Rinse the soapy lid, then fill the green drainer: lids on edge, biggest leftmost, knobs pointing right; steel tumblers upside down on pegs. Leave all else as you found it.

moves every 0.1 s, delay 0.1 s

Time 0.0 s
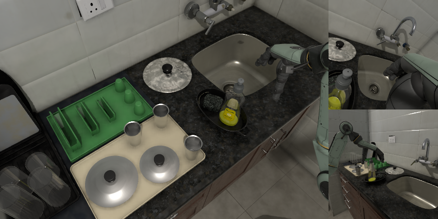C554 R579644384490599508487491599115t519487648i527625649m505626650r484626645e613660304

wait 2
Ri501500500m501500500r500488501
Ri502500500m502500500r500451492
Ri503500500m502500500r502431465
Rm502500500r503443438
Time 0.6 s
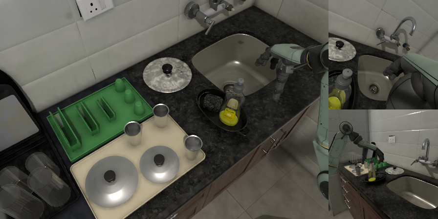C554 R579644384490599508487491599115t519487648i529625649m507626650r483588642e613660304

Rr504475447
Rr501496473
hold
Rr500500498
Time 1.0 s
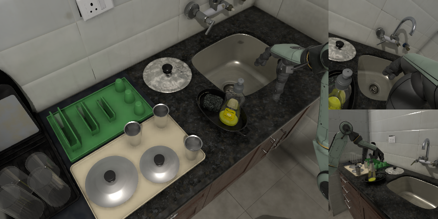C554 R579644384490599508487491599115t519487647i530625649m508626650r487548581e613660304

B505500496
B516500485
B530499472
B540499463
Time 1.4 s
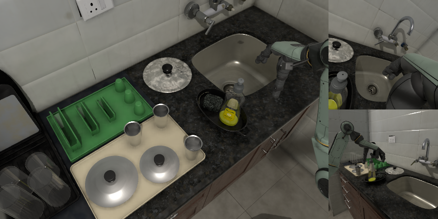C554 R580644388490599508490490599115t519487647i530625649m508626650r487548580e612660307

R498502504 B544498461
B541499462
B532499471
B518500483
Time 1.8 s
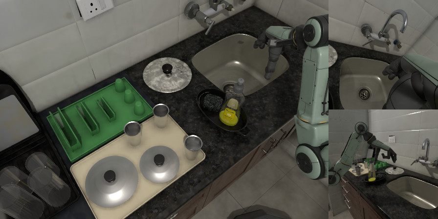C554 R581645408491599509501491600115t519487647i530625649m508626650r487548580e605660322

R501499497
hold
hold
hold
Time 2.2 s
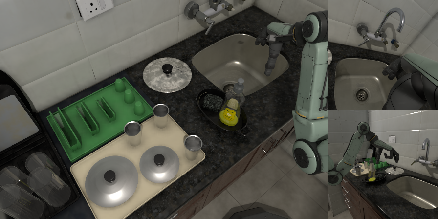C554 R582644410491599509503491600115t519487647i530625649m508626650r487548580e603660326

hold
hold
hold
hold
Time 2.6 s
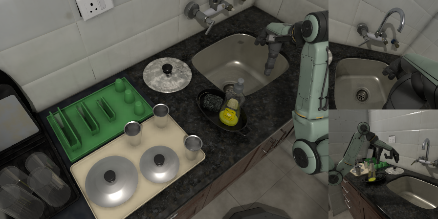C554 R582645411491599509503491600115t519487647i530625649m508626650r487548580e603660326

hold
hold
R498502505499502503500t500503501i500494501m500497500
R496504511499504507500t500507501i500491501m500493500
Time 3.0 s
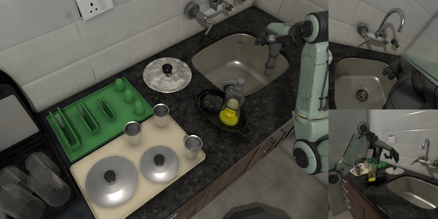C554 R582645411490599509503491600115t519487648i530624649m508626650r487548580e603660326

R493506519498507513500t500509501i500489500m500490500
R489509526498509518500t500510500i500490500m500490500
R488511530498511520500t500510500i500490500m500490500
R488512531497512521500t500510500i500490500m500490500
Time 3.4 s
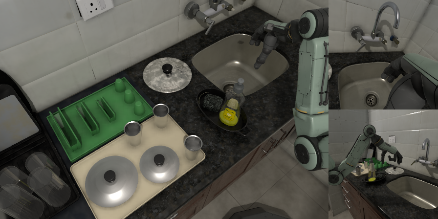C554 R577648420471595508516497599093t520499649i530610650m508614650r487548580e604659328

R487511531497512521500t500510500i500490500m500489500
R487512530498512521500t500511500i500490500m500489500
R487512530498512521500t500511500i500490500m500489500
R487513531498513521500t500510500i500489500m500490500
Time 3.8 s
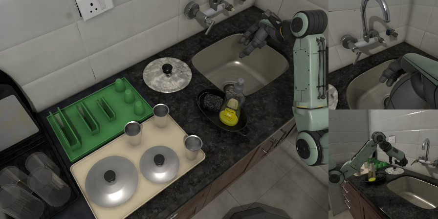C554 R570653434444582510532510594066t520512649i530596650m508599650r487548580e606658331

R486513531498513521500t500510500i500489500m500490500
R486513530498512522500t500509500i500495500m500489500
R486513529498512522500t500509500i500495500m500495500
R486513529497513521500t500503500m500495500
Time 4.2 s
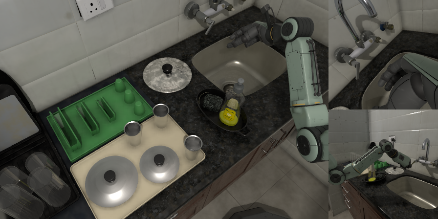C554 R564657446425564517541525588044t520523649i530585650m508587650r487548580e607657333

R485513529497513521500t500503500
R484513530498512521500t500502499i500498499
R484514529498512520500t500507499i500496499m500496499r500501497
R486513526498512519500t500501500i500501500m501500500r499500500
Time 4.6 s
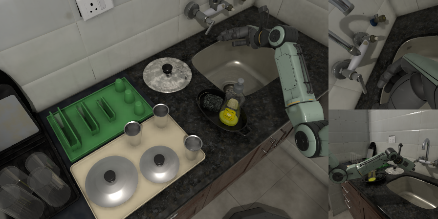C554 R556662461412536530545545577034t520529648i530581650m508582650r487548580e606656336

R490509520498509515500m500501500r500500501
R493505513499506509500
R496503506500504504500
hold
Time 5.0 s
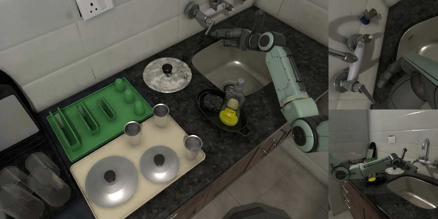C554 R552665469410520539544556570034t520530649i530583650m508583650r487548580e604654339

hold
hold
R498500501
R494500502
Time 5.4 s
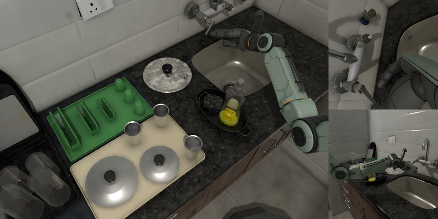C554 R552665469411520540544556570034t519530649i530583650m508583650r487548580e604654339

R490501504
R487502506
R485502507
R485502506499500500500t500502500i500499500m500498500
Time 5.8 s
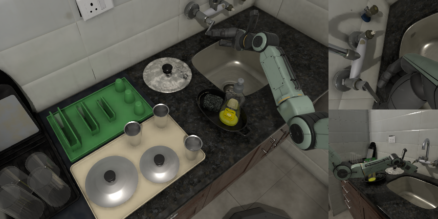C554 R547666471411520540544556570034t519530649i530583650m508583650r487548580e602653341

R489501504t500505500i500495500m500495500
R493500503
Rt500504500i500495500m500495500
R499500500t500504500i500495500m500495500
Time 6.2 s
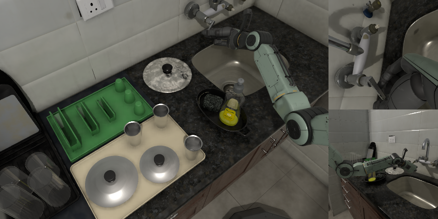C554 R542667473411520540544557570025t520534649i530578650m508578650r487548580e599651343

Ri500495500m500495500
Rt500504500i500495500m500495500
Rt500504500i500495500m500495500
Rt500504500i500495500m500495500
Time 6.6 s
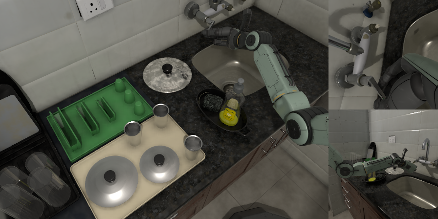C554 R542667473411520540544557570014t520539649i530572650m508572650r487548580e599650343

R501501500502500498500t500504500i500495500m500495500
R502501501504500495500t500504500i500495500m500495500
R502501502507500491500t499500500i500494500m500495500
R503502503509500487500t500504499i500499499m500499499
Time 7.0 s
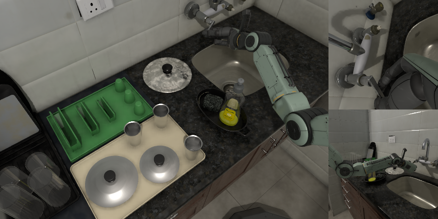C554 R543667474412523541547551572005t520541649i531566650m508565650r487548580e599651343

R505503503510500486500t501514495i499496497m500496497r500500498
R505503504511500485500t502527491i498492496m499492495r500500496
R506504505511501484500t502535486i498488495m499489494
R508503506511501485500r500500496
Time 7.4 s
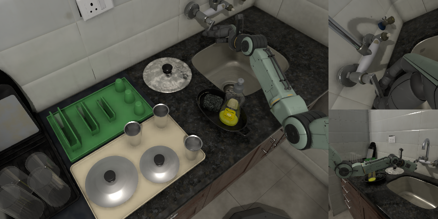C554 R544668474418535545555528579000t521542649i530562648m508559647r487549577e598652341

R508501506512500485500i497487495m499492496r500500497
R508500505512500485500r500500497
R508499505512501485500r500501497
R508498505512501485500i496487494r500501497
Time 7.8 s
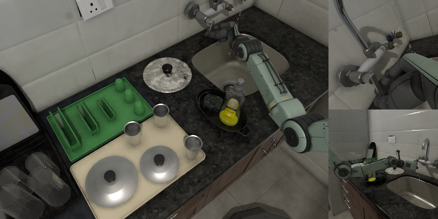C554 R546669476427544552558501582000t522544648i531562649m507557646r487549573e597653339

R508497505512501485500
R508497505512501485500t501529488m500495497r500501497
R508496505511501486500
R508496505510501487500
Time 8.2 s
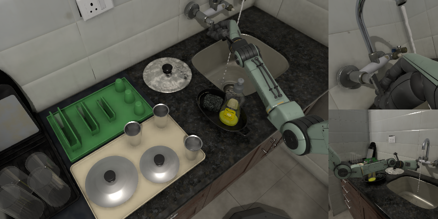C554 R549669478438550560555474579000t522544648i529562649m506557646r487550569e597653338

R507496504509501490500t501528488i498486493r499502499
R506497503506500493500
hold
hold
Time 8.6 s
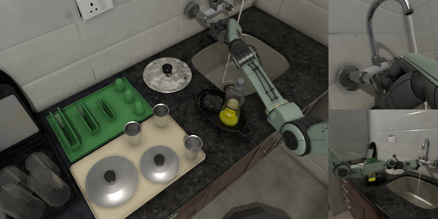C554 R550668479444552565550459576000t522545648i529562648m506557646r486552568e596654337

R504497502501501500500
hold
hold
Rt500521493i498489496m500496498
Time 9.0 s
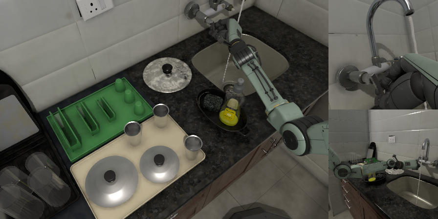C554 R550668479445552565550459576000t521545648i529562648m506557646r486552568e596654337

R504497501500500501500t500507498i499496499m500499499
R503498501500500502500t500499500i500500499m500501500
R502498501500501502500i500500499
R502498500499501502500i500501500m500501500
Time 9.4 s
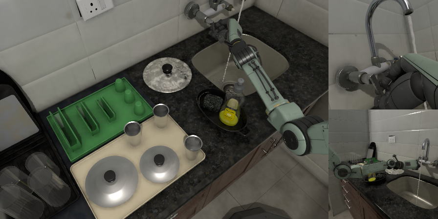C554 R550668479444552565551460576000t522543648i530563649m506558646r486552568e596654337

R502498499499500502500t500501499i500501500m500501500
R505496496499500502500t500499499i500503500m500503500
R508492491499500501500t499495499i500509500m500512501r500498503
R511487483498499499500t498491499i500514500m501520502r501497507
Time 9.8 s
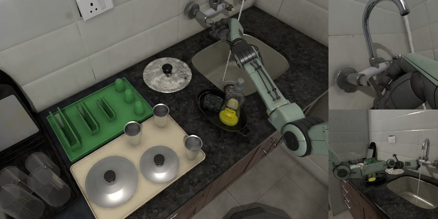C554 R552667479443551564553463576006t522539648i530567649m506561646r486552568e597654337

R511482476497497496500t498497500i501506501m501510503r501497508
R505478471494494491500t499498501i501503501m501505502r500499506
R496476468492492486500t499497501i500503501m501504501r500500505
R487476468490491483500t500493500i500507500m501508500r500500503
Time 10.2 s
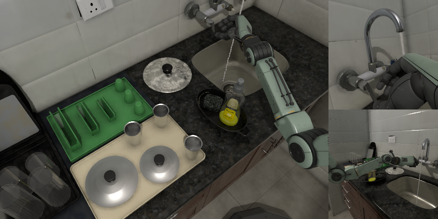C554 R556660469444558559547463580022t520534648i531576650m507575649r487549576e600658330

R481476470488491481500t500490500i500510500m501510500
R471476476487491480500t500489500i500511500m500511500r500500501
R462477481486492478500t500489500i500511500m500511500
R453481487486494477500t500492500i500509500m500509500
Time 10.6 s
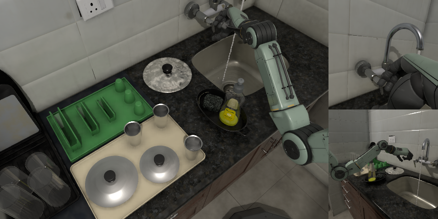C554 R546650454459583539523468592048t520522648i530589650m508589650r487549579e596656332

R446486492486495477500t500496500
R446494495487495478500i500502500
R449500497489495480500
R453507498491495482500
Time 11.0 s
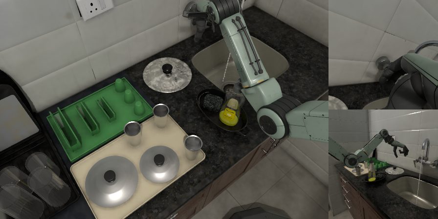C554 R525646450488597520507481598060t519516648i531596650m508596650r487549580e577642345

R458514497493494483500
R462520495495493484500
R465525493496492485500
R468530491497491486500
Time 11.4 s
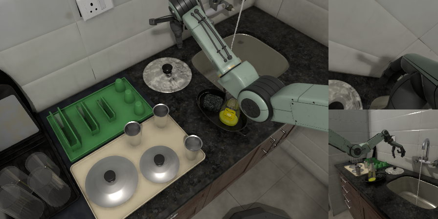C554 R508653448513599509495491599060t519516648i531596650m508596650r487549580e561628350

R471534489498491486500
R475535488498491487500
R478534488499491488500
R484528490500492491500
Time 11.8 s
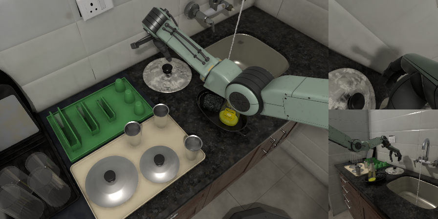C554 R498668443533594508480499598060t519516648i531596650m508596650r487549580e551619349

R489520493500494494500
R495511497
R498504499500499500500
hold
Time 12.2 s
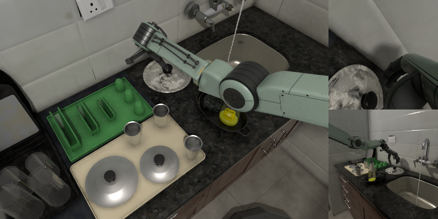C554 R494675440540591510474501596060t519516648i531596650m508596650r487549580e546614348

hold
hold
hold
hold
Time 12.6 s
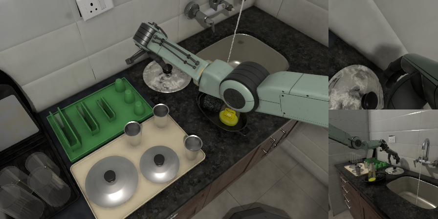C554 R494675440540591510473501596060t519516648i531596650m508596650r487549580e546614348

hold
hold
hold
R501505500
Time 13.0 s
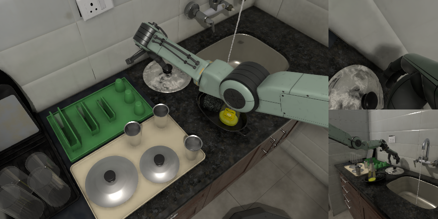C554 R494675440539591510473501596060t519516648i531596650m508596650r487549580e546614348

R503511501
R506518502
R507522503501500501500
R507521503
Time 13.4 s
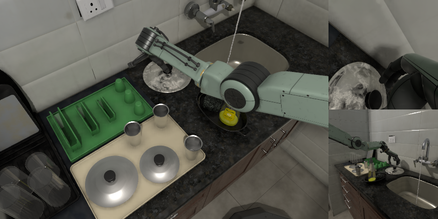C554 R495681441539591511473500596060t519516648i531596650m508596650r487549580e547614348

R506516502t500502500i500498500m500499500
R504510501t500506500i500495500m500495500
R503506500t500509500i500492500m500492500
Rt500511500i500490500m500490500
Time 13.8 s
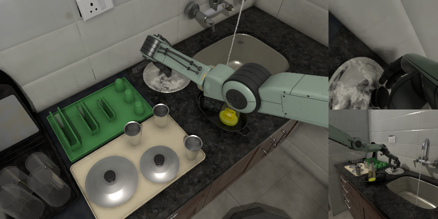C554 R498687442539591511473500596053t520520649i531592650m508592650r487549580e548616349

Rt500510500i500489500m500490500
Rt500497500i500488500m500489500
Ri500487500m500501500
Rt500508498i500499499m500498498
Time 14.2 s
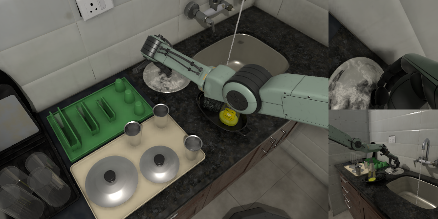C554 R498686442538592512473499596040t520522649i530582651m508582651r487549580e549617348

R501504499t501525495i500498498m499495497r500500497
Rt502534492i499489496m499487496
Rt503533491i499485495m499486495r500500496
R500502500t502532491i498483495m500485495r500500497
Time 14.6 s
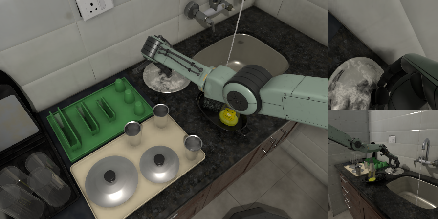C554 R498687442538592512473498596038t520526649i530583650m508583649r487549577e549617348

R500498500r500500497
R502492501r500500497
R509480503498503502500r500501497
R517469504498507505500t502524494i499491498m499487496r500501497
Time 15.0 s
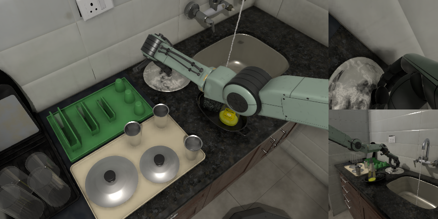C554 R498686442539591512473499596036t520527648i530580649m508583650r487549573e549618348

R525464505498510506500t502526493i499490497m499486495r500501497
R531464506498511507500t502530492i499489497m499484494r500501497
R535465505498512508500t502531491i499488497
R539467502499512508500r500501498
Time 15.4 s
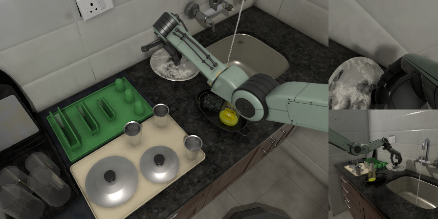C554 R510670444529596504488500599035t520527648i530580649m508583650r487551569e556625349

R541468499499511508500
R544473495499510507500
R547477492500509507500
R550483490500508508500
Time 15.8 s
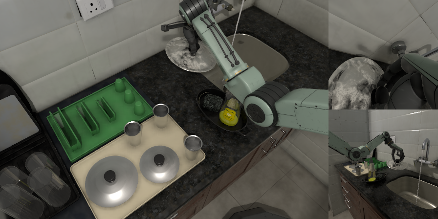C554 R527658443517599499504500600035t520527648i530580649m508583650r487551567e566633349

R553489489501507509500
R555498489501507510500
R556507491501507511500
R556516496502508513500
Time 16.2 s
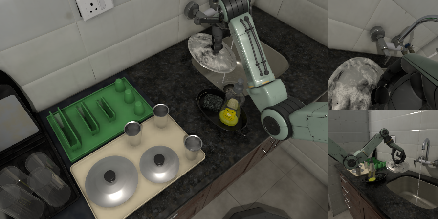C554 R550655439502600501514499599035t520527648i531580649m508583650r487551567e580644345

R554523500502509515500
R551529506502509516500
R547533511503510516500
R544536514502511516500
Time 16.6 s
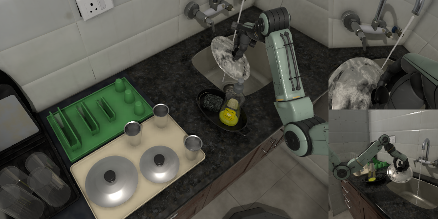C554 R572666440479598505527501596035t520527648i531580649m507583650r487551567e598654337

R540537515502511516500
R530529513502509513500
R520520508502506509500
R510509504502503504500
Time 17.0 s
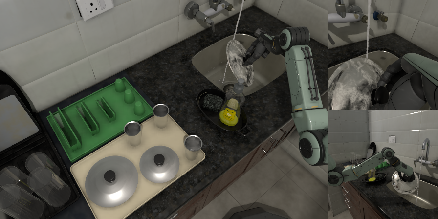C554 R585679446461591511539506592035t520527648i531580649m507583650r487551567e608658331

Rt501530491m500483493
R499499500500501500500
R499499500
hold
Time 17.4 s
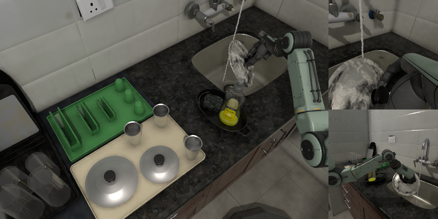C554 R587681447457590513542507591035t520527648i531580649m508583649r487551567e609659330

hold
R500499500
hold
hold
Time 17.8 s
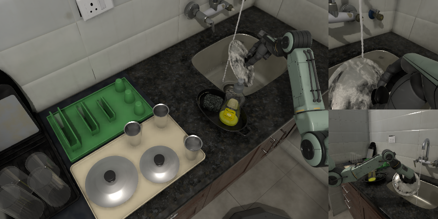C554 R588681447458590513542507591035t519527648i531580649m508583649r487551567e609659330

hold
hold
R497500504501500500500
R493502508501500499500
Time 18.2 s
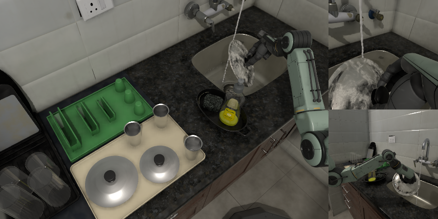C554 R587681448458590513542506591035t519527648i531580649m508583649r487551567e609659330

R487504515500500498500
R484505520501501497500
R486504519
R491503513501501499500
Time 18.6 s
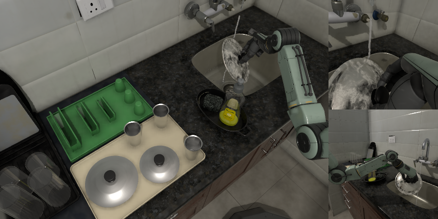C554 R582684455461591514542504591035t519527648i531580649m508583649r487551567e607656335

R497500507
R502499503
R504499502
R504499501
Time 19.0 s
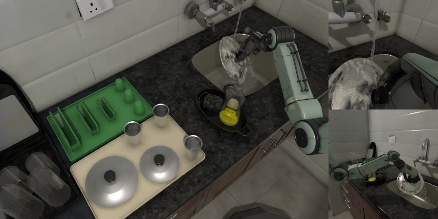C554 R581684458461591515543504590035t519527648i531580649m508583649r487551567e606655338

R503499501
R503499501
R504499501
R504499501
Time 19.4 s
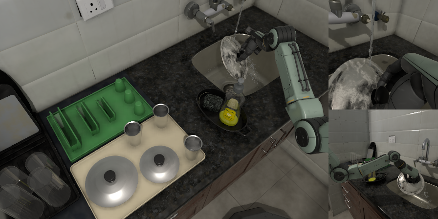C554 R582684458461591515543503590035t519527648i531580649m508583649r487551567e606655338

R504500502
R504499503
R505499503
R506499503
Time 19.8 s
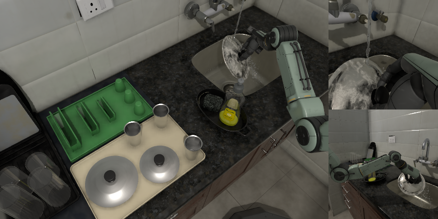C554 R584684460461591515543503590035t519527648i531580649m508583649r487551567e607654339

R506499504
R505499504500500499500
R505499504
R505499504
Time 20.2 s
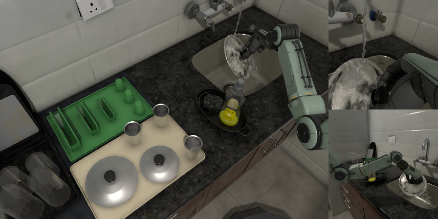C554 R586684461462591515543503590035t519527648i531580649m508583649r487551567e607653340

R505499505
R505499505
R505499505
R505499505
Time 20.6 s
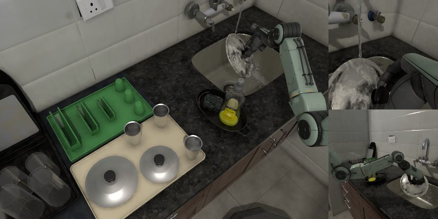C554 R588684463462591515543503590035t519527648i531580649m508583649r487551567e608652342

R505499505
R504499505t503533490i498487496m500483495
R504499505
R504499505
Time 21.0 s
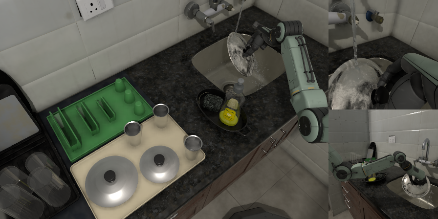C554 R591684466462591515543503590035t519527648i531580649m508584650r487551567e609651344

R504499506
R504499506
R504498506
R504498506
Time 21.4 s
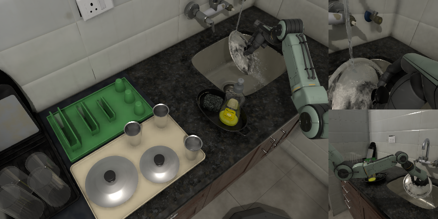C554 R592684469462591515543503590035t519527648i531580649m508584650r487551567e609649346

R504499506
R503500506
R503499507
R503499507
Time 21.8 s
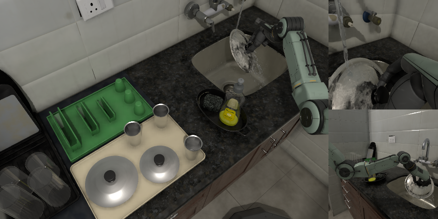C554 R594684472462591514543504590035t519528648i531580649m508584650r487551567e610647349

R502499506
R502499506
R502498507
R502499507
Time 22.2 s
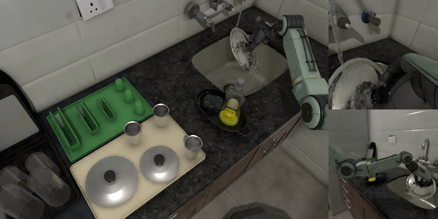C554 R595684475462591515543503590035t519528648i531580649m508584650r487551567e610645352

R502499506
R502498507
R502498507
R501499506
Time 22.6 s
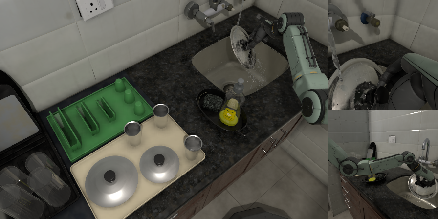C554 R595684478462591515543503590035t519528648i531580649m508584650r487551567e611643354

R501499507
R501499507
R501499506
R500500506
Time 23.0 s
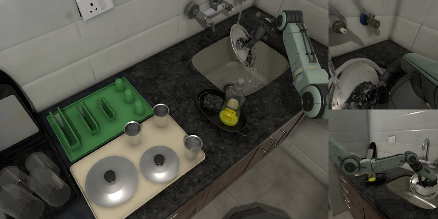C554 R596684481462591514543503590035t519528648i531580649m508584650r487551567e611640357

R500498507
R500499507
R500499507
R500499506
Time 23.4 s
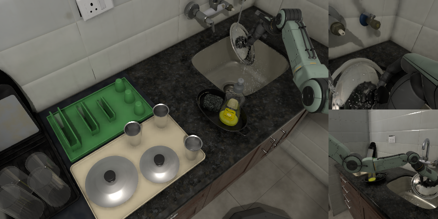C554 R596684484462591514543504590035t519528648i531580649m508584650r487551567e611637360

R499498506
R499499506
R499499506
R499499506
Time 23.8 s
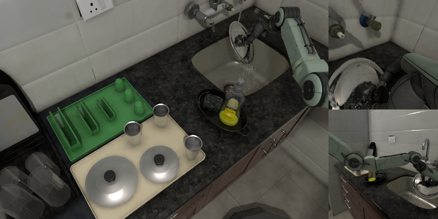C554 R595684487462591515543503590035t519528648i531580649m508584650r487551567e611634363

R499499506
R499499505
hold
hold
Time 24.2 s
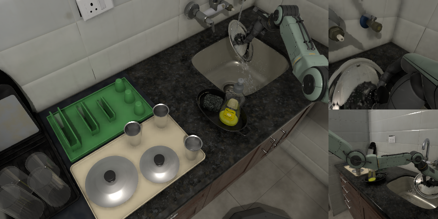C554 R595684489462591515543503590035t519528648i531580649m508584650r487551567e610631366

hold
hold
hold
R499499501
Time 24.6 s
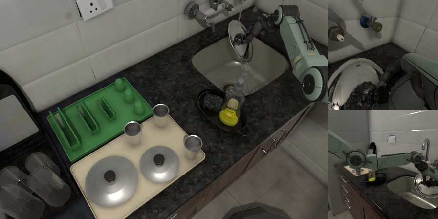C554 R595684489462591515543503590035t519528648i531580649m508584650r487551567e610631366

R499499502
R499499503
R499499502
R499498502
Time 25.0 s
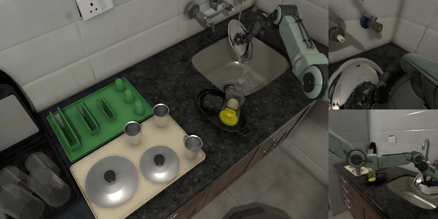C554 R594684490462591515543503590035t519528648i531580649m508584650r487551567e610630367

R500498501500500501500
R502499495500502504500
R506500486500505508500
R510500476501508512500
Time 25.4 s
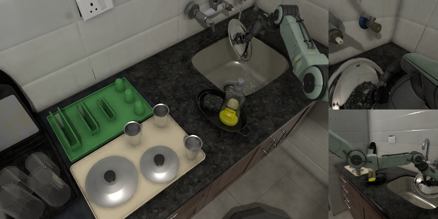C554 R595684489459590515545505589035t519528648i531580649m508584650r487551567e610631366

R512499469501510516500
R513500464500511518500
R514500463500511518500
R513500463500511518500
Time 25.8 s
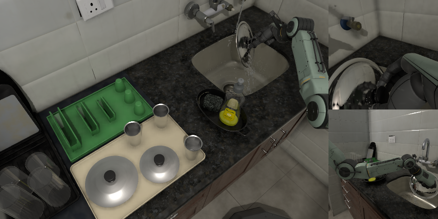C554 R600683476442578524556516581035t519528648i531580649m508584650r487551567e615645352

R512500465500511518500
R509500473500508514500
R506500483500505510500
R503500492
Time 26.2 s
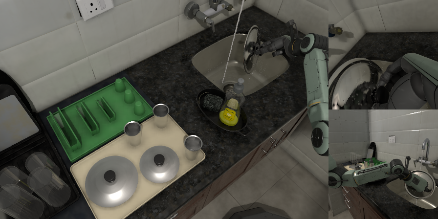C554 R604683463430563534562529573035t519528648i531580649m508584650r487551567e618656336

hold
hold
hold
hold
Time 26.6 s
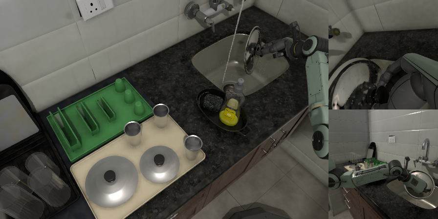C554 R604683462429562535562531572035t519528648i531580649m508584650r487551567e618657333

hold
hold
hold
hold
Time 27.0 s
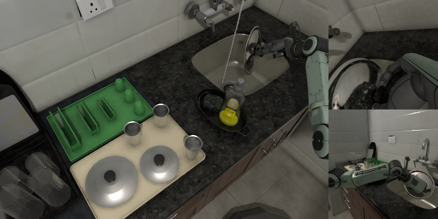C554 R604683462429562534562531572035t519528648i531580649m508584650r487551567e618657333

hold
hold
hold
hold
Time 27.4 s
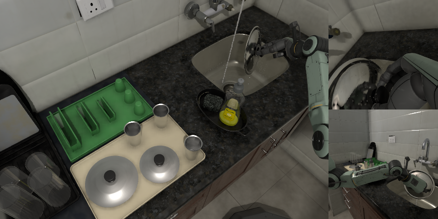C554 R604683462429562534562531572035t519528648i531580649m508584650r487551567e618657333

hold
hold
hold
hold
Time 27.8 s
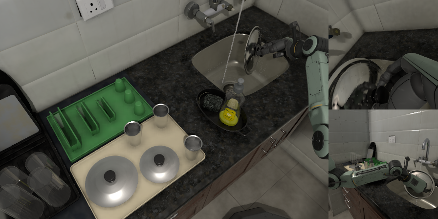C554 R604683462429562534562531572035t519528648i531580649m508584650r487551567e618657333

hold
hold
R500500501500502504500
R500501503501503508500
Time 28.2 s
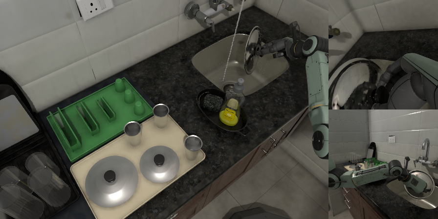C554 R604683462429561535562531572035t519528648i531580649m508584650r487551567e618657333

R500502505502505513500
R500503506503507518500
R499504507503508520500
R499504508503508521500
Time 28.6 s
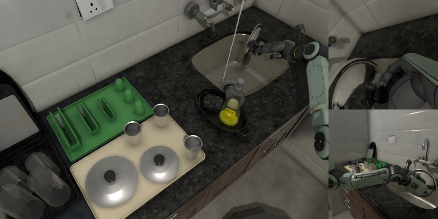C554 R604683465420543543560543568035t519528648i531580649m508584650r487551567e619657333

R498503508503508522500
R497503508503508522500
R497504508503508521500
R497504508503508520500
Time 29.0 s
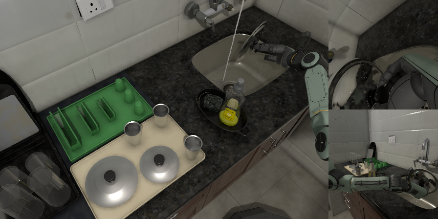C554 R602684469417514553550559563035t519528648i531580649m508584650r487551567e620658332

R494503511503507518500
R491502515502506515500
R487501520501504509500
R483500523
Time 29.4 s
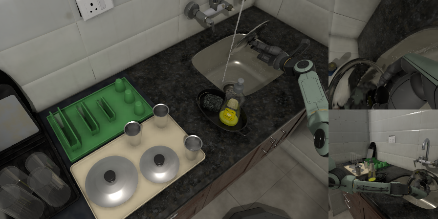C554 R599684475421491561540568561035t519528648i531580649m508584650r487551567e619656335

R483500521
R486500517499500500500
R491499510
R495499504
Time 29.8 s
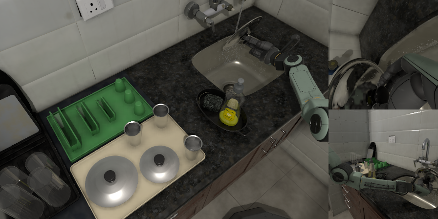C554 R592684484422490562540569561035t519528648i531580649m508584650r487551567e617651344

R497500500499500501500
R498498499
R498499499
R498500499500500501500
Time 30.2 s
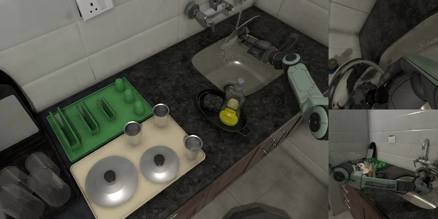C554 R591684484422490562539570560035t519528648i531580649m508584650r487551567e617650345

R498499499499499501500
R498499499499499501500
R498499499
R497500499500500501500
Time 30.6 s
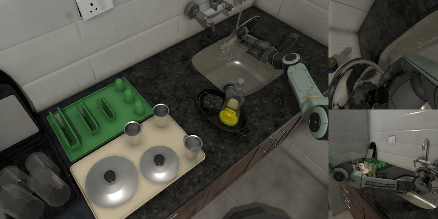C554 R590684484422490561538571560035t519528648i531580649m508584650r487551567e616650345

R497499499
R497499499499499501500
R497499498
R497499498499499501500
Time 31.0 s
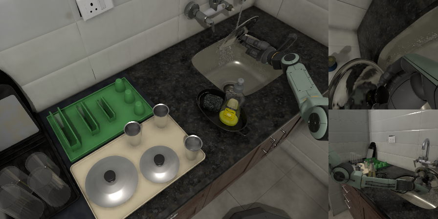C554 R589684483421490561536572559035t519528648i531580649m508584650r487551567e616650345

R496500497499499502500
R495499498
R495500498499500501500
R496500498499499501500
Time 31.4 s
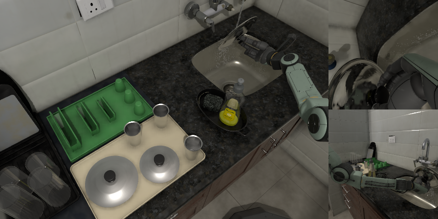C554 R587684483421489560534573558035t519528648i531580649m508584650r487551567e616651344

R496499497499499502500
R497499497
R496499497500500501500
R496499498499499502500
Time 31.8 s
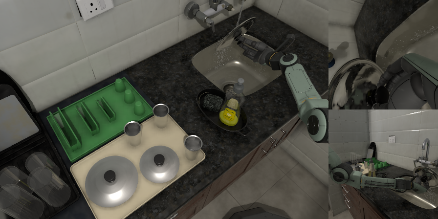C554 R586684482421489560533575558035t519528648i531580649m508584650r487551567e615651344

R496499498
R497499498
R496500498499499501500
R496499498499499502500
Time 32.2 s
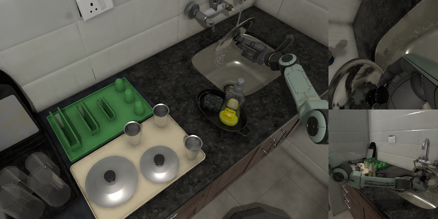C554 R584684481420488559531576557035t519528648i531580649m508584650r487551567e615652343

R496499497
R496500497499500501500
R497499497499499501500
R497499497
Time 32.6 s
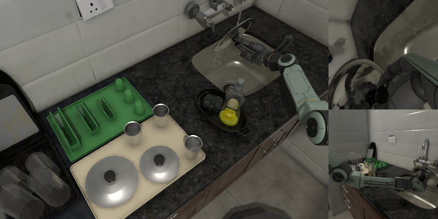C554 R582684480420488559529578556035t519528648i531580649m508584650r487551567e614652342

R497499497500500502500
R496500497499500502500
R496500497499499501500
R496499497499499501500
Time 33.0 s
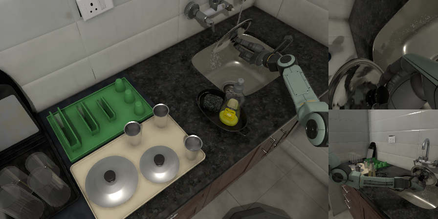C554 R581684478420487558527579555035t519528648i531580649m508584650r487551567e614653341

R496499497
R496499497500499502500
R496499497499499502500
R496499498
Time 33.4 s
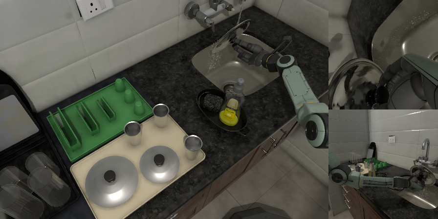C554 R579684477419486557524580554035t519528648i531580649m508584650r487551567e614653341

R496499497500499501500
R497500497500499501500
R497500497499500501500
R497499497499500502500
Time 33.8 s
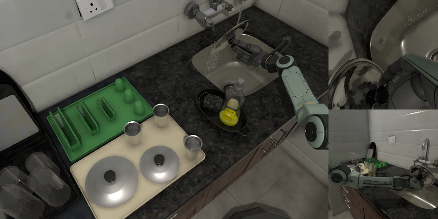C554 R578685476419485557523581553035t519528648i531580649m508584650r487551567e613654340

R497499497499499502500
R497499497
R498499498
hold
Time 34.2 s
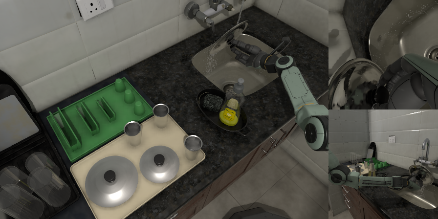C554 R576684475419485557521583552035t519528648i531580649m508584650r487551567e613654339

hold
hold
hold
R499500498500500501500
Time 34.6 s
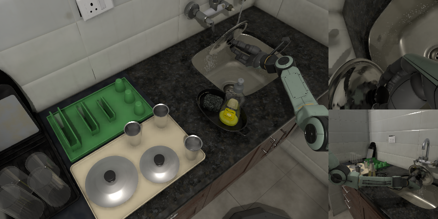C554 R576684475419485557521583552035t519528648i531580649m508584650r487551567e613654339

R497500497499499501500
R496499497499499501500
R496498497
R496500497499499501500
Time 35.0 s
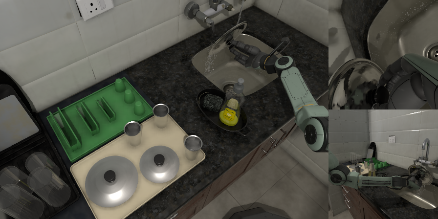C554 R575684474419484556520583552035t519528648i531580649m508584650r487551567e613654338

R497499497499499502500
R497499497
R497500497499500501500
R496499497499499501500
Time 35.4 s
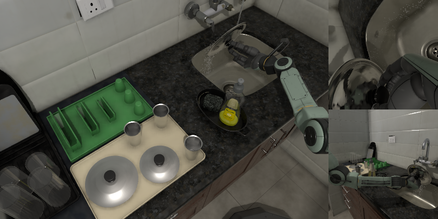C554 R574684472419484556518584551035t519528648i531580649m508584650r487551567e613655337

R496499496499499502500
R497499496
R497499497500499501500
R497499497500499501500
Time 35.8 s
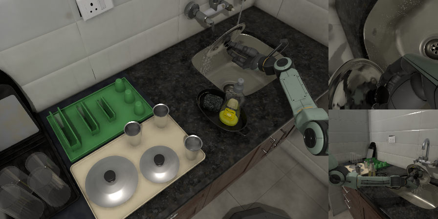C554 R572684471418483555516586549035t519528648i531580649m508584650r487551567e612656336

R497500497499499502500
R497500496
R498500496499500501500
R497500496499499501500
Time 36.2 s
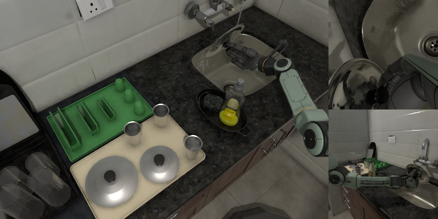C554 R571684469418482555514586548035t519528648i531580649m508584650r487551567e612656336

R497499497499499501500
R498499497499500502500
R497499497
R497499497500499501500
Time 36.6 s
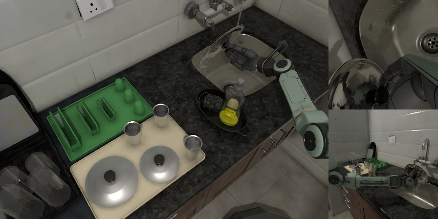C554 R570685468418482555511588547035t519528648i531580649m508584650r487551567e612657335

R498499497500499501500
R499500497499499501500
R498499498
R499499498500500501500
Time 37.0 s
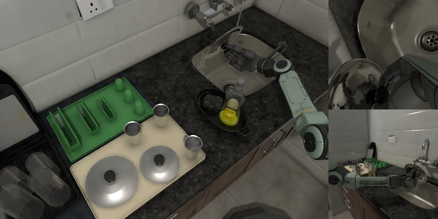C554 R569684467418481554510588546035t519528648i531580649m508584650r487551567e612657334

R499500498500500501500
R499500498499499501500
R498499498
R499499498500500501500
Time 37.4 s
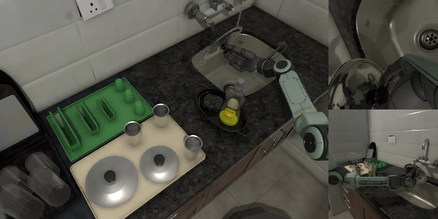C554 R568684466418481553508589545035t519528648i531580649m508584650r487551567e612657334

R499500497500500501500
R499500497
R499499497499499501500
R502499494
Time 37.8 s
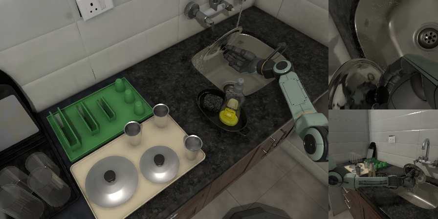C554 R568685465418480553508589545035t519528648i531580649m508584650r487551567e612658333

R506499490500500501500
R513499481
R519498473
R521497470501498500500
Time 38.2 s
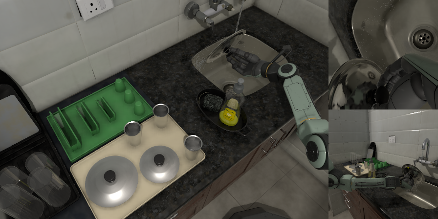C554 R572684459418480553507590544035t519528648i531580649m508584650r487551567e613660328

R520493472503496499500
R516484477505492497500
R510476483507487495500
R507472488510484494500
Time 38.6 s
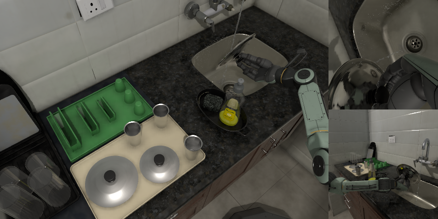C554 R580680447413481545506587548035t519528648i531580649m508584650r487551567e616664318

R506471491511483493500
R505474492511483493500
R505478493511483493500
R504486496511483493500
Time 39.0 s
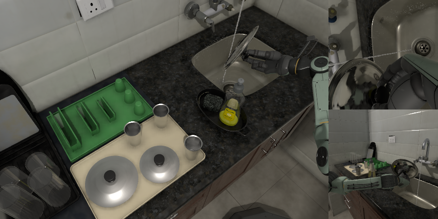C554 R582669442403486520502578562035t519528648i531580649m508584650r487551567e619662323

R503494499512483493500
R500500502513483494500
R498504505512484493500
R496503507511484493500
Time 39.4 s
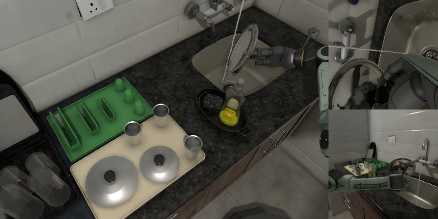C554 R582668440400495493491566574035t519528648i531580649m508584650r487551567e623657333

R494502508511484493500
R493499508511485492500
R491497508511485492500
R491495508511485493500
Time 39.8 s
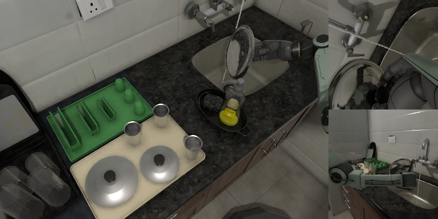C554 R580669443405509470479555581034t519528648i531580649m508584650r487551567e625648347

R491495507510485493500
R493496505508489494500
R495496503505493496500
hold
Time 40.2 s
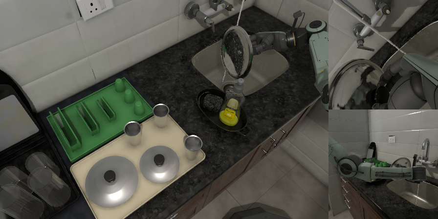C554 R577668445414522454467546583034t519528648i531580649m508584650r487551567e625637359

R500498500t504532490i498486496m499481493
hold
hold
R492498496501499500500
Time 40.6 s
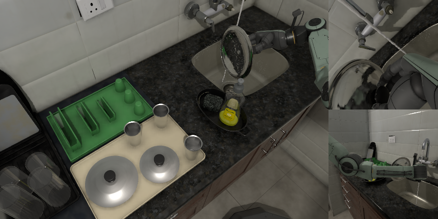C554 R576667445415523453467545583034t519528648i530580649m507584650r487551567e624636361

R483495491
R470491484501498499500
R460487479502498499500
R455485476503497499500
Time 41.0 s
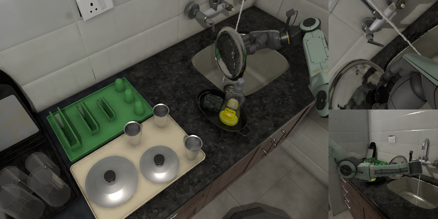C554 R567665440416525452465544583034t520528648i530580649m507584650r487551567e621640357

R454485475503497499500
R453483475502497500500
R453482475502498500500
R452481474503498499500
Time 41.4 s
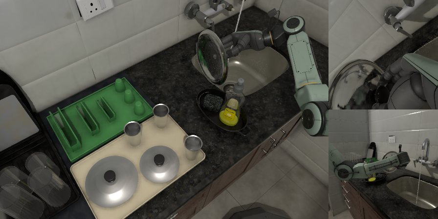C554 R546658429419529450463541583034t520528648i530580649m507584650r487551567e611648348

R452480473503498498500
R453479474503499498500
R454479474503500499500
R455478474503500499500
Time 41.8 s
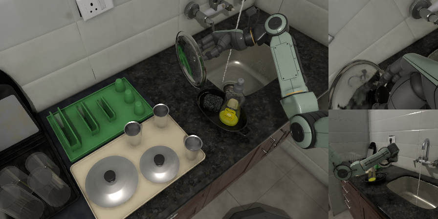C554 R526650417421535450463538585034t520528648i530580649m507584650r487551567e603652341

R454478474503500498500
R453480475503501498500
R451482475503501499500
R450485475503500500500t502532490
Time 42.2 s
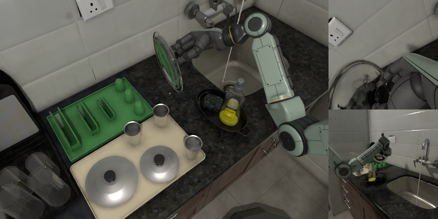C554 R508642407421539452465536587034t520528648i530580649m507584650r487551567e593653337

R448488476502499500500
R447494477502499500500
R446498478502499501500
R446501480502498501500
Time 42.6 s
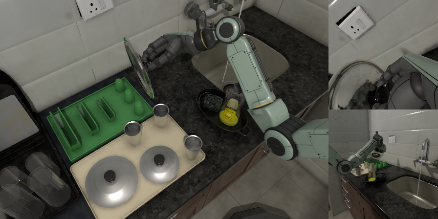C554 R485637396422542453465533588034t519528648i530579649m507584650r487551567e582652334

R447503481502497502500
R447507482501497502500
R448509483501496502500
R448511483502496503500
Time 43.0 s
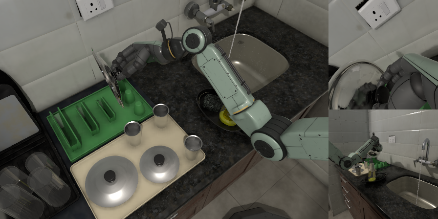C554 R458639386424541450459530586034t519528648i530579649m507584650r487551567e571648332

R447512484501496503500
R447513484501496503500
R449513485501496503500
R453513486501496503500
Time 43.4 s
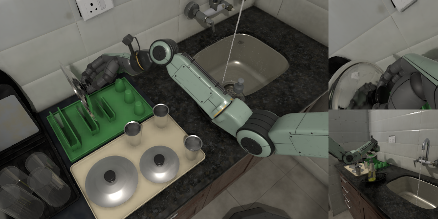C554 R435645378426539445451526583034t519528648i530579649m507584650r487551567e560641332

R457512488501497503500
R467510491501498502500
R477507494501499501500
R489503498501500501500
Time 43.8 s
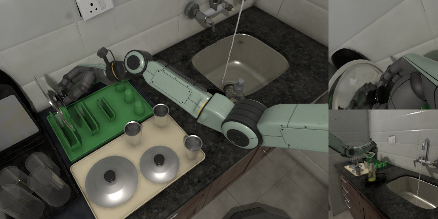C554 R418649372429537441446524581034t519528648i530579649m507584650r487551567e548631333

R497500501
hold
hold
hold
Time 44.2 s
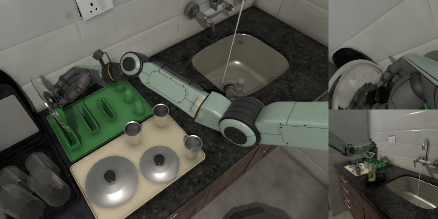C554 R416650372428537441446523581034t519528648i530579649m507584650r487551567e546629333

R501500500
hold
hold
R500499501498500501500
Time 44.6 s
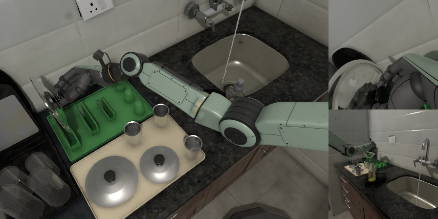C554 R416650372428537441446523581034t519528648i530579649m507584650r487551567e546629333

R500500501497500503500
R500503500497500504500
R500508499497500504500
R499514499498501503500
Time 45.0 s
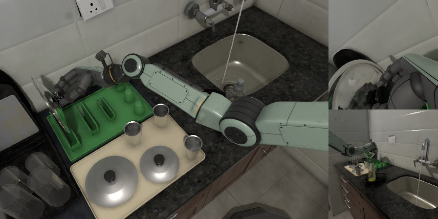C554 R415651372427532440445524580034t519528648i530579649m507584650r487551567e547629333

R498518499
R497520498499500500500
R498520498
R499518498
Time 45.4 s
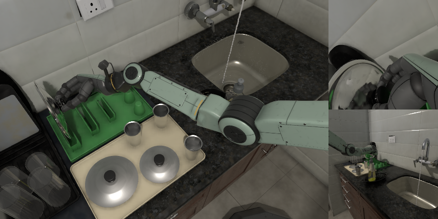C554 R414658372426530440445524580034t519528648i530579649m507584650r487551567e546628333

R499515499
R499511499
R500509500
R500506500
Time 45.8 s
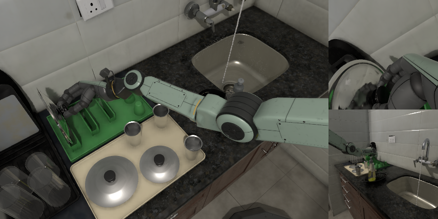C554 R414666371426530440445524580034t519528648i530579649m507584650r487551567e544626334

R500504500t503524494i499490497m501486495
Rt501508499i500497500m500495499
Rt500499500i500501500m499500500
Rm499501500
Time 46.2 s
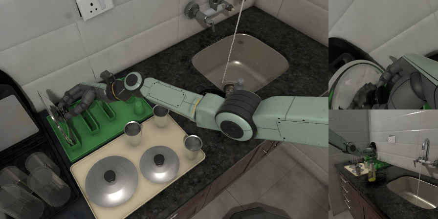C554 R414667371426530440445524580036t519527649i531579650m507584650r487551567e543624334

Ri499501500
Rt500500499i500501500m500501500
Rt500498500i500503500m500502500
R500500500t500494500i500509500m501506499r500499504
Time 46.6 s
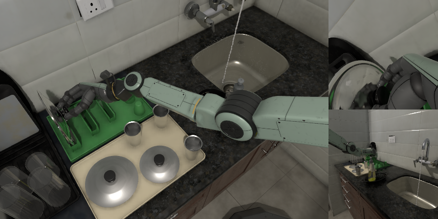C554 R414667371426530440445524580039t518526648i531582650m506587650r487551567e543624334

Rt501491500i500513500m502510499r500497507
Rt501491500i500512500m501510499r500497508
Rt501495500m501505500r500499507
Rm500501500r500500505
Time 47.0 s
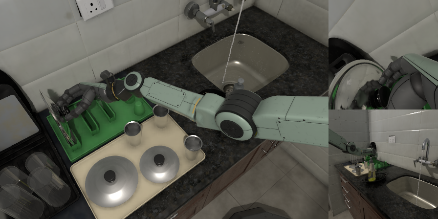C554 R414667371426530440445524580061t519516648i531596650m508597649r487548575e543624334

hold
R501500500
R503499502r500500501
R507495506
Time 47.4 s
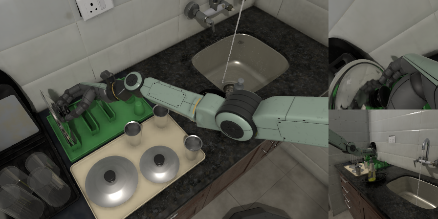C554 R414667371426530440445524580063t519515648i531597650m508597649r487548579e543624334

R512492510t500503500i500498500m500499500
R520489516501502500500t500506500i500495500m500495500
R526487520502504500500t500509500i500492500m500492500
R529487523503507499500t500511500i500490500m500490500
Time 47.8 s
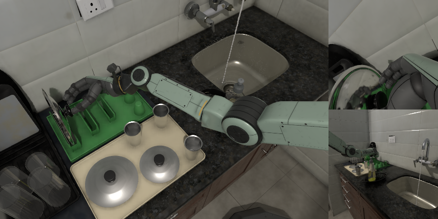C554 R421663377425531442447524581055t520519648i531593650m508594650r487548580e549630334

R530489524504509499500t500504500i500494500m500494500
R532491525505511498500t500505500r500500499
R536490527505513498500t500498500r500500501
R541488529506515497500t500501500i500497500m500496500r500500501
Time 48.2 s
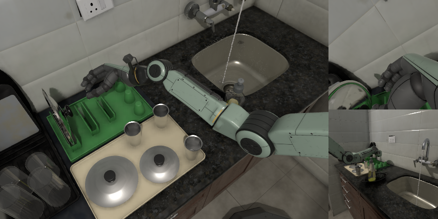C554 R434659388418537456461519590040t520527648i531586650m508587649r487548579e559641331

R544488529506515497500t500503500i500498500m500498500r500501500
R544487527505514497500t501516497i499493499m500493498r500500497
R546487525504513496500t500500501i500500501m500499500r500500499
R547486522504512495500t500499500i500501500
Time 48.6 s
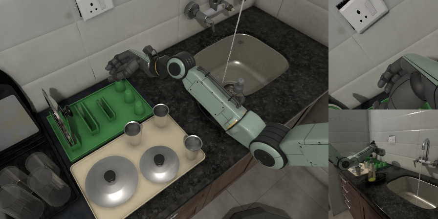C554 R453654402412544479483513598026t520536647i530581649m508581648r487549578e570650327

R549486520503511494500t499494501i501502500r500500502
R550486519502510494500r500500501
R551486518502509494500
R552487517502508494500
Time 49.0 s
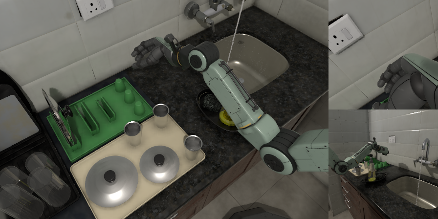C554 R476647412414551496500509600034t519530648i531583649m508583649r487549580e578654325

R552488515502507494500
R552489515502507493500
R552491516502507493500
R551493517502506493500
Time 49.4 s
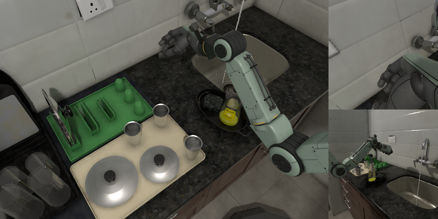C554 R496643418419558506512506599034t519530648i531583649m508583649r487549580e585657325

R551497519503506494500
R550500521504506494500
R548503524505507495500
R545506528506507496500
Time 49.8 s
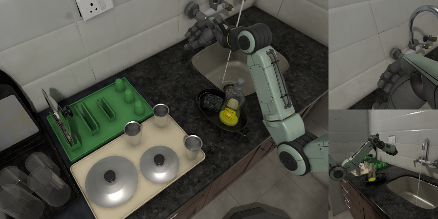C554 R522641429426565518523498597034t519530648i531583649m508583649r487549580e592658326

R541511531507508497500
R537515534508508498500
R533519537509509499500
R530521539510510500500
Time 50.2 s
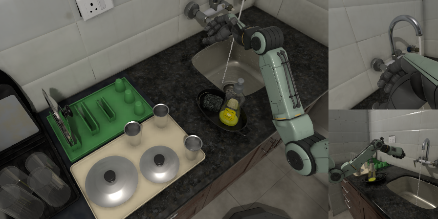C554 R540647444431564534533487593034t519530648i531583649m508583649r487549580e598660326

R526524540511510500500
R524526541511510501500
R520526540510510502500
R517524536509509502500
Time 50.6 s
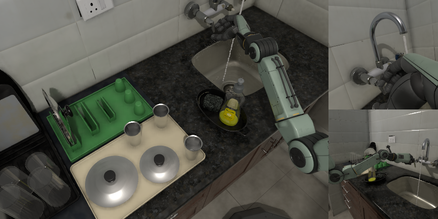C554 R551657462437557552546474585034t519530648i531583649m508583649r487549580e600660327

R511517526507507501500
R506511516505504501500
R502504507
R500501501501501500500
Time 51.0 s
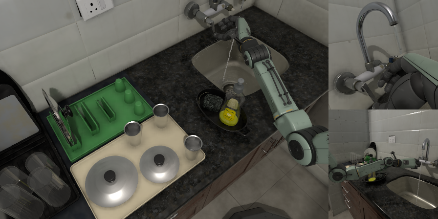C554 R556663473440551562553468578034t519530648i531583649m508583649r487549580e600657331

hold
hold
hold
hold
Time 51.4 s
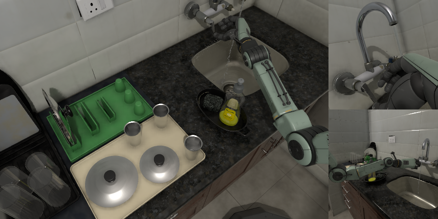C554 R556663473440551562554467578034t519530648i531583649m508583649r487549580e600657331

hold
hold
hold
hold
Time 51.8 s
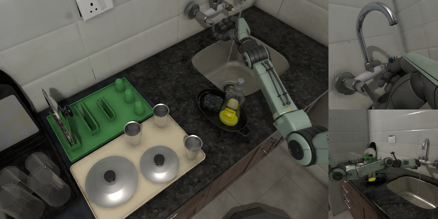C554 R556663473440551562554467578034t519530648i531583649m508583649r487549580e600657331

hold
hold
hold
hold
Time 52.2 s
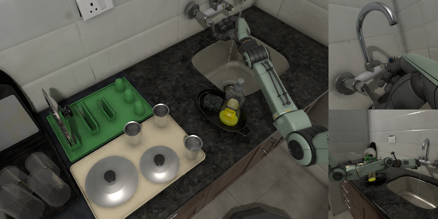C554 R556663473440551562554467578034t519530648i531583649m508583649r487549580e600657331

hold
hold
R499501502
R497503504
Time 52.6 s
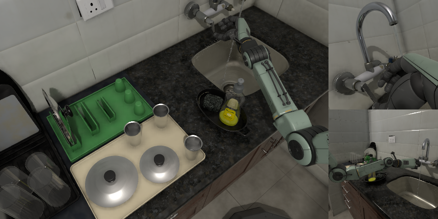C554 R556663473440551562554467578034t519530648i531583649m508583649r487549580e600657331

R493505507
R491508510500501500500
R490508511
R490508510t500501500m500499500
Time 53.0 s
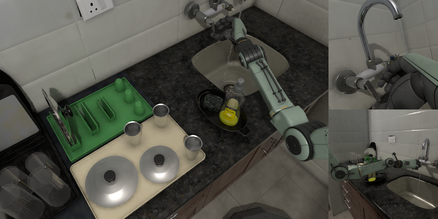C554 R553665476441550563554467577034t519530648i531583649m508583649r487549580e598656334

R493505507t500504500i500497500m500496500
R496503504
R498502502t500504500i500496500m500496500
Rt500503500i500496500m500496500
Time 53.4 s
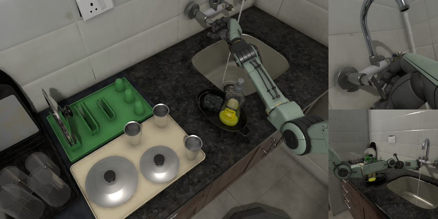C554 R550668479441550563554467577028t519533648i531580649m508579649r487549580e596653338

Rt500503500m500496500
Rt500503500i500496500m500496500
Rt500503500i500496500m500496500
R500500500500500501500t500503500i500496500m500496500
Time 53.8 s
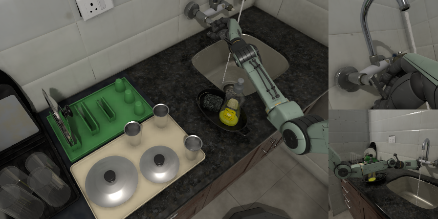C554 R550668480441550563554467577019t520537648i531576650m508574649r487549580e596653338

R500500499498500503500t500503500i500496500m500496500
R499500499496500505500t500503500i500496500m500496500
R498501498493500509500t500503500i500496500m500496500
R496501497491500513500t500503500i500496500m500496500
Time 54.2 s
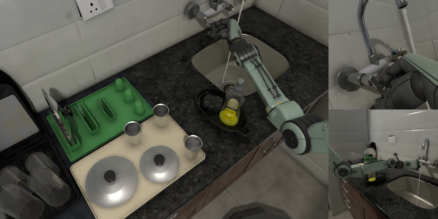C554 R549668479438549561556474579010t520541648i531570650m508569650r487549580e596653338

R496501497490500514500t500503500i500496500m501500500
R495501497489500515500t500503500i500496500
R495500496488500515500t499504500i499500500
R495500495488500515500m499500500
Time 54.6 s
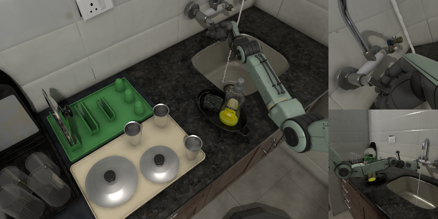C554 R547669478428544553559500580005t520544648i532568650m509569650r487549580e597653339

R494500495489499515500t500504500
R494500495489499515500t500504500
R494500495488500515500m500498499
R493501494488500515500t501505498i498491498m500495498r500500499
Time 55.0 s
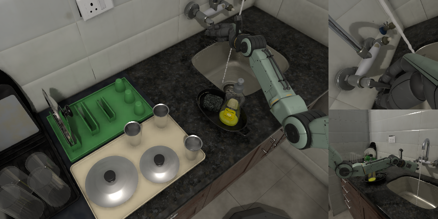C554 R545668476418534547556528578004t519549648i532574651m508571651r487549580e598652341

R492501494488500515500t502514494i497485495m500490495r500500497
R491500493488499516500t503523489i496480493m499485493r500500496
R491499492488499516500t503521489i496480492m499486493r500500496
R493497492489500515500t502515492r500500497
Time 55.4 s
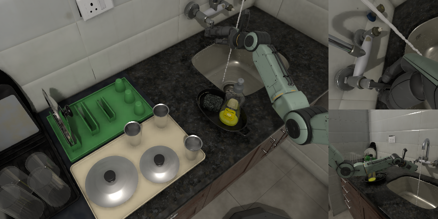C554 R543667475411521541546554571000t522561643i531570650m507565648r487549576e599650343

R493496493489500515500i496483494m500490495r500500497
R494495494488500515500r500500497
R495494494488500515500r500501497
R495494494489500515500r500501497
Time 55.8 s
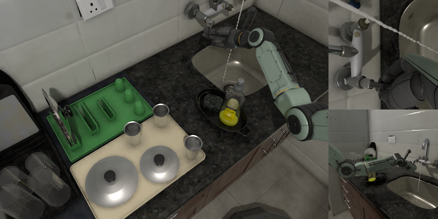C554 R541665474408507539531575559000t522562643i531571650m508564648r487549572e600649346

R495493494489500515500i497482493r500501497
R495492494489500516500r500501497
R496491494489500515500r500501498
R496491495490500514500i495483494r500502499
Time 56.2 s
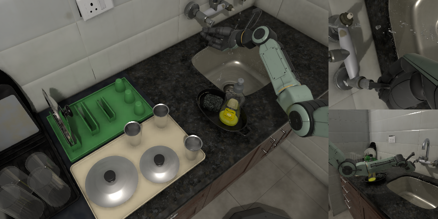C554 R539663472408492539511589545000t522562643i533570650m508564648r487550568e602648348

R497492496493500511500m499490495
R498493496496500507500
R498494496498500503500
hold
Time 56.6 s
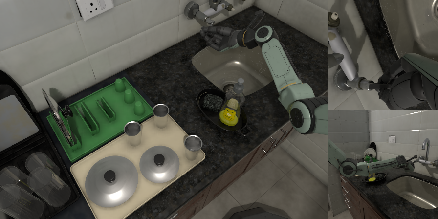C554 R539662472410483540498594535000t522563643i532571650m507564647r487552568e603647349

hold
hold
R499495497503500496500t501509495i496485494m500493496r500499501
R500497497506500492500t499492502i498495498m501504500r500498505
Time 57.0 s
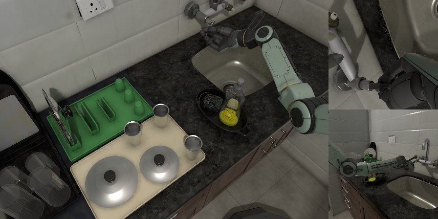C554 R539662472410483540499594535000t522563642i532571650m507563647r487552568e603647349

R501499498510500486500t498475506i500508500m501513502r500499508
R503501500513500481500t498470506i500510500m501514502r500498509
R505504502515501479500t498475504i500511500m501517502r500498507
R505507503515501479500i499507500m501513501
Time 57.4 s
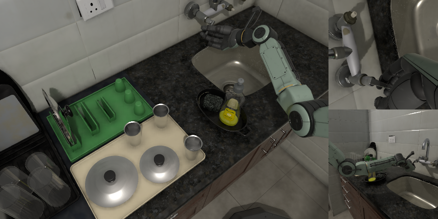C554 R539662472407495538515587548015t520542648i532577650m508575649r487550576e602647348

R508506501514501481500i499502500m500507501
R511503496512500484500m500499500
R515499488508498488500
R515494481506496491500t500498500i500501500m500499500
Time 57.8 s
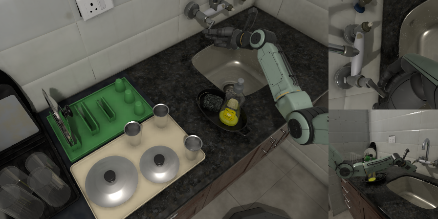C554 R544665471409515539538565565035t520530649i531583650m508585650r487548580e601651343

R502493471507492490500t500495500i500505500m500504500
R487492463508487487500t500492500i500508500m500507500
R476490458509483485500
R471489456510481484500
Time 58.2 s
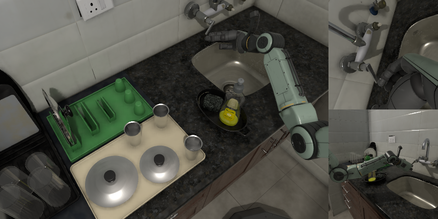C554 R543662457408527528538550577046t519524649i531589650m508589650r487548580e603656335

R470490456511481484500
R470491456511481484500
R470491455511481484500
R469491455512481485500
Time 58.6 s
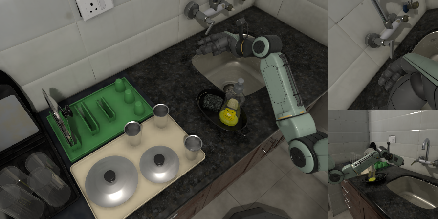C554 R533660440411545511527531591050t519522649i531591650m508591650r487548580e600660327

R469492455512481485500
R470492455512482485500
R470493455512483485500
R470494455513483486500
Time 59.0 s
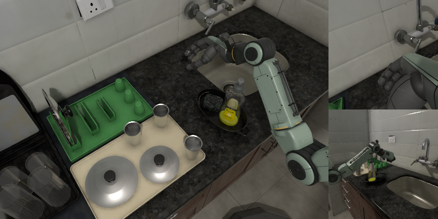C554 R519656417425566499504506600050t519522649i531591650m508591650r487548580e598662320

R470495455513483486500
R470497455513483486500
R470498456513483486500
R470499455513484486500
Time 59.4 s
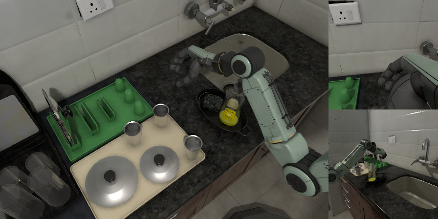C554 R507655397442581498478487597050t519522649i531591650m508591650r487548580e594663314

R470500455514484486500
R470502454514484486500
R470504454513484486500
R469506454513484486500
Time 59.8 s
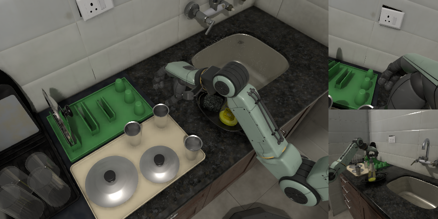C554 R496656380458591504455475586050t519522649i531591650m508591650r487548580e589664308

R468507455513484486500
R468508454513484485500
R468510454513484485500
R467512453513483486500
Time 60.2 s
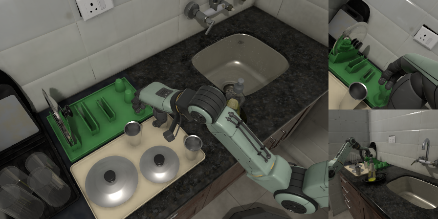C554 R484659360477596516431472567050t519522649i531591650m508591650r487548580e583663302

R467514453513482486500
R467514453513482486500
R466515453512483485500
R466516453512483485500
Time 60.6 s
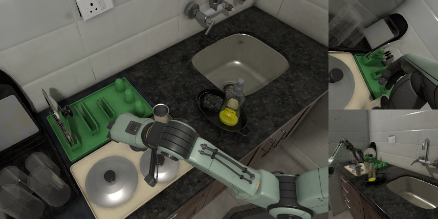C554 R468666337494594535409481537050t519522649i531591650m508591650r487548580e575661296

R467517454512482486500
R469516456511483488500
R477512467508487491500
R485508479505491494500
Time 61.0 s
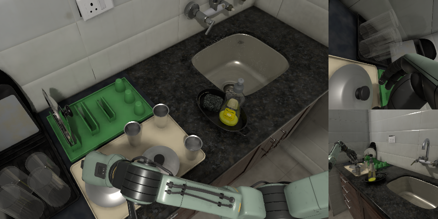C554 R455673318503586551401497511050t519522649i531591650m508591650r487548580e564656289

R493504491502495498500
hold
R501500500
hold
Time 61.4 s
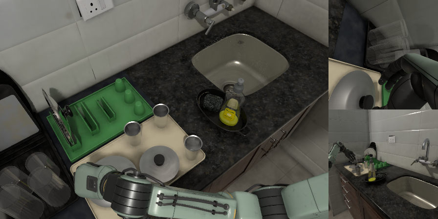C554 R452674314502584554400500504050t519522649i531591650m508591650r487548580e561654287

R501501500
R501505502
R501509505
R502516508
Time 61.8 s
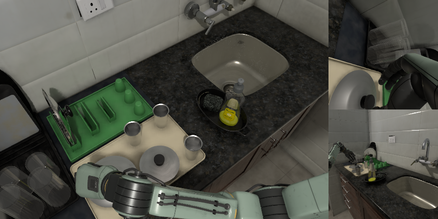C554 R452676315502584554400500504050t519522649i531591650m508591650r487548580e562655287

R503520509
R503519509501500500500
R502516508t500503500i500498500m500498500
R501511506t500506500i500494500m500495500
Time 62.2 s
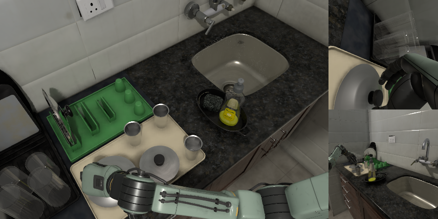C554 R453684319503584555400500505050t519522649i531591650m508591650r487548580e565656288

R500506504t500509500i500491500m500491500
Rt500510500i500490500m500490500
Rt500510500i500490500m500489500
Rt500498500i500494500m500495500
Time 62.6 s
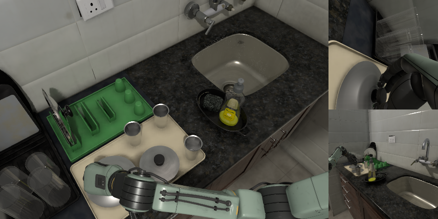C554 R453686320502584555400500505031t520531649i531581650m508580650r487548580e565657289

Rt500501499i500498499m500499499
Rt500509498i499497499m500497498r500500499
Rt501517497i499495499m499495498r500500496
Rt502520495i499493498m499493497
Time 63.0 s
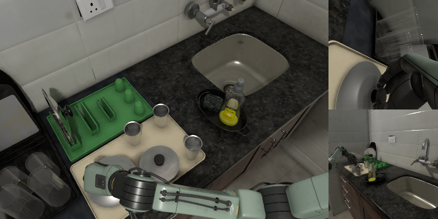C554 R453686320502584555400500505029t519531649i531578650m508578650r487548579e566657289

Rt502518495i499492497m499492497r500500496
R500500500t502518495i499490497m500491497r500500497
R500496500r500500497
R500491501499501500500t501515497i499491498m500492498r500501497
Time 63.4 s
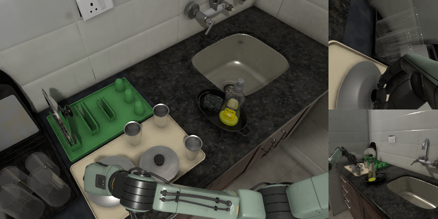C554 R453686320502584555400500505027t520532649i531579650m508578650r487548574e566657289

R500483505495503502500t501512497i499492498m500493498r500501497
R500478510491506504500r500501497
R500476516486510507500t501514497r500501497
R500476521482513508500t501516496m500492497
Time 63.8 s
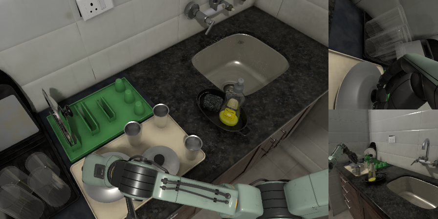C554 R453679323502589546401496511027t520532649i531578650m508578650r487550570e564656290

R500476524480513509500t501518496i499491498r500501498
R500476526480513509500m499491497r500502499
R499476528481513509500i498491498
R498475530481513509500t502518495
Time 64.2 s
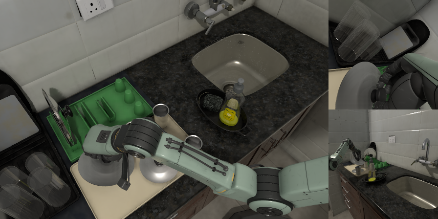C554 R453669332496598517406490533027t519532649i531578650m508578650r487552567e561654298

R497475532480512508500
R495476534480512508500
R494478536481512509500
R493481537481511509500
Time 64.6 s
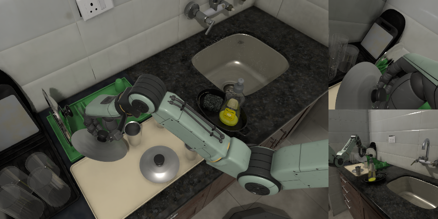C554 R451659343485599492414491551027t520532649i531578650m508578650r487552567e557649309

R491484538481510509500
R489488538482510509500
R488494537482511509500
R487499536482511510500
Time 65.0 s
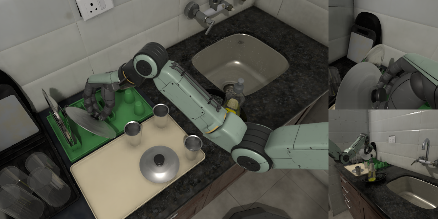C554 R445652361468588466426499567027t520532649i531578650m508578650r487552567e554643322

R486505535481510511500
R485510534481510511500
R484514532482510511500
R484515529484510510500
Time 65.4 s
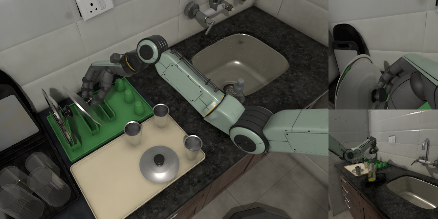C554 R438654375450569448436510576026t520532649i531578650m508578650r487552567e554637332

R488513522488508508500
R492509513492506506500
R497505506
R499502501
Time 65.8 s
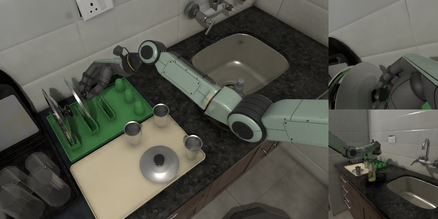C554 R432658384438554443442518579026t520532649i531578650m508578650r487552567e553632338

hold
hold
hold
hold
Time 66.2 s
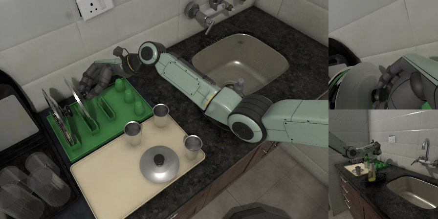C554 R432658384438554443442517580026t520532649i531578650m508578650r487552567e553632337

R500502500
R499506499499500501500
R498511499
R497516499499499502500
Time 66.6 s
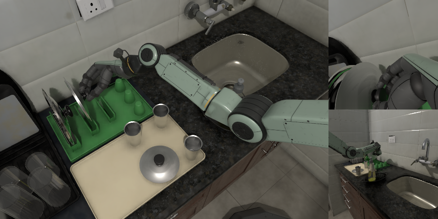C554 R432660383437553443442518580026t520532649i531578650m508578650r487552567e553632337

R497518499499499502500t500517495
R497519500498499501500
R498516500
R499513500500500501500
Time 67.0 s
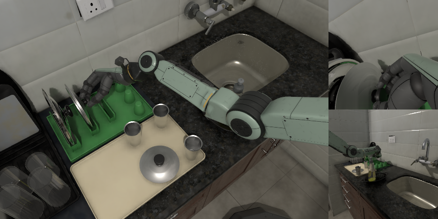C554 R430668383438551440440518578026t519532649i531578650m508578650r487552567e552630338

R499510499
R499508499
R500505499
R500504499t501513497i499493498m500494498
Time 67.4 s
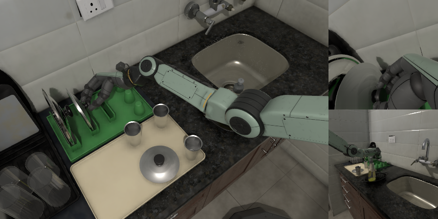C554 R430672383437550441440517578026t519532649i531578650m508578650r487552567e551629339

Rt500505499i500498499m500498499
Rt500499500i500501500m500501500
R500500500
Ri500501500m500501500
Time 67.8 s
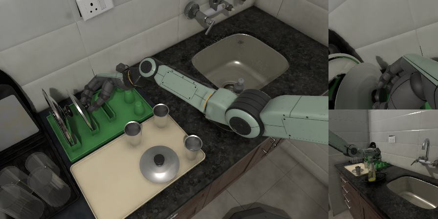C554 R430673383437550441440517578029t519530649i531579650m508579650r487552567e551629339

Rt500499500i500501500m500501500
Rt500497500i500503500m500503500
Rt500493500i500507500m500507500r500498503
Rt500492500i500509500m500509500r500497507
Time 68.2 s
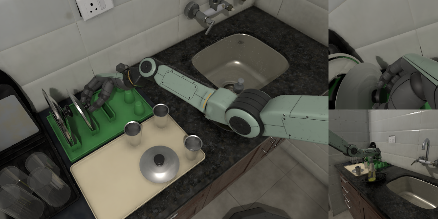C554 R430673383437550441440517578034t519528649i531581650m508582650r487552568e551629339

Rt501492500i500509500m500509500r500497508
Rt501496500r500499507
Rr500500505
Rr500500503
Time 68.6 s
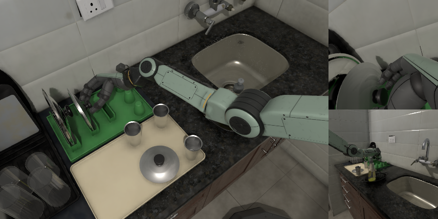C554 R430673383437550441440517578052t519520649i531591650m508592650r487549577e551629339

R501500501m501500500
R502498502r500500501
R506494505
R511489508t500501500i500499500m500499500
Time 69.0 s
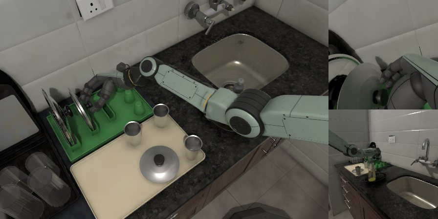C554 R430672383437550441440517578053t520520649i531592650m508592650r487549579e551629339

R517486509502499497500
R521485507505498494500t500501500
R523491498509498491500
R523496489512497488500
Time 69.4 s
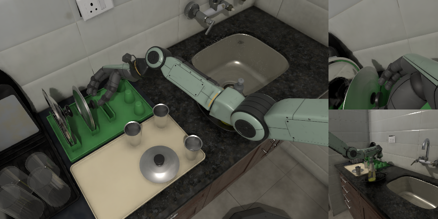C554 R439667387441557443441517579051t520521649i531591650m508591650r487549580e556633339

R523498482515497485500
R524497478516497483500
R524496472516497482500
R524493468517497481500
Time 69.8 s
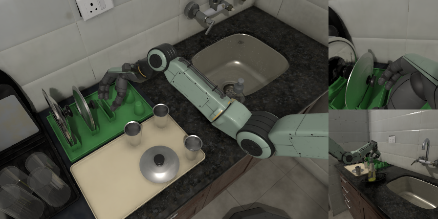C554 R450667379458580458441512580051t520521649i531591650m508591650r487549580e560642331

R524491464517498480500
R523490461516498480500
R522491458515498480500
R521493457515498479500
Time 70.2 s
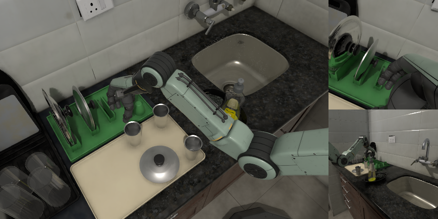C554 R462663365483596480443507582051t520521649i531591650m508591650r487549580e559647319

R521497457515497479500
R520502457515497480500
R521509458516497480500
R521515460516496480500
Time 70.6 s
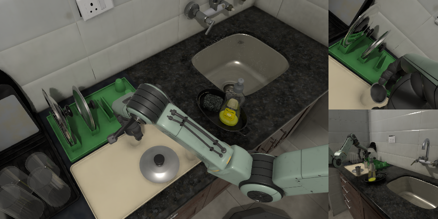C554 R473663348511599503442504581051t520521649i531591650m508591650r487549580e557650305

R521522462516495480500
R521527465516495481500
R517524473514496485500
R512517483509497489500
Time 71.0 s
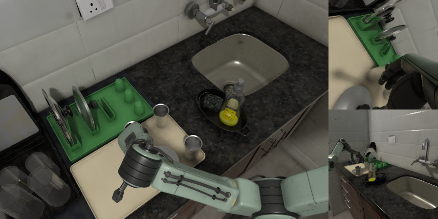C554 R483672333536589528438500578051t520521649i531591650m508591650r487549580e562655292

R506509492504498494500
R502504497
hold
hold
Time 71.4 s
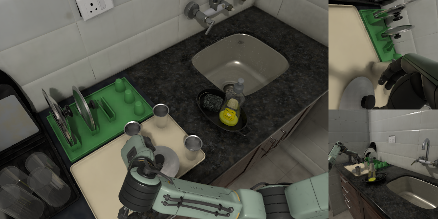C554 R486676331542584535436500577051t520521649i531591650m508591650r487549580e564656288

R502504501
R504510503
R507516506
R509520507500501500500
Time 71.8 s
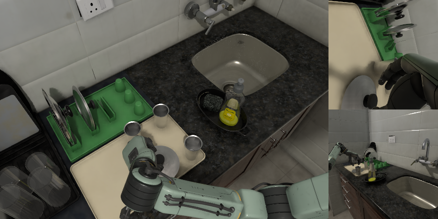C554 R487678331542584535436500577051t520521649i531591650m508591650r487549580e566657288

R509520507
R507516506t500502500i500497500m500498500
R505510504t500505500i500493500m500494500
R503506502t500508500i500490500m500491500
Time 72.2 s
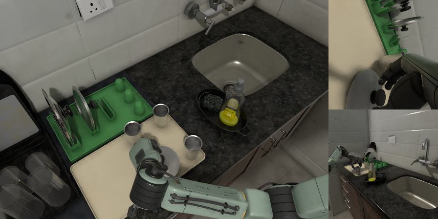C554 R490686334542584534437500577048t520522649i531589650m508590650r487549580e570659289

Rt500510500i500489500m500490500
Rt500511500m500490500
Rt500507500i500492499m500494500
Rt500501499i500497499m500499499
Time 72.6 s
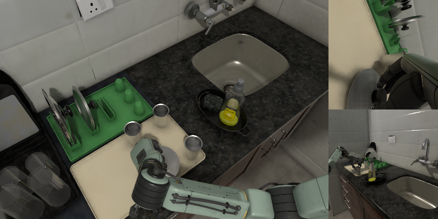C554 R491687334542584534437500577029t520530649i531578651m508579651r487549580e571660289

Rt500507498i499497499m500496498r500500499
Rt501514496i499494498m499493497r500500496
Rt501518495i499493498m499491496
Rr500500496
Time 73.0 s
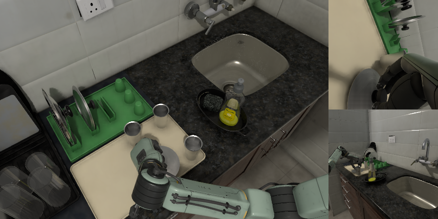C554 R491687334542584534437500577027t520531649i531576650m508579650r487549577e571660289

R500500500t501512498i500495499m500493498r500500497
R500496500i499494499r500500497
R500490500i499495499r500501497
R498477499498500503500r500501497
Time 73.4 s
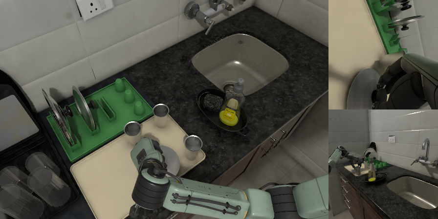C554 R491686334542584534436500577027t520531649i531576650m508579650r487549573e571660289

R497465499494500507500r500501497
R494455502490500512500t500513496r500501497
R492451506487500516500t500515496i500494498m500492497
R490455515485500517500t501517496i499493498m500491497r500501498
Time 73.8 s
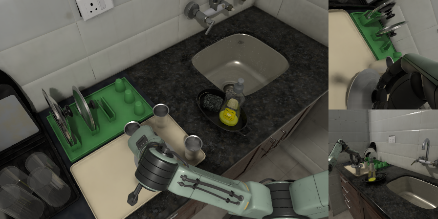C554 R488670334529592524436500577027t520531649i530576650m508579650r487550569e569658291

R489462524484500517500t501517496r500501499
R487470533484500517500m499490496
R486477540484500517500
R485485545483501517500
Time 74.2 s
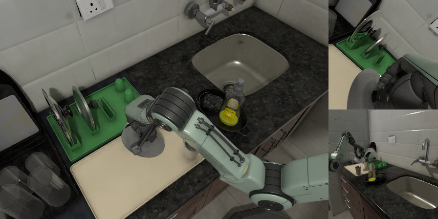C554 R482655344504600501436502576026t520531649i530576650m508578650r487551568e564655301

R483491549483501517500
R481496551483501517500
R480501552483502518500
R479507551483503517500
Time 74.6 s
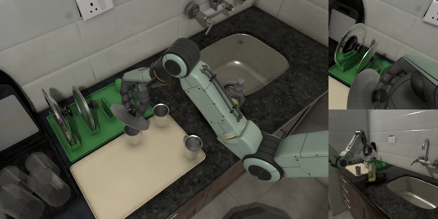C554 R472651364480595475435507576026t520531649i530576650m508578650r487551568e563650318

R477511548483504516500
R476514542484505516500
R475516536485506515500
R475518530486506513500
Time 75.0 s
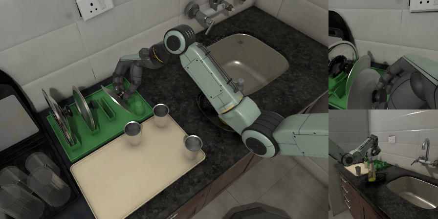C554 R461655383459579454437512576026t520531649i530576650m508578650r487551568e564644332

R476520524488507512500
R477521520489507511500
R480518515491506509500
R485514510494505507500
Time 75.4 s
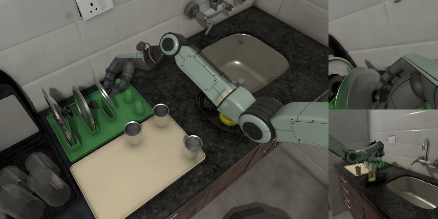C554 R450662393443560444440517578026t520531649i530576650m508578650r487551568e562638340

R492509505497503504500
R498505501499502501500
hold
hold
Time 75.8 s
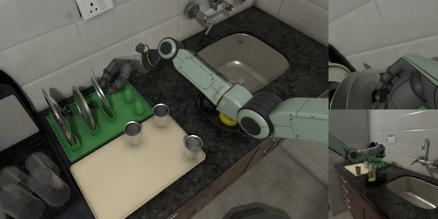C554 R447665395439555443442518580026t520531649i530576650m508578650r487551568e561635342

hold
hold
hold
R499500499
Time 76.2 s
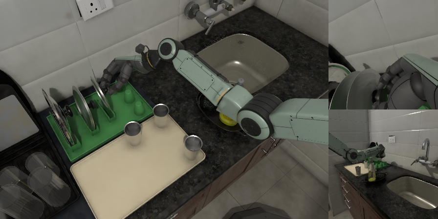C554 R447665395438555444443517580026t520531649i530576650m508578650r487551568e561636341

hold
hold
Rt500517496
hold
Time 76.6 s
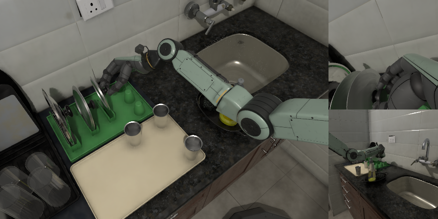C554 R446665394438555444443517580026t520531649i530576650m508578650r487551568e561635341

R500502500
R500505500
R499509500500499500500
R498514500499498501500
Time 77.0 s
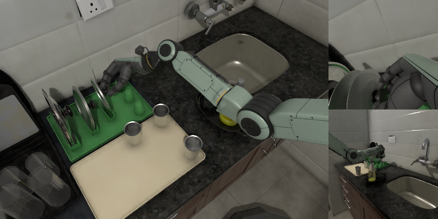C554 R446667394439555444442517580026t519531649i530575650m508578650r487551568e561635341

R498517500
R499516501499499500500
R500514500
R500511500
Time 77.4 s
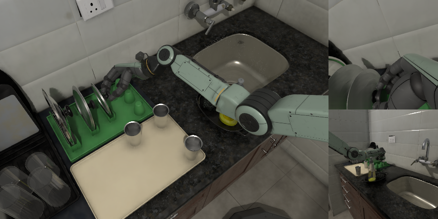C554 R445674394440554441440518578026t519531649i530575650m508578650r487551568e560633343

R500508500
R499504500
R500503500t500510498i500497499m500495498
Rt500501500i500499500m500499500
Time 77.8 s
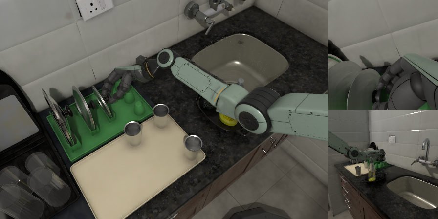C554 R445677394440554441440518578026t519531649i530575650m508578650r487551568e559632344

Rt500499500i500501500m500501500
hold
Rt500499500i500501500m500501500
Ri500501500m500501500
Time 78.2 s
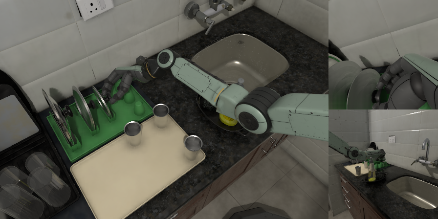C554 R445677394440554441440518578030t519529649i531577650m508580650r487551568e559632344

Rt500496500i500505500m500504500
Rt500494500i499512500m500508500r500498505
Rt500491500i500515500m500510500r500497508
R500499500i500510500m500508500r500497508
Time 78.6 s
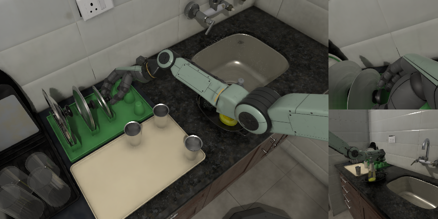C554 R445677394440554441440518578042t519525649i530586650m508586650r487550571e559632344

Rt500497500i500504500r500499506
Rr500500504
hold
Ri500499500
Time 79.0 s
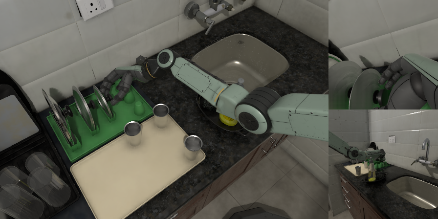C554 R445677394440554441440518578053t519520649i530593650m508592650r487548579e559632344

Rr500500501
R501499500
R502498502
R506494505
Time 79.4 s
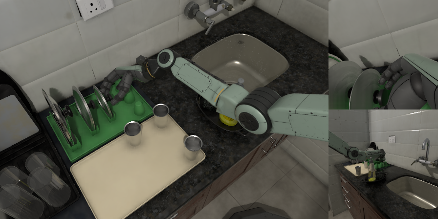C554 R446677394440554441440518578053t519520649i530592650m508592650r487548580e559632343

R510488509t500499500i500501500
R516483509503498498500t500496500i500505500m500504500
R520481505506497495500t500492500i500508500m500508500
R521484495509495491500i500507500
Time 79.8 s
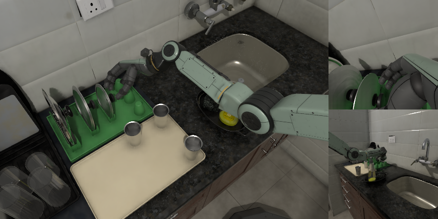C554 R451671398442557442440517578058t519518649i530595650m508595650r487548580e562634344

R520487485513493488500
R520489478515493487500
R520490472516493486500
R520490467516493486500
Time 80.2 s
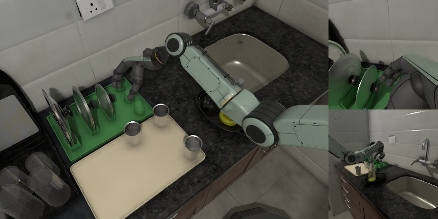C554 R461667392458577452436512576069t519512649i530600650m508600650r487548580e565640339

R521489463517493486500
R522490459517493485500
R522491454518494484500
R522492451518494484500
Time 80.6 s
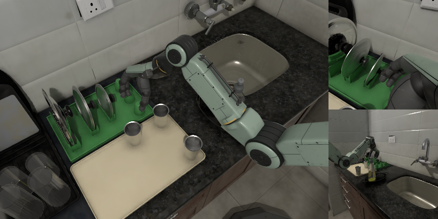C554 R470663379476592469432507573069t519512649i530600650m508600650r487548580e566648327

R523494450519494484500
R524497451519494484500
R526501452519494483500
R527504455519494483500
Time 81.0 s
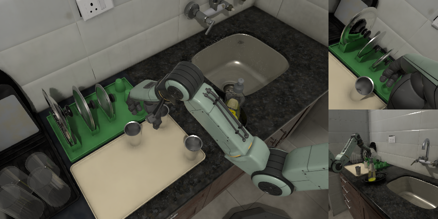C554 R483660357501600501427500569069t519512649i530600650m508600650r487548580e568655311

R528508460519494483500
R529512465519494483500
R530517470519494483500
R531520475519494484500
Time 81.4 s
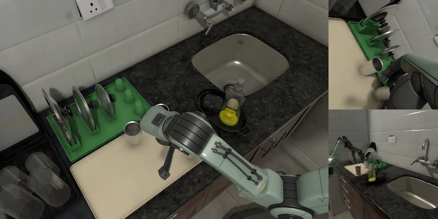C554 R495663343520594527422498563069t519512649i530600650m508600650r487548580e576661296

R531521480518494485500
R528520485516494486500
R521516490512495490500
R513511495508497494500
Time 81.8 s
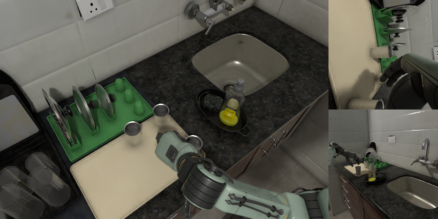C554 R510672335536575556416499555069t519512649i530600650m508600650r487548580e591666288

R506505498
hold
hold
R500500500500500499500
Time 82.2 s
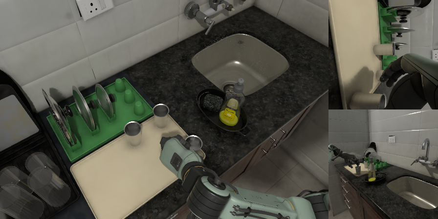C554 R513673334537571560415500553069t519512649i530600650m508600650r487548580e596667287

R500500500
hold
R500501501i500499500
R502505503
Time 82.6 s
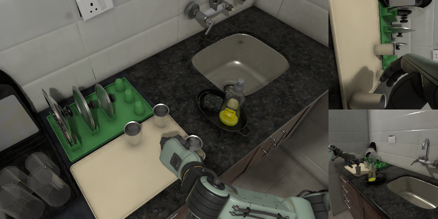C554 R513673334538570560415500553069t519512649i530600650m508600650r487548580e596667287

R505510507t500501500
R508516512
R510520515t500502500i500498500m500498500
R509518514500500501500t501502500i500499500
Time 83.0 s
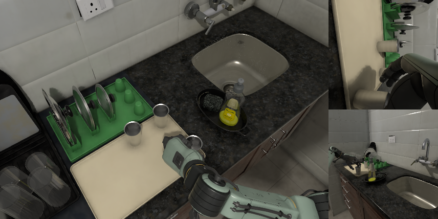C554 R515678337538570560415500553068t519512649i530600650m508600650r487548580e599668287

R507514511t500499500i501500500m500499500
R504509507t500502500i500497500m500497500
R502505503500500500500t500506500i500494500m500494500
R501502501t500509500i500491500m501491500
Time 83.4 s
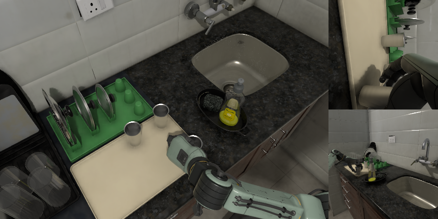C554 R518684342538571560415500553064t519514649i531597650m508597650r487548580e604668288

Rt500511500i500490500m501490500
Rt500510500i500494500m500495500
R500499500t500503500i500495500m500495500
Rt500503499i500498499m500497499r500500499
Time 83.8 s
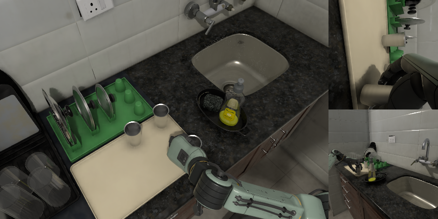C554 R518685343538571560415500553045t519524649i531588650m508589650r487548580e605668288

Rt501509498i500495499m500494498r500500497
R500499500t501516496i499494498m499493497r500500496
R500496500499500501500t501515497i499494499r500500496
R499492500497501502500t501516497i499492499m500491498r500500496
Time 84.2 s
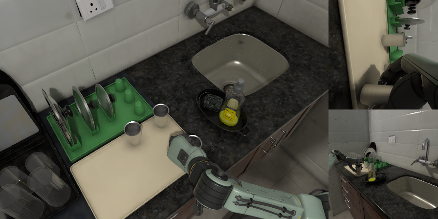C554 R518684343538571560415500553043t520524648i531586650m508587650r487548576e605668288

R498488501493502506500r500500497
R496486502489502510500r500501497
R495488502484503513500r500501497
R495490503481504515500
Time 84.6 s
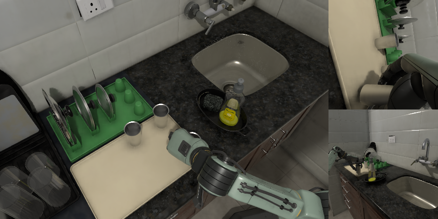C554 R517680343532580551417498555043t520524648i531586650m509587650r487549572e603668288

R495491504480504516500t500515497r500501497
R495493504480504516500
R496496504481504515500
R496498504482504515500r500502499
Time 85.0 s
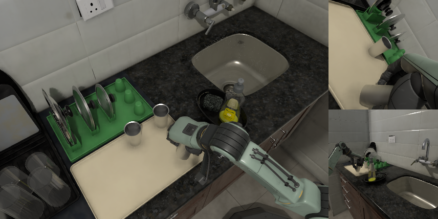C554 R513677343511598519421497561043t519524648i531586650m509587650r487550569e601668291

R497500504482504515500
R498503504483504515500
R498506505483504515500
R498509504483504515500
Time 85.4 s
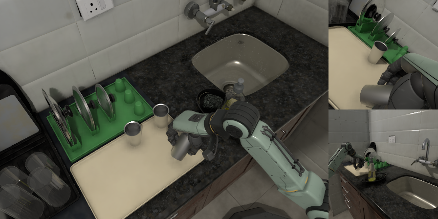C554 R511678343489599492426497567043t519524648i531585650m509587650r487552568e604668292

R499512504483505516500
R499514504483505517500
R500516503483505517500
R500517503485505515500
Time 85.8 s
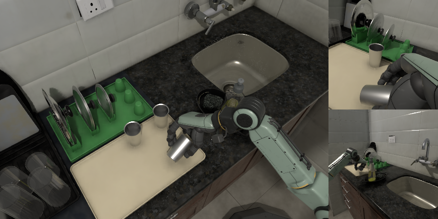C554 R509683344465588468431499572043t519524648i531585650m509587650r487552568e610668290

R500517502489504511500
R500514501494502507500
R501509500497501503500
R501505500t501510499i500495499m500494499
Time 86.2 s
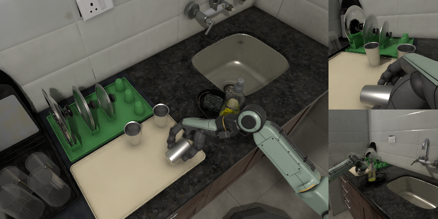C554 R508689344451576457434500575043t519524648i531585650m509587650r487552568e614668286

R500503500t500502500i500499500m500499500
Rt500499500i500501500m500501500
hold
R499501499502500498500t500499500i500501500m500501500
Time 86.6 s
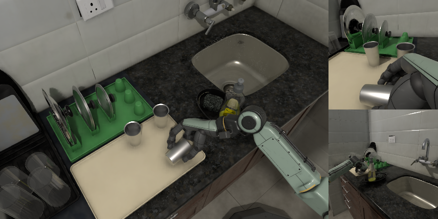C554 R508690344451576457434501575046t519522649i531587650m509588650r487552568e614668285

R499499499505500495500i500501500m500501500
R498498498509500490500t500496500i499504500m500504500
R497497497513500485500t500494500i500508500m500507500r500498504
R495496497515500482500t500494500i500508500m500507500r500499506
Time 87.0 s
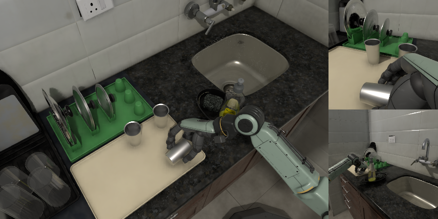C554 R508690344460585465434500575051t519520649i531590650m509591650r487552568e614668286

R495497496516500481500t500497500r500499506
R495498496517500480500r500499506
R495499496517499480500r500498505
R495499496517499480500r500498504
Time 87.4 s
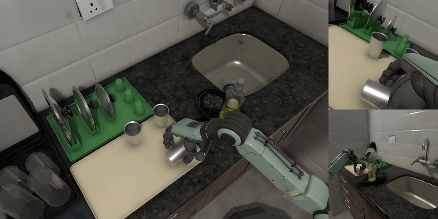C554 R507690343487598489435500576062t519516649i531596650m509596650r487549576e608668290

R495500496517500480500
R495500496517500480500r500500501
R495501496517500480500
R495502496517500480500
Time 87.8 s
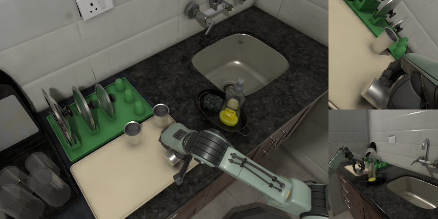C554 R507690343516598515435499576062t519515649i531596650m509596650r487548579e597667292

R496502497516500480500
R496502497516500480500
R496503497516499480500
R497504497515499482500
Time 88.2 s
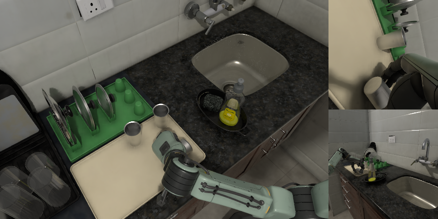C554 R506690342544581538435500576062t519515649i531596650m509596650r487548579e587665290

R498503498511500488500
R499501499506500493500
R500500500503500496500
R500500500
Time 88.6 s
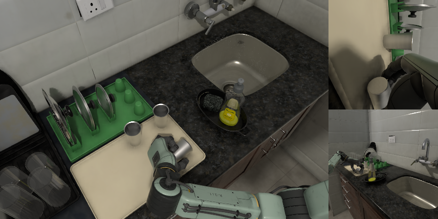C554 R506690342556567549435500576062t519515649i531596650m509596650r487548579e581663289

hold
hold
Rt500503500i500497500m499497500
Rt500506500i500494500m499493500
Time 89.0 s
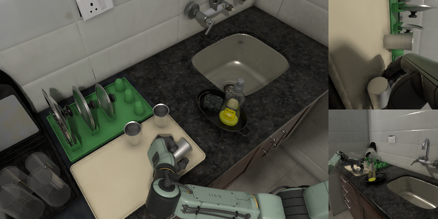C554 R506690342557566549435500576062t519516649i531596650m509596650r487548579e580663289

Rt500509500i500491500m500490500
Rt500510500i500494500m500494500
Rt500503500i500494500m500494500
R500497500499500501500i500498500m500497499
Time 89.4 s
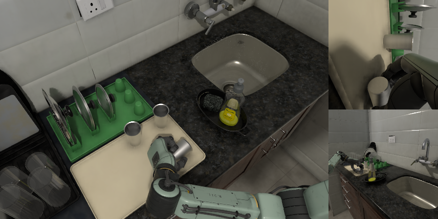C554 R506690342557566549435500576045t519524649i531588650m508588651r487548579e580663289

R498489503499501503500t501506499i500497499m500494498r500500498
R496478507498502507500t501514497i499495498m500493497r500500496
R491466512497505513500t501515497
R487457518496507518500t500516497i499493499m500491498r500500496
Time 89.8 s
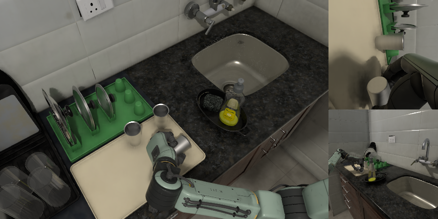C554 R504684344552572546436497577043t520524648i531585649m508587650r487548576e579663289

R482456523495509521500r500500497
R478460527495511522500r500500497
R474465530495512523500m499490497r500501497
R472470531496512523500
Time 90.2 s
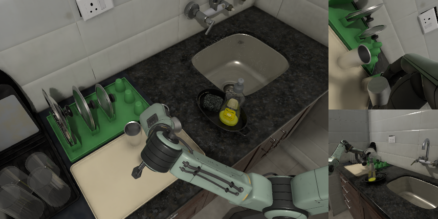C554 R495666354532589533452485586042t520524648i530585650m508587650r487548572e571659295

R470476534497512522500r500501497
R469482536497513522500
R468487538497513522500t499515497r500501498
R468492539497513523500
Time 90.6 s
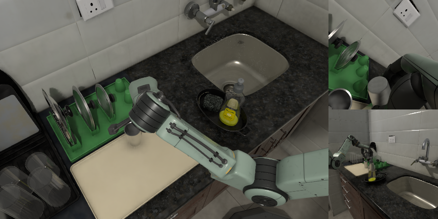C554 R480657369506597523476479595042t520524648i530584650m508586650r487550569e560652303

R469498541498514523500r500502499
R471503543498514523500
R474508544498513524500
R477512545498513524500
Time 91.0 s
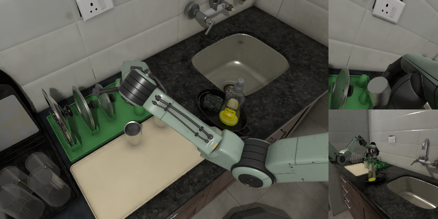C554 R465656387478595520504480598042t519524648i530584650m508586650r487552568e553645313

R480517545498513524500
R483521545498512524500
R486523543498511523500
R489524540497510521500
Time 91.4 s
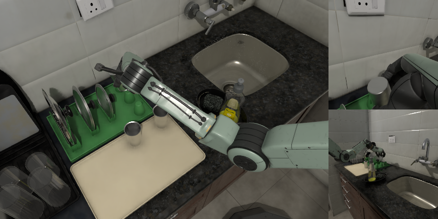C554 R455663407450584523528490596042t519524648i530584650m508586650r487552568e551640321

R493519530498507516500
R496513519499505511500
R498506508
hold
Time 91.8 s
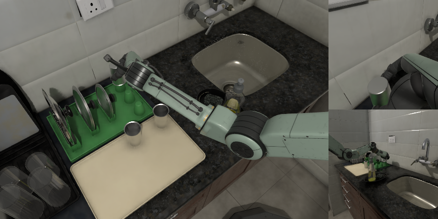C554 R451670419436572526538501592042t519524648i530584650m508587650r487552568e551637327

hold
hold
R500504500
R500508500
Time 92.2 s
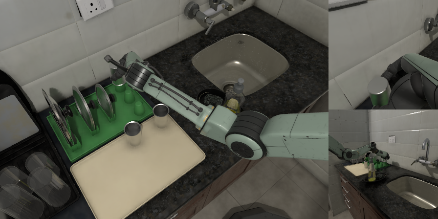C554 R451670419436572526538501592042t519524648i530584650m508586650r487552568e551636328

R500514500
R501519499501501501500
R501521499
R500520499
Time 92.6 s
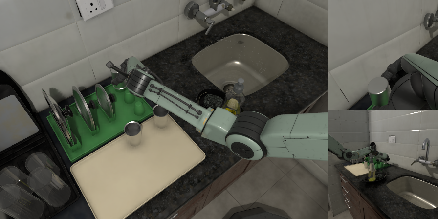C554 R451677419436572527539500592042t519524648i530584650m508587650r487552568e551637327

R500516500
R501513500
R501509500
R501506499t500511498i500496499m500493498
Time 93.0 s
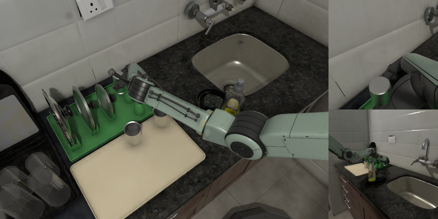C554 R451683419435571528539500592042t519524648i530584650m508587650r487552568e550636327

Rt499504500i500499500m500498500
Rt499500500i499500500m500501500
Rt499499500i499500500
Rt499499500i499500500
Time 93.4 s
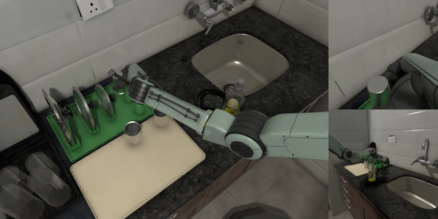C554 R451684419435571528539500592045t520523649i531586650m508588650r487552568e550636328

Rt499499500i500500499m500501500
Rt499497500i500502500m500503500
Rt499493500i500508500m500507500r500499503
Rt500491500i500513500m500509500r500499506
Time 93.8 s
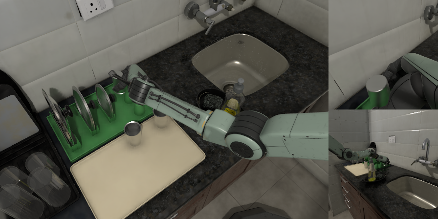C554 R451685419436571527539500592049t519521649i531588650m508590650r487552568e550636327

Rt500494500i500510500r500499506
Rt501498500i500504500r500499506
R500499500r500498505
R502495500i500499500r500498504
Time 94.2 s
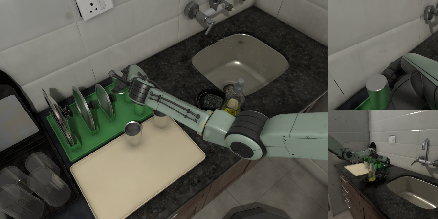C554 R451685419436571527539500592066t519513649i530599650m508599650r487550576e550636327

R505490498r500499503
R510482496
R513476494500499499500t500499500i500501500m500502499
R514476491501498497500t500498500i500502500
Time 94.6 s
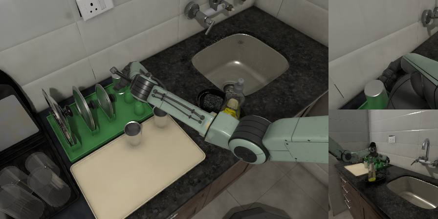C554 R453680418436571527539500592066t520513649i530599650m508599650r487548580e553639326

R513477489502496494500
R510482484503492489500
R508487479504488485500
R505489473504486482500
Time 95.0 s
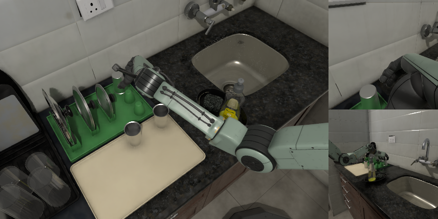C554 R460670412443578525530492595069t520512649i531600650m508601649r487548580e558645322

R503489469505485481500
R501489465506485480500
R500490461506486479500
R498489457506486479500
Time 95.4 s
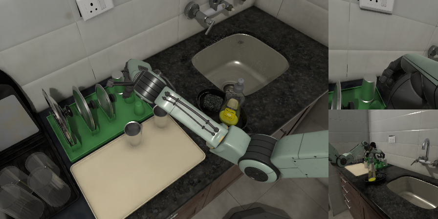C554 R463666397462590521505479598070t520512649i530600650m508601649r487548580e559648317

R496490456507486479500
R495492455507486479500
R495494455506487479500
R495496458506487479500
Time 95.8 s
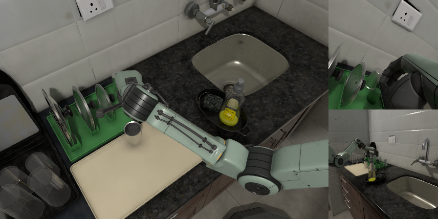C554 R462662378486595526477471593070t520512649i530600650m508601649r487548580e557649309

R495499461506487479500
R495501464506487480500
R496504467506487480500
R497507471505487480500
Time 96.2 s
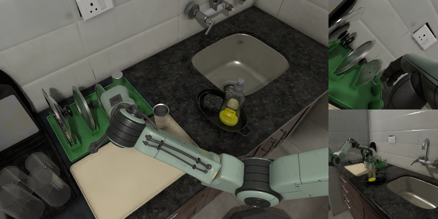C554 R462662362510593536451473583070t520512649i530601650m508601649r487548580e553648301

R498510475505487481500
R499514479505487481500
R500517482506487481500
R501519486506487481500
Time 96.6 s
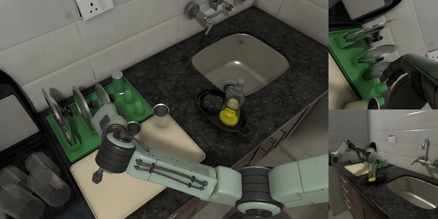C554 R462666353526585546431483571070t520512649i530600650m508601649r487548580e551647296

R502520489505487482500
R501515492503490487500
R501510495502494492500
R501505498501497496500
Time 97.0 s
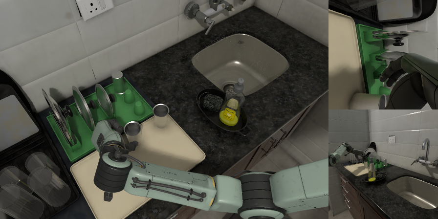C554 R463674348537572559417498555070t520512649i530600650m508601649r487548580e552648293

hold
hold
hold
R502504503t500501500i500499500m500499500
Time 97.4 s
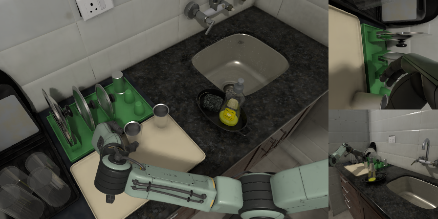C554 R463674348538570560416500554070t520512649i530600650m508601649r487548580e552648292

R505508507
R508513512
R509517516t500502500i500498500m500499500
R509517515t500502500i500499500
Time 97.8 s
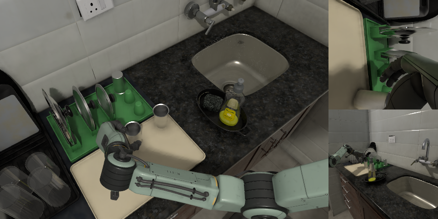C554 R465678351538571560416500554068t520512649i530600650m508600649r487548580e554650293

R508514512t500507500i500497500m500497500r500500498
R506510508t500502500r499500500
R503505504t500504500i500494500m500495500r500500501
R501502501t500506500i500492500m500492500r500500501
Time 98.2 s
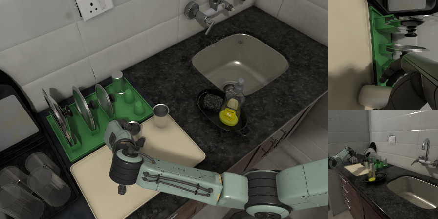C554 R468684356538571560416500554061t520517649i530597650m508597649r486548579e558652295

Rt500509500i500490500m500490500
Rt499509500i500495500m500494500
Rt499503500i500495500m500496500
Rt500502499i500498499m500499499
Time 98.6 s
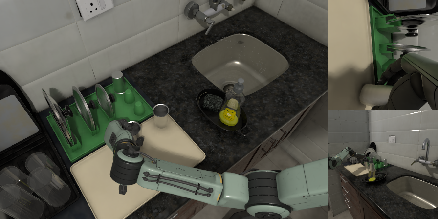C554 R468685356538571560416500554045t520524649i530588650m508589650r486548580e558652295

Rt501508498i500496499m500496499r500500497
R500499501499500501500t501515497i499494499m500494498r500500496
R500496501
R501493500498501502500t501514498i499492499m500492499r500500497
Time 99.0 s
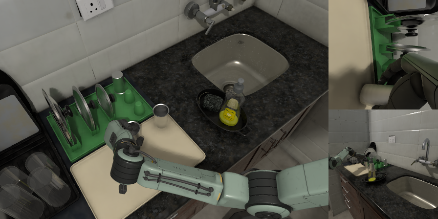C554 R468685356538571559416500554044t520524648i531587650m508588649r486549577e558652296

R503490499494503507500t501514498r500500497
R506488499490506511500m500492498r500500497
R509489499487508515500r500501497
R510491498485509518500t501515497r500501497
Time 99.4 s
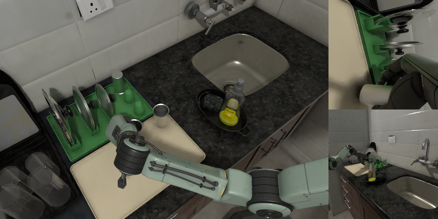C554 R470680356531582549419496559043t520524649i530586650m508587650r487549573e560653297

R511493497484509519500
R511495497483509519500r500501497
R510497497484509518500
R510499497485508518500
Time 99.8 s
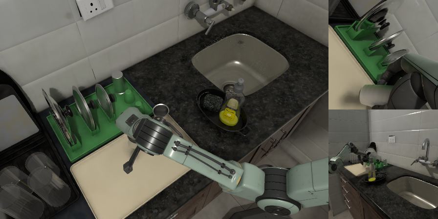C554 R473679353513596526429490570043t520524649i530586650m508587650r486550570e568657299

R511501495485507518500r500502499
R511503494484507518500
R511506494484507518500
R511508494485506518500
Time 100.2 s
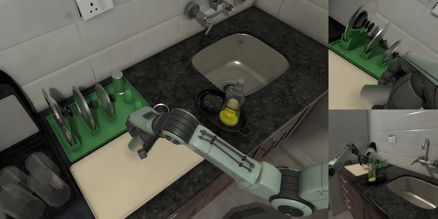C554 R477679350484599500442491581043t520524649i530586650m508587650r486552568e579662300

R510510492485506518500
R510512491485507518500
R510514491486507518500
R509514491487506517500
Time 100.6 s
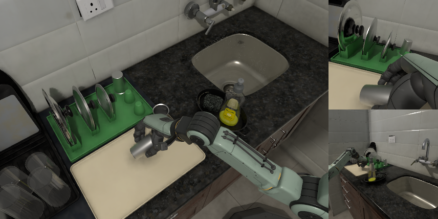C554 R480684346457588481452496588043t520524649i530586650m508587650r486552568e593666297

R506514493490504513500
R504514495493502509500
R502511498
R501506500499501501500t500511498i500495499m500494498
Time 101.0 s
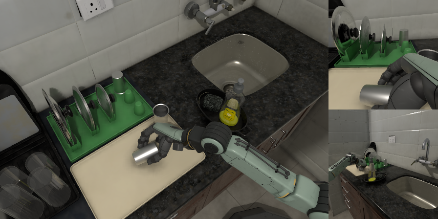C554 R482689342441576472457500590043t520524649i530586650m508587650r486552568e604668292

Rt500504500i500498500m500498500
Rt499500500i500501500m500501500
Rt500499500
R500503500501500498500i499501500m500501500
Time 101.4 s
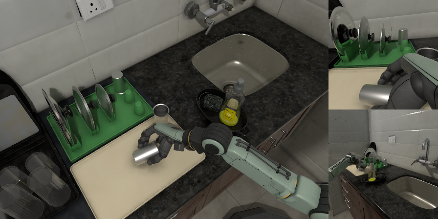C554 R482689342441575472458500591046t520523649i531587650m508588650r486552568e605668291

R499501499503500494500t500499500i499501500m500501500
R497499499505500489500t500498500i500503500m500503500
R495497498508500483500t499494500i500507500m500506500r500498503
R494497498510500479500t499494500i500508500m500507500r500497507
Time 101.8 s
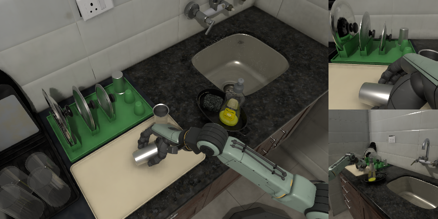C554 R482690342450583477458500591050t520521649i530590650m508591650r486552568e602668292

R494497498511499477500r500497508
R495498498511499476500r500499507
R494498497511500475500r500500505
R494498497511500475500r500500503
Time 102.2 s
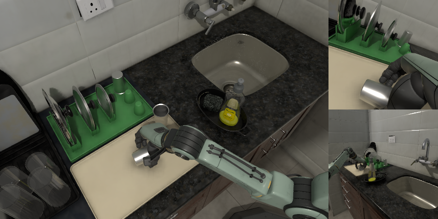C554 R481690342481598492458500591062t520516649i530597650m508597650r487549577e588665296

R494499497511500475500
R494500497511500475500
R494500497510500476500
R494501497510500476500
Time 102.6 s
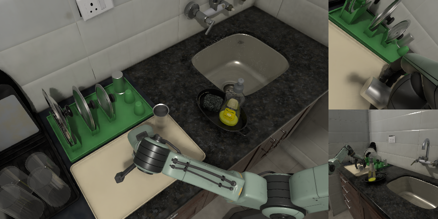C554 R480690342518598509458500591062t519515649i530597650m508597650r487549579e569658296

R495502497511500477500
R495502498510499478500
R496502498509499480500
R496502498508500482500
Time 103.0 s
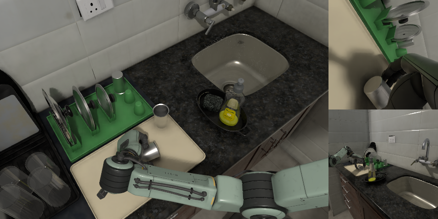C554 R479690341550584523458500591062t519515649i530597650m509597650r487549579e554649293

R498503499507500484500
R498502499506499488500
R499501499504499492500
hold
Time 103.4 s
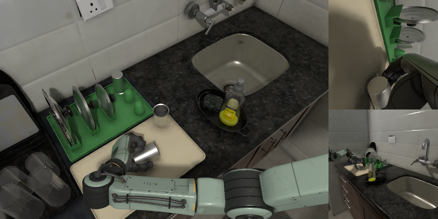C554 R479690341566568531457500590062t519515649i530597650m509597650r487549579e543640291

hold
R500500500500500500500
hold
R500500500
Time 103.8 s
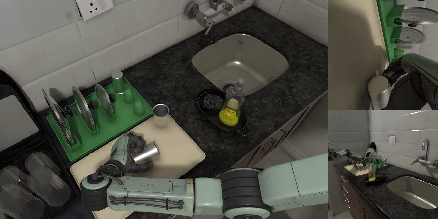C554 R479690341568566532457500590062t519515649i530597650m509597650r487549579e541639291

Rt500503500i500498500m500497500
Rt500506500i500494500m500494500
Rt500509500i500491500m500491500
Rt500510500i500490500m500495500
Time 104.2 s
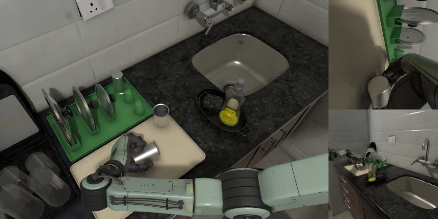C554 R479690341568566532457500590054t520519649i530592650m508592650r487549579e541639291

Rt500504500i500495500m500495500
Rt500499500i501500500m500498500
R500498501500501501500t500505499i500498499m500495499r500500499
R499493503500501503500t501512498i500495499m499494498r500500496
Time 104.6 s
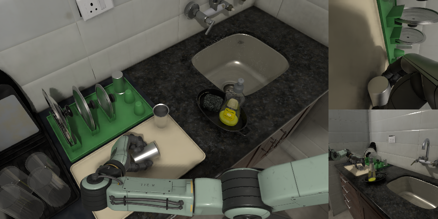C554 R479690341568566532458500591046t520522649i531587650m508589650r487549579e541639291

R497487508500503507500t501515497i499494499m499493498
R495484514499505513500t501516497i499493499m500491498r500500496
R493481520499507518500i499493499r500500497
R492481523500509520500t500515497r500500497
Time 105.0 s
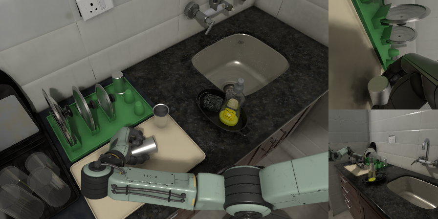C554 R477685345559576527463495593042t520525649i530585650m508588650r487549574e543640293

R492480524500510521500r500501497
R492479524500509523500
R493478524500509523500m499491497r500501497
R495476525501510523500
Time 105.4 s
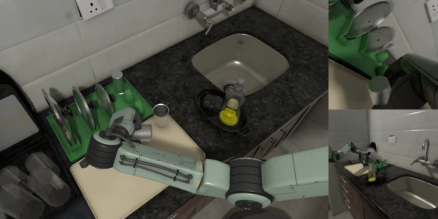C554 R472677355533592520480486597042t520525649i531585650m508588650r487550571e545642299

R495476525501510523500r500501497
R496478525501509523500
R497481527501508522500
R498484529501508522500
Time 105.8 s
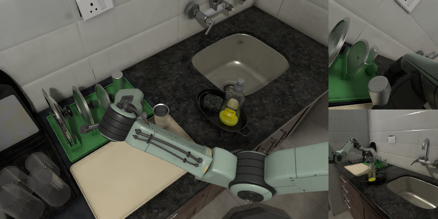C554 R468667366502598518500482598042t520524649i530585650m508587650r486551568e549644304

R498489531501509523500
R498495534500509523500
R498500537500509523500
R499506539500509524500t499515497r500501500
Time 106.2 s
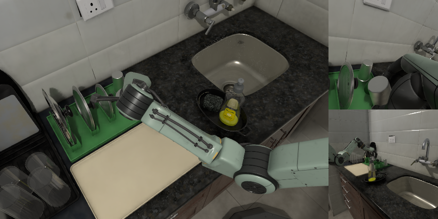C554 R466663381471594519519486597042t520524649i530585650m508587650r486551568e554647309

R499511540501509524500
R498514539501508523500
R498514534500507520500
R499512525500505514500
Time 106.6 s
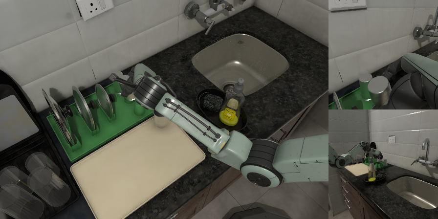C554 R463667398443579524535496594042t519524648i530584650m508587650r486552568e560649315

R499507515501504509500
R499503506
hold
R500499500500500500500
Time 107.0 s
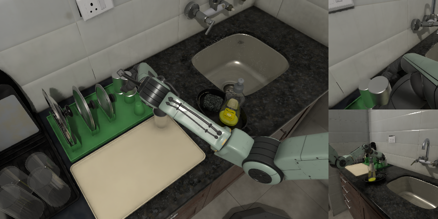C554 R462670404436572527539500592042t519524648i530584650m508587650r486552568e562650317

hold
hold
R500504500
R500508499
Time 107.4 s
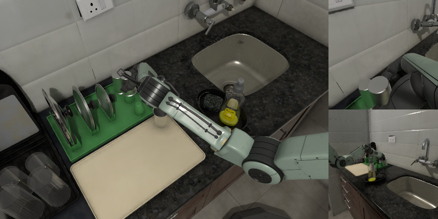C554 R462670404436572527539500592042t519524648i530584650m508587650r486552568e562650317

R501515499
R500520500
R500522500
R500520500
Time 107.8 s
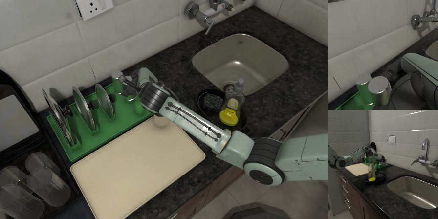C554 R462677404436572527539500592042t519524648i530584650m508587650r486552568e563651316

R501517499
R501513499
R501509499
R501505500t500511498i500496499m500493498
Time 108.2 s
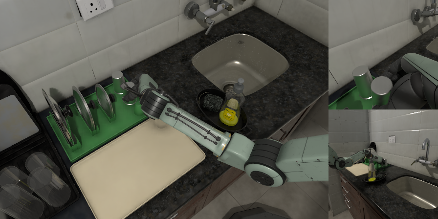C554 R462683404436571527539500592042t519525648i530584650m508588650r486552568e564651316

Rt499504500i500498500m500498500
R501503499499499499500t499500500i499500500m500501500
Rt499499500i499500500
Ri499500500
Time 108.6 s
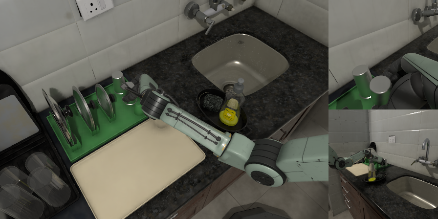C554 R462684404436572527538500592045t520524649i531586650m508589650r486552568e564651316

Rt499499500i500501500m500501500
Rt499497500i500502500m500503500
Rt499493500i500509500m500507500r500499503
Rt500491500i500513499m500509500r500499506
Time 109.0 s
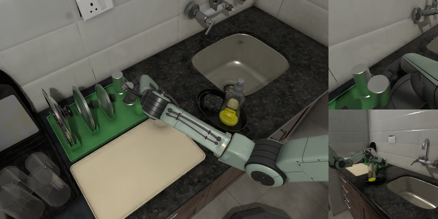C554 R462685404436572526538500592050t519521649i530588650m508592650r486552568e564651316

Rt500494500i500509500m500506500r500499506
Rr500499506
Rr500498505
R500499501i500499500r500498505
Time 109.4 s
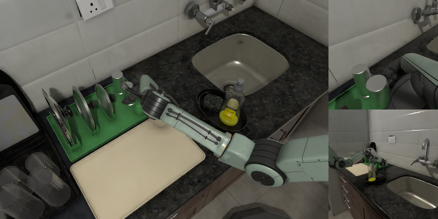C554 R462685404436572526538500592066t519514649i530599650m508599650r487550576e564651316

hold
hold
hold
R502496499
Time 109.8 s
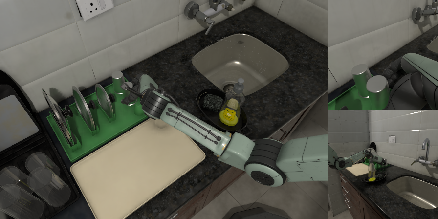C554 R462684404436572526538500592066t519513649i530599650m508599650r487548580e564651316

R505490497
R510482496
R513476494t500498500i500502500m500502500
R514475492501498497500
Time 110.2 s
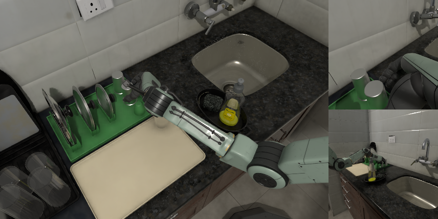C554 R466679403436572526538500592066t519513649i530599650m508599650r487548580e566653315

R513477490503496493500
R509482487504493487500
R506488484505490482500
R505490483506488480500
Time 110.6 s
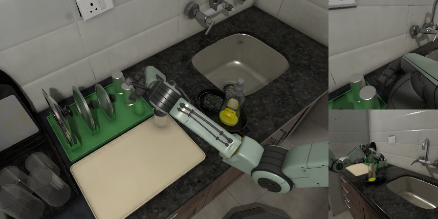C554 R471670398445579525530491595070t519512649i530600650m508601650r487548580e568655313

R505491482506487479500
R505491481506487479500
R505492481505488479500
R506494481505488480500
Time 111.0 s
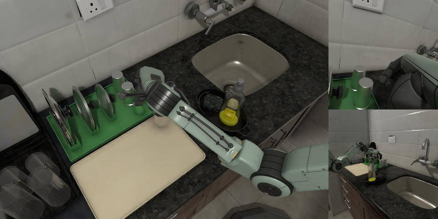C554 R475666390467591525506475597070t519512649i530600650m508601650r487548580e567655310

R506495481505487480500
R507497481506488480500
R506497481506488481500
R506499482505487481500
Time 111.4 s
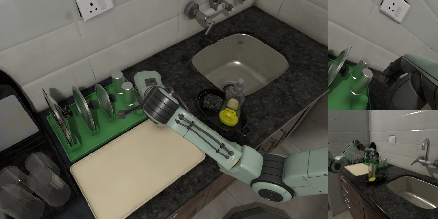C554 R479665382490595530480469593070t519512649i530600650m508601650r487548580e567655307

R506501483504487480500
R506504484505487480500
R505506484505487480500
R505508485504486480500
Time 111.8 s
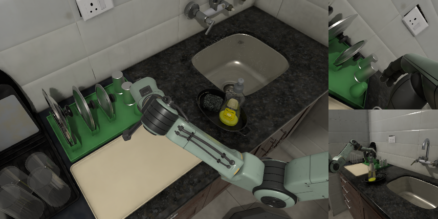C554 R482665374512592538453472583070t519512649i530600650m508601650r487548580e567656304

R504510487504485480500
R504511489505485480500
R504512489504486480500
R503513490504486481500
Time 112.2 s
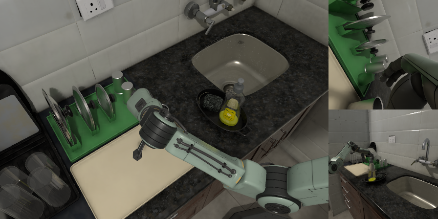C554 R485669369529582549429484568070t519512649i530600650m508601650r487548580e568657300

R503512492504487484500
R502509494503491488500
R502506496501494492500
R501503499500497496500
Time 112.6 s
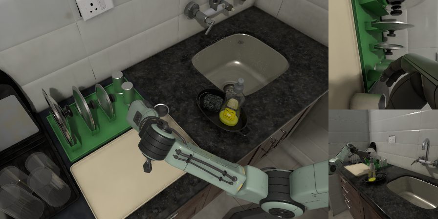C554 R486673366538571559416499555070t519512649i530600650m508601650r487548580e570658298

hold
hold
hold
R502503503t500501500i500499500m500499500
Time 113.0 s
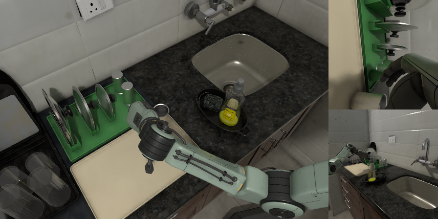C554 R487674366538571560415500553070t519512649i530600650m508601650r487548580e570659298

R504508507
R507515512
R509518515t500502500i500499500m500498500
R509517514500500501500
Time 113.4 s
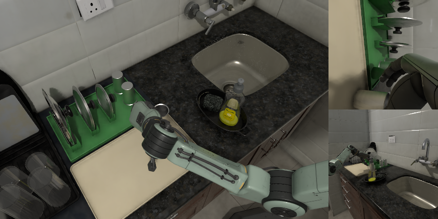C554 R488677369538571559416501554068t519512649i530600650m508600650r487548580e572659299

R508515512t501507500i500497500m500497500r500501498
R506510508t500502500m500497500r500501500
R503505504t500504500i500495500m500494500r500500501
R501502502t500506500i500493500m500492500
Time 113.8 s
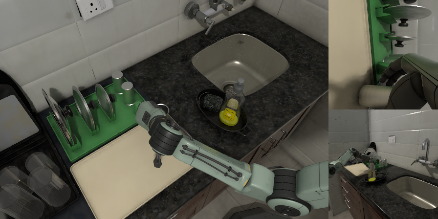C554 R492684375538571559416500554060t520517649i530597650m508596650r487549579e576661300

Rt500509500i500490500m500490500
R500500500t500509500i500494500m500494500
Rt500503500i500494500m500499500
Rt500502499i500498499m500497499r500500499
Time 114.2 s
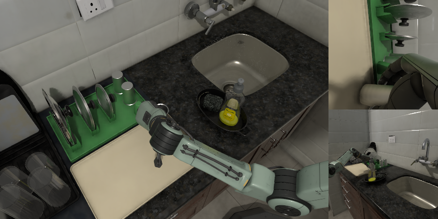C554 R492684375538571559416500554045t520523649i530588650m508588651r487548580e576661300

Rt501508498i500496499m500494498r500500497
R500499500t501514497i499494498m500492497r500500496
R500496500500501501500t501515498i499494499m500492498r500500496
R500492499498501503500t500515498i499493499m500491498r500500497
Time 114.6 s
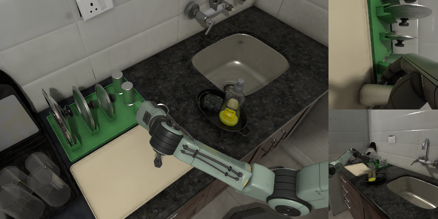C554 R492684375538571559416500554043t520524648i530586650m508587650r487549576e576661300

R501489498494503507500r500500497
R502488498490506512500r500500497
R503488498487508516500m500492498r500501497
R504491498484509519500r500501497
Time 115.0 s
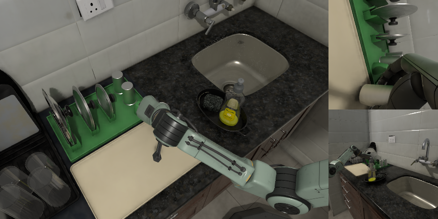C554 R492680374530582549420495559043t520524649i530586650m508586650r487549572e576661301

R505493499484509519500
R506495499484508519500r500501497
R507497499484508518500
R507499500485508518500
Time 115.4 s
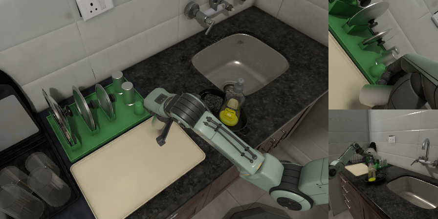C554 R493678372512596527429489570043t520524649i530586650m508587650r487550569e580662304

R507501500485507518500t501515497r500502499
R507503498484507518500
R507505496485507518500
R506508494485507518500
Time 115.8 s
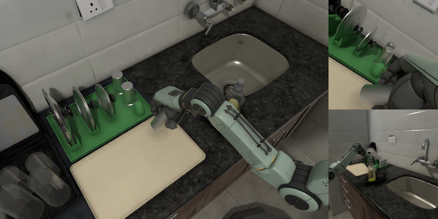C554 R495679370483599500442490581043t520524649i530586650m508587650r487552567e588664304

R505510492485507518500
R504512491485506518500
R503514489486506518500
R502515488487505517500
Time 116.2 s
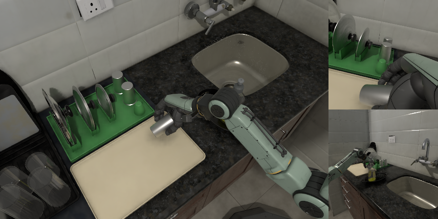C554 R496683366457588481453495588043t520524649i530586650m508587650r487552567e598667300

R501515490490504513500
R500513493494503508500
R500510497497501504500
R500506499t500511498i500495499m500494498
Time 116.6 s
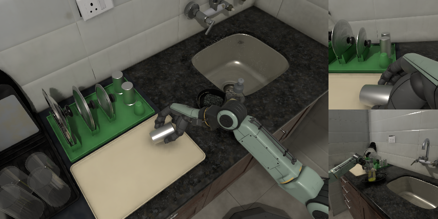C554 R495689362442577473458500591043t520524649i530586650m508587650r487552567e605668294

R501503500t500504500i500498500m500498500
Rt500499500i500501500m500501500
hold
R500502499500500498500i499501500m500501500
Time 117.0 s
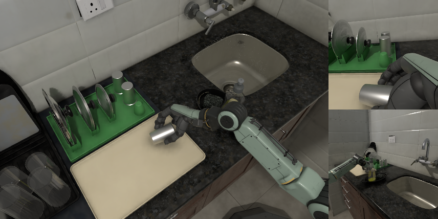C554 R496689362441576473458500591046t520522649i531587650m508588650r487552567e606668293

R499501499502500494500t500499500i500501500
R497498499505500490500t500498500i500503500m500503500
R496497498508500484500t500494500i500507500m500507500r500498503
R494496498510500479500t500493500i500508500m500508500r500497507
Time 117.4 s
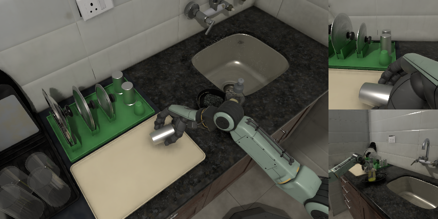C554 R496690361450583477458500591050t520520649i531590650m508590650r487552567e604668294

R494497498511500476500t500496500r500497508
R494498498511500475500m500502499r500499507
R494498498511500475500r500499505
R494498497510500476500
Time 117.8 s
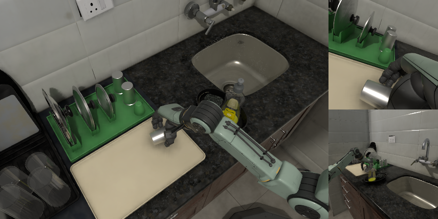C554 R494690361482598492458499591062t520515649i531597650m508597650r487549577e593666299

R494500497510500476500r500500502
R494501497511499476500
R494501497511499475500
R494501497511500475500
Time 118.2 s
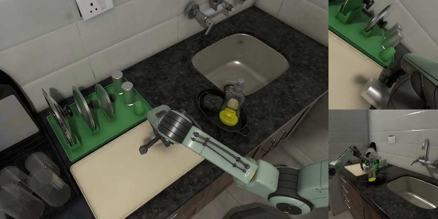C554 R494690361518598509458500591062t520515649i531597650m508597649r487548579e578661301

R494502498511500476500
R495503498510500477500
R496503498510500477500
R496503498510499479500
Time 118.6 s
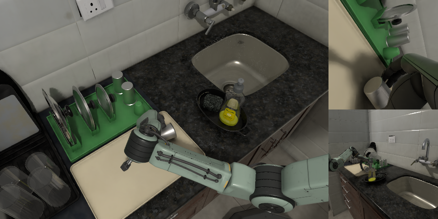C554 R493690360551583524458500591062t520515649i531597650m508597649r487549580e563655300

R497502498507499484500
R498501499505500489500
hold
hold
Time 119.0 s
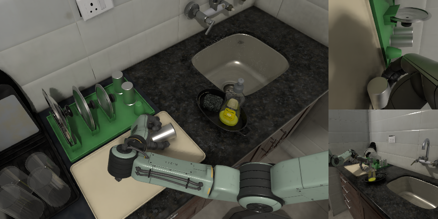C554 R492690360568566532458500591062t520515649i531597650m508597649r487549580e554649299

hold
hold
hold
R500501500
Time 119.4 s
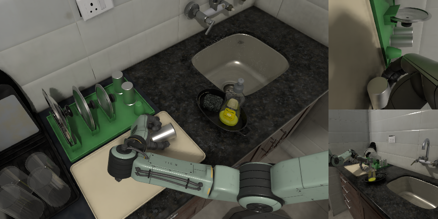C554 R493690360568566532458500591062t520515649i531597650m508597649r487549580e553649299

hold
R501501500
hold
R500500500
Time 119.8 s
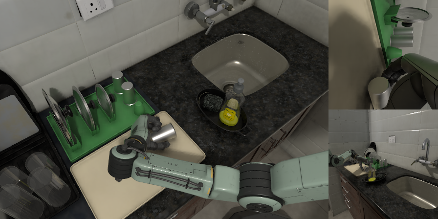C554 R493690360568567532458500591062t520515649i531597650m508597649r487549580e554649299

Rt500502500i500498500m500499500
Rt500505500i500495500m500495500
Rt499509500i500492500m500492500
Rt499511500i500490500m500490500
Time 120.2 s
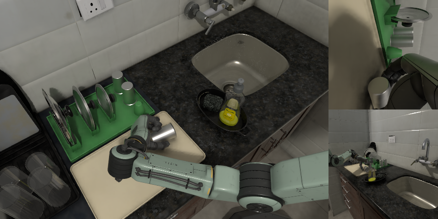C554 R493690360568567532458500591055t520519649i531593650m508593649r487549580e554649299

Rt500504500i500495500m500495500
Rt500499500i500499500m499500500
R500498500t500505499i500499499m500498499r500500499
R500494501500501502500t501511498i500496499m500495499r500500496
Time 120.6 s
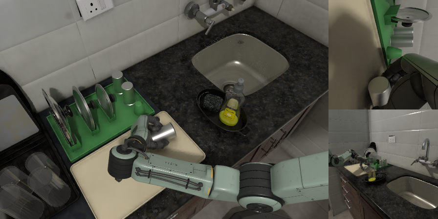C554 R493690360568567532458500591046t519523649i531587650m508589650r487549580e554649299

R500489504500502505500t501515497i499494499m500493498
R500484508499504511500i499494499r500500496
R499481511499506517500t500514497i499492499m500491498r500500497
R497479514499507521500r500500497
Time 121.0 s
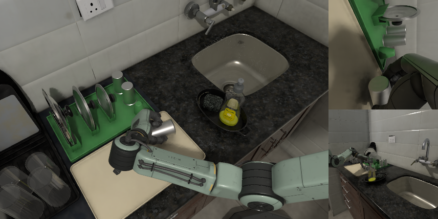C554 R492685362560575528462496593042t520525648i530586650m508588650r487549575e555650300

R496479516498508522500r500501497
R494479517498508522500r500501497
R493479517498508522500
R491478517498508522500r500501497
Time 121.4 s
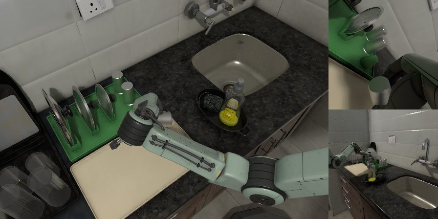C554 R489677369535592520476488596042t520525648i530585650m509587650r487550571e558651304

R489479517498508521500
R488480517498508521500
R488482517498509522500r500501499
R488485516498509522500
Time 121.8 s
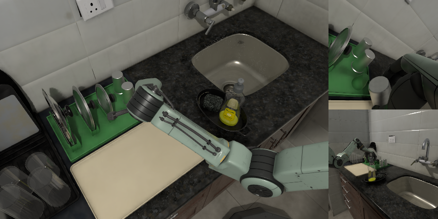C554 R482668376505599514493487599042t520525648i530585650m509587650r487551568e559650308

R489489516499508523500
R492494515500508523500
R494499513500509523500
R496503512500509524500
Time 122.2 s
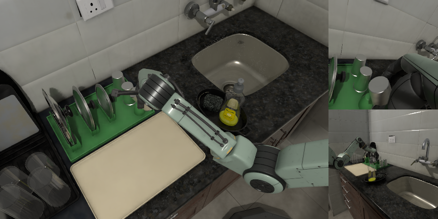C554 R477664382477596512508489599042t520525648i530585650m509587650r487551568e562651311

R497507511500508524500
R499510510500507523500
R500510508501506521500
R501508505501505516500
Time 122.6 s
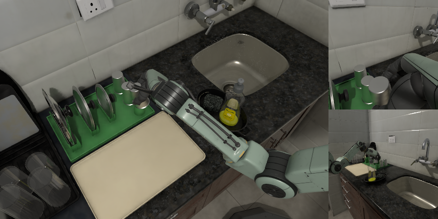C554 R474667388443580517524497597042t520525648i530585650m509587650r487551568e571656310

R501506503500504510500
R500503502500502505500
hold
hold
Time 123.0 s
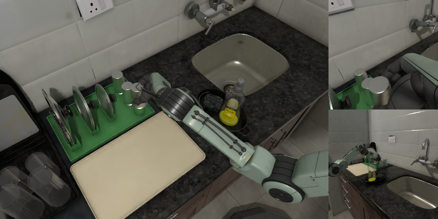C554 R473669389434572520529500596042t519525648i530585650m509587650r487551568e576659308

hold
R500503500
R500508500
R501515500
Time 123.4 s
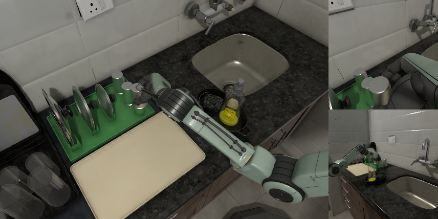C554 R473670389434572520529500596042t519525648i530585650m509587650r487551568e576659308

R501520500
R501522500
R500522499
R500518499
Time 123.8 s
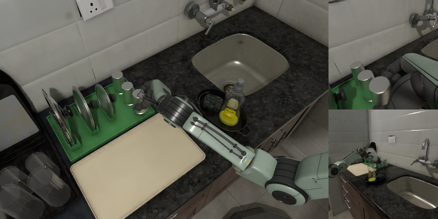C554 R474678390434572520529500596042t520525648i530585650m509588650r487551568e578660307

R501514499
R501509500
R501505500t500511498i500496499m499494498
R501504500t499504500i500498500m500498500
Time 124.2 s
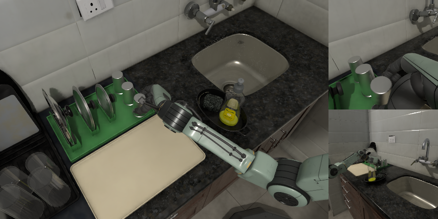C554 R473683389433572520529500596042t520525648i531585650m509588650r487551568e579661306

Rt499500500i499500500m500501500
Rt499499500i499500500
Ri500501500m500501500
R501501499500500500500t499499500m500501500
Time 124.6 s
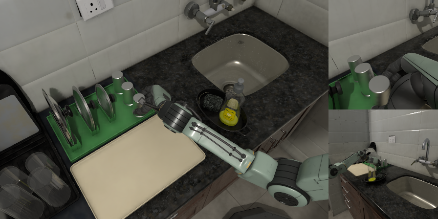C554 R473684390434572520529500596046t520523649i531586650m509589650r487551568e579661306

Rt499497500i500502500m500503500
Rt499493500i499508500m500506500r500499503
Rt500491500i499513499m500508500r500498507
Rt500494500i500509500r500497508
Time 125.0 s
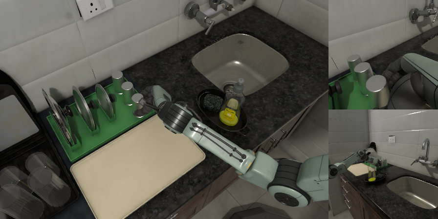C554 R474684389434572520529500596056t519518649i530593650m509594650r487550570e579661306

Rr500499507
R499499500r500500505
Ri500499500m499500500r500500503
R500499500
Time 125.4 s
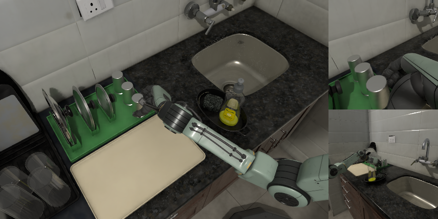C554 R473684389434572520529500596066t519514649i531599650m509599650r487549579e579661306

hold
hold
hold
R502496500
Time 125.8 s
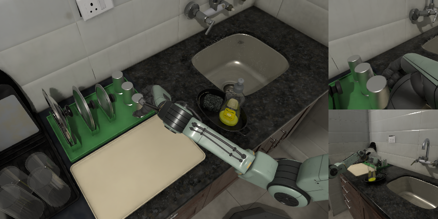C554 R474684389434572520529500596066t519514649i531599650m508599650r487548579e579661306

R505492499
R509485497
R512479495
R514474494501499498500
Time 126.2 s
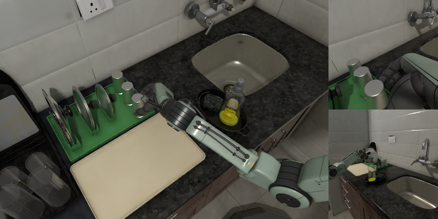C554 R476679388434572520529500596066t519514649i531599650m508599650r487548579e581661305

R514472492503498495500t500498500i500501500m500502500
R513472488505496490500t500495500i500505500m500505500
R512471484507493484500t500493500i500507500m500507500
R511470481509492480500
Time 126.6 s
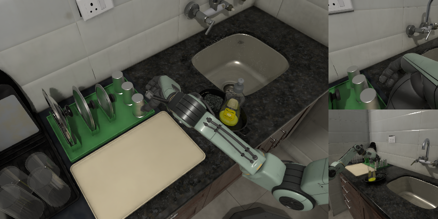C554 R483667384441578522524491597072t519510649i531602650m508602650r487548579e582662304

R511471480510491478500
R510472480510491478500
R509475482510491480500
R507481486507493485500
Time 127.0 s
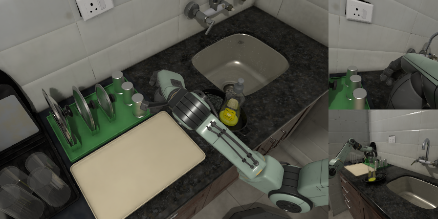C554 R488656377461588528508474596080t519507649i531606650m508606650r487548579e579661302

R505488491504496491500
R502495496502498496500
hold
R500500500500500499500
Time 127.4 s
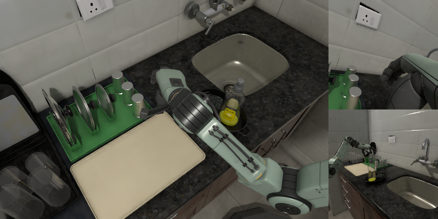C554 R491651373473591532497465594080t519507649i531606650m508606650r487548579e577661301

hold
hold
hold
hold
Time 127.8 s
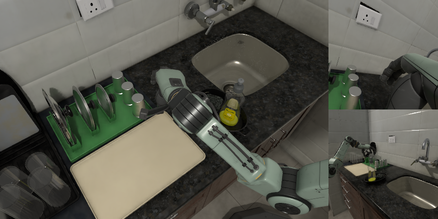C554 R491651373473591532496465594080t519507649i531606650m508606650r487548579e577661301

hold
hold
hold
hold
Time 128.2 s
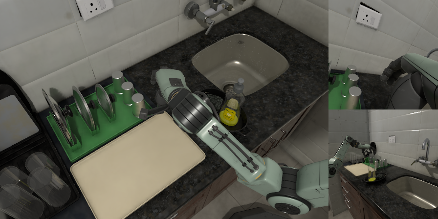C554 R491651373473591532496466594080t519507649i531606650m508606650r487548579e577661301

hold
hold
hold
hold
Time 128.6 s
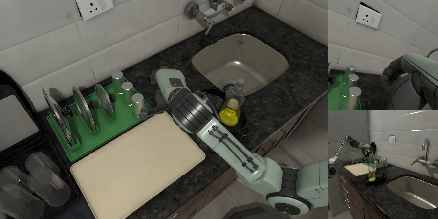C554 R491651373473591532496466594080t519507649i531606650m508606650r487548579e577661301

hold
hold
hold
hold
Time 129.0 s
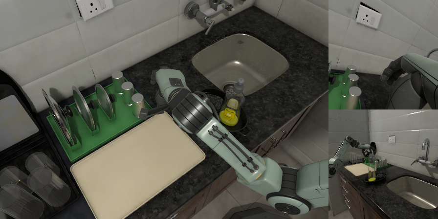C554 R491651373473591532496466594080t519507649i531606650m508606650r487548579e577661301

done
